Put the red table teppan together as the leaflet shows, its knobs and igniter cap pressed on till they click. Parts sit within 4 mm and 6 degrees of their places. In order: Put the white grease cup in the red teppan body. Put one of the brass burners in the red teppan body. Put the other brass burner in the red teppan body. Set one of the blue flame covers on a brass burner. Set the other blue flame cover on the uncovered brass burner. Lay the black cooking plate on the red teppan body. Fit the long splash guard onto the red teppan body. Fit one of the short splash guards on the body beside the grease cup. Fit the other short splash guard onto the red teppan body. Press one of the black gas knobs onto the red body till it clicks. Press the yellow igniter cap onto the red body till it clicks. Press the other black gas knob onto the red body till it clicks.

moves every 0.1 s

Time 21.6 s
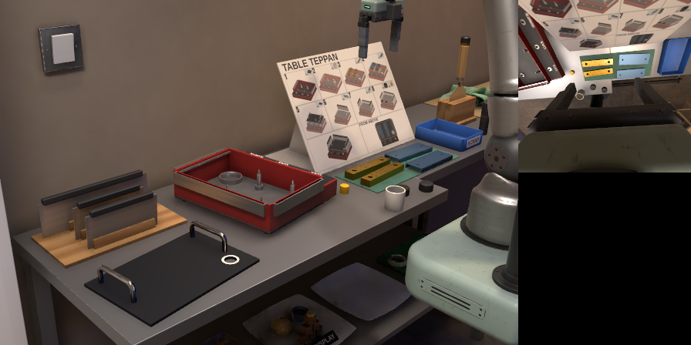C522 R570579632500600500573500569110e607510550

hold
R500494500
R500485500500500500493
R507484497500503500500
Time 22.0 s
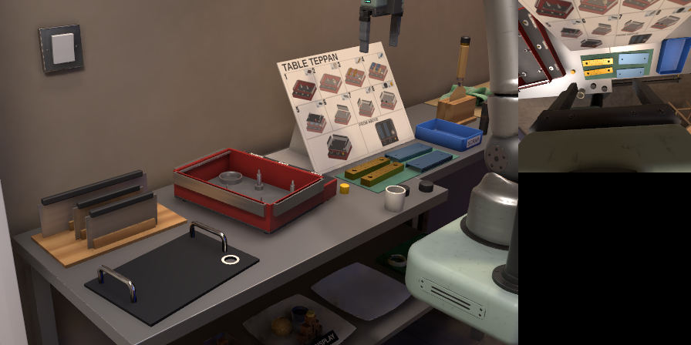C522 R570575632500600500573500568103e607510550

R517492493500507500493
R527510489500509500500
R534531486500509500493
R538543484500510500500
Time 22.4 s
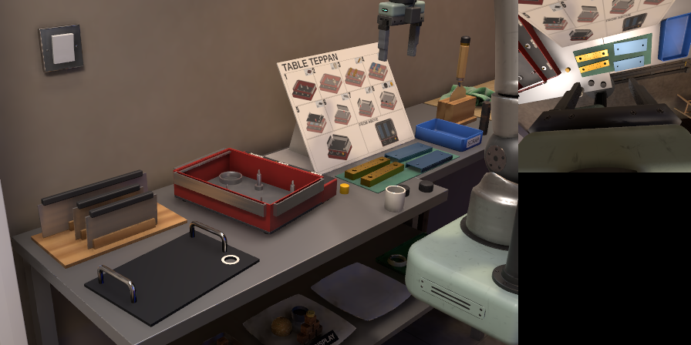C522 R583583627500600500581500558089e611508543

R540546483500511500493
R539546483500512500500
R539546484500512500493
R538546484500512499500
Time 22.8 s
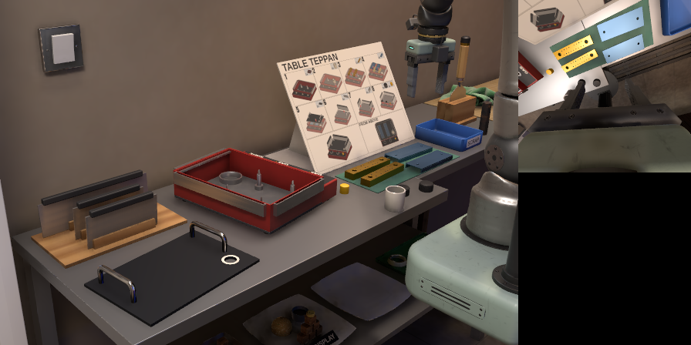C522 R601603620500600500591500542075e616507539

R539546484500513499495
R537543484500512500500
R534539486500510500500
R527531489500507500500
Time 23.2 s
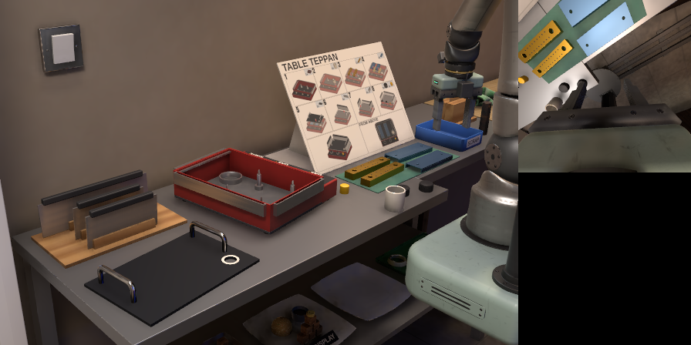C522 R616622614500600500596500527070e617508541

R518522492500505500500
R510512495
R504504498500501499497
R501500500500500499497
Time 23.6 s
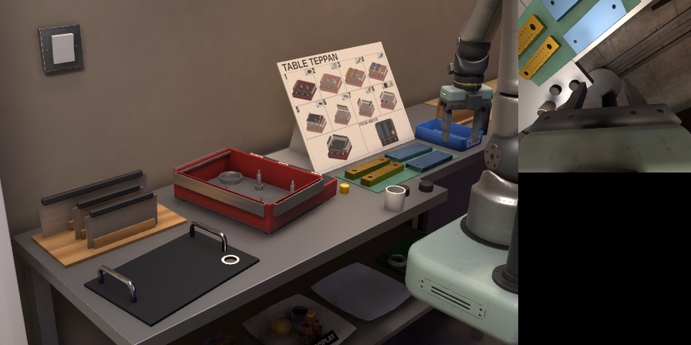C522 R620626612500600500597500523067e617508544

hold
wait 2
B500501500
B500508500
B500519500
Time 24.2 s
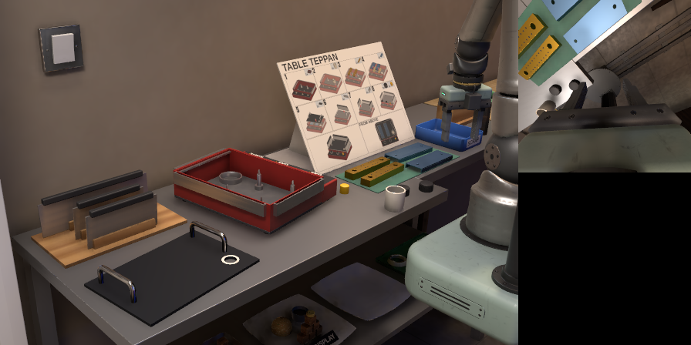C522 R619626611500600500597500524067e616508543

B500533500
B500544500
B500553500
B500559499
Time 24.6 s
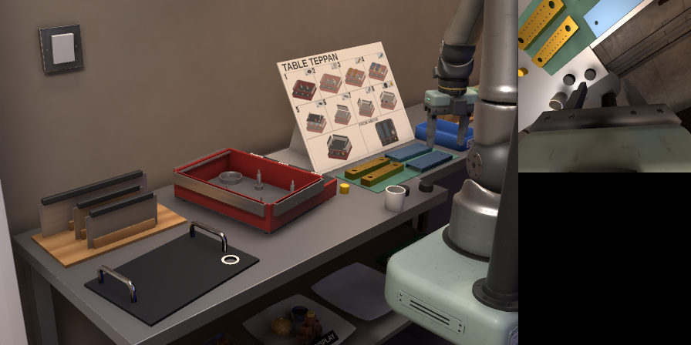C522 R606626599500600500597500524067e603508530

B500562499
B500562500
B500559500
B500553500
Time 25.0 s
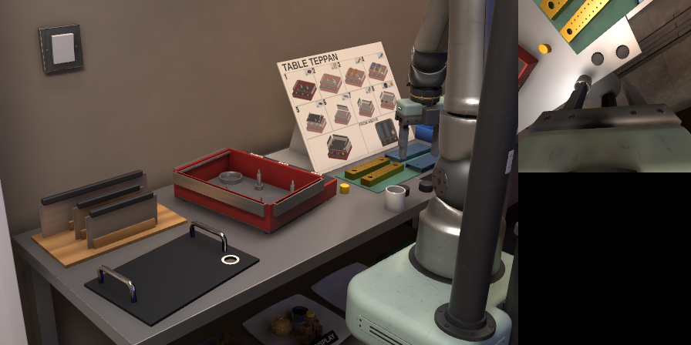C522 R587626580501600500597499523067e584508512

B500545500
B500535500
B500523499
B500510500
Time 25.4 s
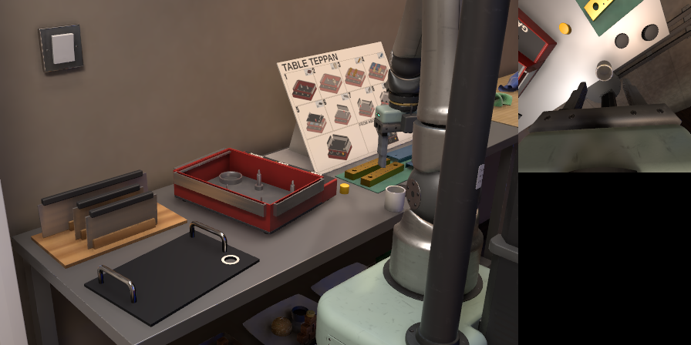C522 R575626569501600500597499523067e572508500

hold
hold
hold
hold
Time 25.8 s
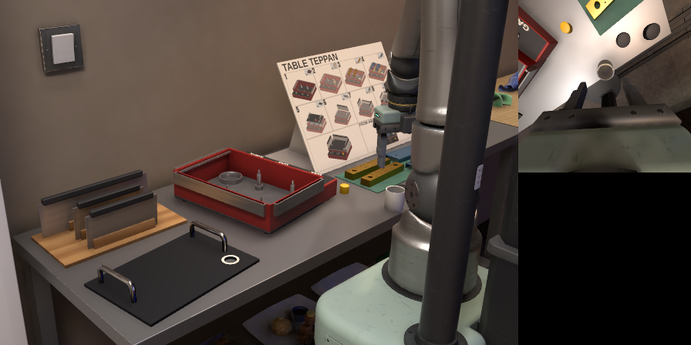C522 R575626569501600500597499523067e572508500

R500507500
R501515501
R501523502
R501526501
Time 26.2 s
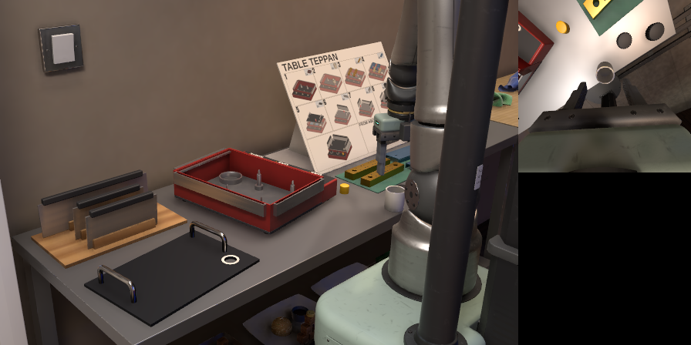C522 R575632569501600500597499523067e570509505

R500526501
R500523501
R500518501
R501514500
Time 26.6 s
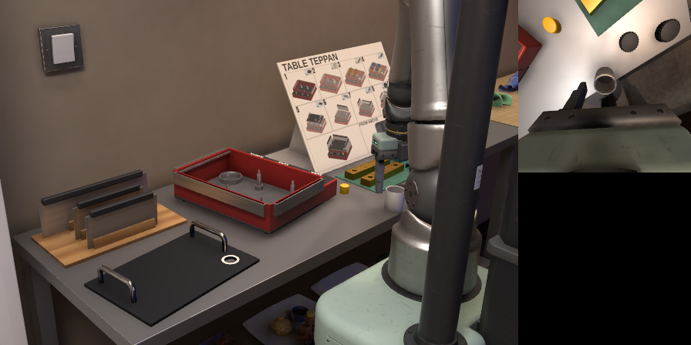C522 R575642570501600500597499524067e569512514

R501508499
hold
hold
hold
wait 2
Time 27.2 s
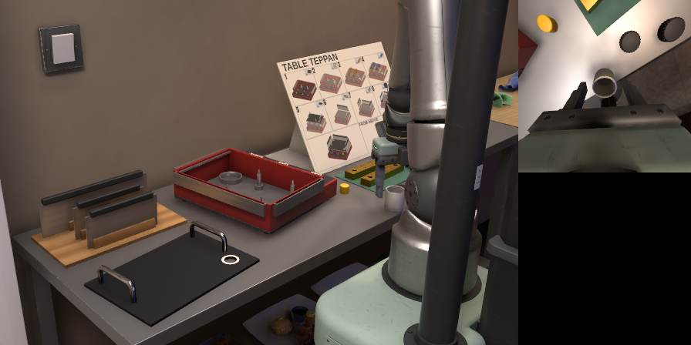C522 R575644569501600500597499523067e569513516

R500500500500500500472
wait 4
R500500500500500500494
hold
hold
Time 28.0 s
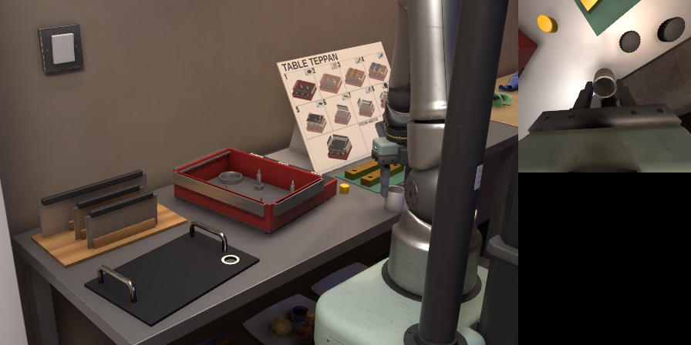C522 R575644569500600500597499523043e569513516

R500492500
R500481500
R500467500
R497458501
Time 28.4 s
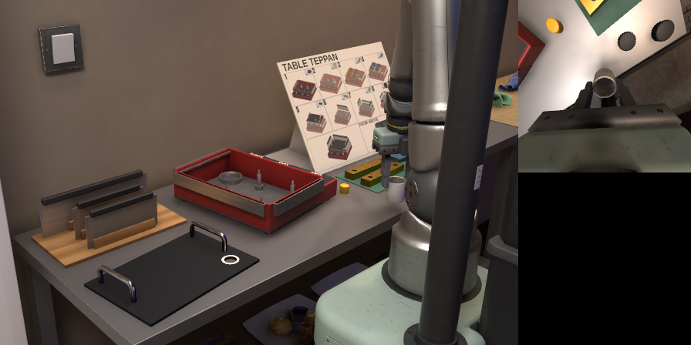C522 R575636569500600500597499523043e570510509

R482458505500501500500
R466465511500502500500
R453479516
R446492517500501500500
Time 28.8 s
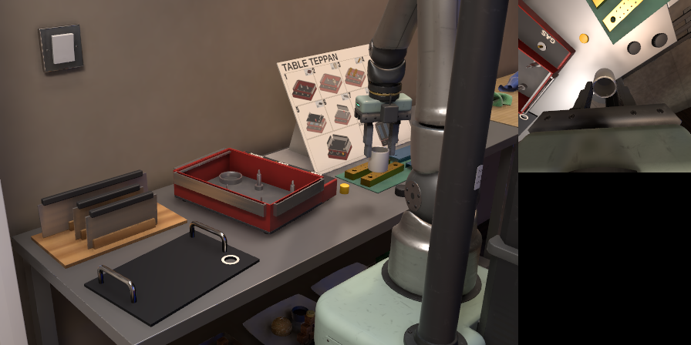C522 R562621573501600501598499522043e569508501

R443498518500502500500
R444499518500502501500
R444499517500502501500
R443498517
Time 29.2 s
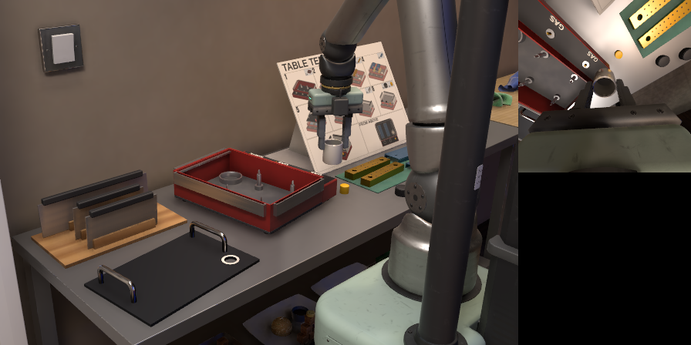C522 R540620580501600500598499519043e560511509

R443498518500502500500
R444498518500502501500
R444498518500502501500
R444498518
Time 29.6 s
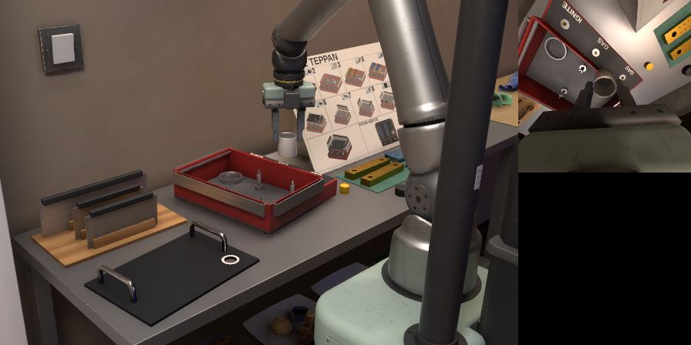C522 R512619588500600500599500516043e549517518

R444499518501502500500
R445499517
R450502515500501501500
R460508513500501501500
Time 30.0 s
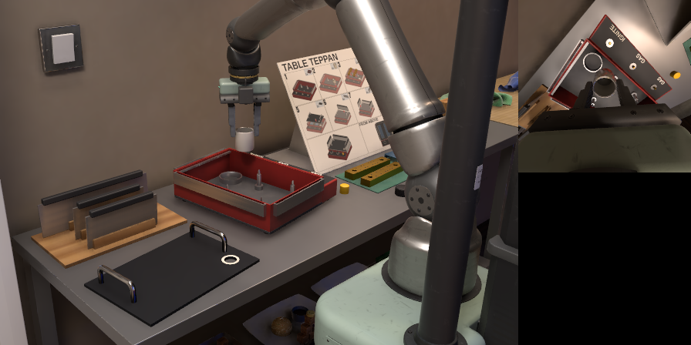C522 R488619595501600500599499514043e536527526

R477513508
R490514503500501500500
R498509501
hold
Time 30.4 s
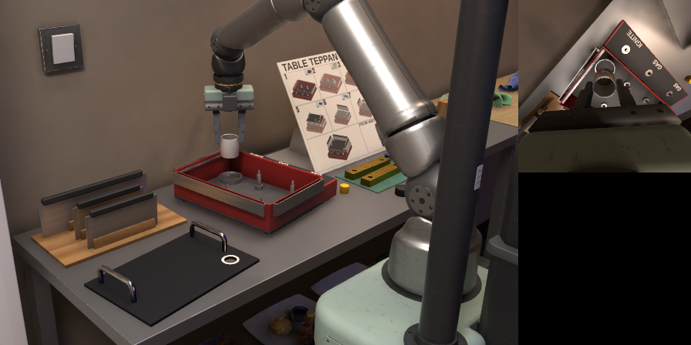C522 R481625597501600500599500512043e531532530

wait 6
R501500500
hold
hold
hold
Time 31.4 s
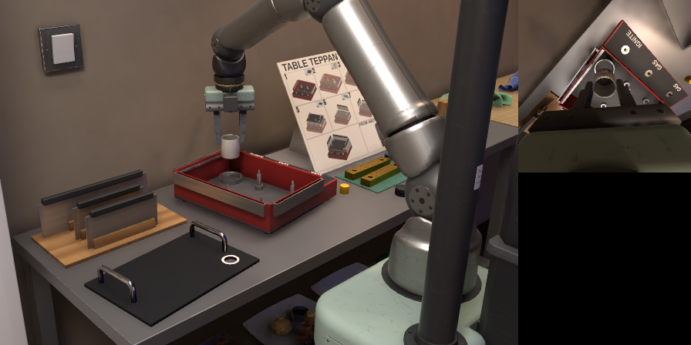C522 R481625597500600500599500512043e531532530

R500505501
R500511501
R500515500
R500515499
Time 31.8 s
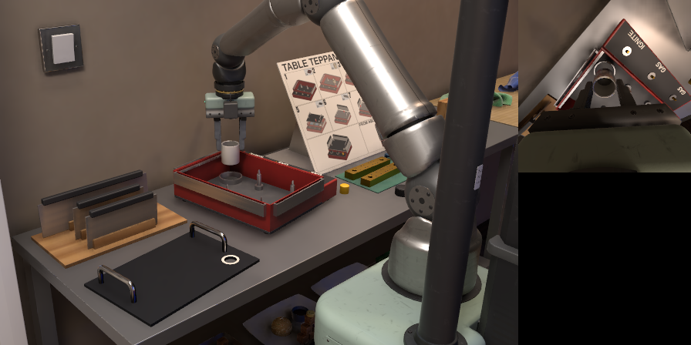C522 R482629597500600500599500512043e530533531

R500516500
R500516500
R500515500
R500515500
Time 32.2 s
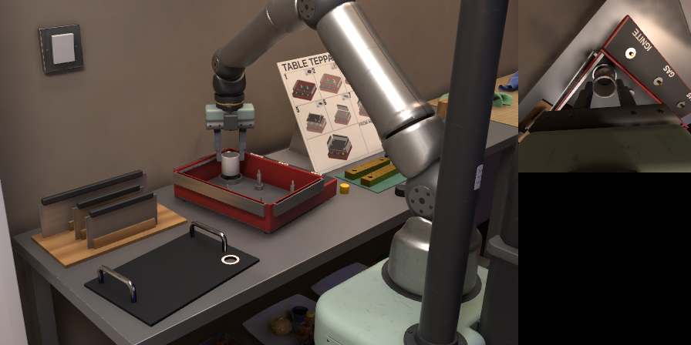C522 R481636597500600500599500512043e529535532

R500514500
R500511500
R500506500
hold
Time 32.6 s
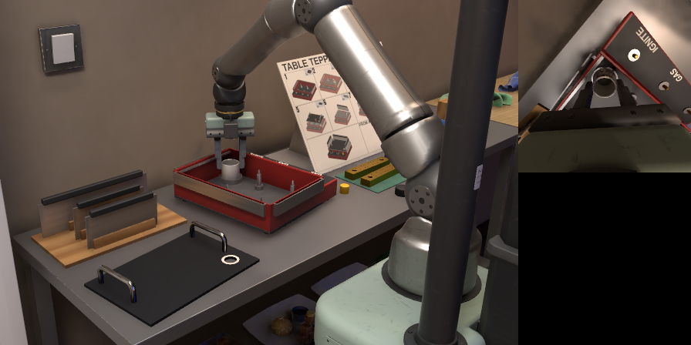C522 R482641597500600500599500512043e528537534

hold
hold
R500500500500500500510
R500500500500500500508
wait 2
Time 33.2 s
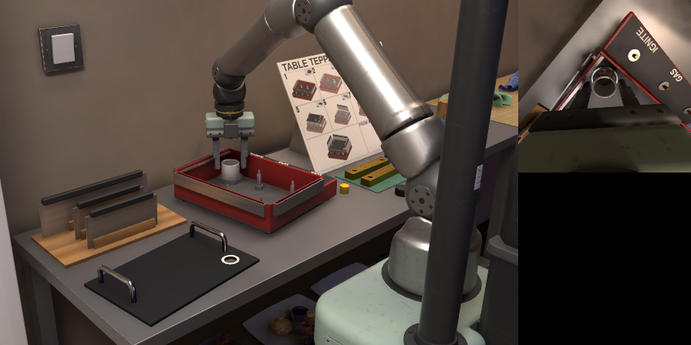C522 R481641597500600500599500512051e528537534

hold
hold
R500492500
R501481500500501500500
R504469500500505500500
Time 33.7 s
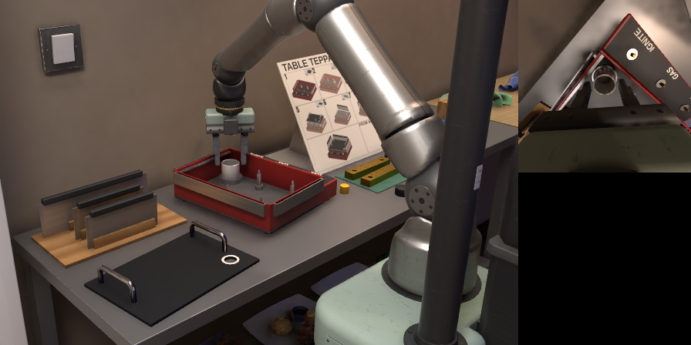C522 R482637597500600500599500512051e529536533

R510464501500509500497
R529476503500510500500
R548493504500511500500
R556505506500511500500
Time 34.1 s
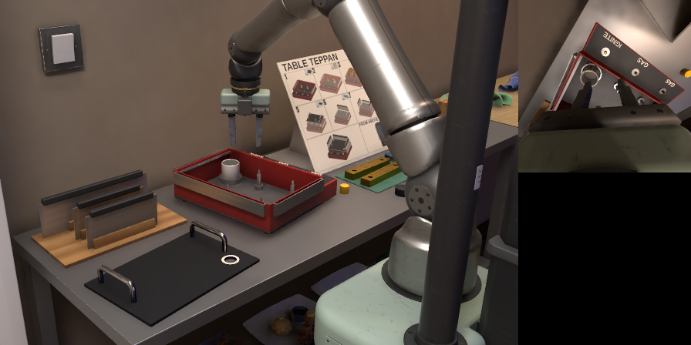C522 R494627599500600500600500497048e536528529

R556509507500511500497
R556512508500513500500
R556512510500516500500
R555512511500517500500
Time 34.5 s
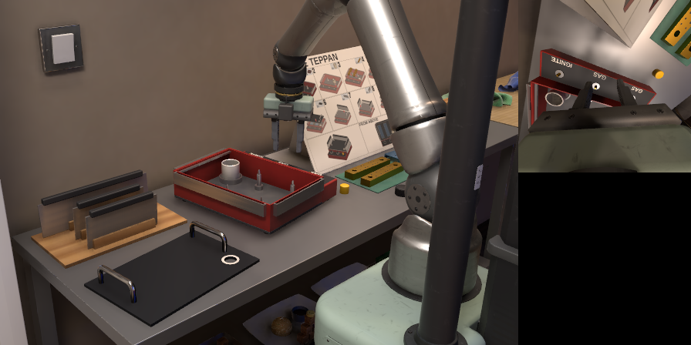C522 R518631603500600500597500477045e544525530

R555512513500517500500
R555513515500518500500
R554513518500519499496
R552513520500519499500
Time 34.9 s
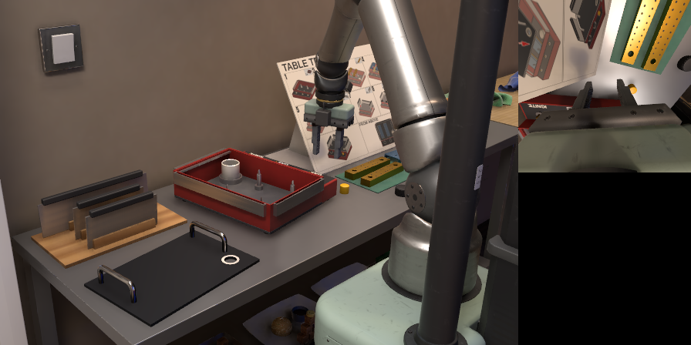C522 R543637610500600500587500451042e551527536

R551513521500518500500
R547512520500516500500
R539510518500512500500
R528507514500509500500
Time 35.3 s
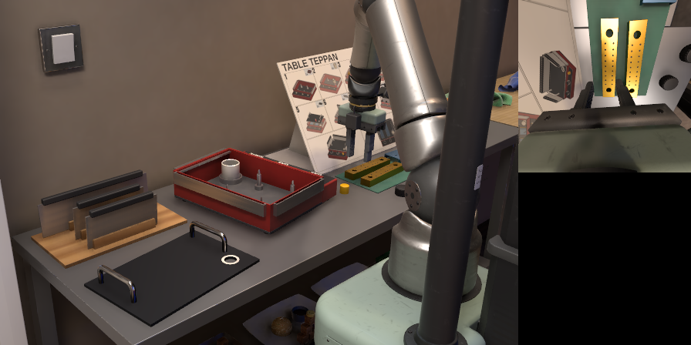C522 R561642618500600500574500433041e556532544

R519505509500506500500
R508503504
hold
hold
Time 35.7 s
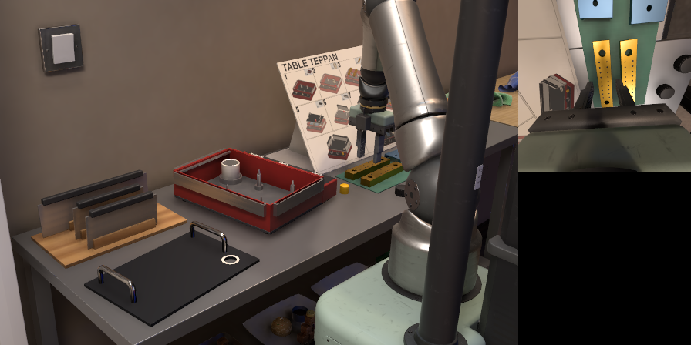C522 R568644621500600500569500428041e558535547

hold
hold
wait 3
R500507500500500500496
R500514500
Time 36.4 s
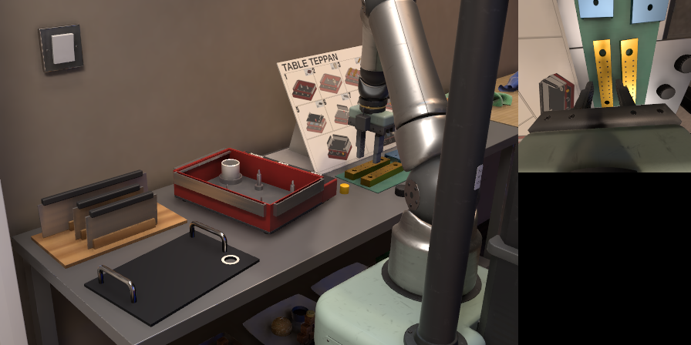C522 R567645621500600500569500428037e558535547

R500517500500501500500
R500515500
R500509500
hold
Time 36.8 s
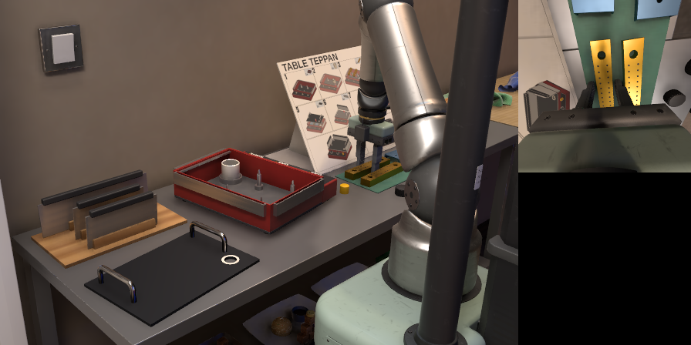C522 R567651621500600500569500427037e558538550

hold
R500499500500500500485
hold
R500500500
hold
R500500500500500500492
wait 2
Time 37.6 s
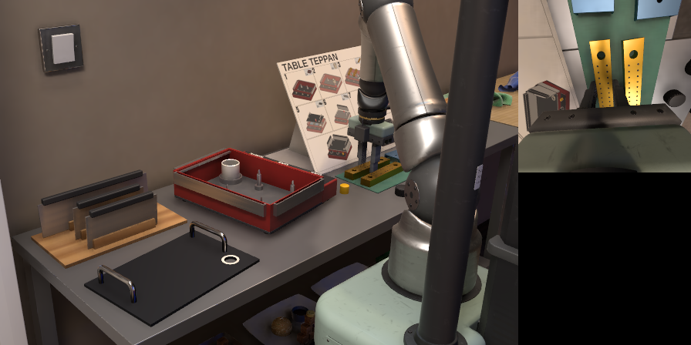C522 R567651621500600500569500427028e558538550

R500491500
R500480500
R498465499501499500500
R493457496
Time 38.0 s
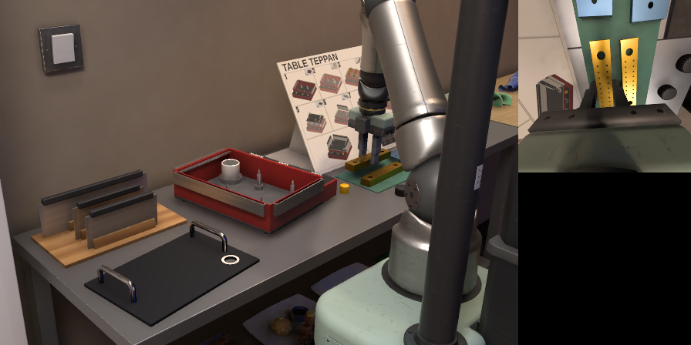C522 R567643621500600500569500428028e558534546

R478462487500498500500
R462474478
R451485472499498500500
R448492470499498500500
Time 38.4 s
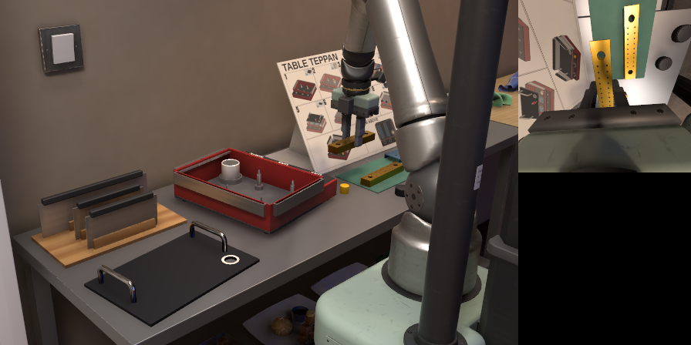C522 R552630612500600500571500429028e553525534

R448496470500498500500
R448496470500497500500
R448496469500497500500
R448496470500497500500
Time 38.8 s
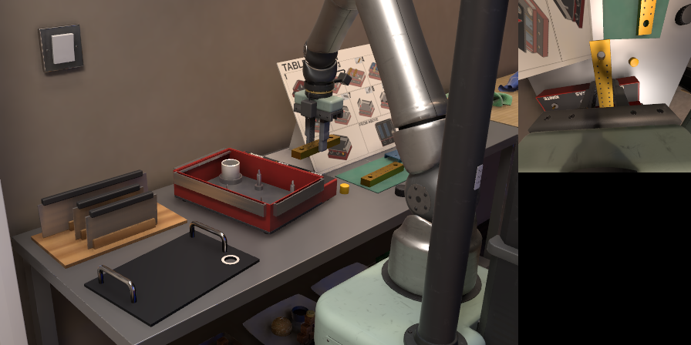C522 R530629598500600500574500432028e546521524

R448496470500497501500
R447495470500497501500
R448496469499498500500
R449497470499498500500
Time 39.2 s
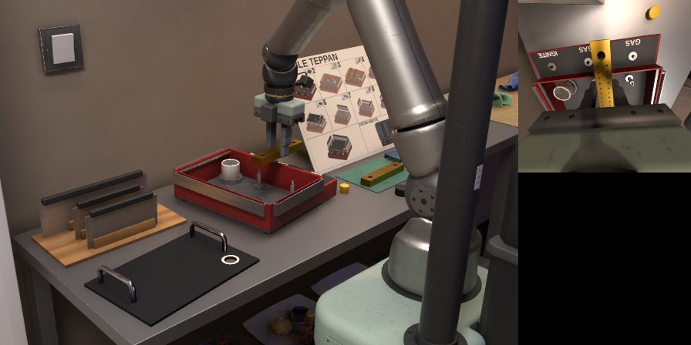C522 R507627584500600500576500435028e540519516

R454500474500498500500
R461505478500498500500
R476511486
R491514494500499501500
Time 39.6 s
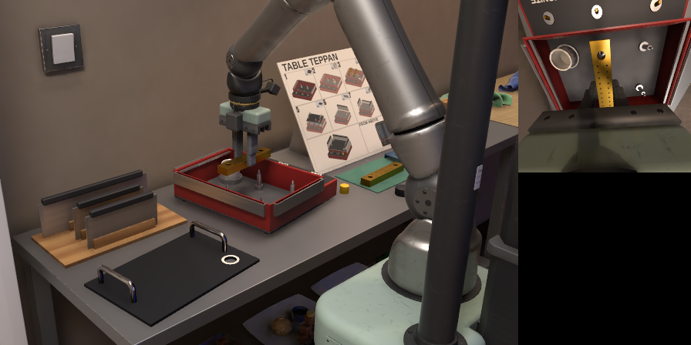C522 R491629575500600500578500437028e534521513

R498509499
R500503500
hold
hold
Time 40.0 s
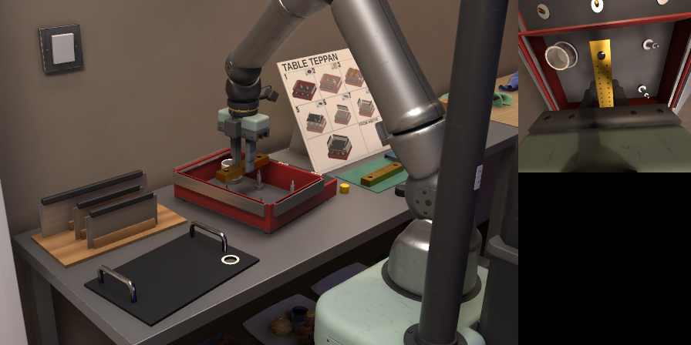C522 R490632574499600500578501438028e533522513

R501504501
R501509501
R500512500
R500513499
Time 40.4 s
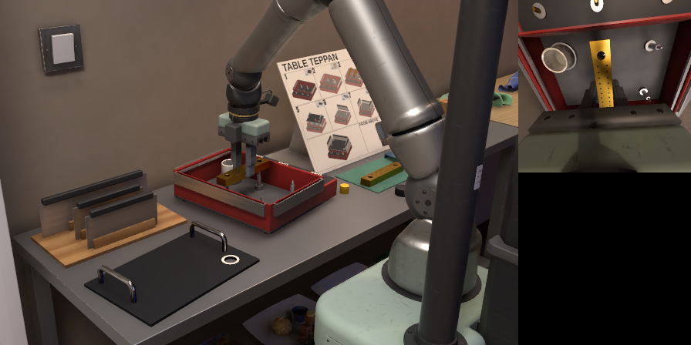C522 R490636574499600500578500438028e532523515

R500513500
R500513500
R500513500
R501512500
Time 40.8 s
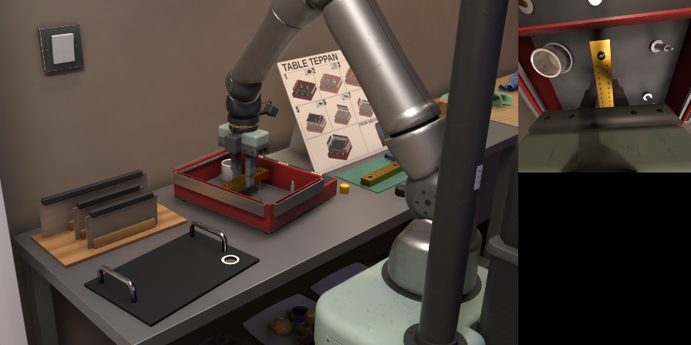C522 R490642574499600500578500438028e530525517

R501511500
R500508500
R500504500
hold
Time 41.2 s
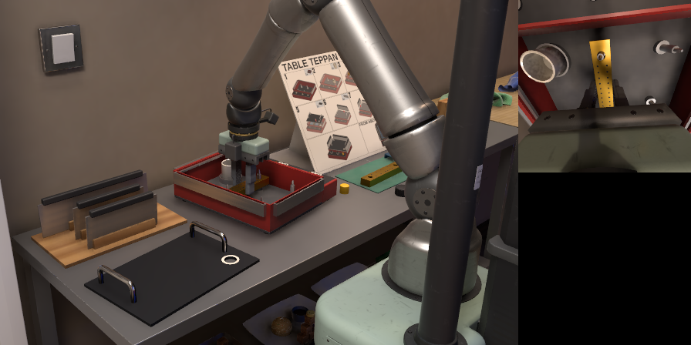C522 R490645574499600500578500438028e528527518

hold
R500500500500499499513
hold
R500500500500500500500
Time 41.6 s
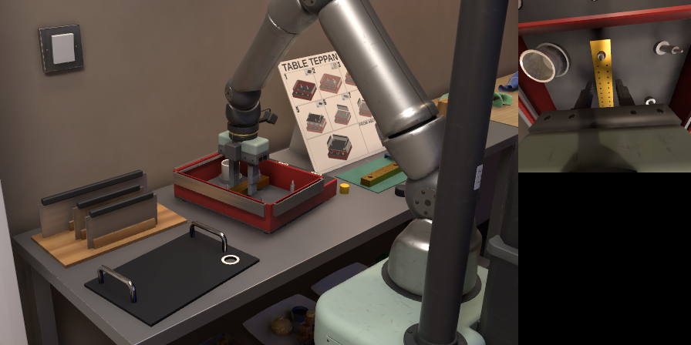C522 R490645574500600500579500438041e528527518

hold
hold
hold
R500491500
R500479500
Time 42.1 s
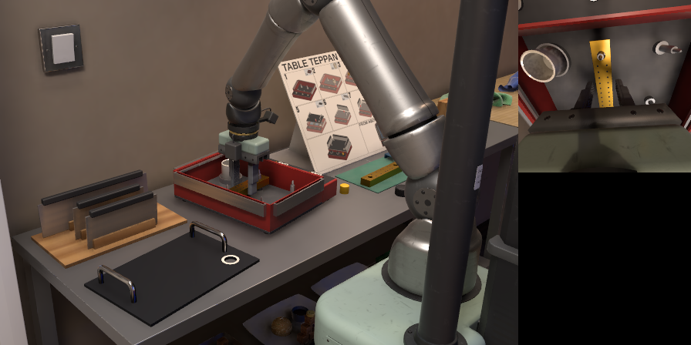C522 R490644574500600500579500438041e529526518

R500464500
R503457502500501500503
R520463508
R539477516500501500500
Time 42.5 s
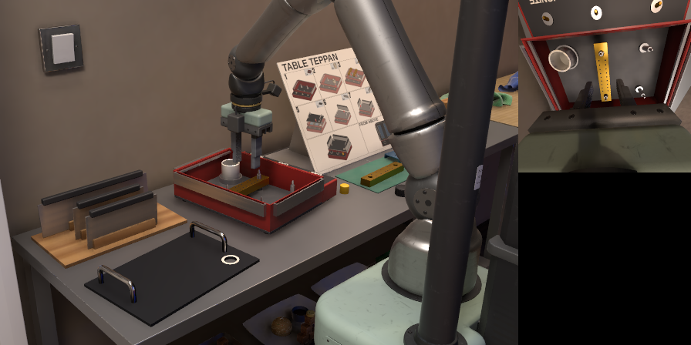C522 R494628576500600500578500438044e536520513

R551495522
R554508523500501500500
R555514523
R556514523500502499504
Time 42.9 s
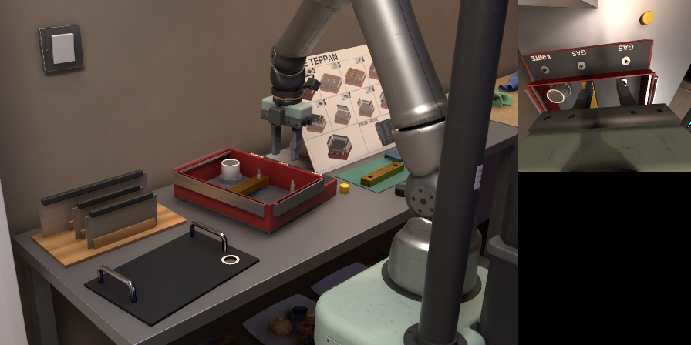C522 R517629586499600500577501437044e544518517

R556514523
R555514523500502500500
R555513523500502500500
R556513524500502500503
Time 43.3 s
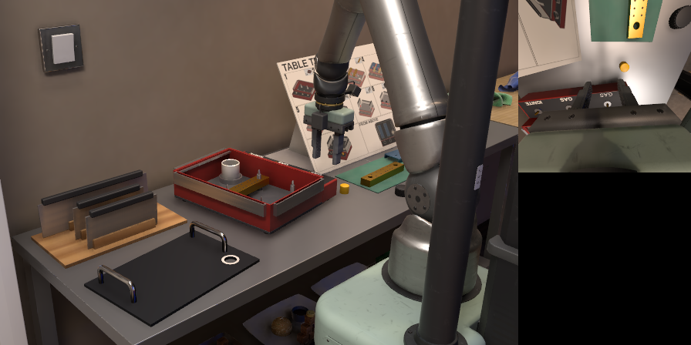C522 R541635597500600500575500434048e550521526

R556513524
R555514523500501500500
R551513521500502499500
R545511518
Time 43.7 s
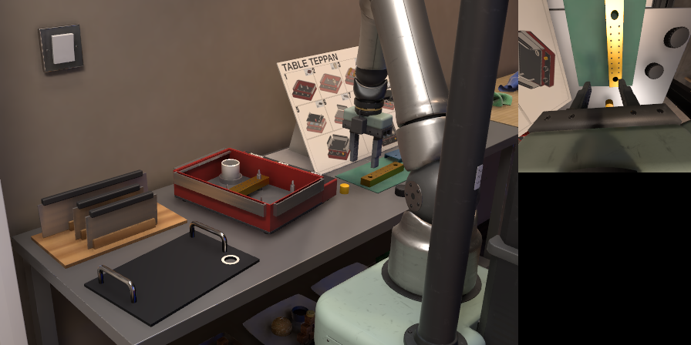C522 R565641607500600500574500432051e557526537

R533508513
R521505509
R510502505
R503501501500501500500
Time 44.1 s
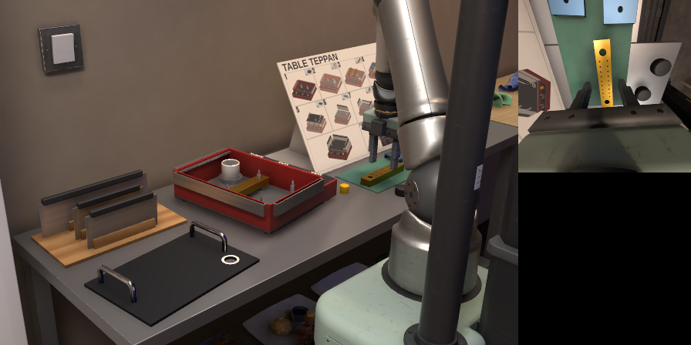C522 R575644612500600500573500432051e561529542

hold
hold
R499507500
R500514500
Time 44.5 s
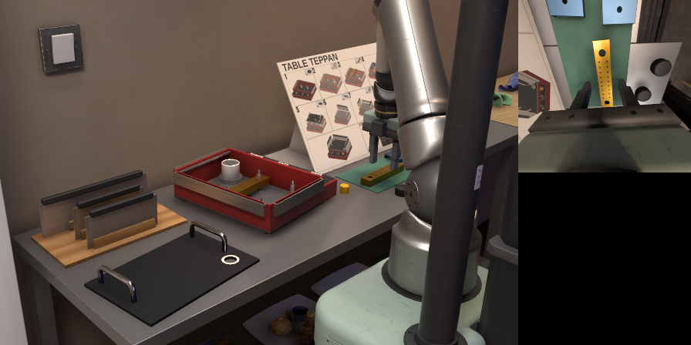C522 R575645612500600500573500432051e561530543

R500516500
R500514500
R500509500
R500503500
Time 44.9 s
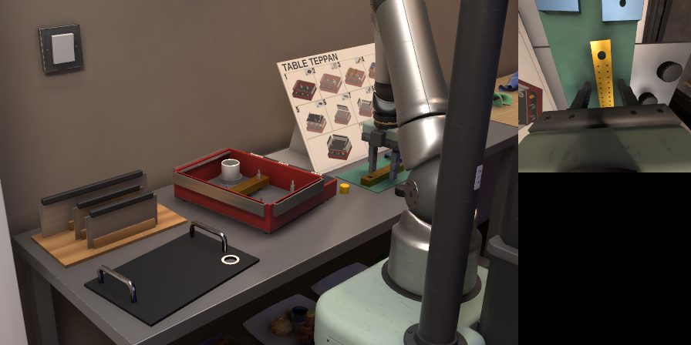C522 R575651612500600500573500431051e561532545

hold
hold
R500500500500500500472
hold
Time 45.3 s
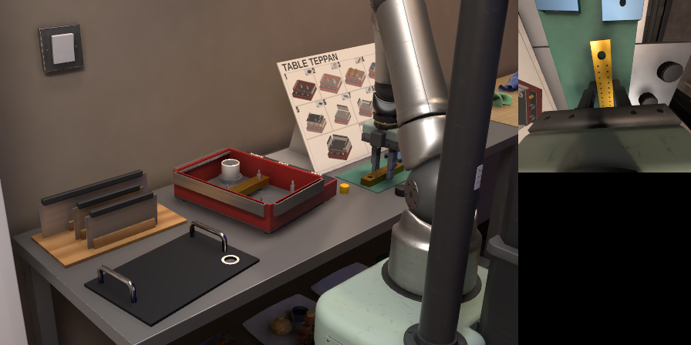C522 R575651612500600500573500431028e561532545

hold
R500500500500500500492
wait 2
R500491500
R499481500
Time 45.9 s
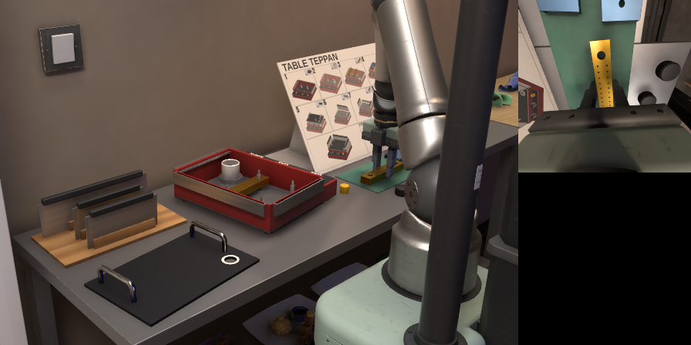C522 R575648612500600500573500431028e561532545

R499468500
R496460497500499500500
R483461487
R468471476500499500500
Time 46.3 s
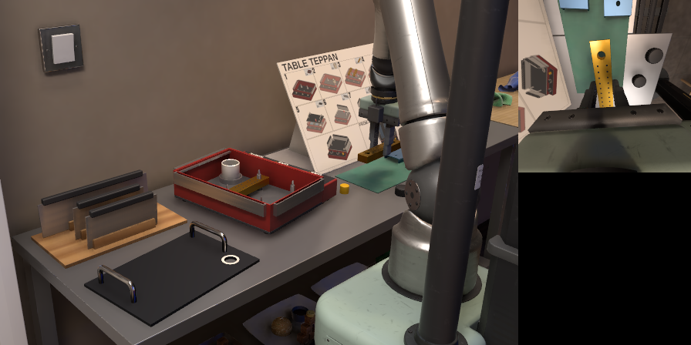C522 R570633608500600500574500432028e561524535

R459483469500499500500
R456492466500499500500
R454496465500498500500
R454496465
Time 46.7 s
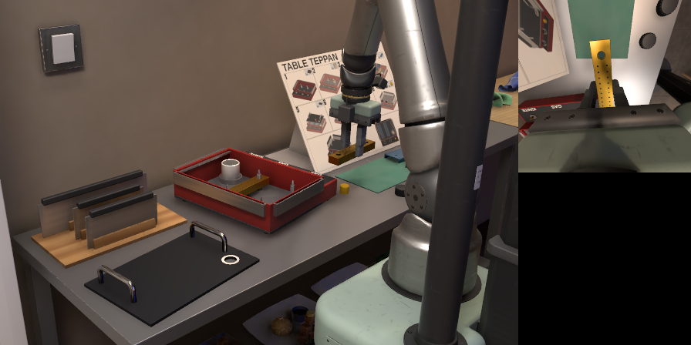C522 R551629592500600501575500434028e556517521

R455496466500499500500
R454496465499498500500
R454496465499498501500
R454496465500498501500
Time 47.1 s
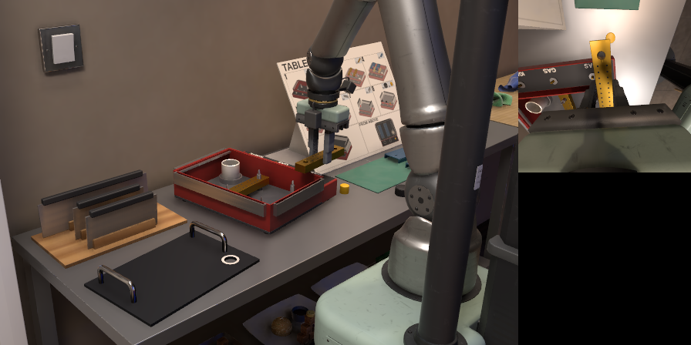C522 R533628579500600500576500436028e553513510

R454495465
R455496466500499500500
R460501470499498500500
R468506475
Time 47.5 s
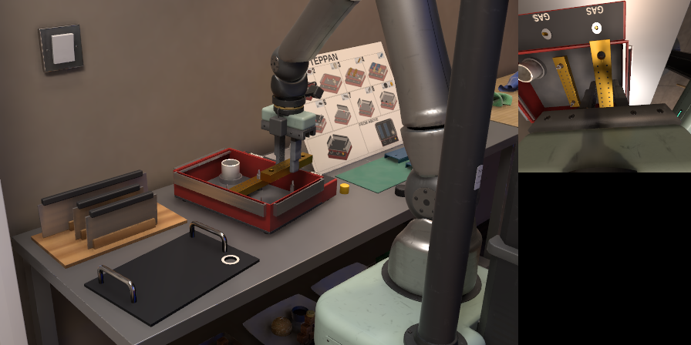C522 R513628562500600500578500438028e551512503

R481511485
R492513494
R498509500
R500503500
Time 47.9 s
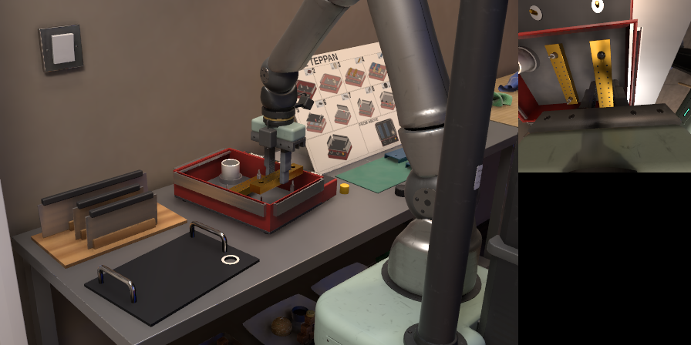C522 R509632559500600500578500438028e547513504

hold
hold
R501504500501499500500
R501509500
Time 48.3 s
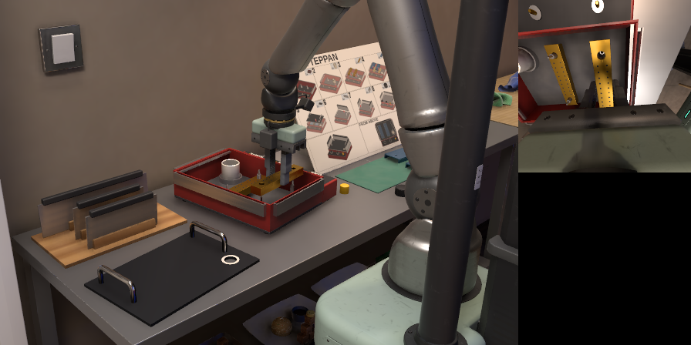C522 R509633559500600501579501438028e547513504

R500512500
R500513500
R500513500
R500512500
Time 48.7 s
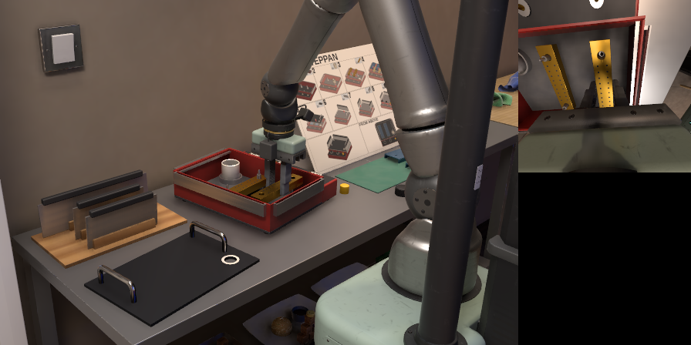C522 R509639559500600501579500438028e544515507

R500513500
R500512500
R500511500
R500508500
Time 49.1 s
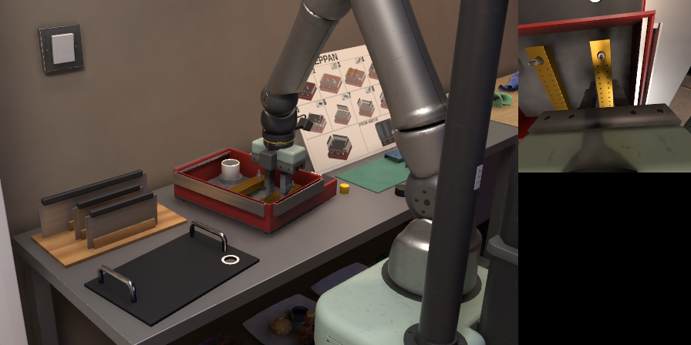C522 R509645560500600501579500438028e541517510

R500504500
hold
hold
R500500500500500500513
hold
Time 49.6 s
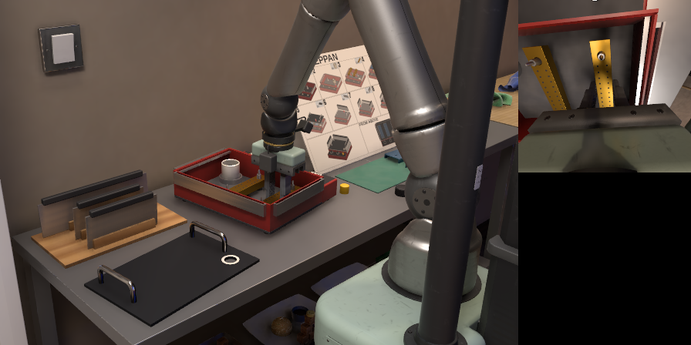C522 R509645560500600501579501438037e540517510

hold
hold
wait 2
R500492500
R500481500500500500503
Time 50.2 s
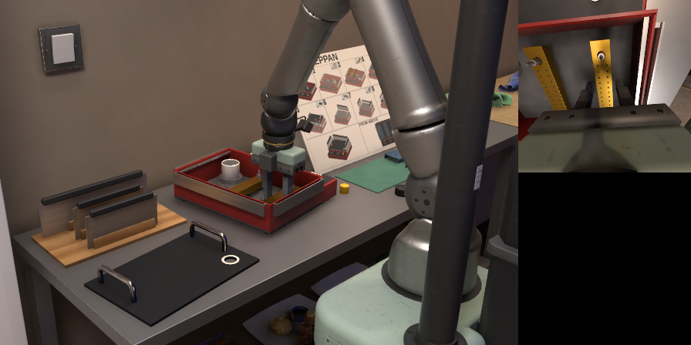C522 R509644560500600501579500438041e541517510

R501468501
R505461504500501500500
R520467515500502500500
R535480526500502500504
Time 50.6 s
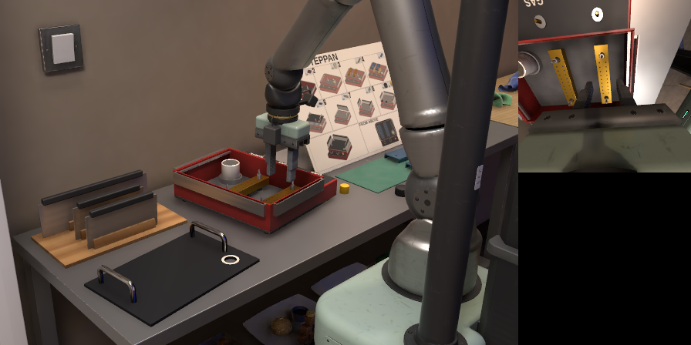C522 R513630562500600501578501437044e549512504

R544494533
R546503534500501500500
R547507535
R547508534500502499505
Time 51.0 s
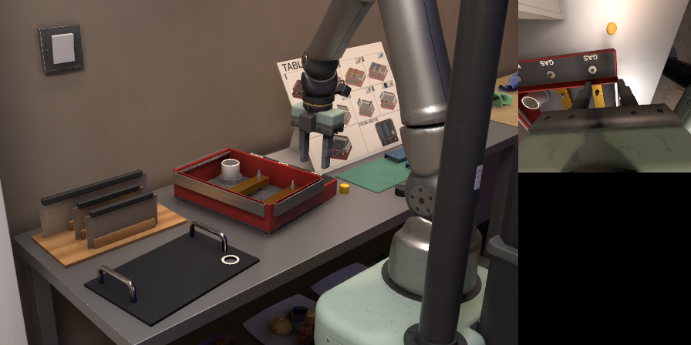C522 R533629578499600500577501436048e553513510

R547508534
R547508534500502500500e510509527
R547507534500502500500
R547507535500502500504
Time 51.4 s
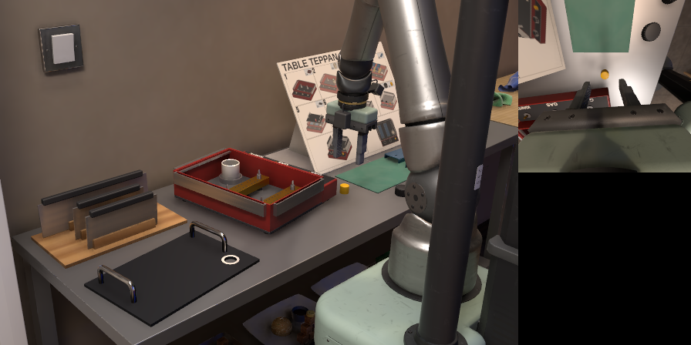C522 R553633593500600500575500434053e556517522

R546508535500502500500
R547508534500502500503
R547507534501502500500
R547507534501502499500
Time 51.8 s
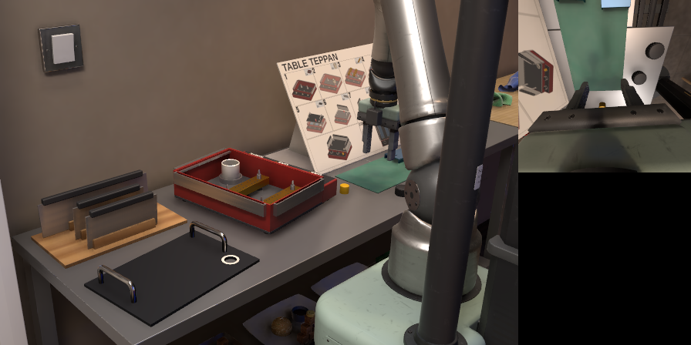C522 R574636609499600500573500431060e562525536

R547507534500502499500
R546508534500502500504
R547508535501502500500
R546507534
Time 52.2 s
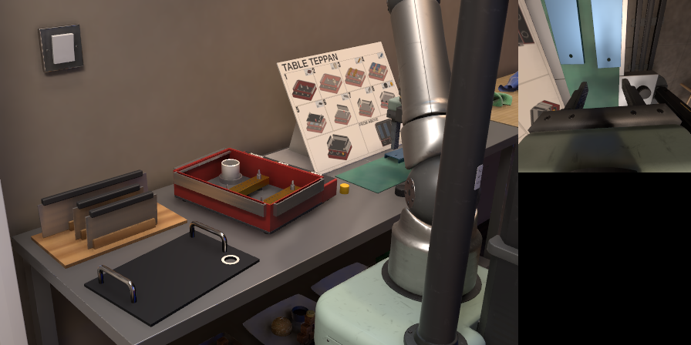C522 R594639624500600500571500429064e570535550

R542507531500501500500
R536507526500502500500
R523510517
R511512508501501499503
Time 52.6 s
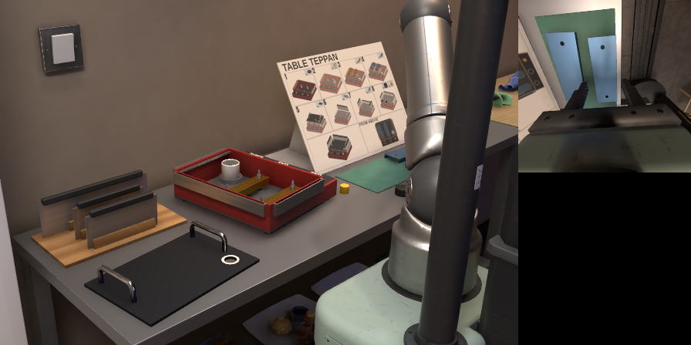C522 R608642635500600499569500428064e579547559

R503508503
hold
R500500500500500500500
hold
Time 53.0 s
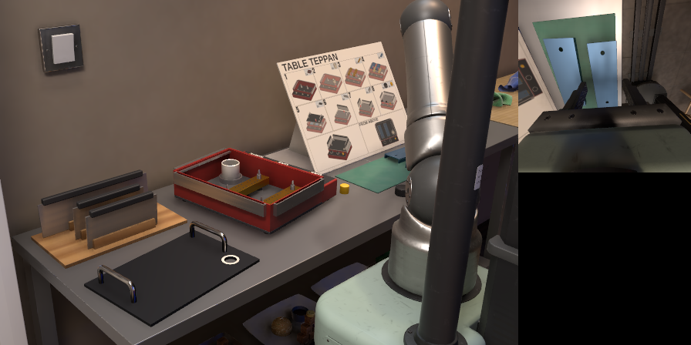C522 R610645636500600500569500428067e579548560

hold
hold
R500506499500500500504
R500512499
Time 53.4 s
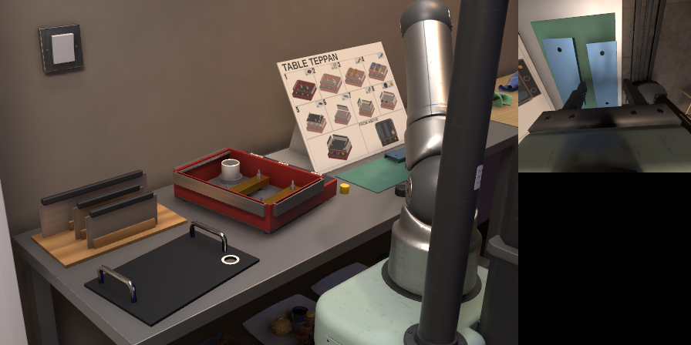C522 R610647636500600500569500428071e580549560

R500514499
R500512500
R500507500
hold
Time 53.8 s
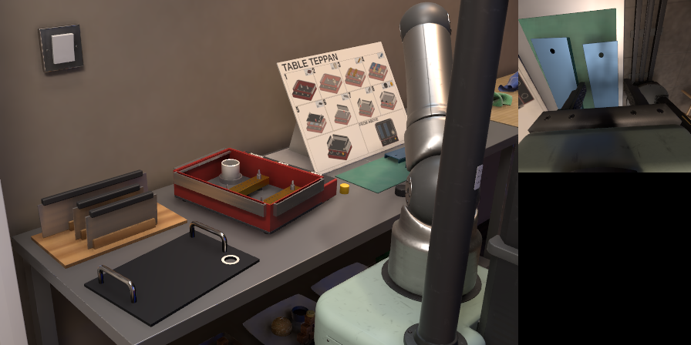C522 R610651636500600500569500428071e580551561

R499500500
hold
R500500500500500500474
hold
hold
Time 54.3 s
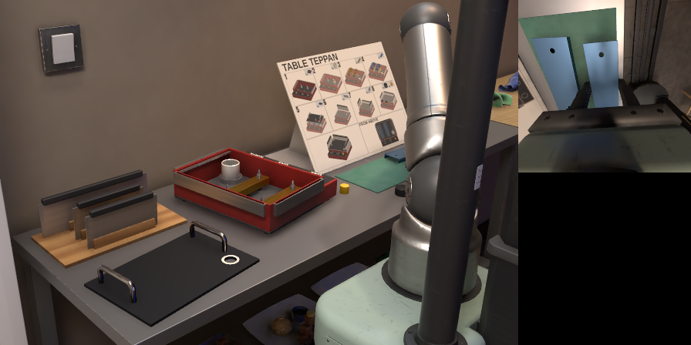C522 R610651636500600500569500428050e580551561

R500500500500500500492
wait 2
R500490500
R499479500
R494466496500499500500
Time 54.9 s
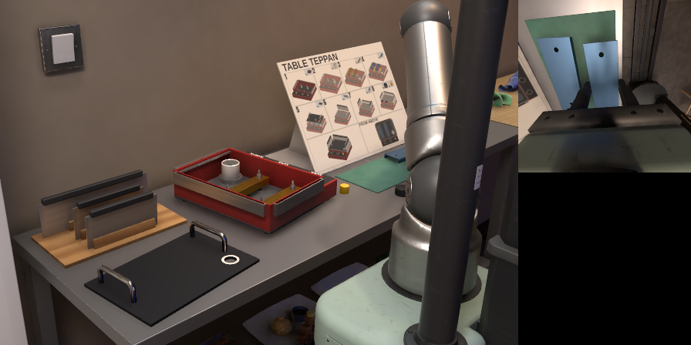C522 R610646636500600500569500428050e579549560

R486461490500498500500
R471468478
R457483468500499500500
R450492464500498500500
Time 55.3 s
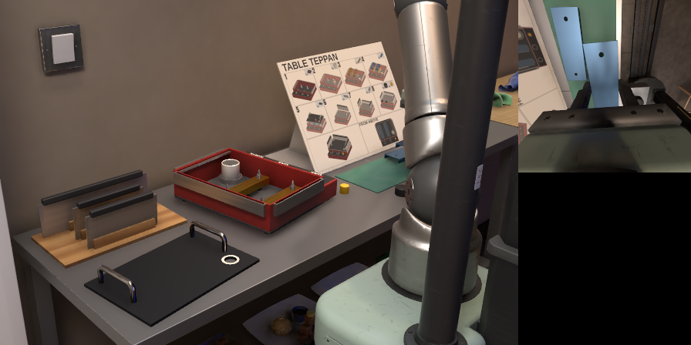C522 R601634629500600501570500429050e572535549

R449495463
R449495462499498500500
R449495463499498500500
R449496463499498500500
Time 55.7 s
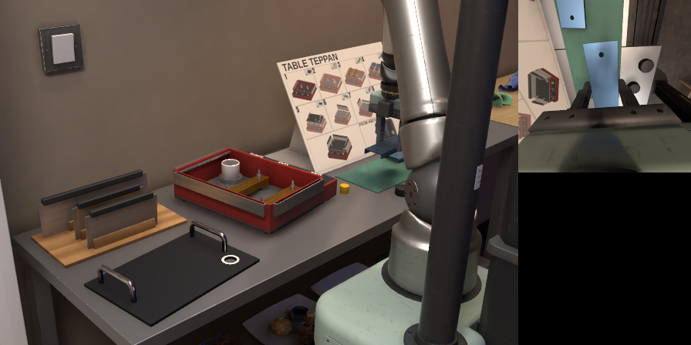C522 R576632610500600501573500431050e562524535

R449496463500498500500
R449495463500498501500
R450495463499498501500
R450496463499498500500
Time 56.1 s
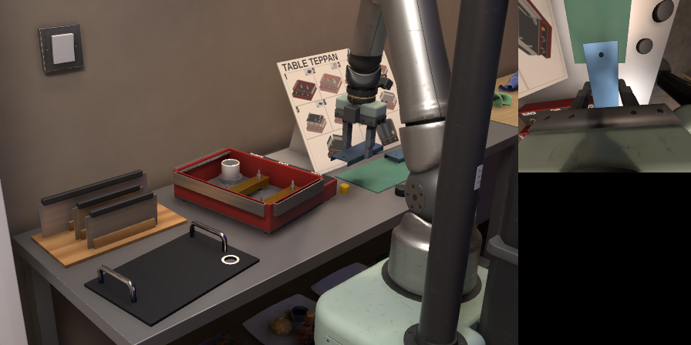C522 R554630593500600501575500433050e557517521

R449496463500498500500
R449495463500498500500
R449495463500498500500
R449496463499498500500
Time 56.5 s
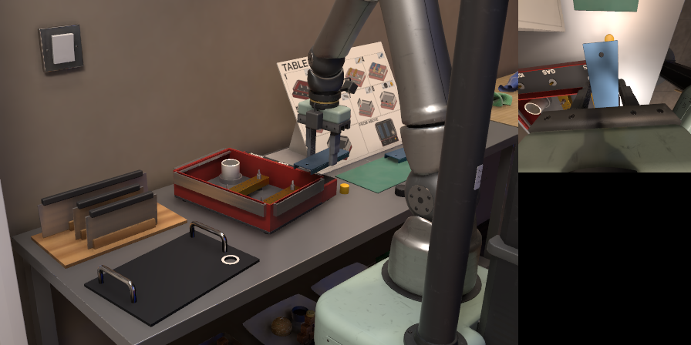C522 R531628576501600501577500436050e554513509

R450496464499498500500
R455499467
R461504471500499501500
R476511482500498501500
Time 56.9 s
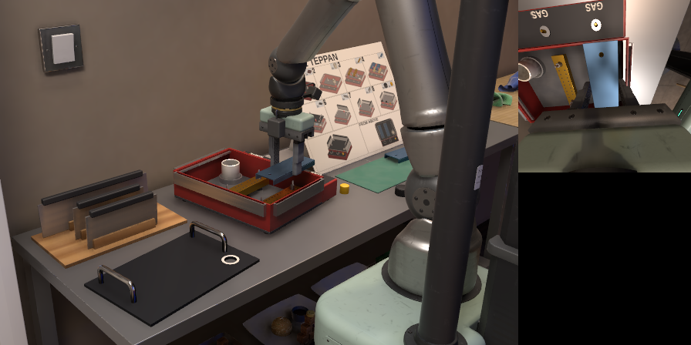C522 R514628563501600500578500437050e550512503

R490515493
R498511499
hold
hold
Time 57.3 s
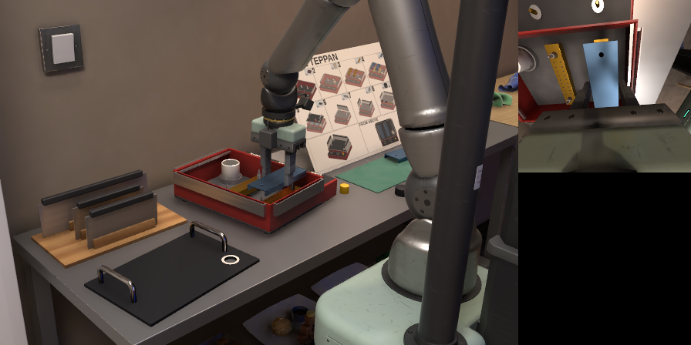C522 R509632559500600500579500438050e548513504

hold
R500504500
R500508500
R500511500
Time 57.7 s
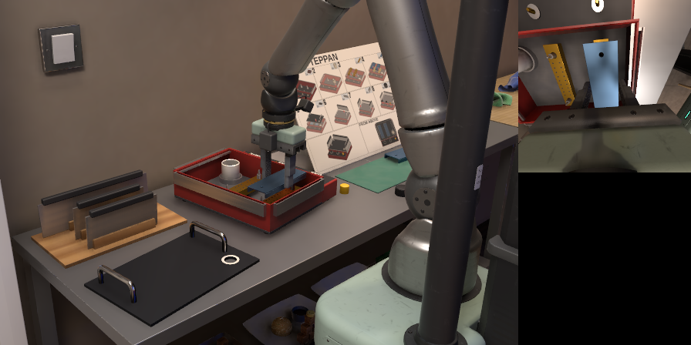C522 R509634559500600500579500438050e547513505

R500512500
R500512500
R500511500
R500509501
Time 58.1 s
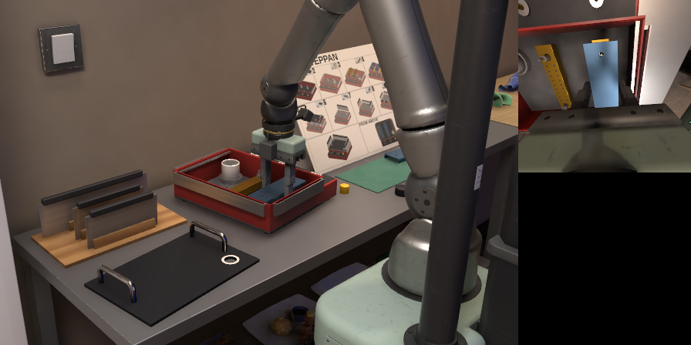C522 R509639559500600500579500438050e544515508

R500507500
R500503500
hold
hold
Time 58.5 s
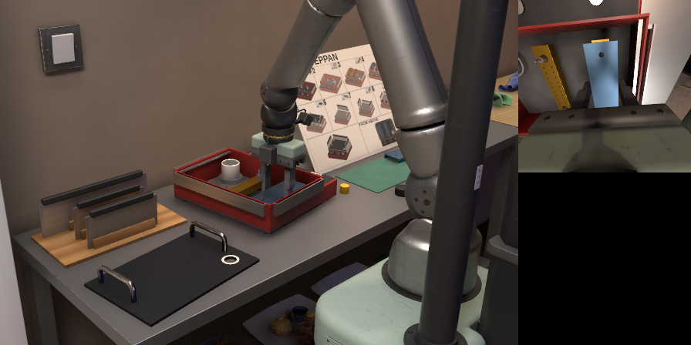C522 R509641559500600500579500438050e543516508

R500501500500500500510
R500501500500500500506
hold
hold
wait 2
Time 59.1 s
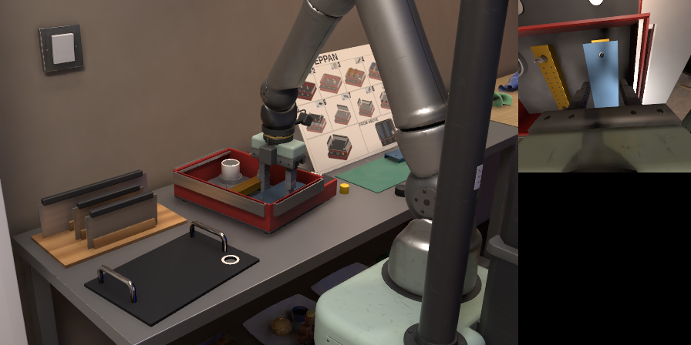C522 R509641559500600500579500438056e543516509

R500490500
R501480501500500500503
R505468505500501500500
R511463512500502500500
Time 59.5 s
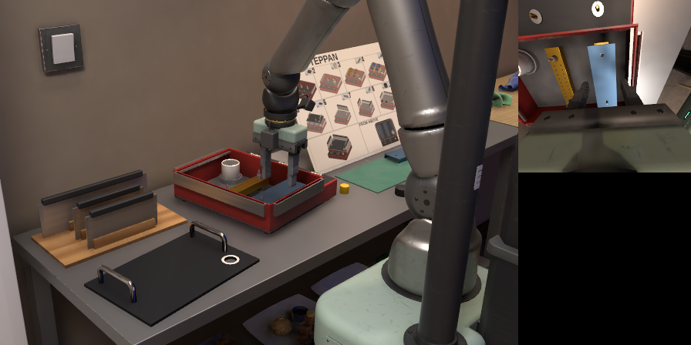C522 R511631561500600500578500438059e547513505

R526476526500502500500
R539495538500502500500
R544507544500502500500
R544509544500502500504
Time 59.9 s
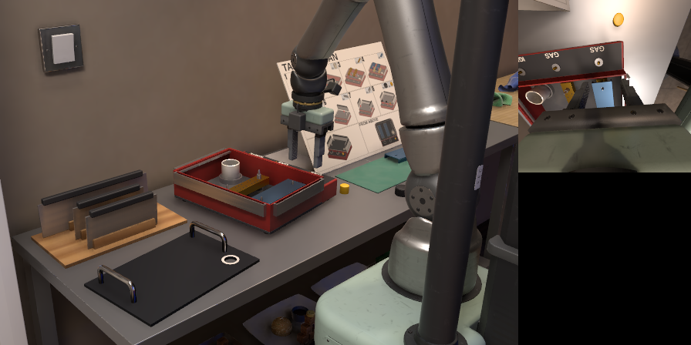C522 R527629578500600500576500435059e551513509

R544510544500503500500
R545510544500503500504
R544510543500503500500
R544510543500503499500
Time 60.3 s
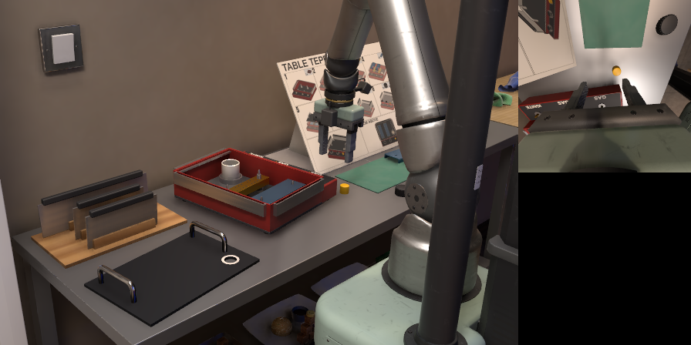C522 R546633597500600499573500432065e552519524

R544510543501503499500
R544510543501502500504
R545510543500503500500
R544510544500503500500
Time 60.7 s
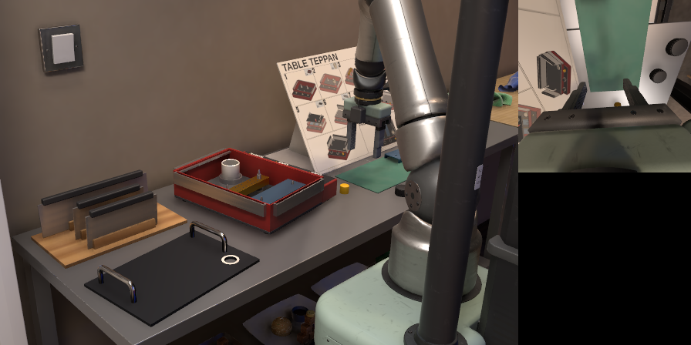C522 R565637617500600499570499429069e557528540

R544510544501503500500
R545510543501503500504
R544509543500503500500
R543509543500503500500
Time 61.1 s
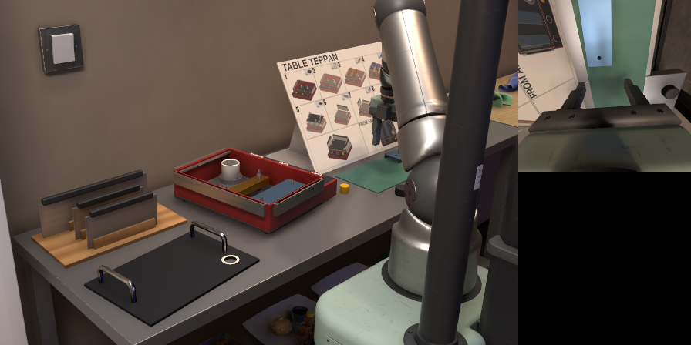C522 R585641637500600499567499426073e565542555

R541509540
R536508535501502500500
R526506526
R516504517501501499500
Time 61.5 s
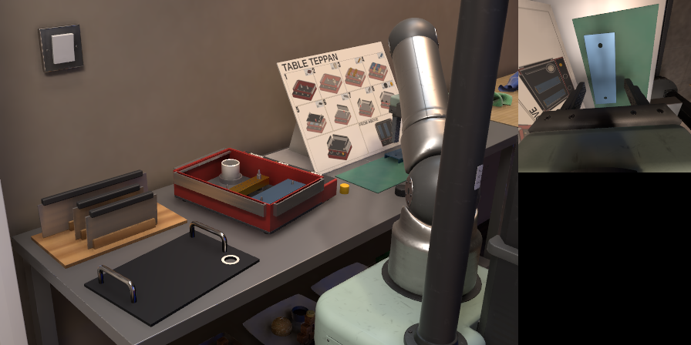C522 R598645650500600499565500424073e576559566

R507501509
hold
R500500500
hold
R500501500
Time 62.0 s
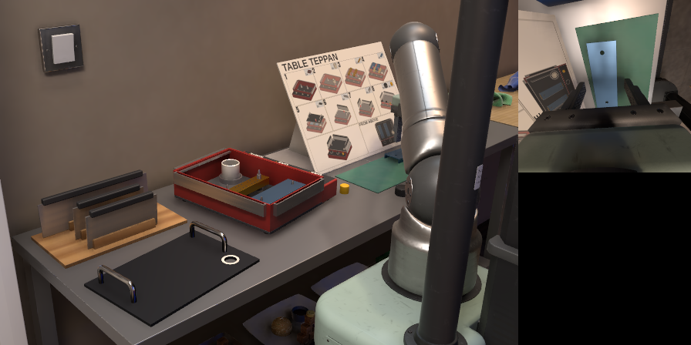C522 R599645652500600500565500424073e577562567

R500506500
R500512500
R500515500
R500513500
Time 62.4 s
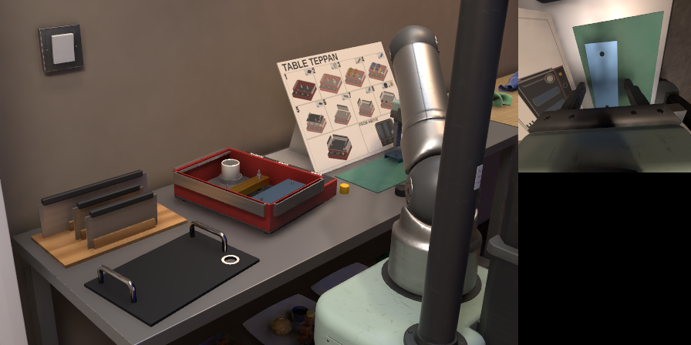C522 R599649652500600500565500424073e577563568

R500507500
hold
R500500500
hold
R500500500500500501472
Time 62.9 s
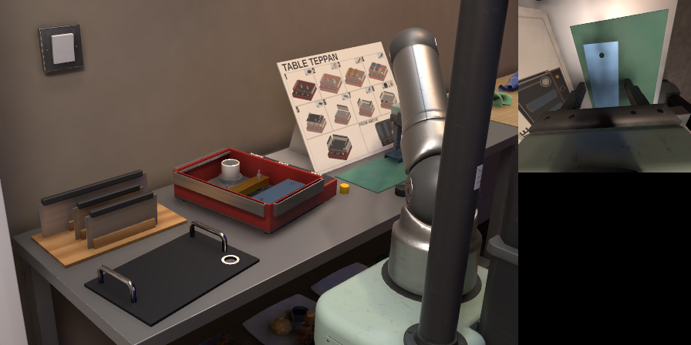C522 R599651652500600500565500424073e577564569

hold
R500500500500500500500
hold
hold
R500500500500500500492
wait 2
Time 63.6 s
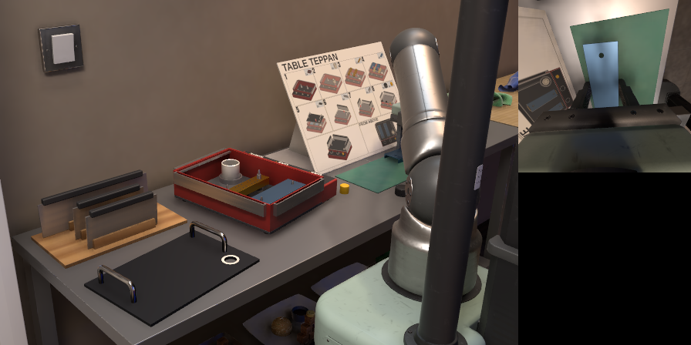C522 R599651652500600500565500424050e577564569

R500491500
R498482499
R489475493500499500500
R477474485500498500500
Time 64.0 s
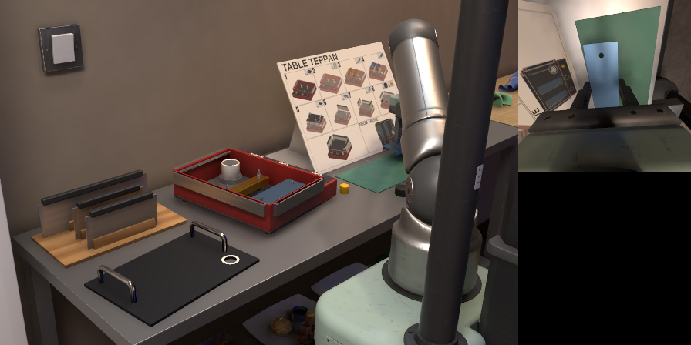C522 R598645650500600500565500424050e576560567

R464478476500498500500
R455487470500498500500
R452492467500498500500
R451492466499498500500
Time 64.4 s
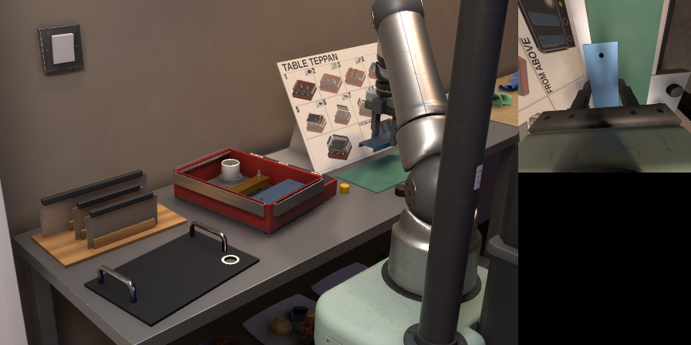C522 R577637636500600501568501427050e565543556

R451491466499497500500
R451491467
R451491467500498500500
R451492467500497500500
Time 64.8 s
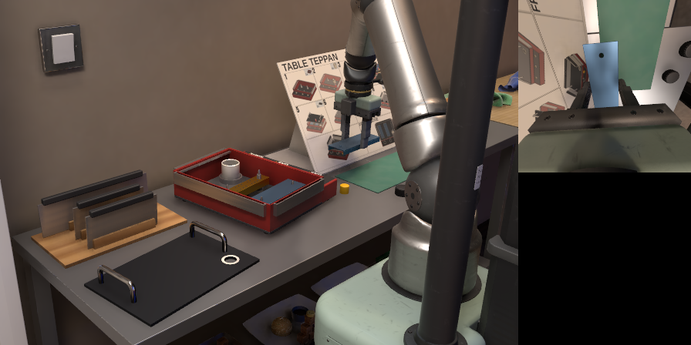C522 R555634621500600501571500429050e555532543

R451492466499497500500
R451492467499498501500
R451492467500498500500
R451491467500497500500
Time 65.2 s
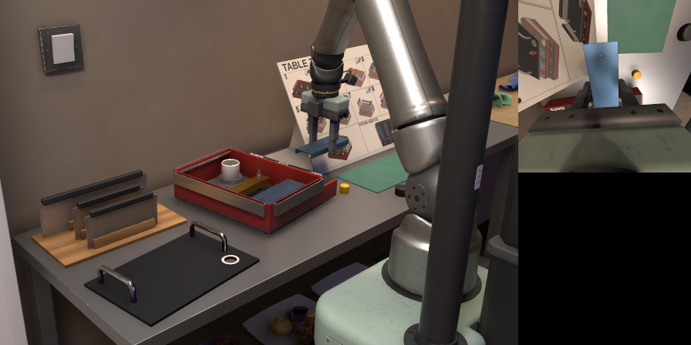C522 R534630605500600501573500432050e547525531

R450491467500497500500
R451492467499498500500
R451492466499498500500e492492480
R451492467500498501500
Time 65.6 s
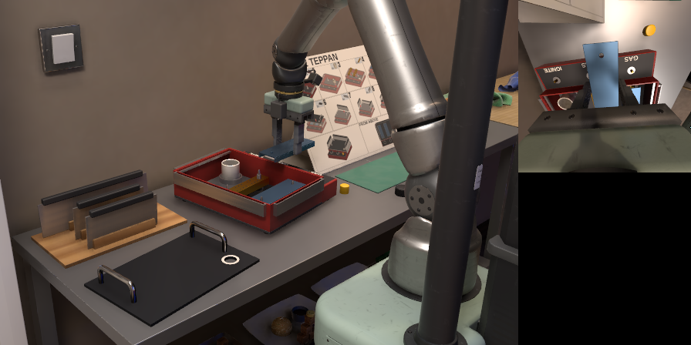C522 R512627590500600500576500435050e543521521

R451491467500497501500
R452494467
R459503472500498500500
R468513478500498500500
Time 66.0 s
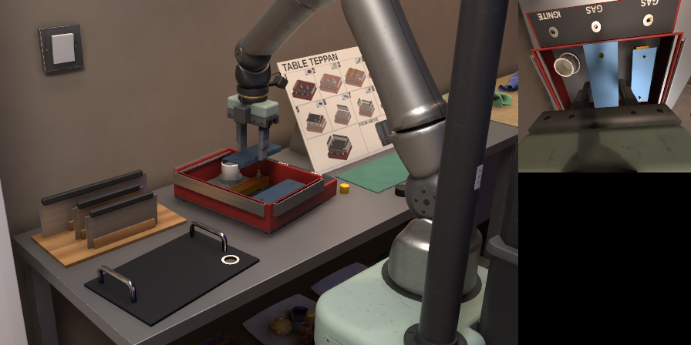C522 R493626577500600500578501438050e538519513

R481518488
R493517496500499500500
R499510500
R500503500
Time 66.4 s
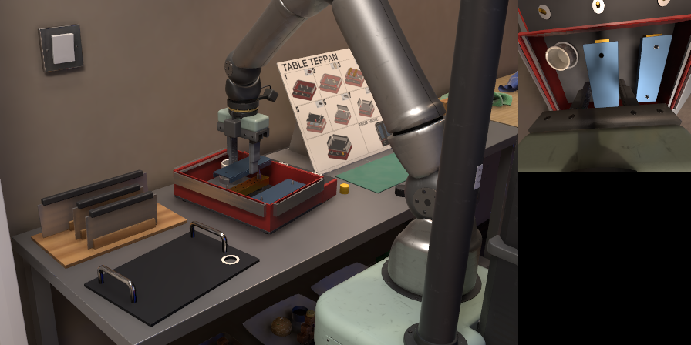C522 R490632575500600500579500438050e534522514

hold
hold
R501504500
R501509500
R500511500
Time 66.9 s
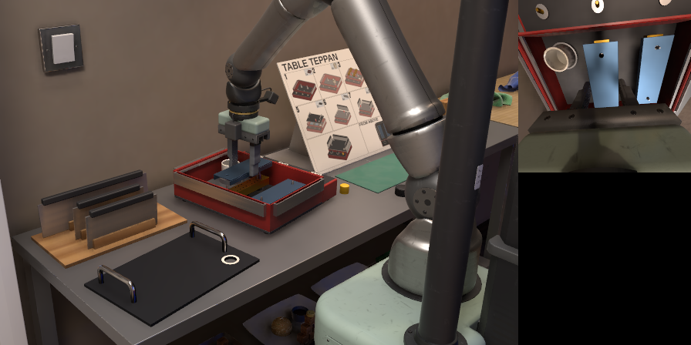C522 R490634575500600500579500438050e533522515

R500511500
R500512500
R500512500
R500510500
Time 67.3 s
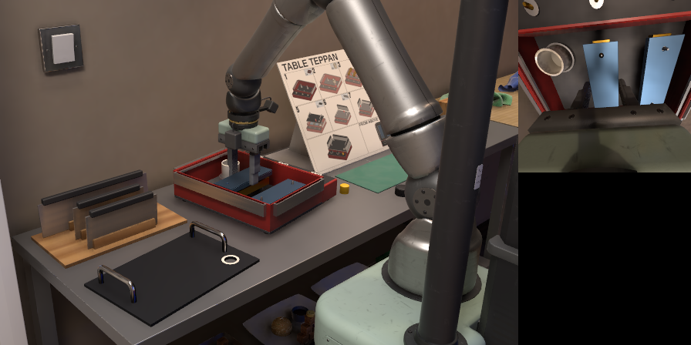C522 R490640575500600500579500438050e531524517

R500507500
hold
hold
R500500500500500500513
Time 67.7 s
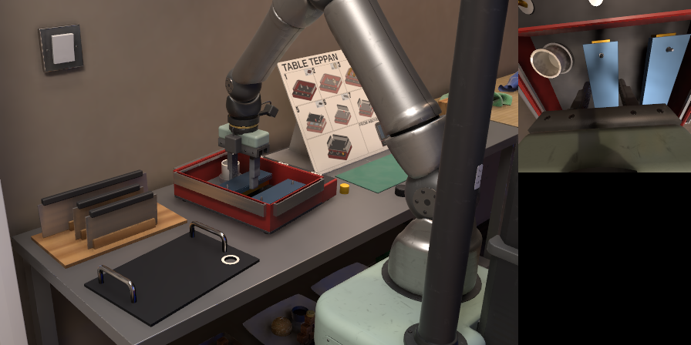C522 R490641575500600500579500438050e530525517

hold
hold
hold
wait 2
R500491500500499500500
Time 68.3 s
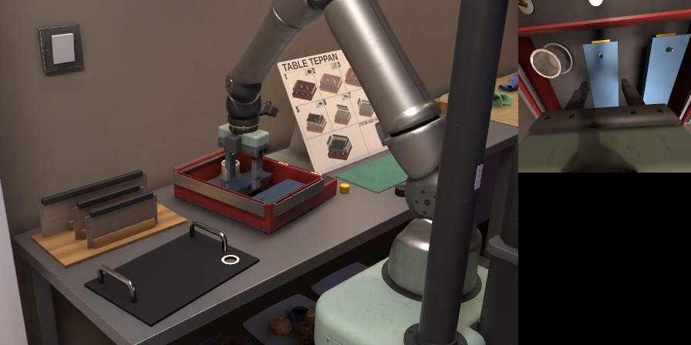C522 R490641575500600500579500438063e530525517

R500480499500495500493
R499471491500486500500
R497468480500477500495
R494478463500472500500
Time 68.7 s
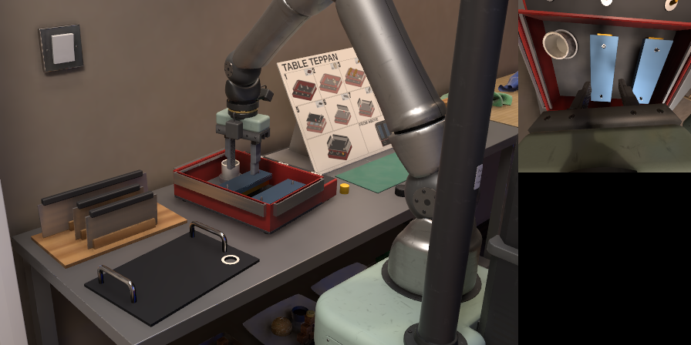C522 R490630570499600500589501455051e536519512

R492493450500470500496
R492500448500468500500
R493500452500466500496
R493500454500465499500
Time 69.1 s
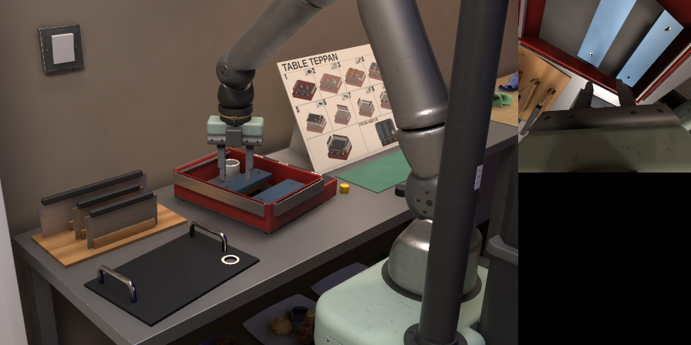C522 R487628549499600501600501503043e543514503

R493500453500465499495
R493500451499466500500
R492502449499467500497
R493511454500469500500
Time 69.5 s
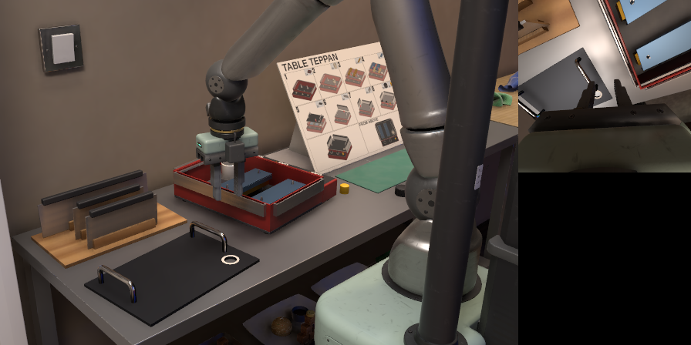C522 R484629527500600500585500553035e546511496

R494519464500473500500
R497521479499480500500
R499518492499488500500
R500511499500495500500
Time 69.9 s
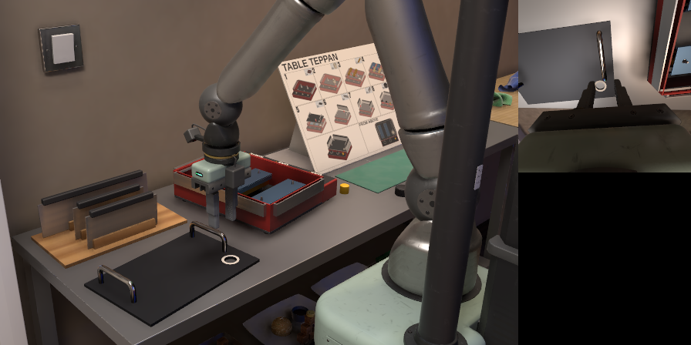C522 R483637517500600500564500577035e542513497

hold
hold
hold
hold
hold
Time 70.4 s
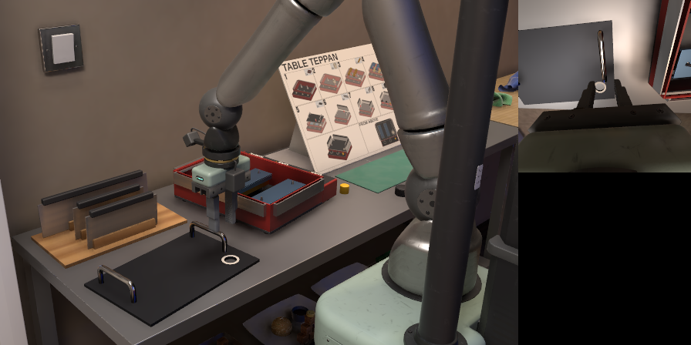C522 R483638517500600500563500577035e542513497

R500508500
R500516500
R500520500
R500521500
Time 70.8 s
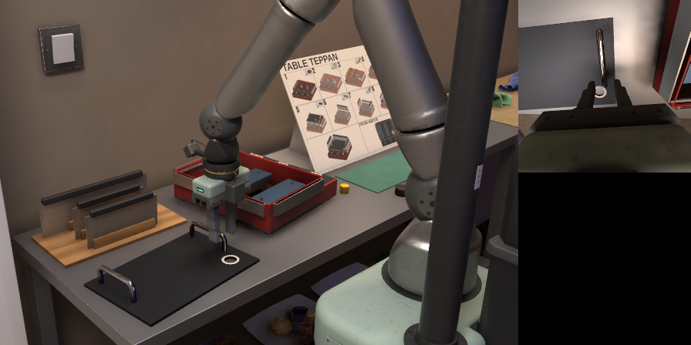C522 R483645517500600500563500577035e538515499

R500520500
R500516500
R500509500500500500500
hold
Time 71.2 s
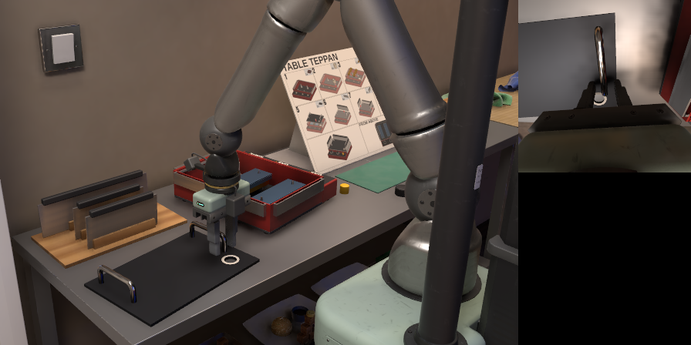C522 R483650517500600500563500577035e533518501

hold
hold
R500500500500500500466
hold
hold
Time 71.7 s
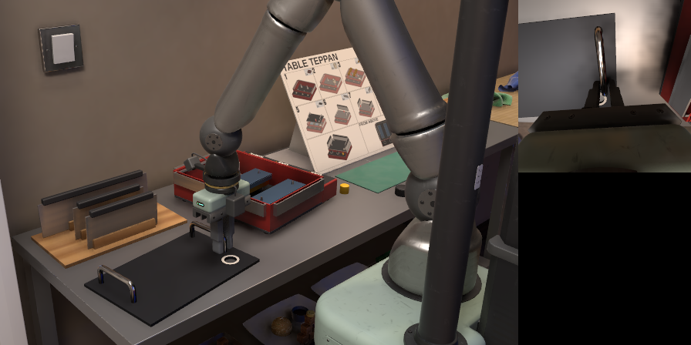C522 R483650517500600500563500577010e533518501

hold
hold
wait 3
R500491500
R500480500500499500500
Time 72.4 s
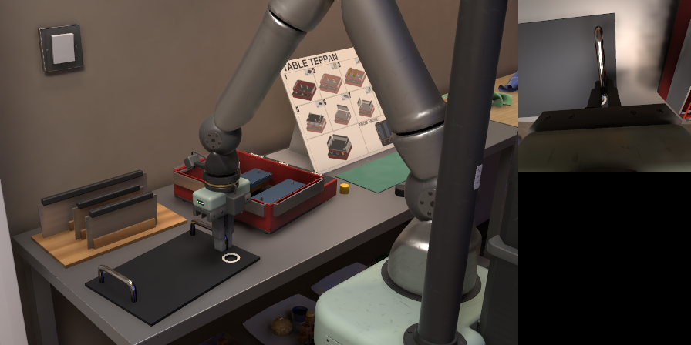C522 R483648517502600501563498577010e533517500

R499467500499496501500
R498458500498493503500
R498451504497488503500
R498454511497484503500
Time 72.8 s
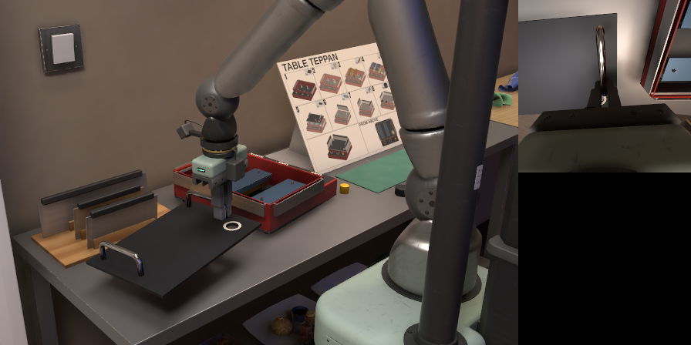C522 R483633518502600502554497584010e544512496

R496468527497483503500
R495483539498484502500
R494494544498484501500
R495497542498483502500
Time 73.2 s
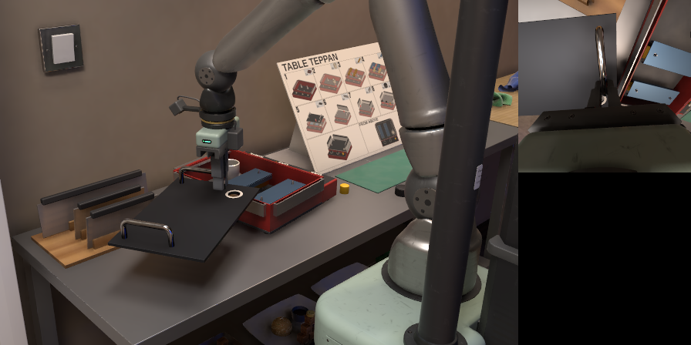C522 R480625535502600503527497596010e546512500

R495498537497482502500
R496498534497481502500
R496498532497481501500
R496498533497481501500
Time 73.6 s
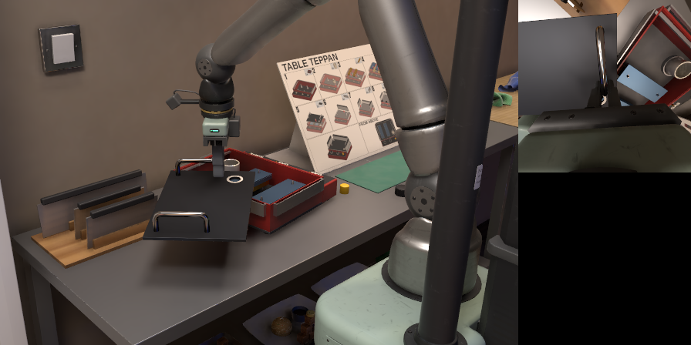C522 R478625551501600503498497600010e543516508

R496498532497480501500
R497498532497480501500
R497498532497481500500
R497498533497481500500
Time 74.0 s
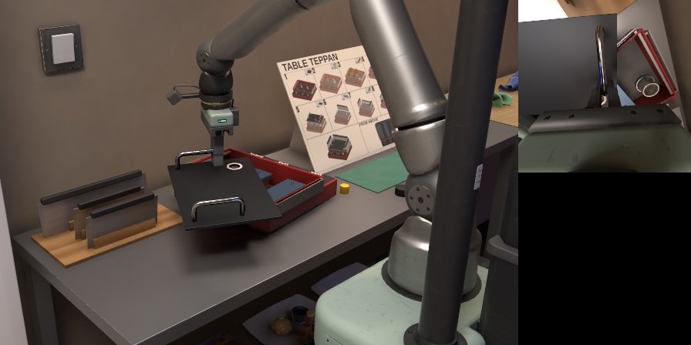C522 R476625566500600503468497595010e541520517

R497498533497480500500
R497497533497480499500
R497498535497481499500
R496498536497481499500
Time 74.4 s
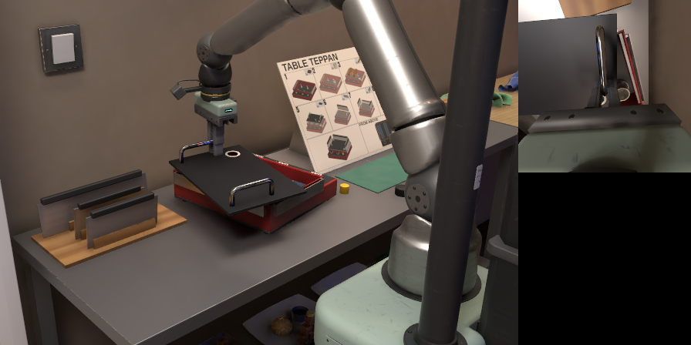C522 R474625581499600502441497580010e539526528

R497499536497481499500
R497500531497482499500
R499504519498486498500
R499507508498491498500
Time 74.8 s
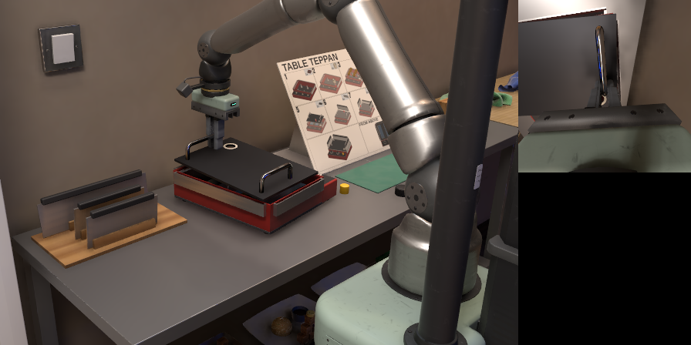C522 R473627593498600502423497563010e538533537

R500504501498496498500
R501499499
R501497498497500497500
R501498498496500497500
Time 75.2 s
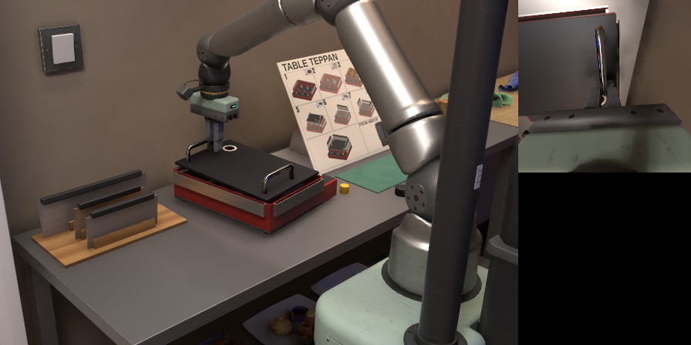C522 R473628593499600501421498562010e537534538

R501498499
R501497499497500497500
R501497499
hold
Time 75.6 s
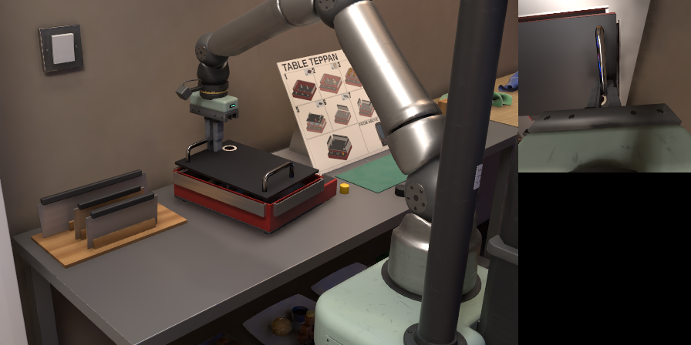C522 R473628593500600500421500562010e537535539

hold
R501497499497500498500
R501499498496500498500
R502502497494499498500
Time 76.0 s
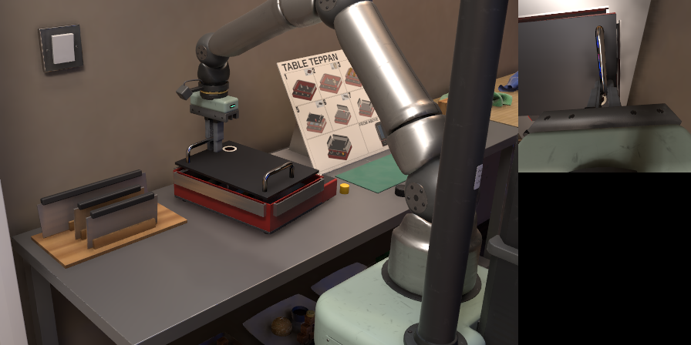C522 R473628593499600499421500562010e537536539

R503503498494498497500
R503504499
R501504499
R501504499
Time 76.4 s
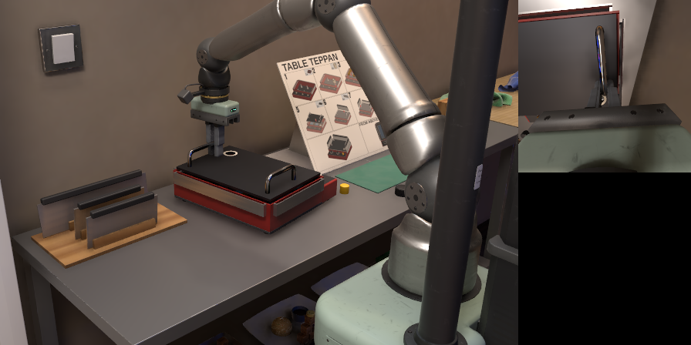C522 R473631593500600496420502560010e537537541

R501503499
R501504498
R501502499
hold
R501499499
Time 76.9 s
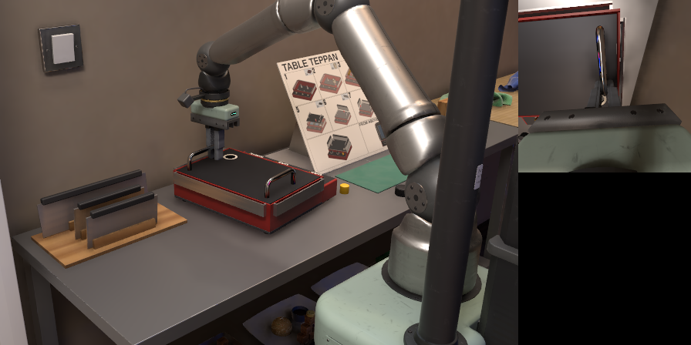C522 R473633593500600496420502560010e536538542

hold
hold
R500497500
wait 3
R500497500
hold
hold
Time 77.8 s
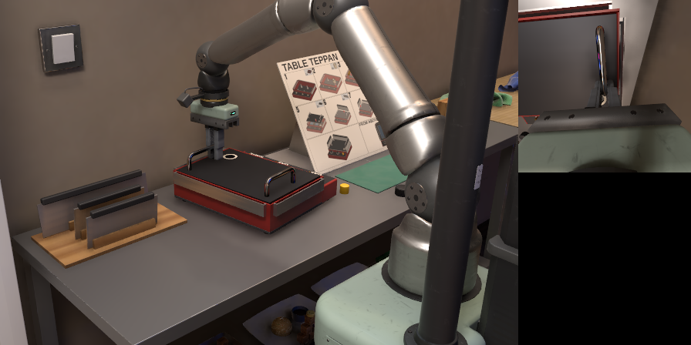C522 R473633593501600496420503560010e536539542

hold
R500500500500500500512
hold
hold
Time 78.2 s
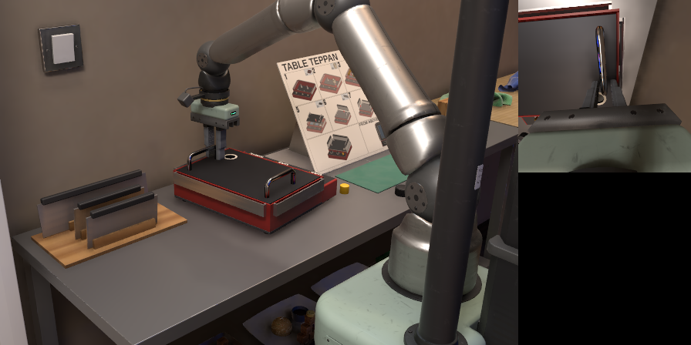C522 R473633593500600497420502560022e536538542

hold
hold
hold
R501492500500500500500
R500483499500500500503
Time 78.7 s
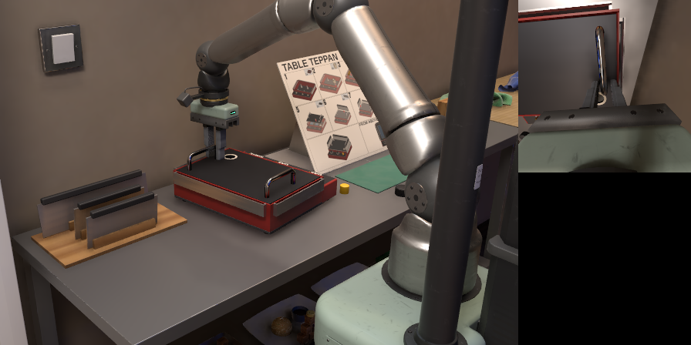C522 R473632593501600496420503560022e536538541

R495471496501501500500
R487467491501502500504
R473476480500503500500
R460491471500503500500
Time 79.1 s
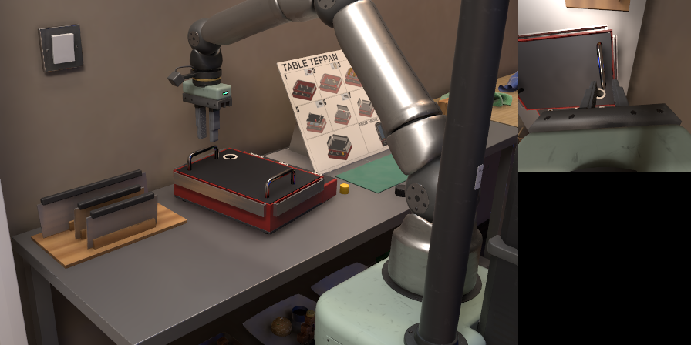C522 R467620589500600497422502562028e535535537

R453500466501503500500
R453501465501504500504
R453501465501504500500
R454501466501504500503
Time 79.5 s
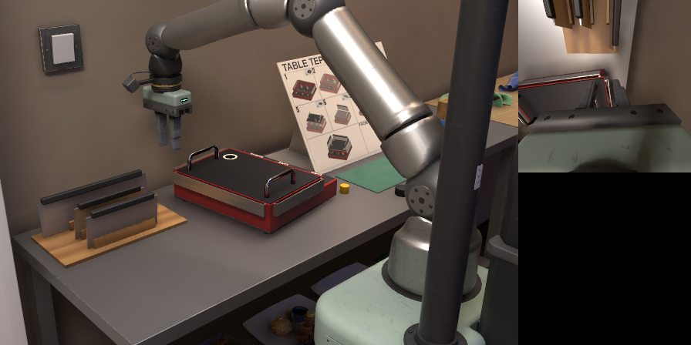C522 R447620573500600498425502567032e523539531

R454501466501504500500
R455502466501504500500
R460506470501503500500
R468510476500503501500
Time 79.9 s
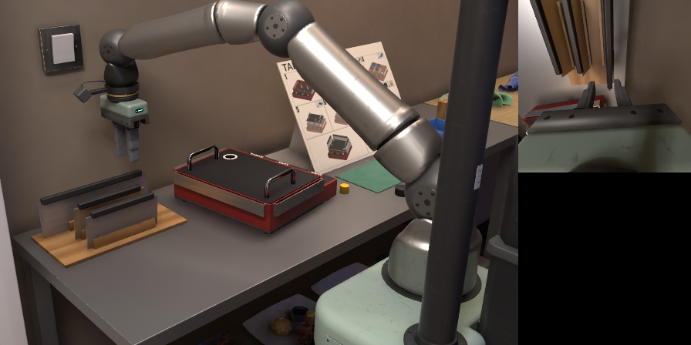C522 R428621558501600500429501571035e510546525

R481515486500502501500
R492515494
R498510499
R500503500500501500500
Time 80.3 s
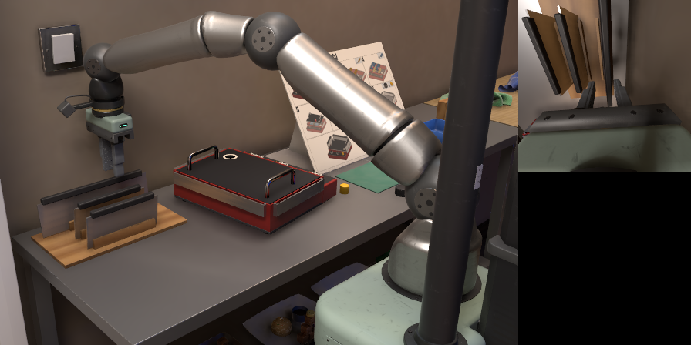C522 R422627554500600500431500572035e506550524

hold
hold
R499508501
R499515502
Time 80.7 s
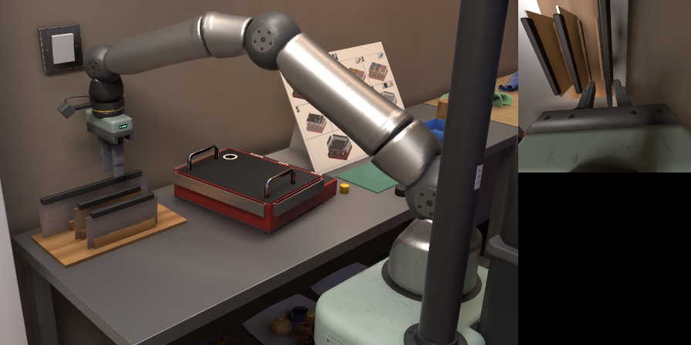C522 R422628554500600500431500573035e505551524

R499518502
R500516501
R500510500
hold
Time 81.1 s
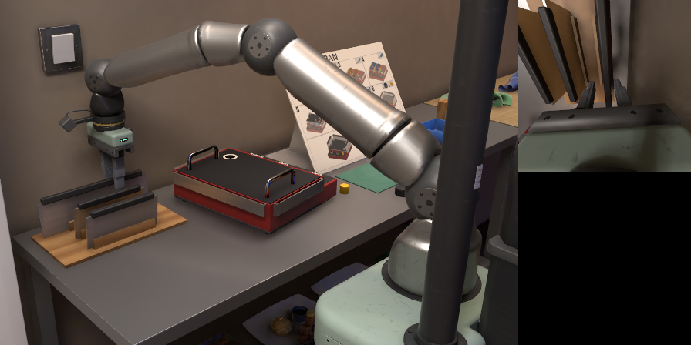C522 R422634555500600500431500573035e504553525

hold
hold
R500500500500500500466
hold
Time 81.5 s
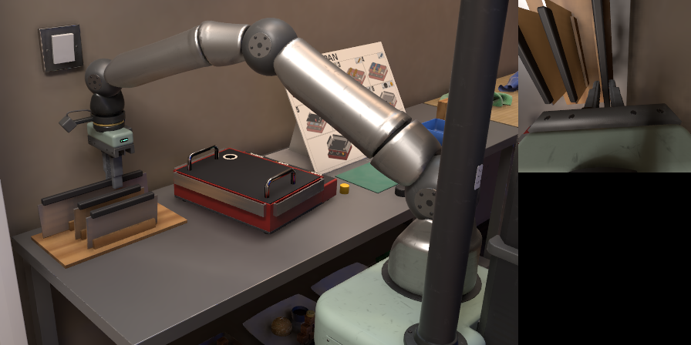C522 R422634555500600500431500573012e504553525

hold
hold
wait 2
R500492500
R500482500
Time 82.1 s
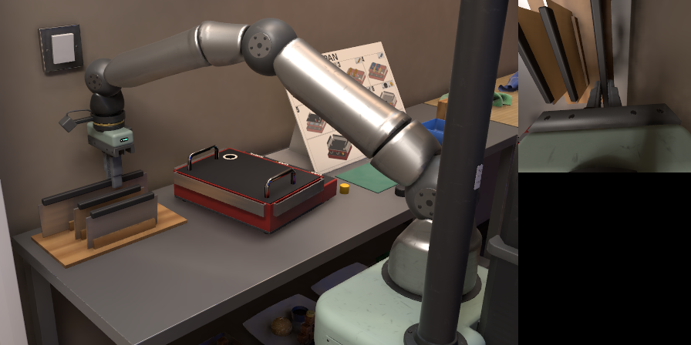C522 R422633555501600500431501573012e505553525

R500468500500501500500
R501460500500502500500
R508459496500503500500
R517463492500503501500
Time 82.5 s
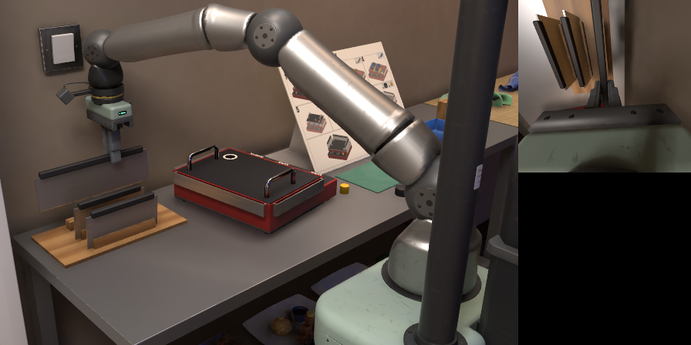C522 R424618554501600500433500575012e507547522

R529476488500503500500
R538488485499503500500
R543496484499503500500
R544499484500505500500
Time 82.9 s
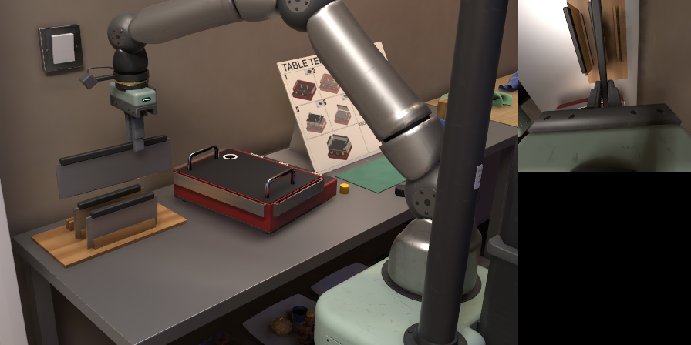C522 R439611548500600500437500577012e522531518

R543500485500515500500
R543500487500526500500
R544500489500531500500
R543500491500531500500
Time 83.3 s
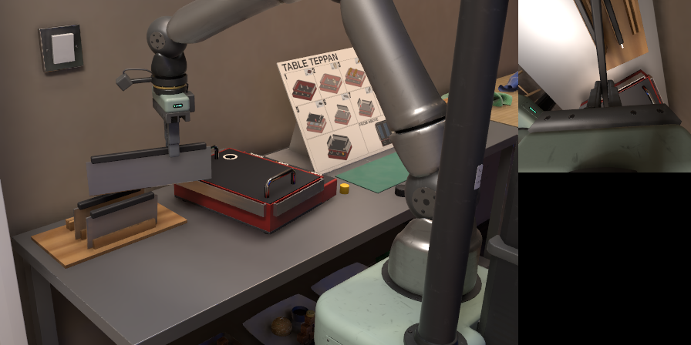C522 R459612543499600501466499594012e536519509

R539500495500532501500
R536500499500533501500
R535500502500533501500
R534500506500533501500
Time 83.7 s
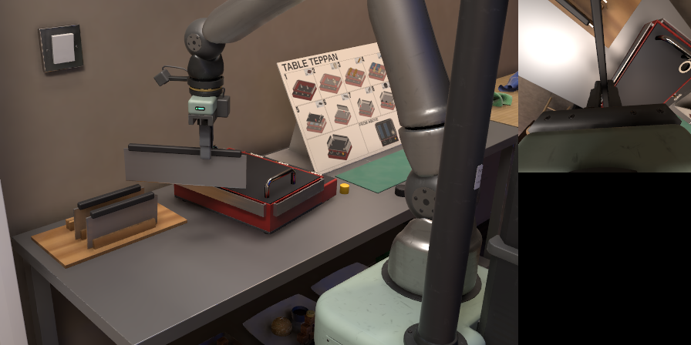C522 R475612542498600502516499599012e547512502

R530501509500532501500
R526503511500530501500
R516506508500523501500
R507508503500515500500
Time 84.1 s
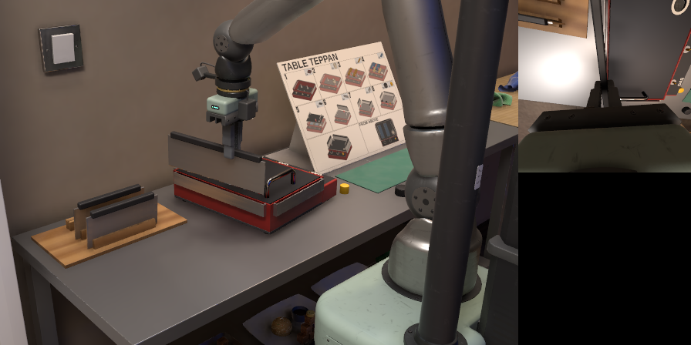C522 R486613546498600502556500583012e552510499

R501506501500507500500
hold
hold
R500499500501500500500
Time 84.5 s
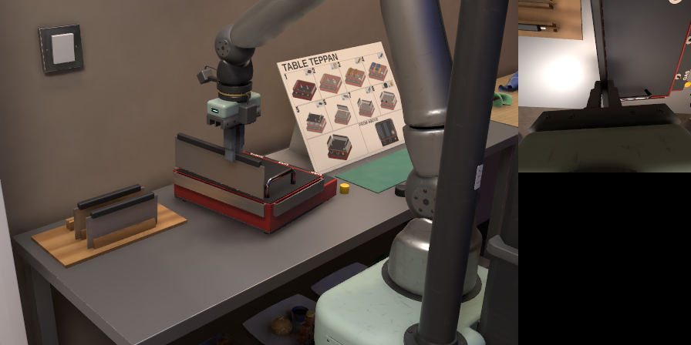C522 R487615546498600502562500579012e551511499

hold
hold
R500500500
R500502500
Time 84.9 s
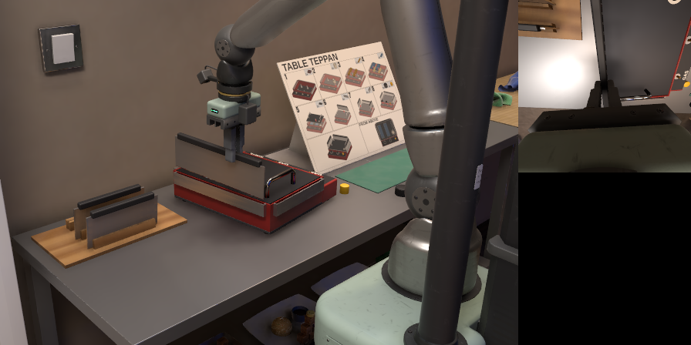C522 R487615546498600503562499579012e551510499

R499504500
R499504500
R500504500
R502503499
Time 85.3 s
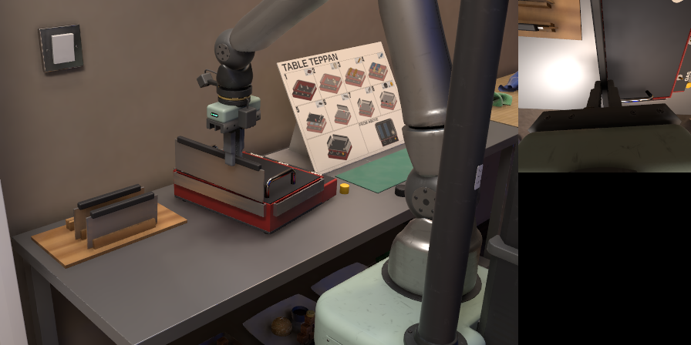C522 R487617546498600503562499579012e550511500

R503503499
R502502499
R500503500
R499503500499500499500
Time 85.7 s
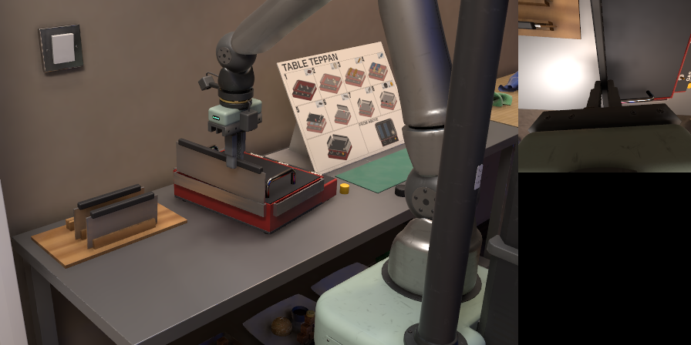C522 R487619546498600503562499579012e550511500

R499504501498500499500
R499505501498500499500
R499504501
R499504501
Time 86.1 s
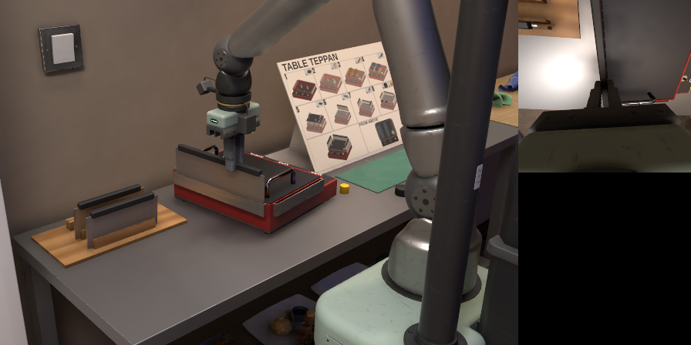C522 R487621547500600501562500579012e548512502

R500505501499500500500
R501506501498500501500
R501505501
R500503500
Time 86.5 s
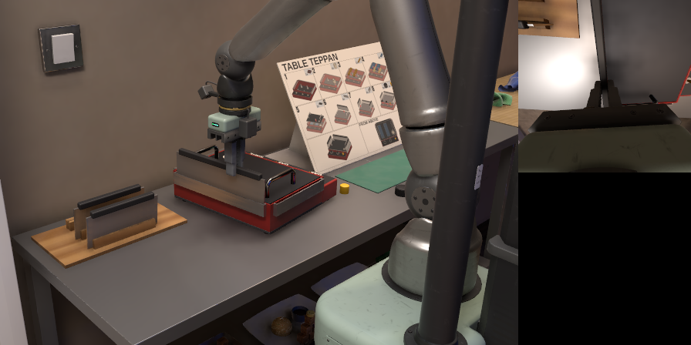C522 R487623547499600498562502579012e547513504

R500502500500500501500
R500500500
hold
hold
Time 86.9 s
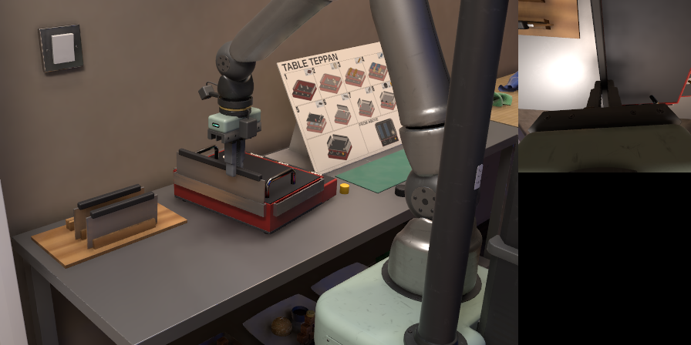C522 R487623547498600498562502579012e547513504

R500501500500500500513
hold
hold
hold
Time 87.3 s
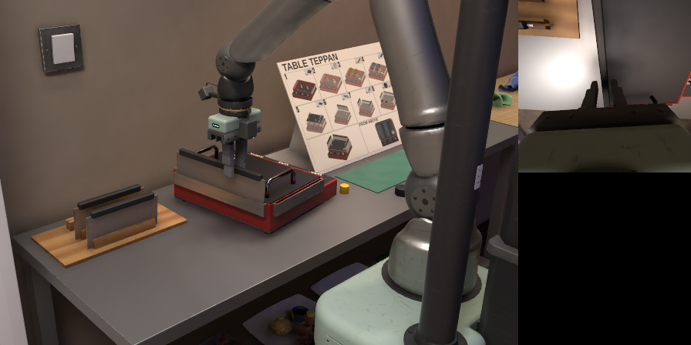C522 R487624547498600498562502579025e547513504

hold
hold
R500491500500499500500
R499482500500497500503
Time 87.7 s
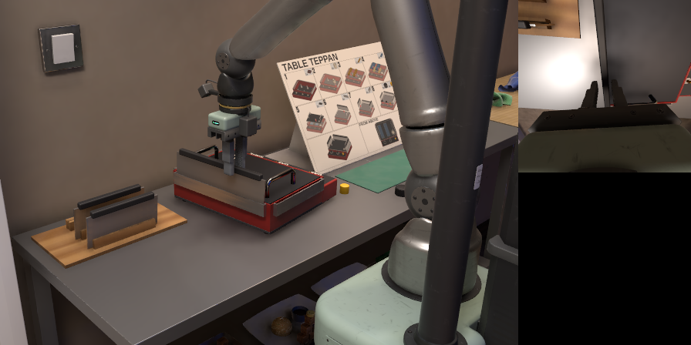C522 R487621547498600498561502579027e548512503

R493474500500489500500
R483472499500481500500
R466486497501477500500
R451505495501475500503
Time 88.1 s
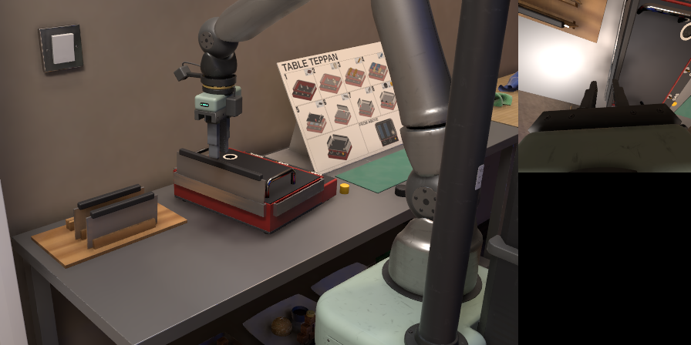C522 R476613546499600499535502593031e547512503

R446515494500472500500
R449514494500468500500
R449513494501466501500
R449514495501466501504
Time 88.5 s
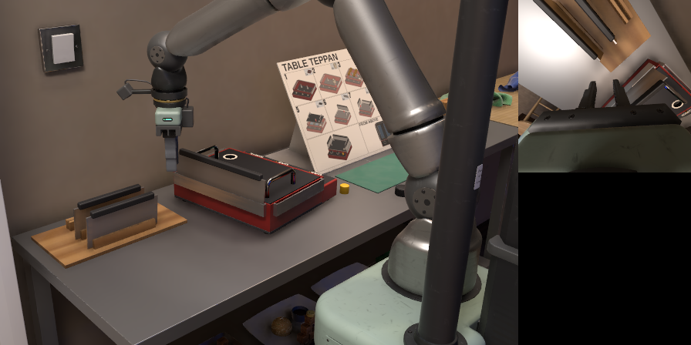C522 R456618543500600499494501600031e531522511

R453513495501467500500
R455513496501467500500
R457512496501470501500
R459511496500474501500
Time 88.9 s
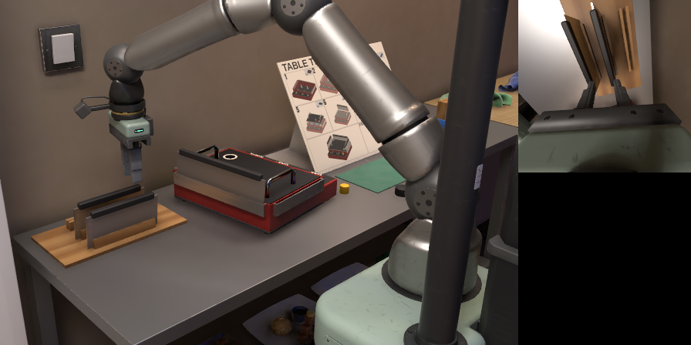C522 R433624540500600499443500582035e517534517

R469509497500481500500
R480506498501489500500
R491502498501495501500
R497501500
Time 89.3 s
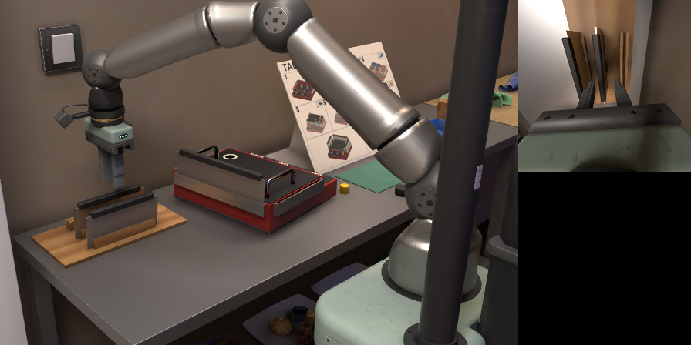C522 R426627539500600500431500572035e510542518

hold
R500500500500500500500
R501501500
R501508500
R500515501
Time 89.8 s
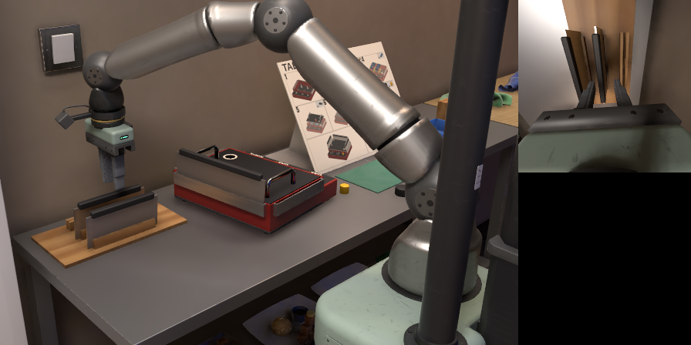C522 R426628540500600500431500572035e510542519

R500518501
R500516500
R500509499
R500503500
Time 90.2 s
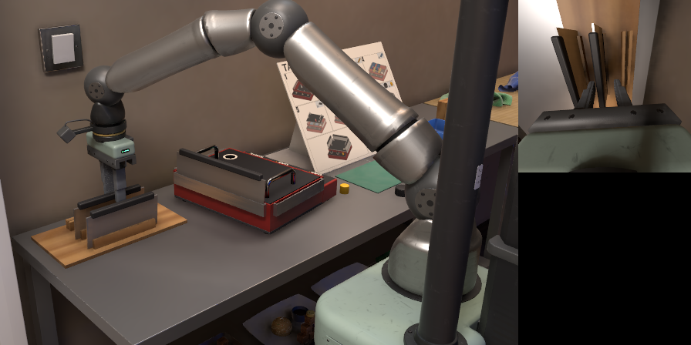C522 R426634540500600500431500572035e508544520

hold
hold
R500500500500500500466
hold
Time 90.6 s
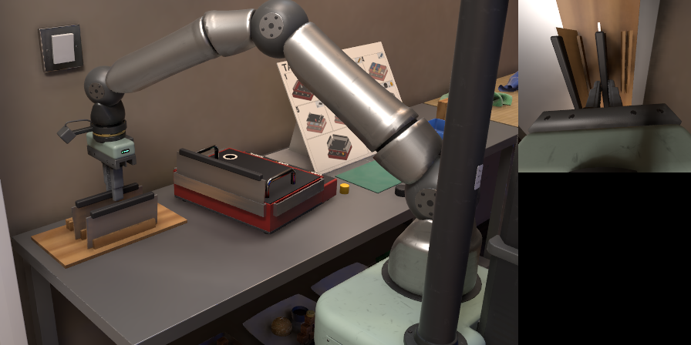C522 R426634540500600500431500572012e508544520

hold
hold
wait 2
R500491500
R500480500
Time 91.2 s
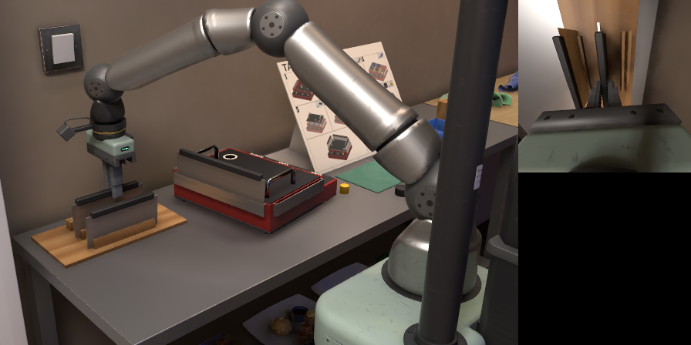C522 R426632540500600500431500572011e509544519

R500470500
R500463500
R500458500
R501457501500499500500
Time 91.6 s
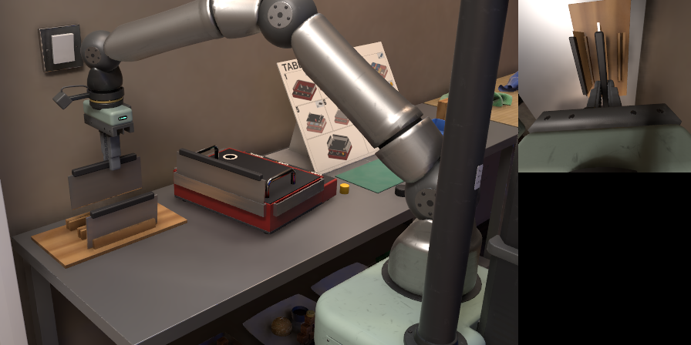C522 R426615540500600500431500572011e512539517

R505452504
R513451511499498500500
R528465523499498501500
R540484534499498501500
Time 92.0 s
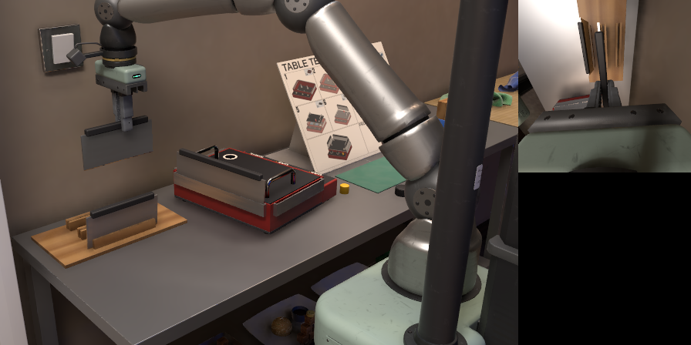C522 R435598547499600499429500570011e519533518

R544494541499497500500
R541498544499497500500
R538498547499497500500
R537497550499497501500
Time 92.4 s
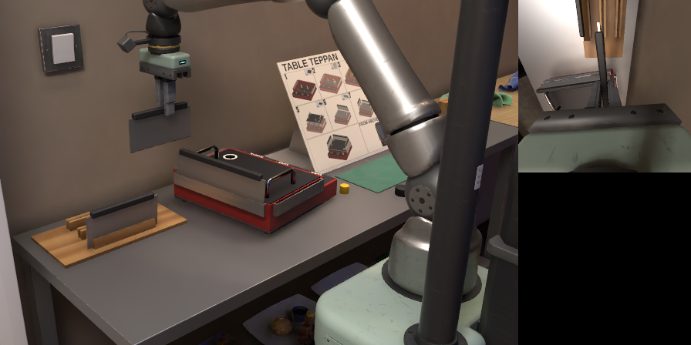C522 R452597568499600498426501567011e530528524

R533498552499497501500
R529500553499497500500
R525506552499497500500
R521515548500498501500
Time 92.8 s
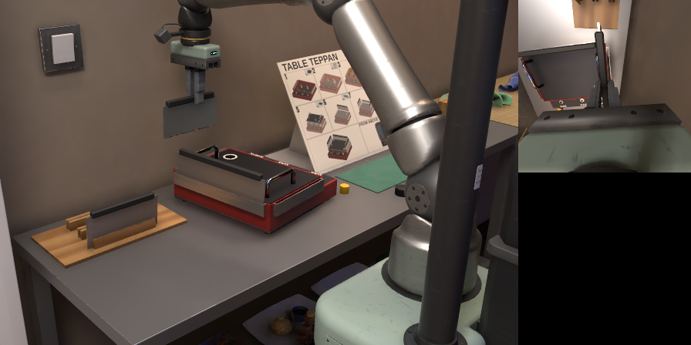C522 R464599591498600496423501563011e535533534

R515529534500498501500
R507539518
R502535506500499500500
R501523501
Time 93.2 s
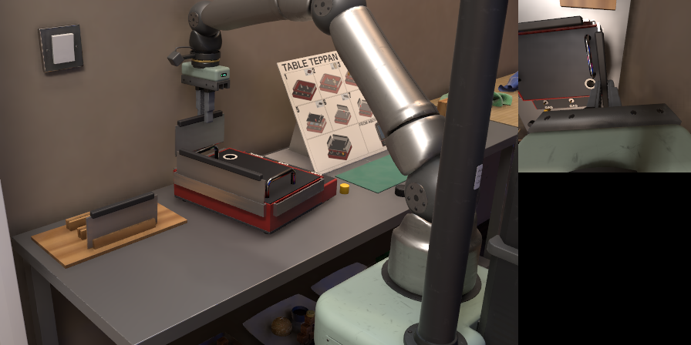C522 R467613598497600495421501562011e535539541

R500511500
R500503500
hold
hold
R500500500
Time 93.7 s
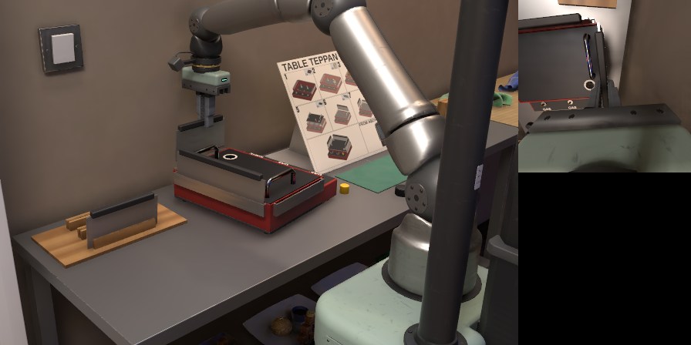C522 R467615598497600495421501562011e535539542

R500502500
R500504500
R500505500
R500505500
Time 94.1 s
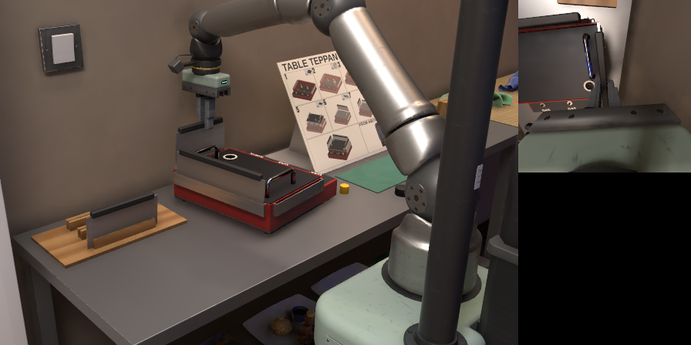C522 R467616598497600495421501562011e535539542

R501504500
R502503501
R502502501
R501503501
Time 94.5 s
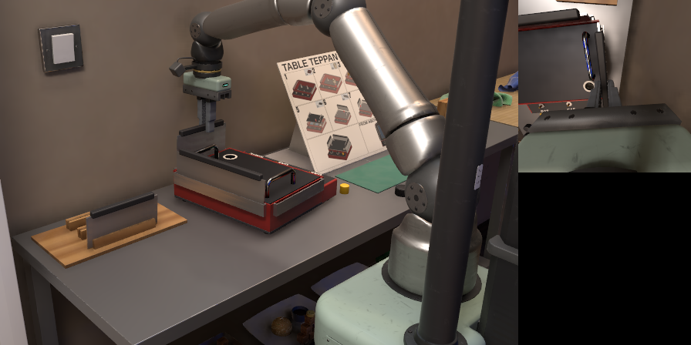C522 R468618598497600495421501562011e535540542

R500503499501500499500
R499504498502500498500
R498504498503500498500
R498505498502500498500
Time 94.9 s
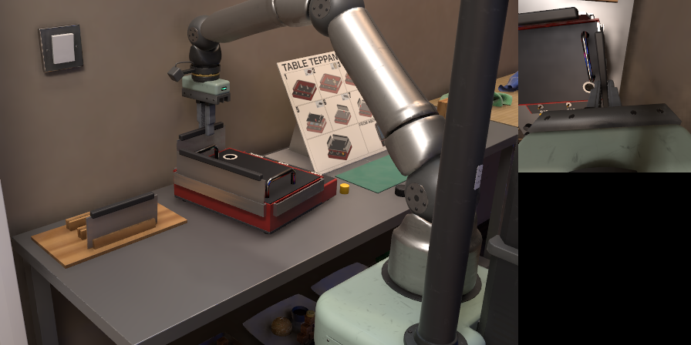C522 R467620598499600498421501562011e534539541

R499504499
R500505500501500500500
R501505499502500501500
R501505499501500502500
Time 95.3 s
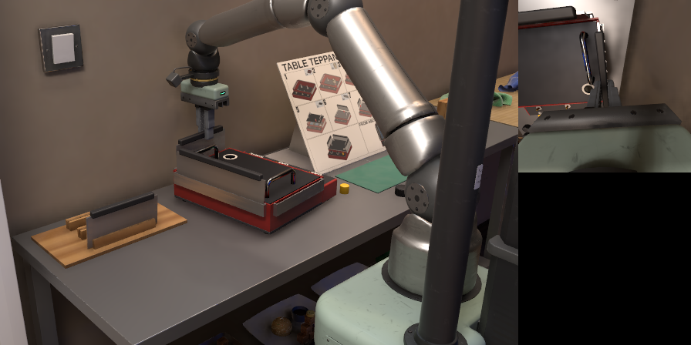C522 R467622597500600500421500562011e534539541

R501505500501500502500
hold
hold
hold
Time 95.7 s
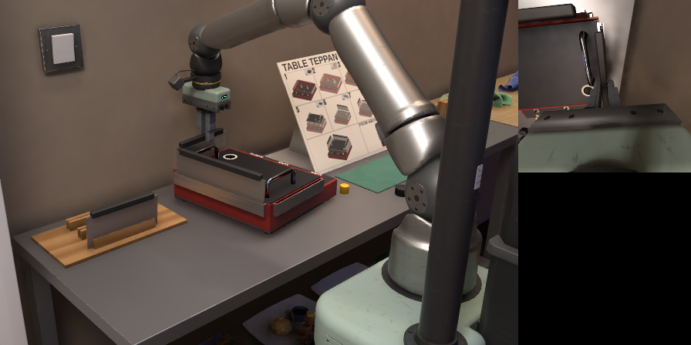C522 R467623597498600501421498562011e535538541

R500501500500500500510
hold
hold
hold
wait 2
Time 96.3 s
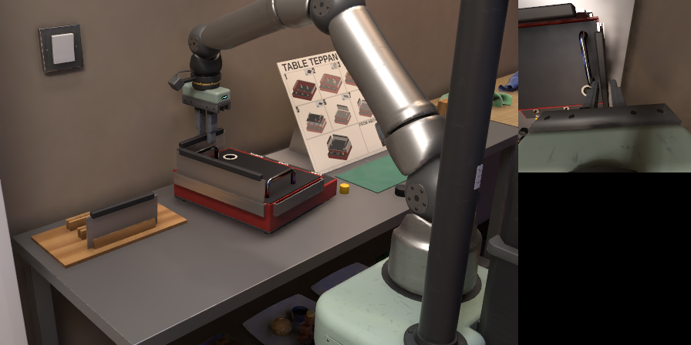C522 R467624597498600501421498562021e534538541

R500492500
R499484498500500500503
R495477491500501500500
R489476481500502500500
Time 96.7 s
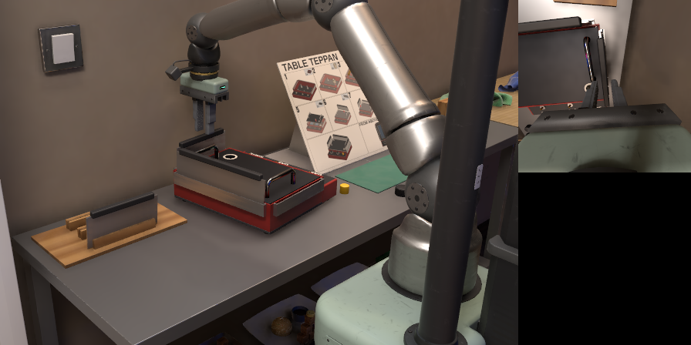C522 R466616595498600501422498563024e535536539

R483486466500502499500
R477497455500502499504
R474503450499503500500
R474503449499503500500
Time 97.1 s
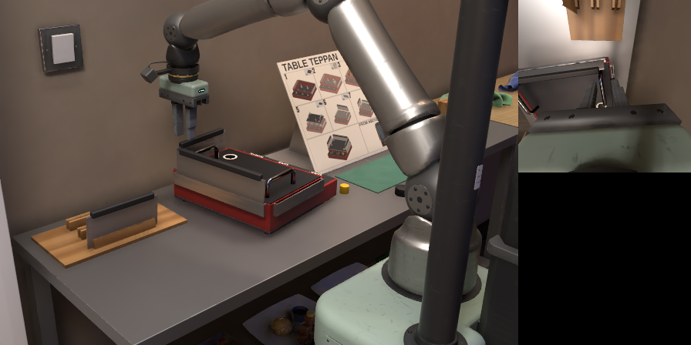C522 R456615575499600501425498566028e532531530

R474503449500503500500
R474503449500503499504
R474503451499503499500
R474503450499503500503
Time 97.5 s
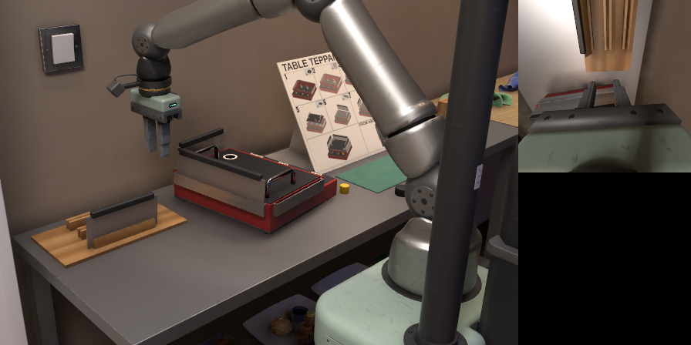C522 R447616555500600501427499569032e526529522

R474503449499503500500
R475504451
R479514461500502500500
R485522472500502500500
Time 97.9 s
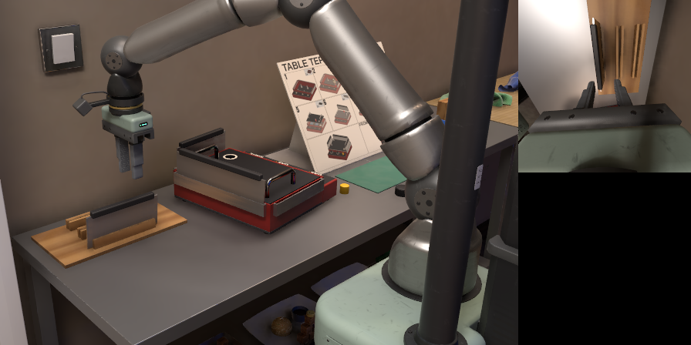C522 R436619534500600500430500571035e520530514

R492522486
R498517495499501500500
R501509499
R500504500
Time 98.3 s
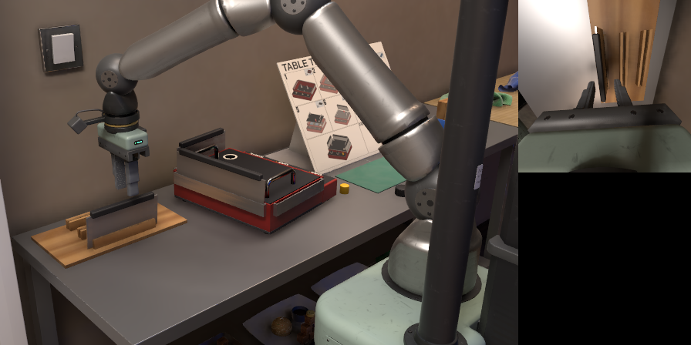C522 R435627530500600500431500572035e516533514

hold
hold
R500507500
R500515500
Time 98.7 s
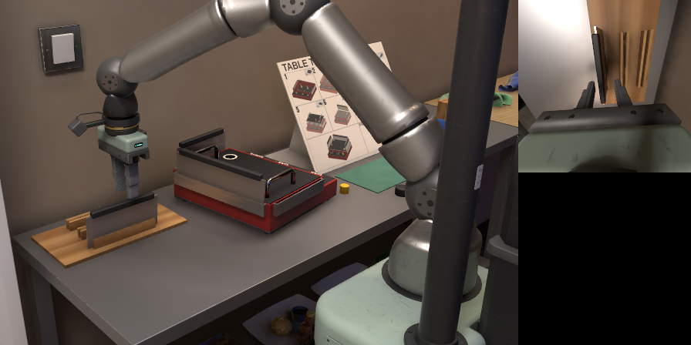C522 R435629531500600500431500572035e516533514

R500518500
R500516500
R501510500
hold
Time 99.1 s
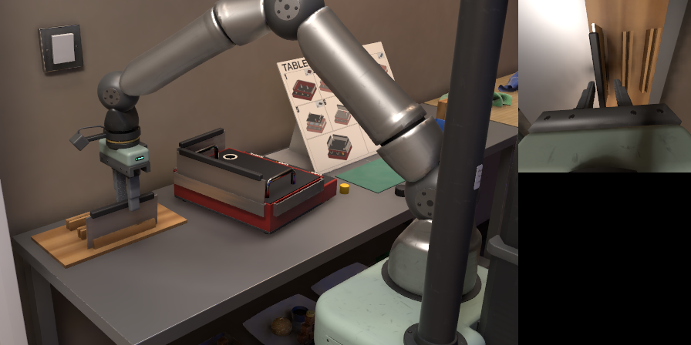C522 R435635531500600499431500572035e514536515

hold
hold
R500500500501500500465
hold
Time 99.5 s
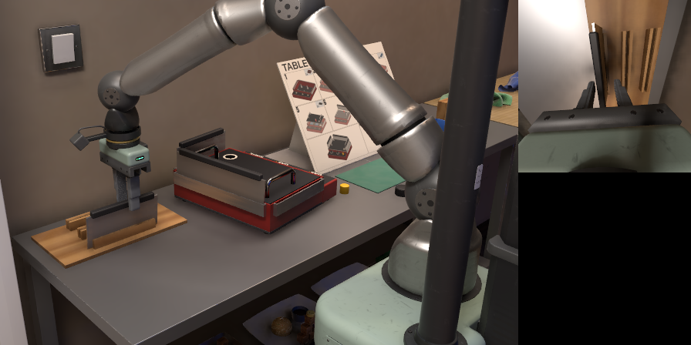C522 R435634531500600500431500572035e514535515

R500500500500500500500
hold
hold
hold
R500492500
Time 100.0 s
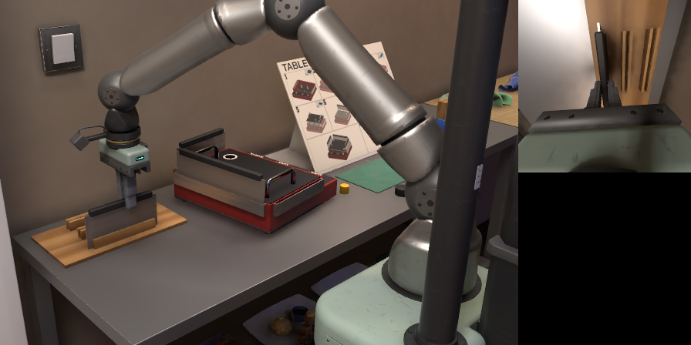C522 R435634531500600500431500572011e514535515

R500482500
R500471500
R500465500
R500461500
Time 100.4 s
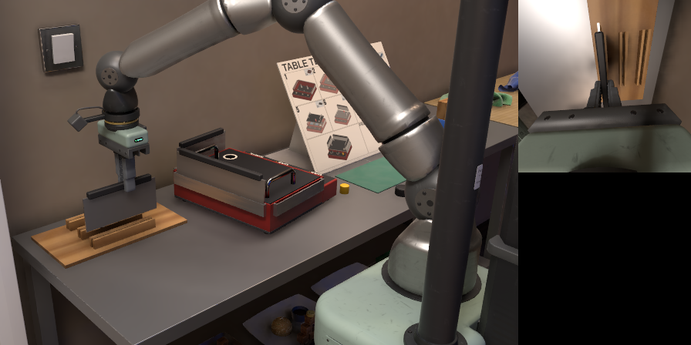C522 R435623531500600500431500572011e517532513

R500460500
R503455501500499500500
R510452503500498500500
R529463507499498500500
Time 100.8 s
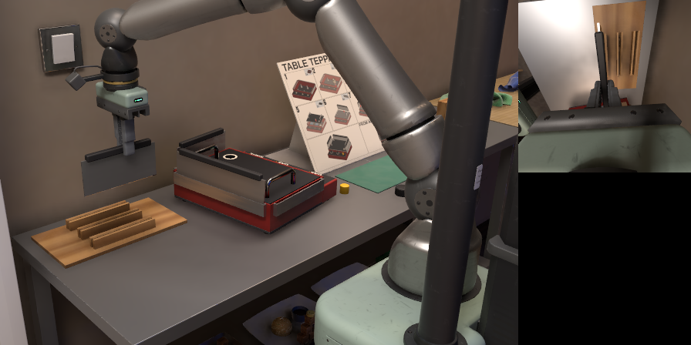C522 R437604531500600500430500571011e523527511

R546479511
R554490513499498500500
R556496513499498500500
R556499513499498500500
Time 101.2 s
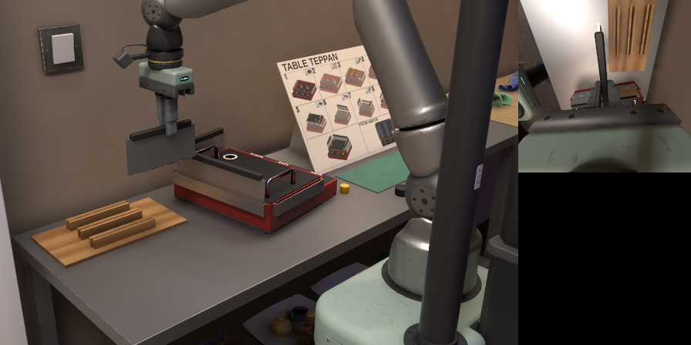C522 R459598537499600499428500569011e541516507

R557498514499498500500
R557498514499497500500
R557498514499497500500
R556498513500497500500
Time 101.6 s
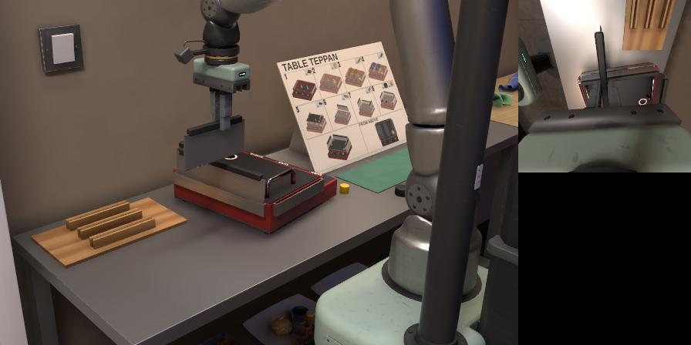C522 R484597544499600497425501566011e557509499

R556498513500498500500
R557498514499498500500
R556500514499498500500
R553508513499498500500
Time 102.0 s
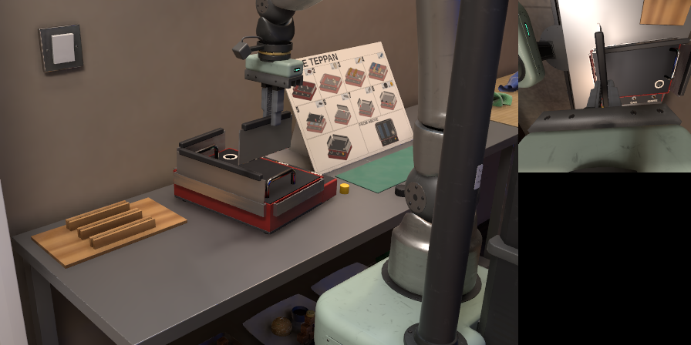C522 R509597550498600496423501564011e567506489

R547519511
R531531508500499500500
R516537504500498500500
R506531502
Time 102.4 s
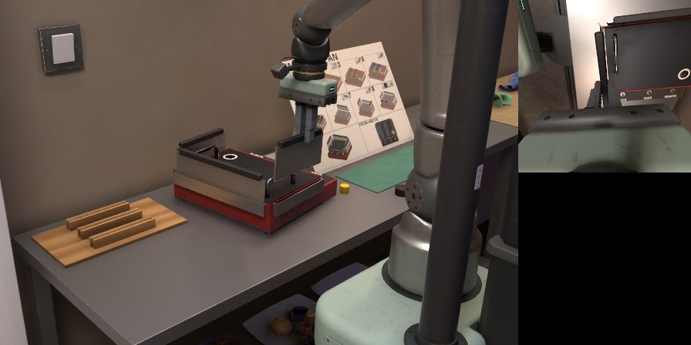C522 R523609554497600496421501562011e568506490

R502521500
R500510499
hold
hold
hold
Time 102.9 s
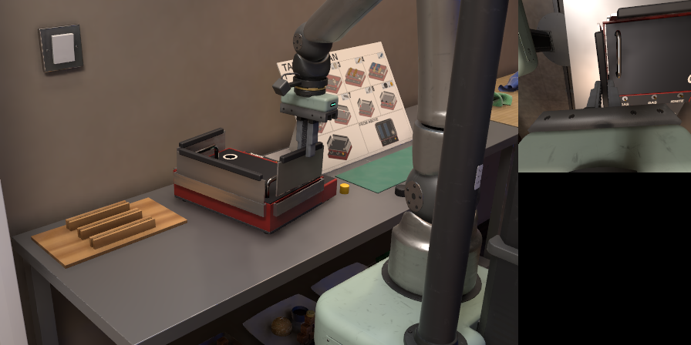C522 R524615554498600496421501562011e567507493

R500501500
R500503501
R499504501
R500504500
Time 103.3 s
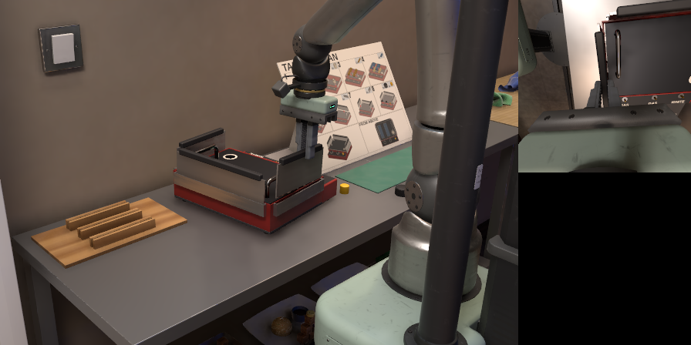C522 R523616554498600496421501562011e567507494

R500504500
R501503502
R501503503
R500503501
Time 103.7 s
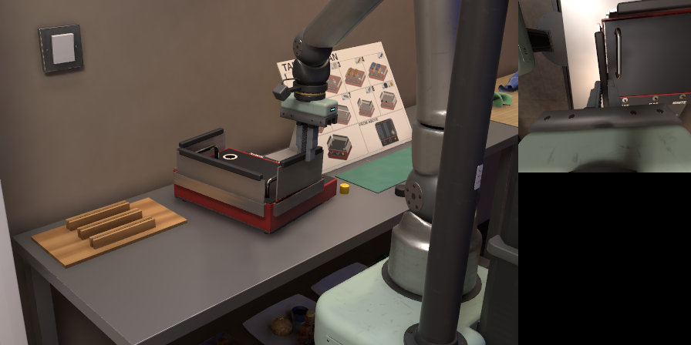C522 R524618554497600495421501562011e566507495

R500503500
R499504499502500498500
R499504499503500498500
R498505499502500498500
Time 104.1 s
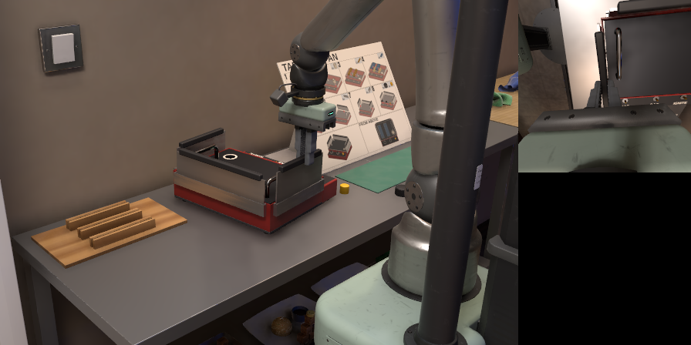C522 R523620554500600498421501562011e566507496

R499505499501500499500
R499505499500500499500
R499504499500500499500
R499505500499500498500
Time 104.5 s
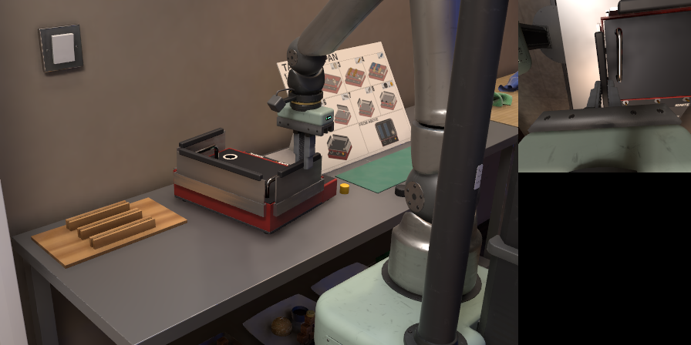C522 R523622554502600499421502562011e565508497

R500506501
R500504501
R500501500
hold
hold
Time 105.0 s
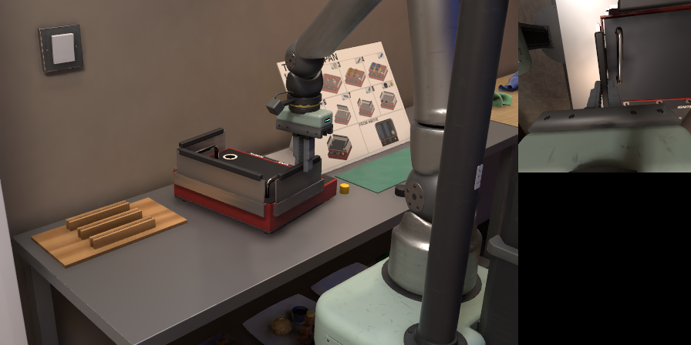C522 R523623554503600498421503562011e564508499

R500501500500500500510
hold
hold
hold
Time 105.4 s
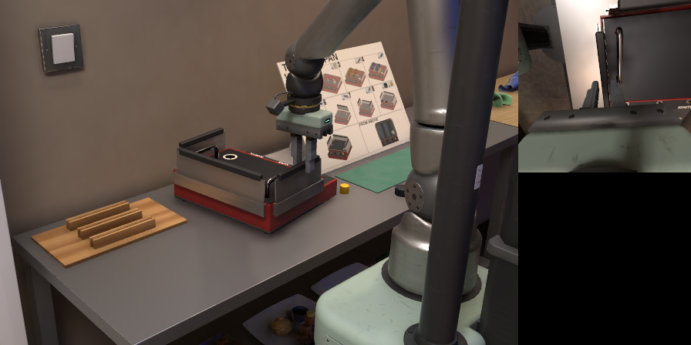C522 R523624554503600498421503562021e564508499

hold
hold
R500491500
R500482500500501500505
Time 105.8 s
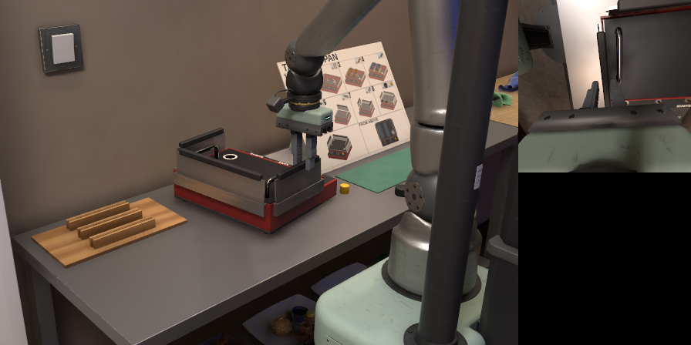C522 R523621554503600498422503562021e564508498

R503470502500504500500
R508466506500507500506
R524483513500509500500
R540507522500510500505
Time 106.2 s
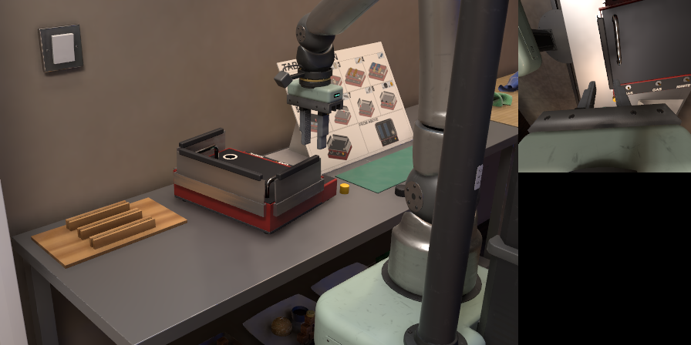C522 R530612558502600498429503570037e568507492

R547521526500511500500
R546525525501512500505
R546525525501513500500
R546525525501514500505
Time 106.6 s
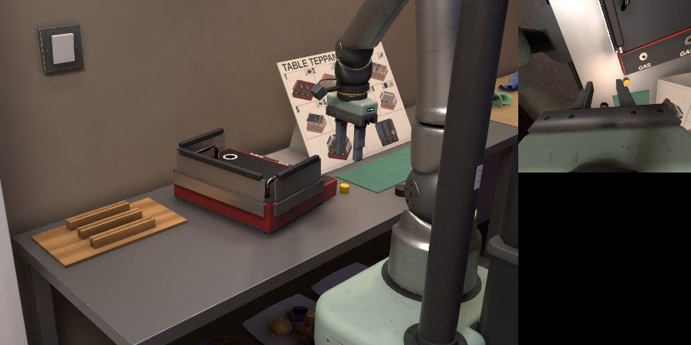C522 R550622570501600498443502582047e568508501

R546526525501515500500
R546526525501514500505
R545525526501514500500
R544524525501513500504
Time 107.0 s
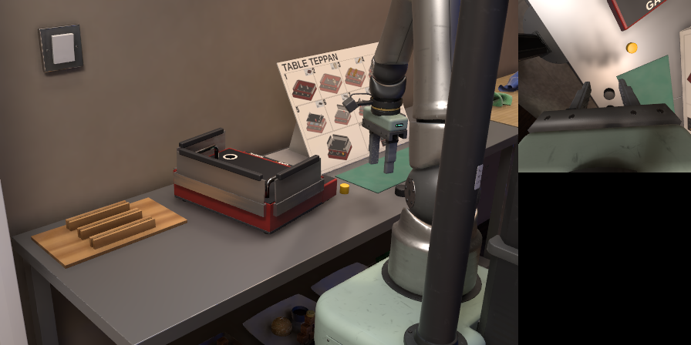C522 R570634582500600499463502593056e570512515

R541523522501511500500
R535521518501510500500
R522518512501508500500
R510515506501505500500
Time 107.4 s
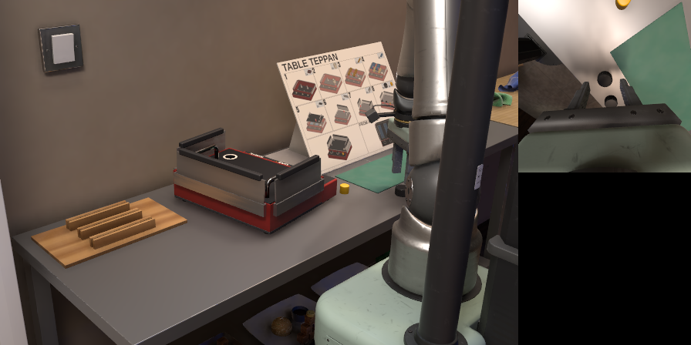C522 R583643589500600499476501597056e574518527

R503509502
hold
hold
hold
R499507499
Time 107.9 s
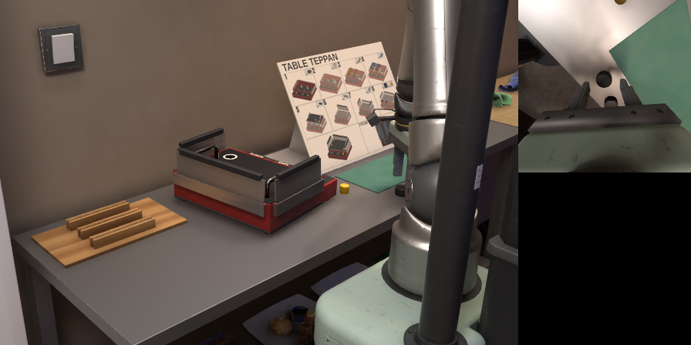C522 R583644589500600500477500597056e575519528

R500514499
R500517499
R500514500
R500508500
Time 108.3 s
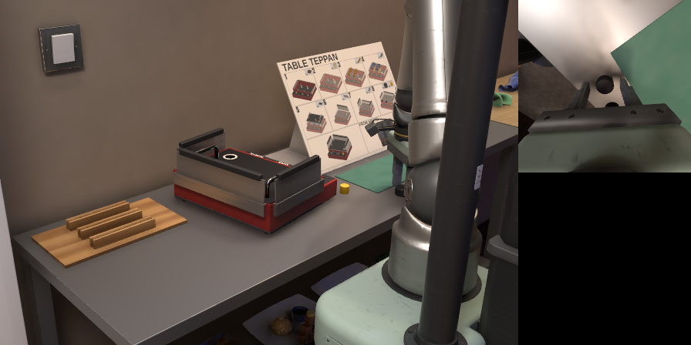C522 R583651588500600500477500597056e575521533

hold
hold
hold
R500500500500500500464
hold
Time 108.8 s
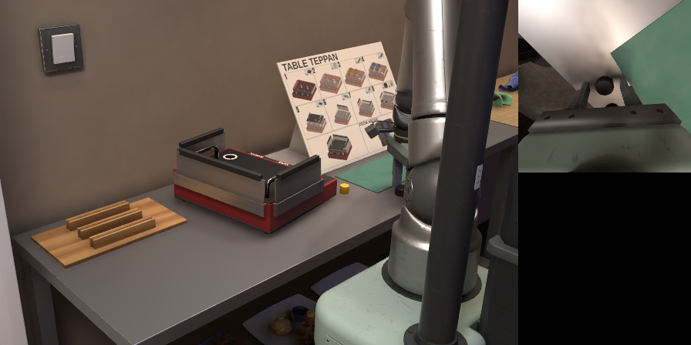C522 R583651589500600500477500597047e575521533

hold
hold
hold
hold
R500492500
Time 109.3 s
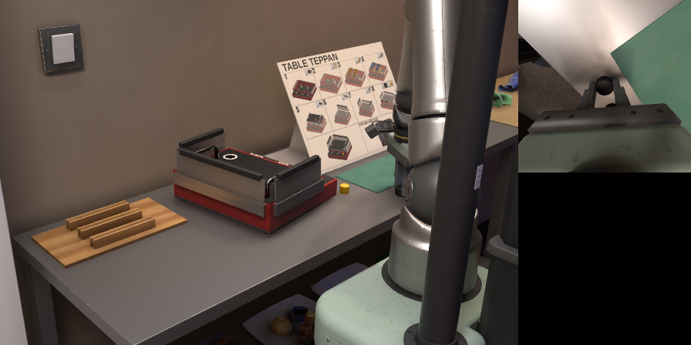C522 R583651588500600500477500597031e575521533

R498483500500499500500
R488475499500496500500
R475473498500493500500
R460478497500492500500
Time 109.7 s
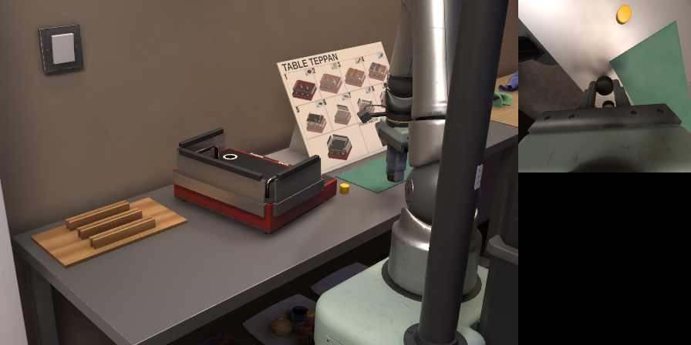C522 R576640588500600500470500595031e573517526

R448485496500491500500
R443489496500489500500
R443489495499488500500
R443488496499488500500
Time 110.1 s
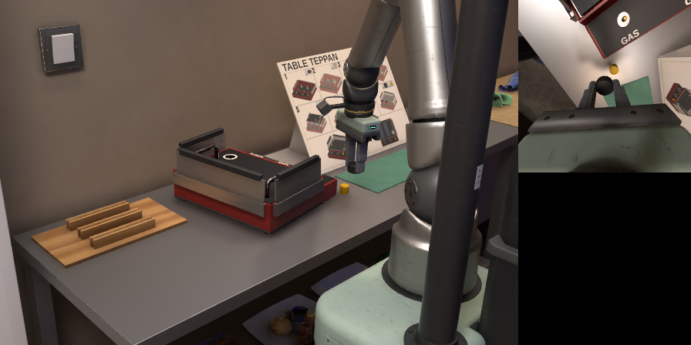C522 R551635585501600500454501589031e566515521

R444488496500489500500
R449489496500491501500
R457492496500492501500
R472500498500494500500
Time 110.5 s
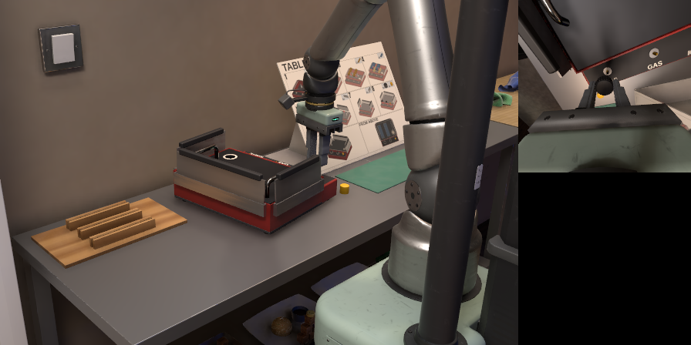C522 R530631583500600500442500582031e560515519

R485507498500496500500
R494506500500498501500
hold
hold
hold
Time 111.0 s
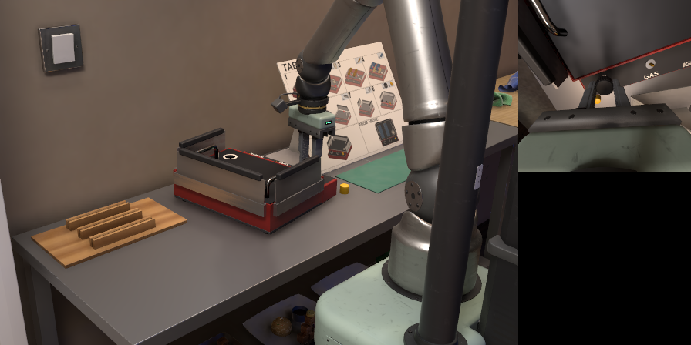C522 R528633583500600500440500580031e558516521

R501503500
R501506500
R500507500
R500507500
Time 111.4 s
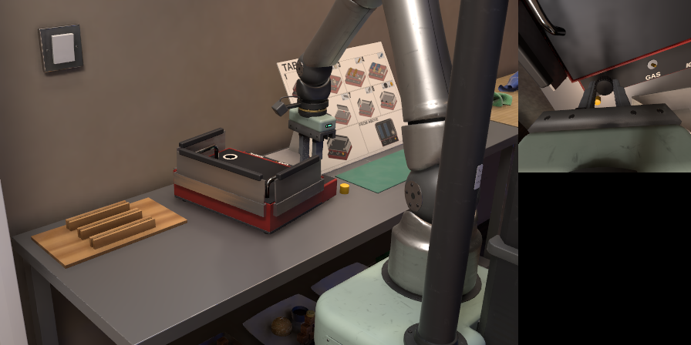C522 R528635583500600500440500580031e558517522

R500508500
R500508500
R500508500
R500508500
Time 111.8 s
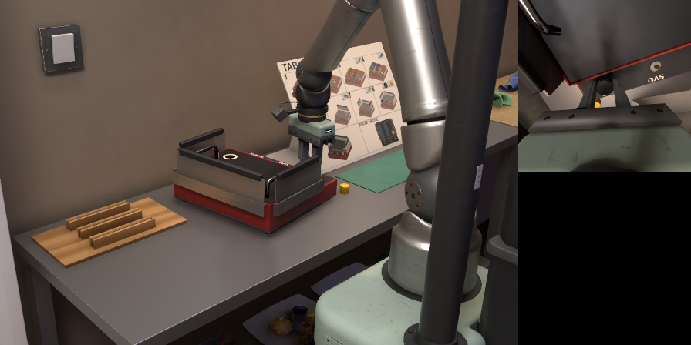C522 R528638583500600500440500580031e557518523

R500511500
R500513500
R500513500
hold
R500513500
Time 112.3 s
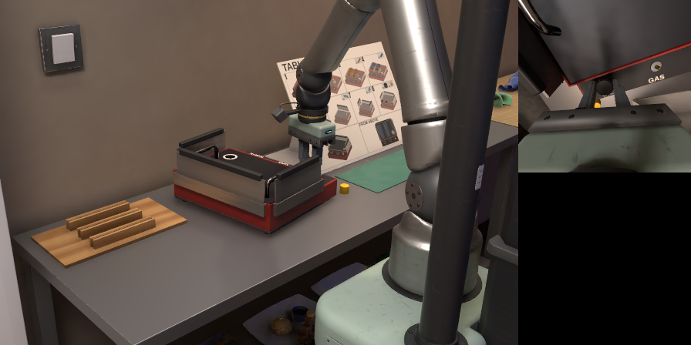C522 R528638583500600500440500580031e557518524

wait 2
R500509500
R500506500
R500503500
R500500500
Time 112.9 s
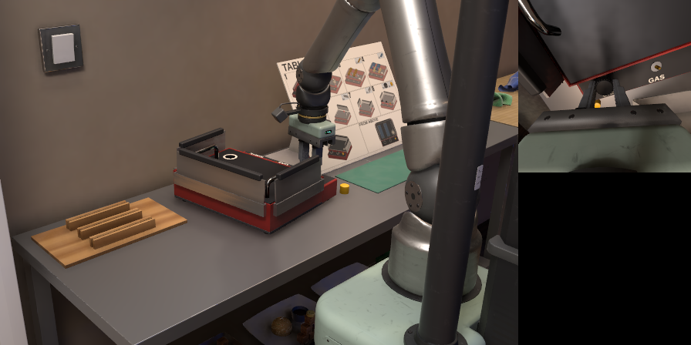C522 R528638583500600500440500580031e557518523

R500499500
hold
hold
R500499500500499500514
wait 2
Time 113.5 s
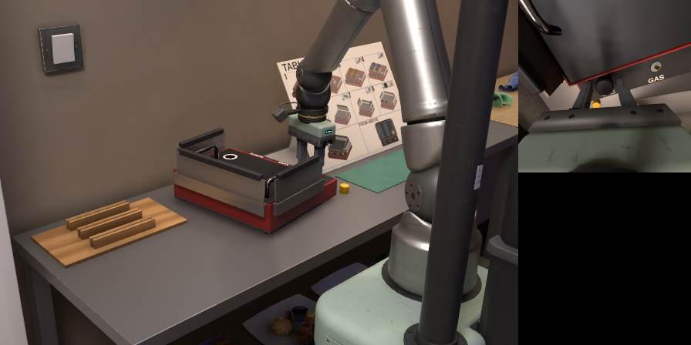C522 R528638583500600500440500580045e557518523

hold
hold
hold
R500493500
R501484500500501500500
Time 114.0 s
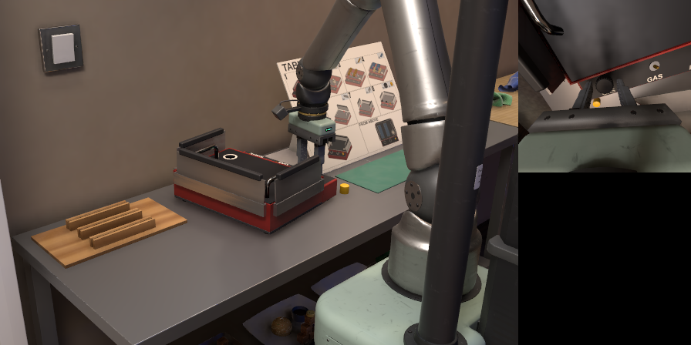C522 R528635583500600500440500580045e557517523

R509481503500503500500
R520485506500505500500
R533500510500506500500
R541515512500506500500
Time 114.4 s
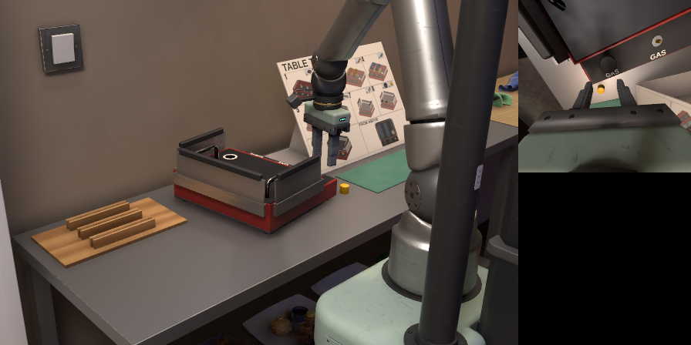C522 R539632587500600500446500584045e561515520

R539524512500505500500
R529526508500505500500
R516522505500504499500
R506517502500503499500
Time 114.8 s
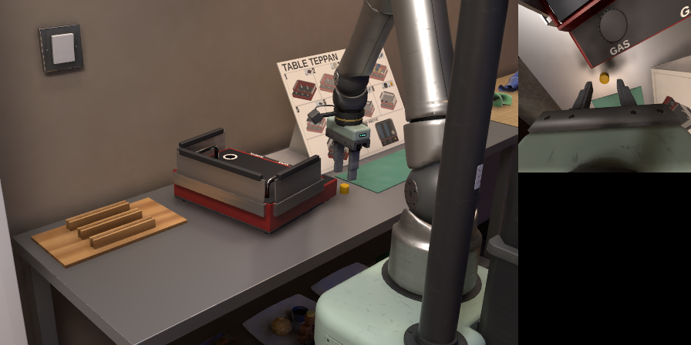C522 R549642590500600500452500588045e564519528

R501509500500501500500
hold
R500500500
hold
R500501500
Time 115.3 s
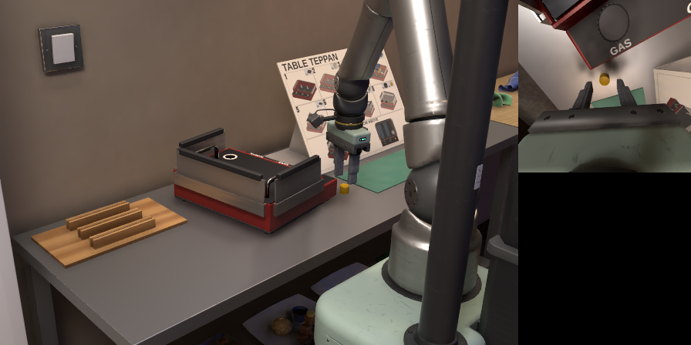C522 R549644590500600500452500588045e563520529

R500507500
R499514500
R499518500
R500516499
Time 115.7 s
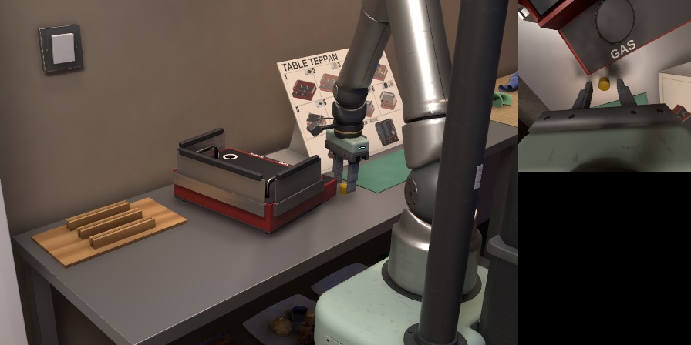C522 R549649590500600500452500588045e563522532

R500509499
R500503500
hold
hold
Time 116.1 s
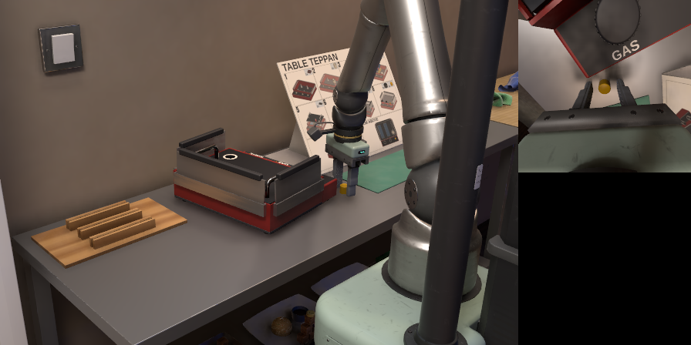C522 R549652590500600500452500588045e562523534

R500499500500500500466
hold
R500500500
hold
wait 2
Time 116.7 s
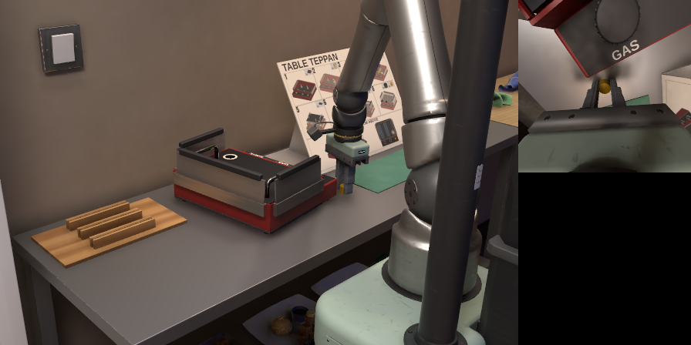C522 R549651590500600500452500588021e562523534

R500492500
R500482500
R498470501500499500500
R493464503500498500500
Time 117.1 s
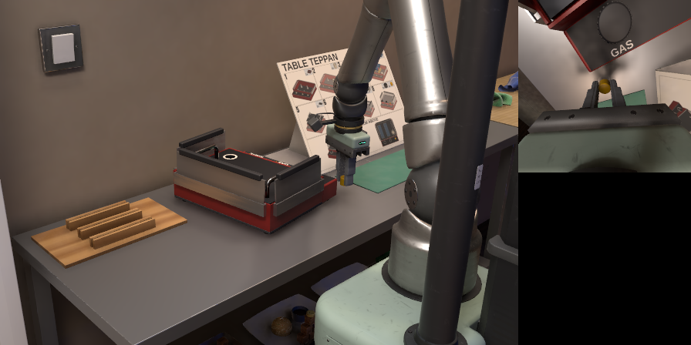C522 R549644590500600500452500588021e563520529

R477469509500498500500
R460479516500498500500
R450489520500497500500
R448494520500497500500
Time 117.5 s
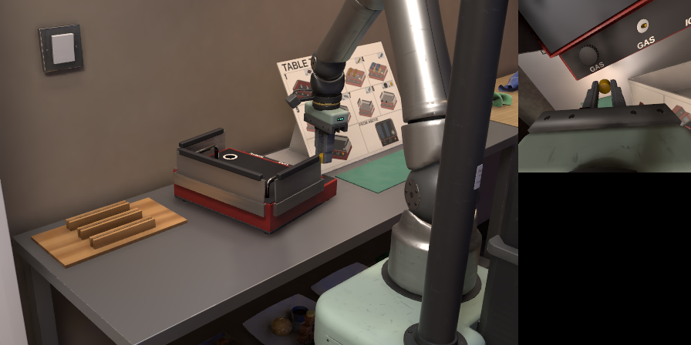C522 R534634596500600500448500586021e559520528

R447495521500496500500
R447495521500496500500
R448495520500497500500
R449496520500497500500
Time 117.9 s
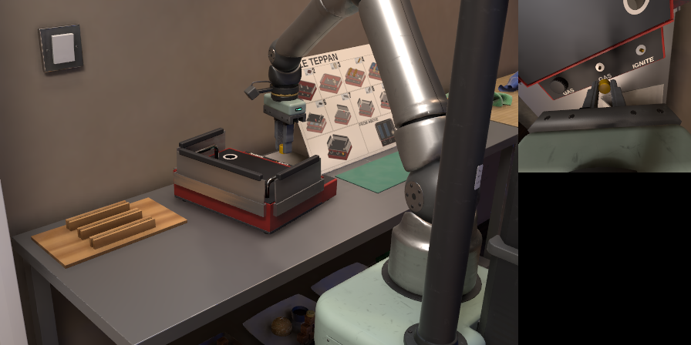C522 R513632603501600499444501583021e548528536

R454497518501497501500
R461498515501497501500
R475503510
R487509506500499500500
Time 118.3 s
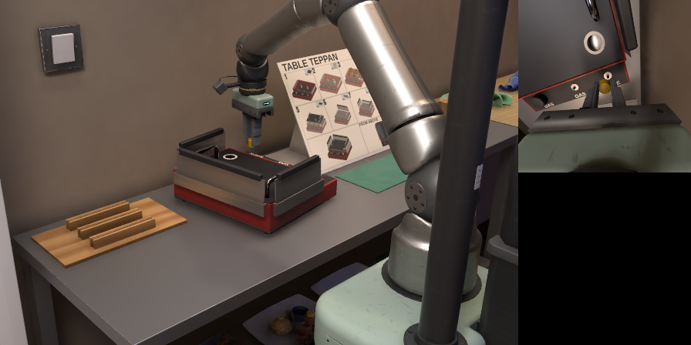C522 R493631610500600500441500581021e540536542

R496507502
hold
hold
hold
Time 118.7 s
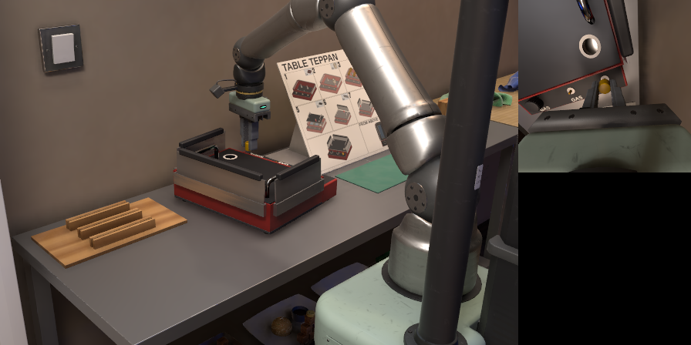C522 R492633611500600500440500580021e539538543

R500503501
R500505501
R500507501
R500507500
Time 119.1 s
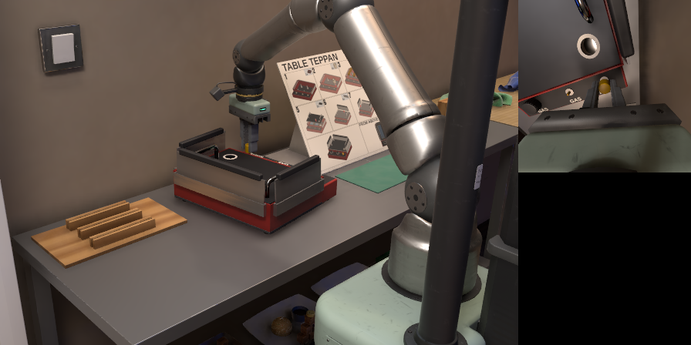C522 R492635611500600500440500580021e539539543

R500508500
R501508499500499500500
R501509500
R500509500
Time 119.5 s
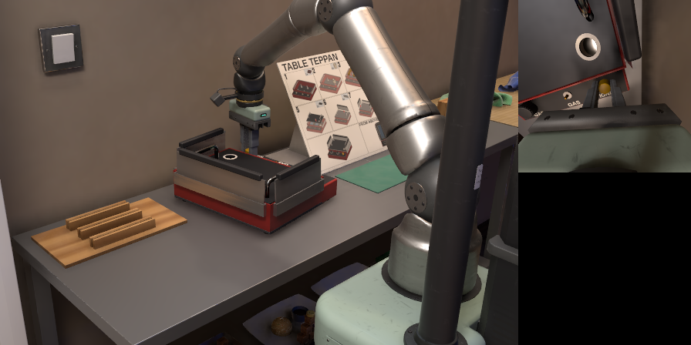C522 R492638611500600500440500580021e538539544

R500510500
R500513500
hold
hold
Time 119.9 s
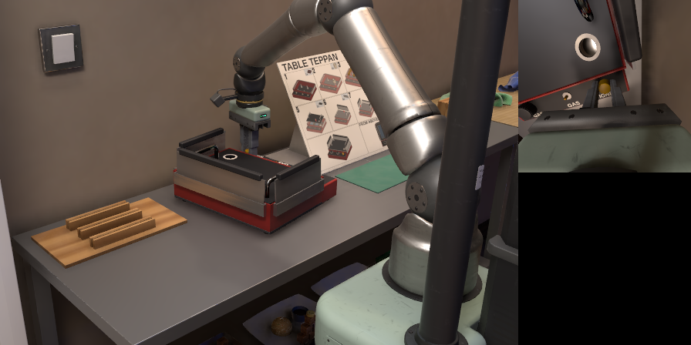C522 R492638611500600500440500580021e538540544

R501509500
R501506500
R501503500
R501500500
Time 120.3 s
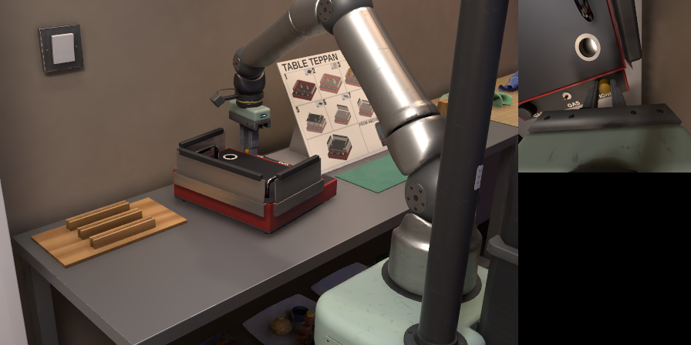C522 R492638611500600500440500580021e538540544

hold
R501499500
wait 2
R501499500500500500513
hold
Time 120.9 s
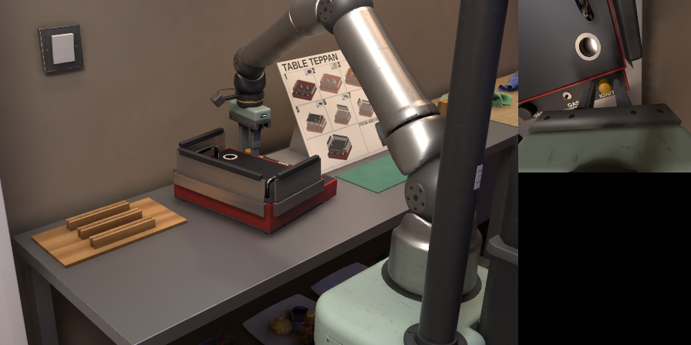C522 R493638611500600500440500580034e539539544

hold
R499500500
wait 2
R500492500
R502483500500501500503
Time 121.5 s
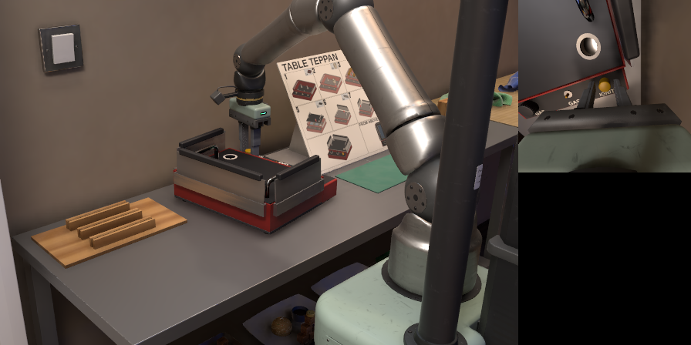C522 R492637611500600500440500580034e539539544

R512477498500502500500e506487489
R525478496500504500500
R540489493500505500500
R553501492500505500505
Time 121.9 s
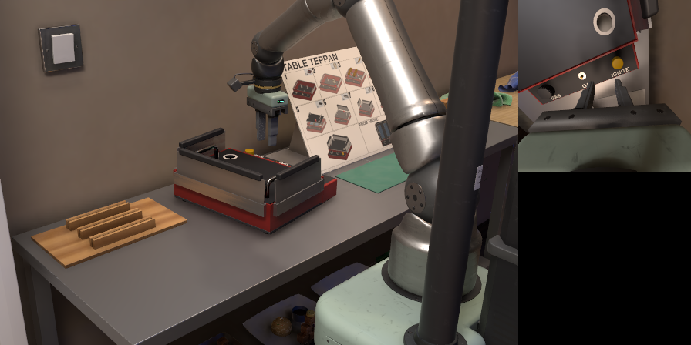C522 R506629609500600500445500583042e544532539

R558507491500505500500
R557507490500506500500
R557507490499506500500
R557507491499506500505
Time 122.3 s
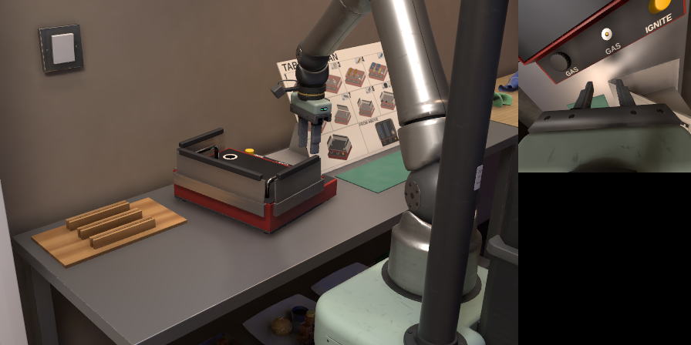C522 R531632605499600500452500588047e556525534

R557508491500506499500
R558508490500507499500
R558507491500507500500
R557507491500506500505
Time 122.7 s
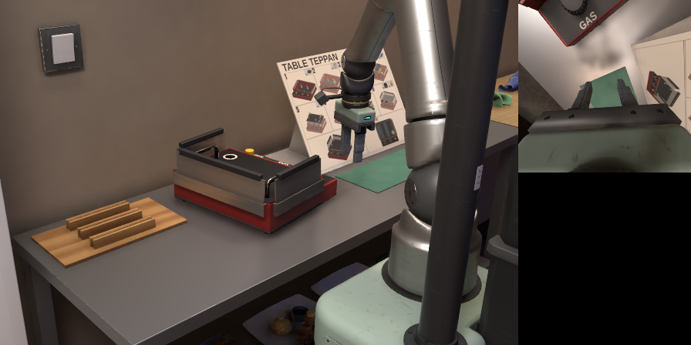C522 R557636602500600500461500592052e566521531

R557507490500506500500
R557507490500506500500
R557507491499506499500
R556507491499506499504
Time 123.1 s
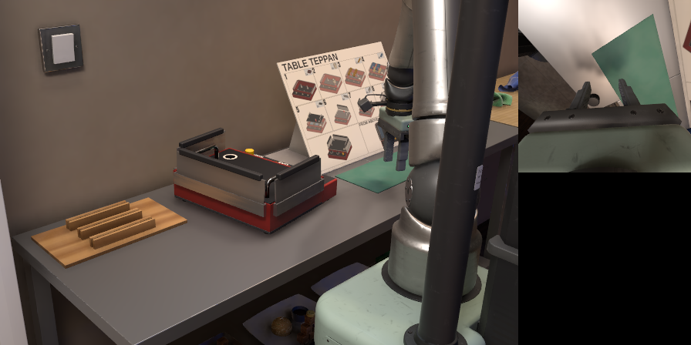C522 R582639598500600500470500595056e575520530

R551507491500505500500
R543507493500505500500
R529510496
R514512498500502499500
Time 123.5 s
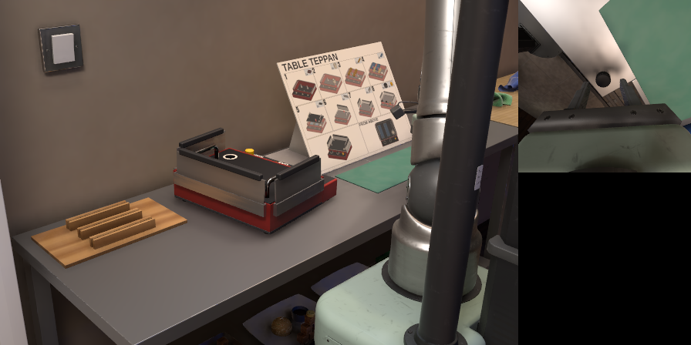C522 R598643596500600500476500597056e582521532

R505508499
hold
R500500500
hold
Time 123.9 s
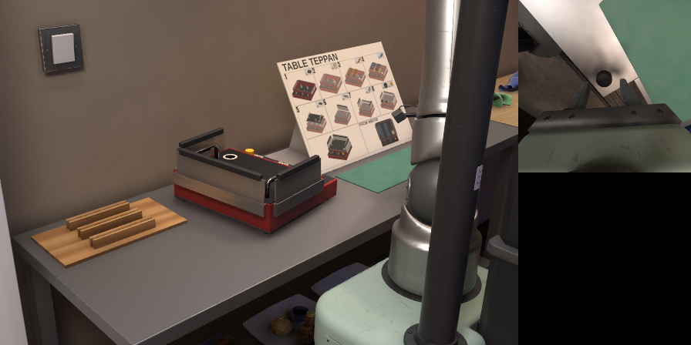C522 R599644595500600500476500597056e583522533

R499501500
R499507500
R499514499
R500517499500501501500
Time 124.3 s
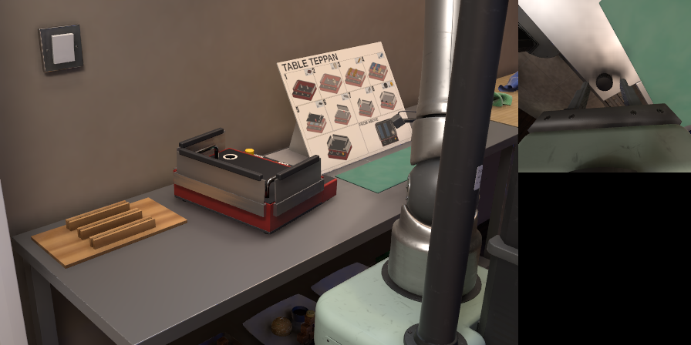C522 R599648595500600500476500597056e583523535

R500515500
R500509500500500500500
hold
hold
hold
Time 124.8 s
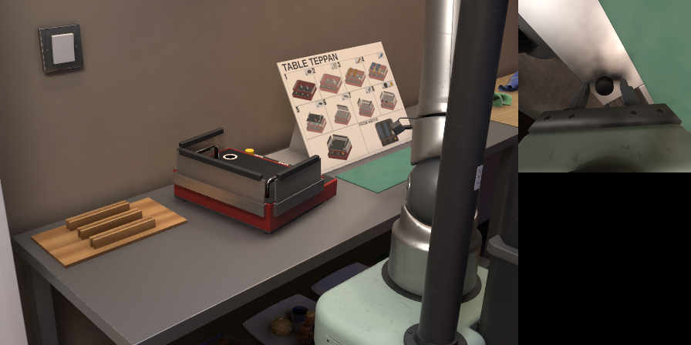C522 R599651595500600500477500597056e584525537

R500500500500500500464
hold
hold
hold
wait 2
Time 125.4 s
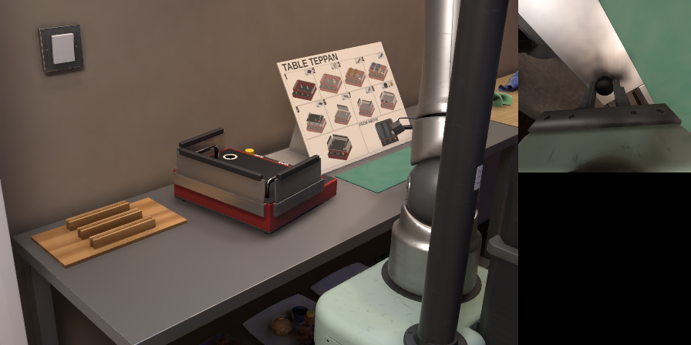C522 R599651595500600500477500597031e584525537

R500491500
R498481500500499500500
R485474501500497500500
R469474502500495500500
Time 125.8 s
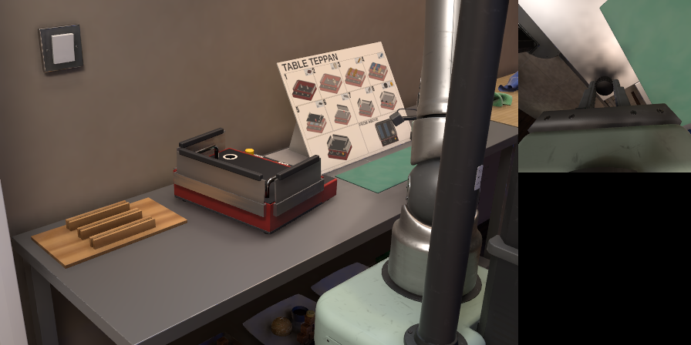C522 R596644595500600500475500597031e582522533

R453481502500494500500
R443489503500493500500
R438492503500493500500
R438492503500493500500e475498498
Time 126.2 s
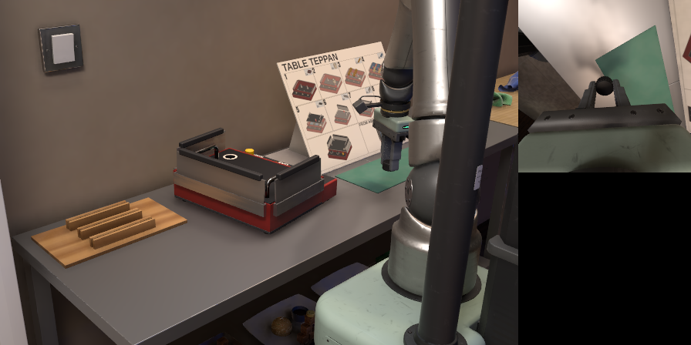C522 R573638596500600500465500594031e573519528

R438493503500492500500e475500499
R437493503500492500500
R439492503500492501500
R439492503500492501500
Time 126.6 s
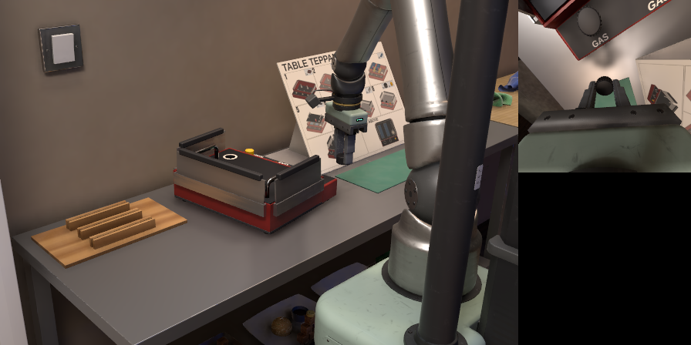C522 R545634597500600500454500589031e563519528

R438493503500492500500
R439493503500492500500
R443493503500493500500
R451494503500494501500
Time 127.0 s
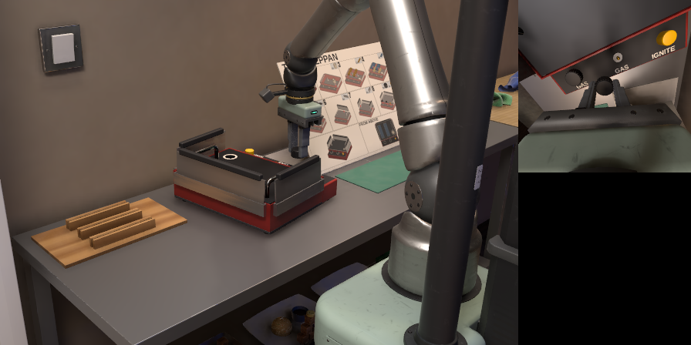C522 R519631598501600500444500583031e553523530

R467502502500496501500
R483508501500497500500
R493507500
hold
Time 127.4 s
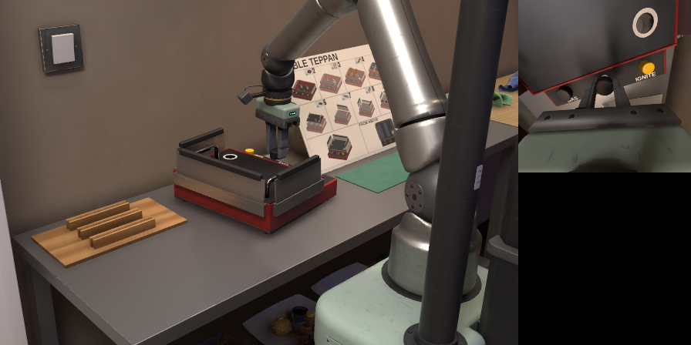C522 R509633598500600500440500580031e548526533

hold
hold
hold
R500503500
R500506501
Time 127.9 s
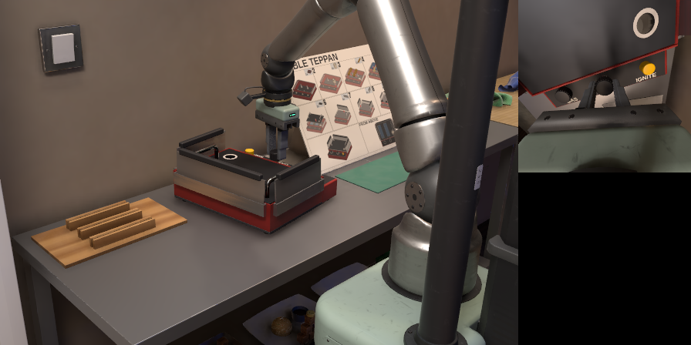C522 R509634598500600500440500580031e548526533

R500507501
R500507500
R500507500
R500508500
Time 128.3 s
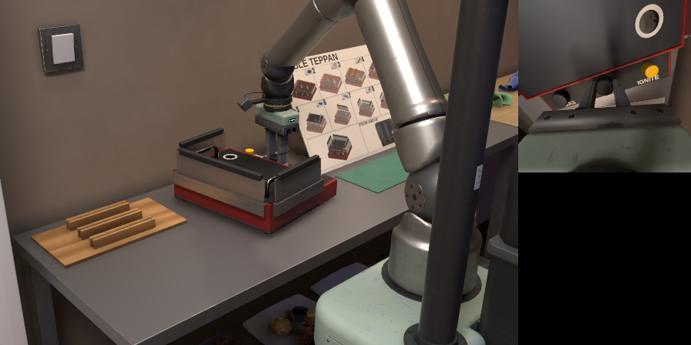C522 R509637598500600500440500580031e548527534

R500509500
R500509500
R500511500
R500514500
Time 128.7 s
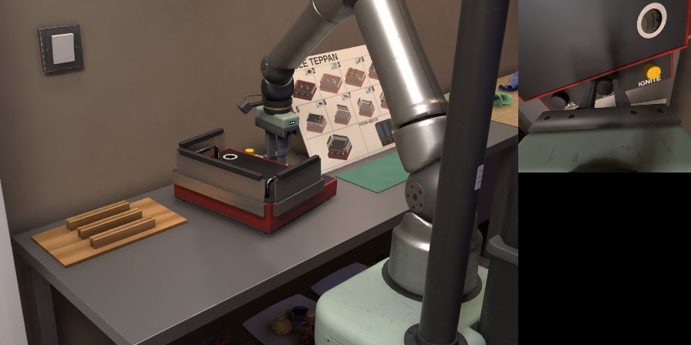C522 R509638598500600500440500580031e547527535

R500514500
hold
hold
R500510500
R500506500
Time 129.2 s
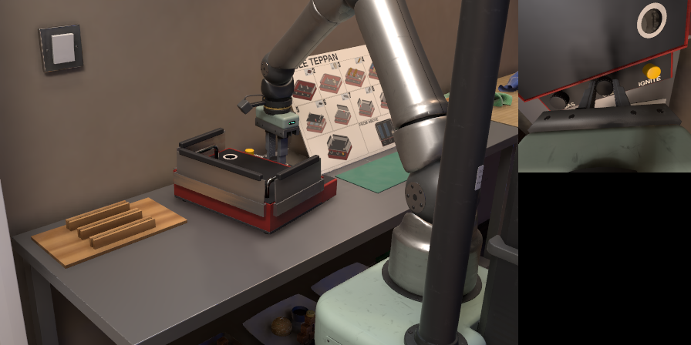C522 R509638598500600500440500580031e547527535

R500503500
R500500500
R500499500
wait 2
R500499500500500500514
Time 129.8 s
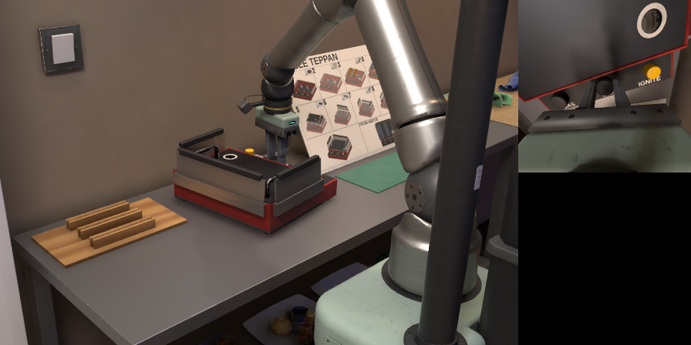C522 R509638598500600500440500580031e547527535

hold
hold
hold
hold
hold
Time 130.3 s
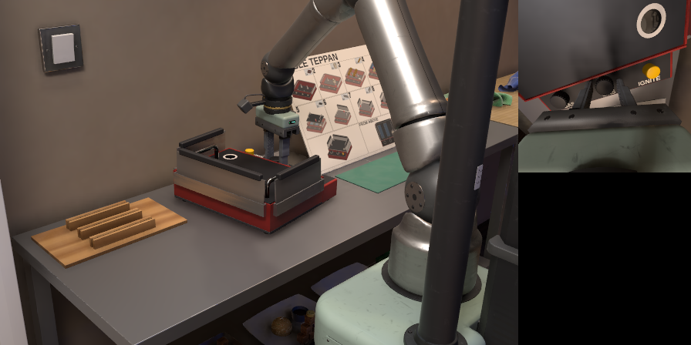C522 R509638598500600500440500580045e548527535

R500491500
R500480500500500500508
R501469500
R500461500500500500519
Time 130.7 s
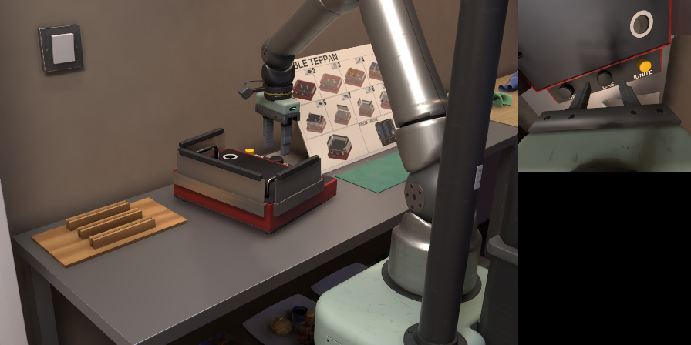C522 R509627598500600500440500580063e549524532

R500456499
R502454496500500500512
R506457489
R510464481499500500505
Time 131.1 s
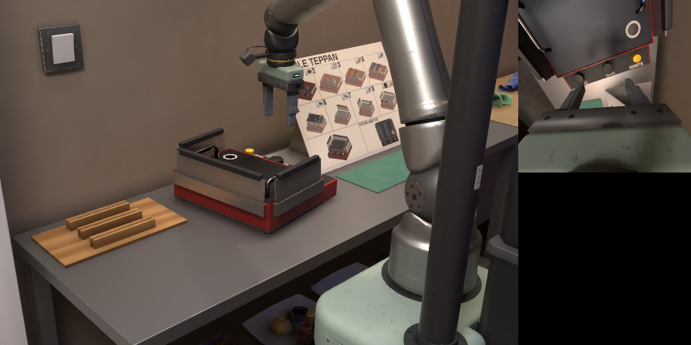C522 R511608595500600501440499580081e554518523

R511475481
R509485486
R504494492
hold
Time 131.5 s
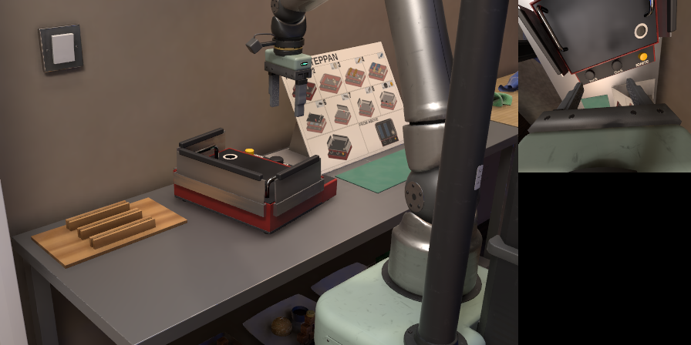C522 R514602589500600500440500580081e557514516

R500500500
hold
hold
hold
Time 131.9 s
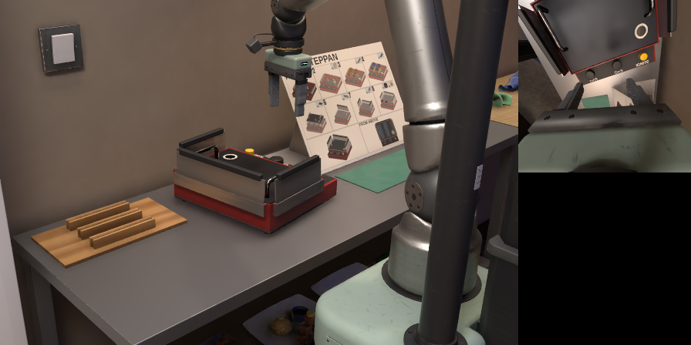C522 R514602589500600500440500580081e557514516

hold
hold
hold
hold
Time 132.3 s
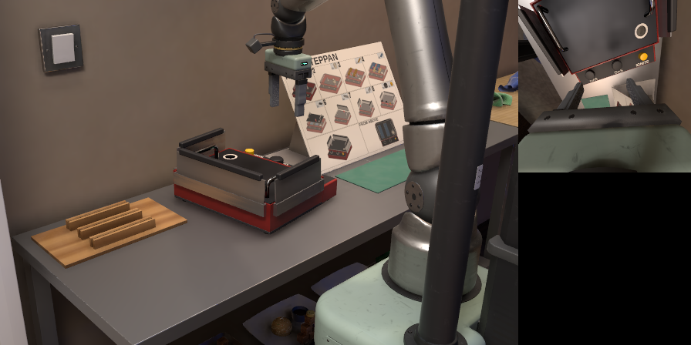C522 R514602589500600500440500580081e557514516

done
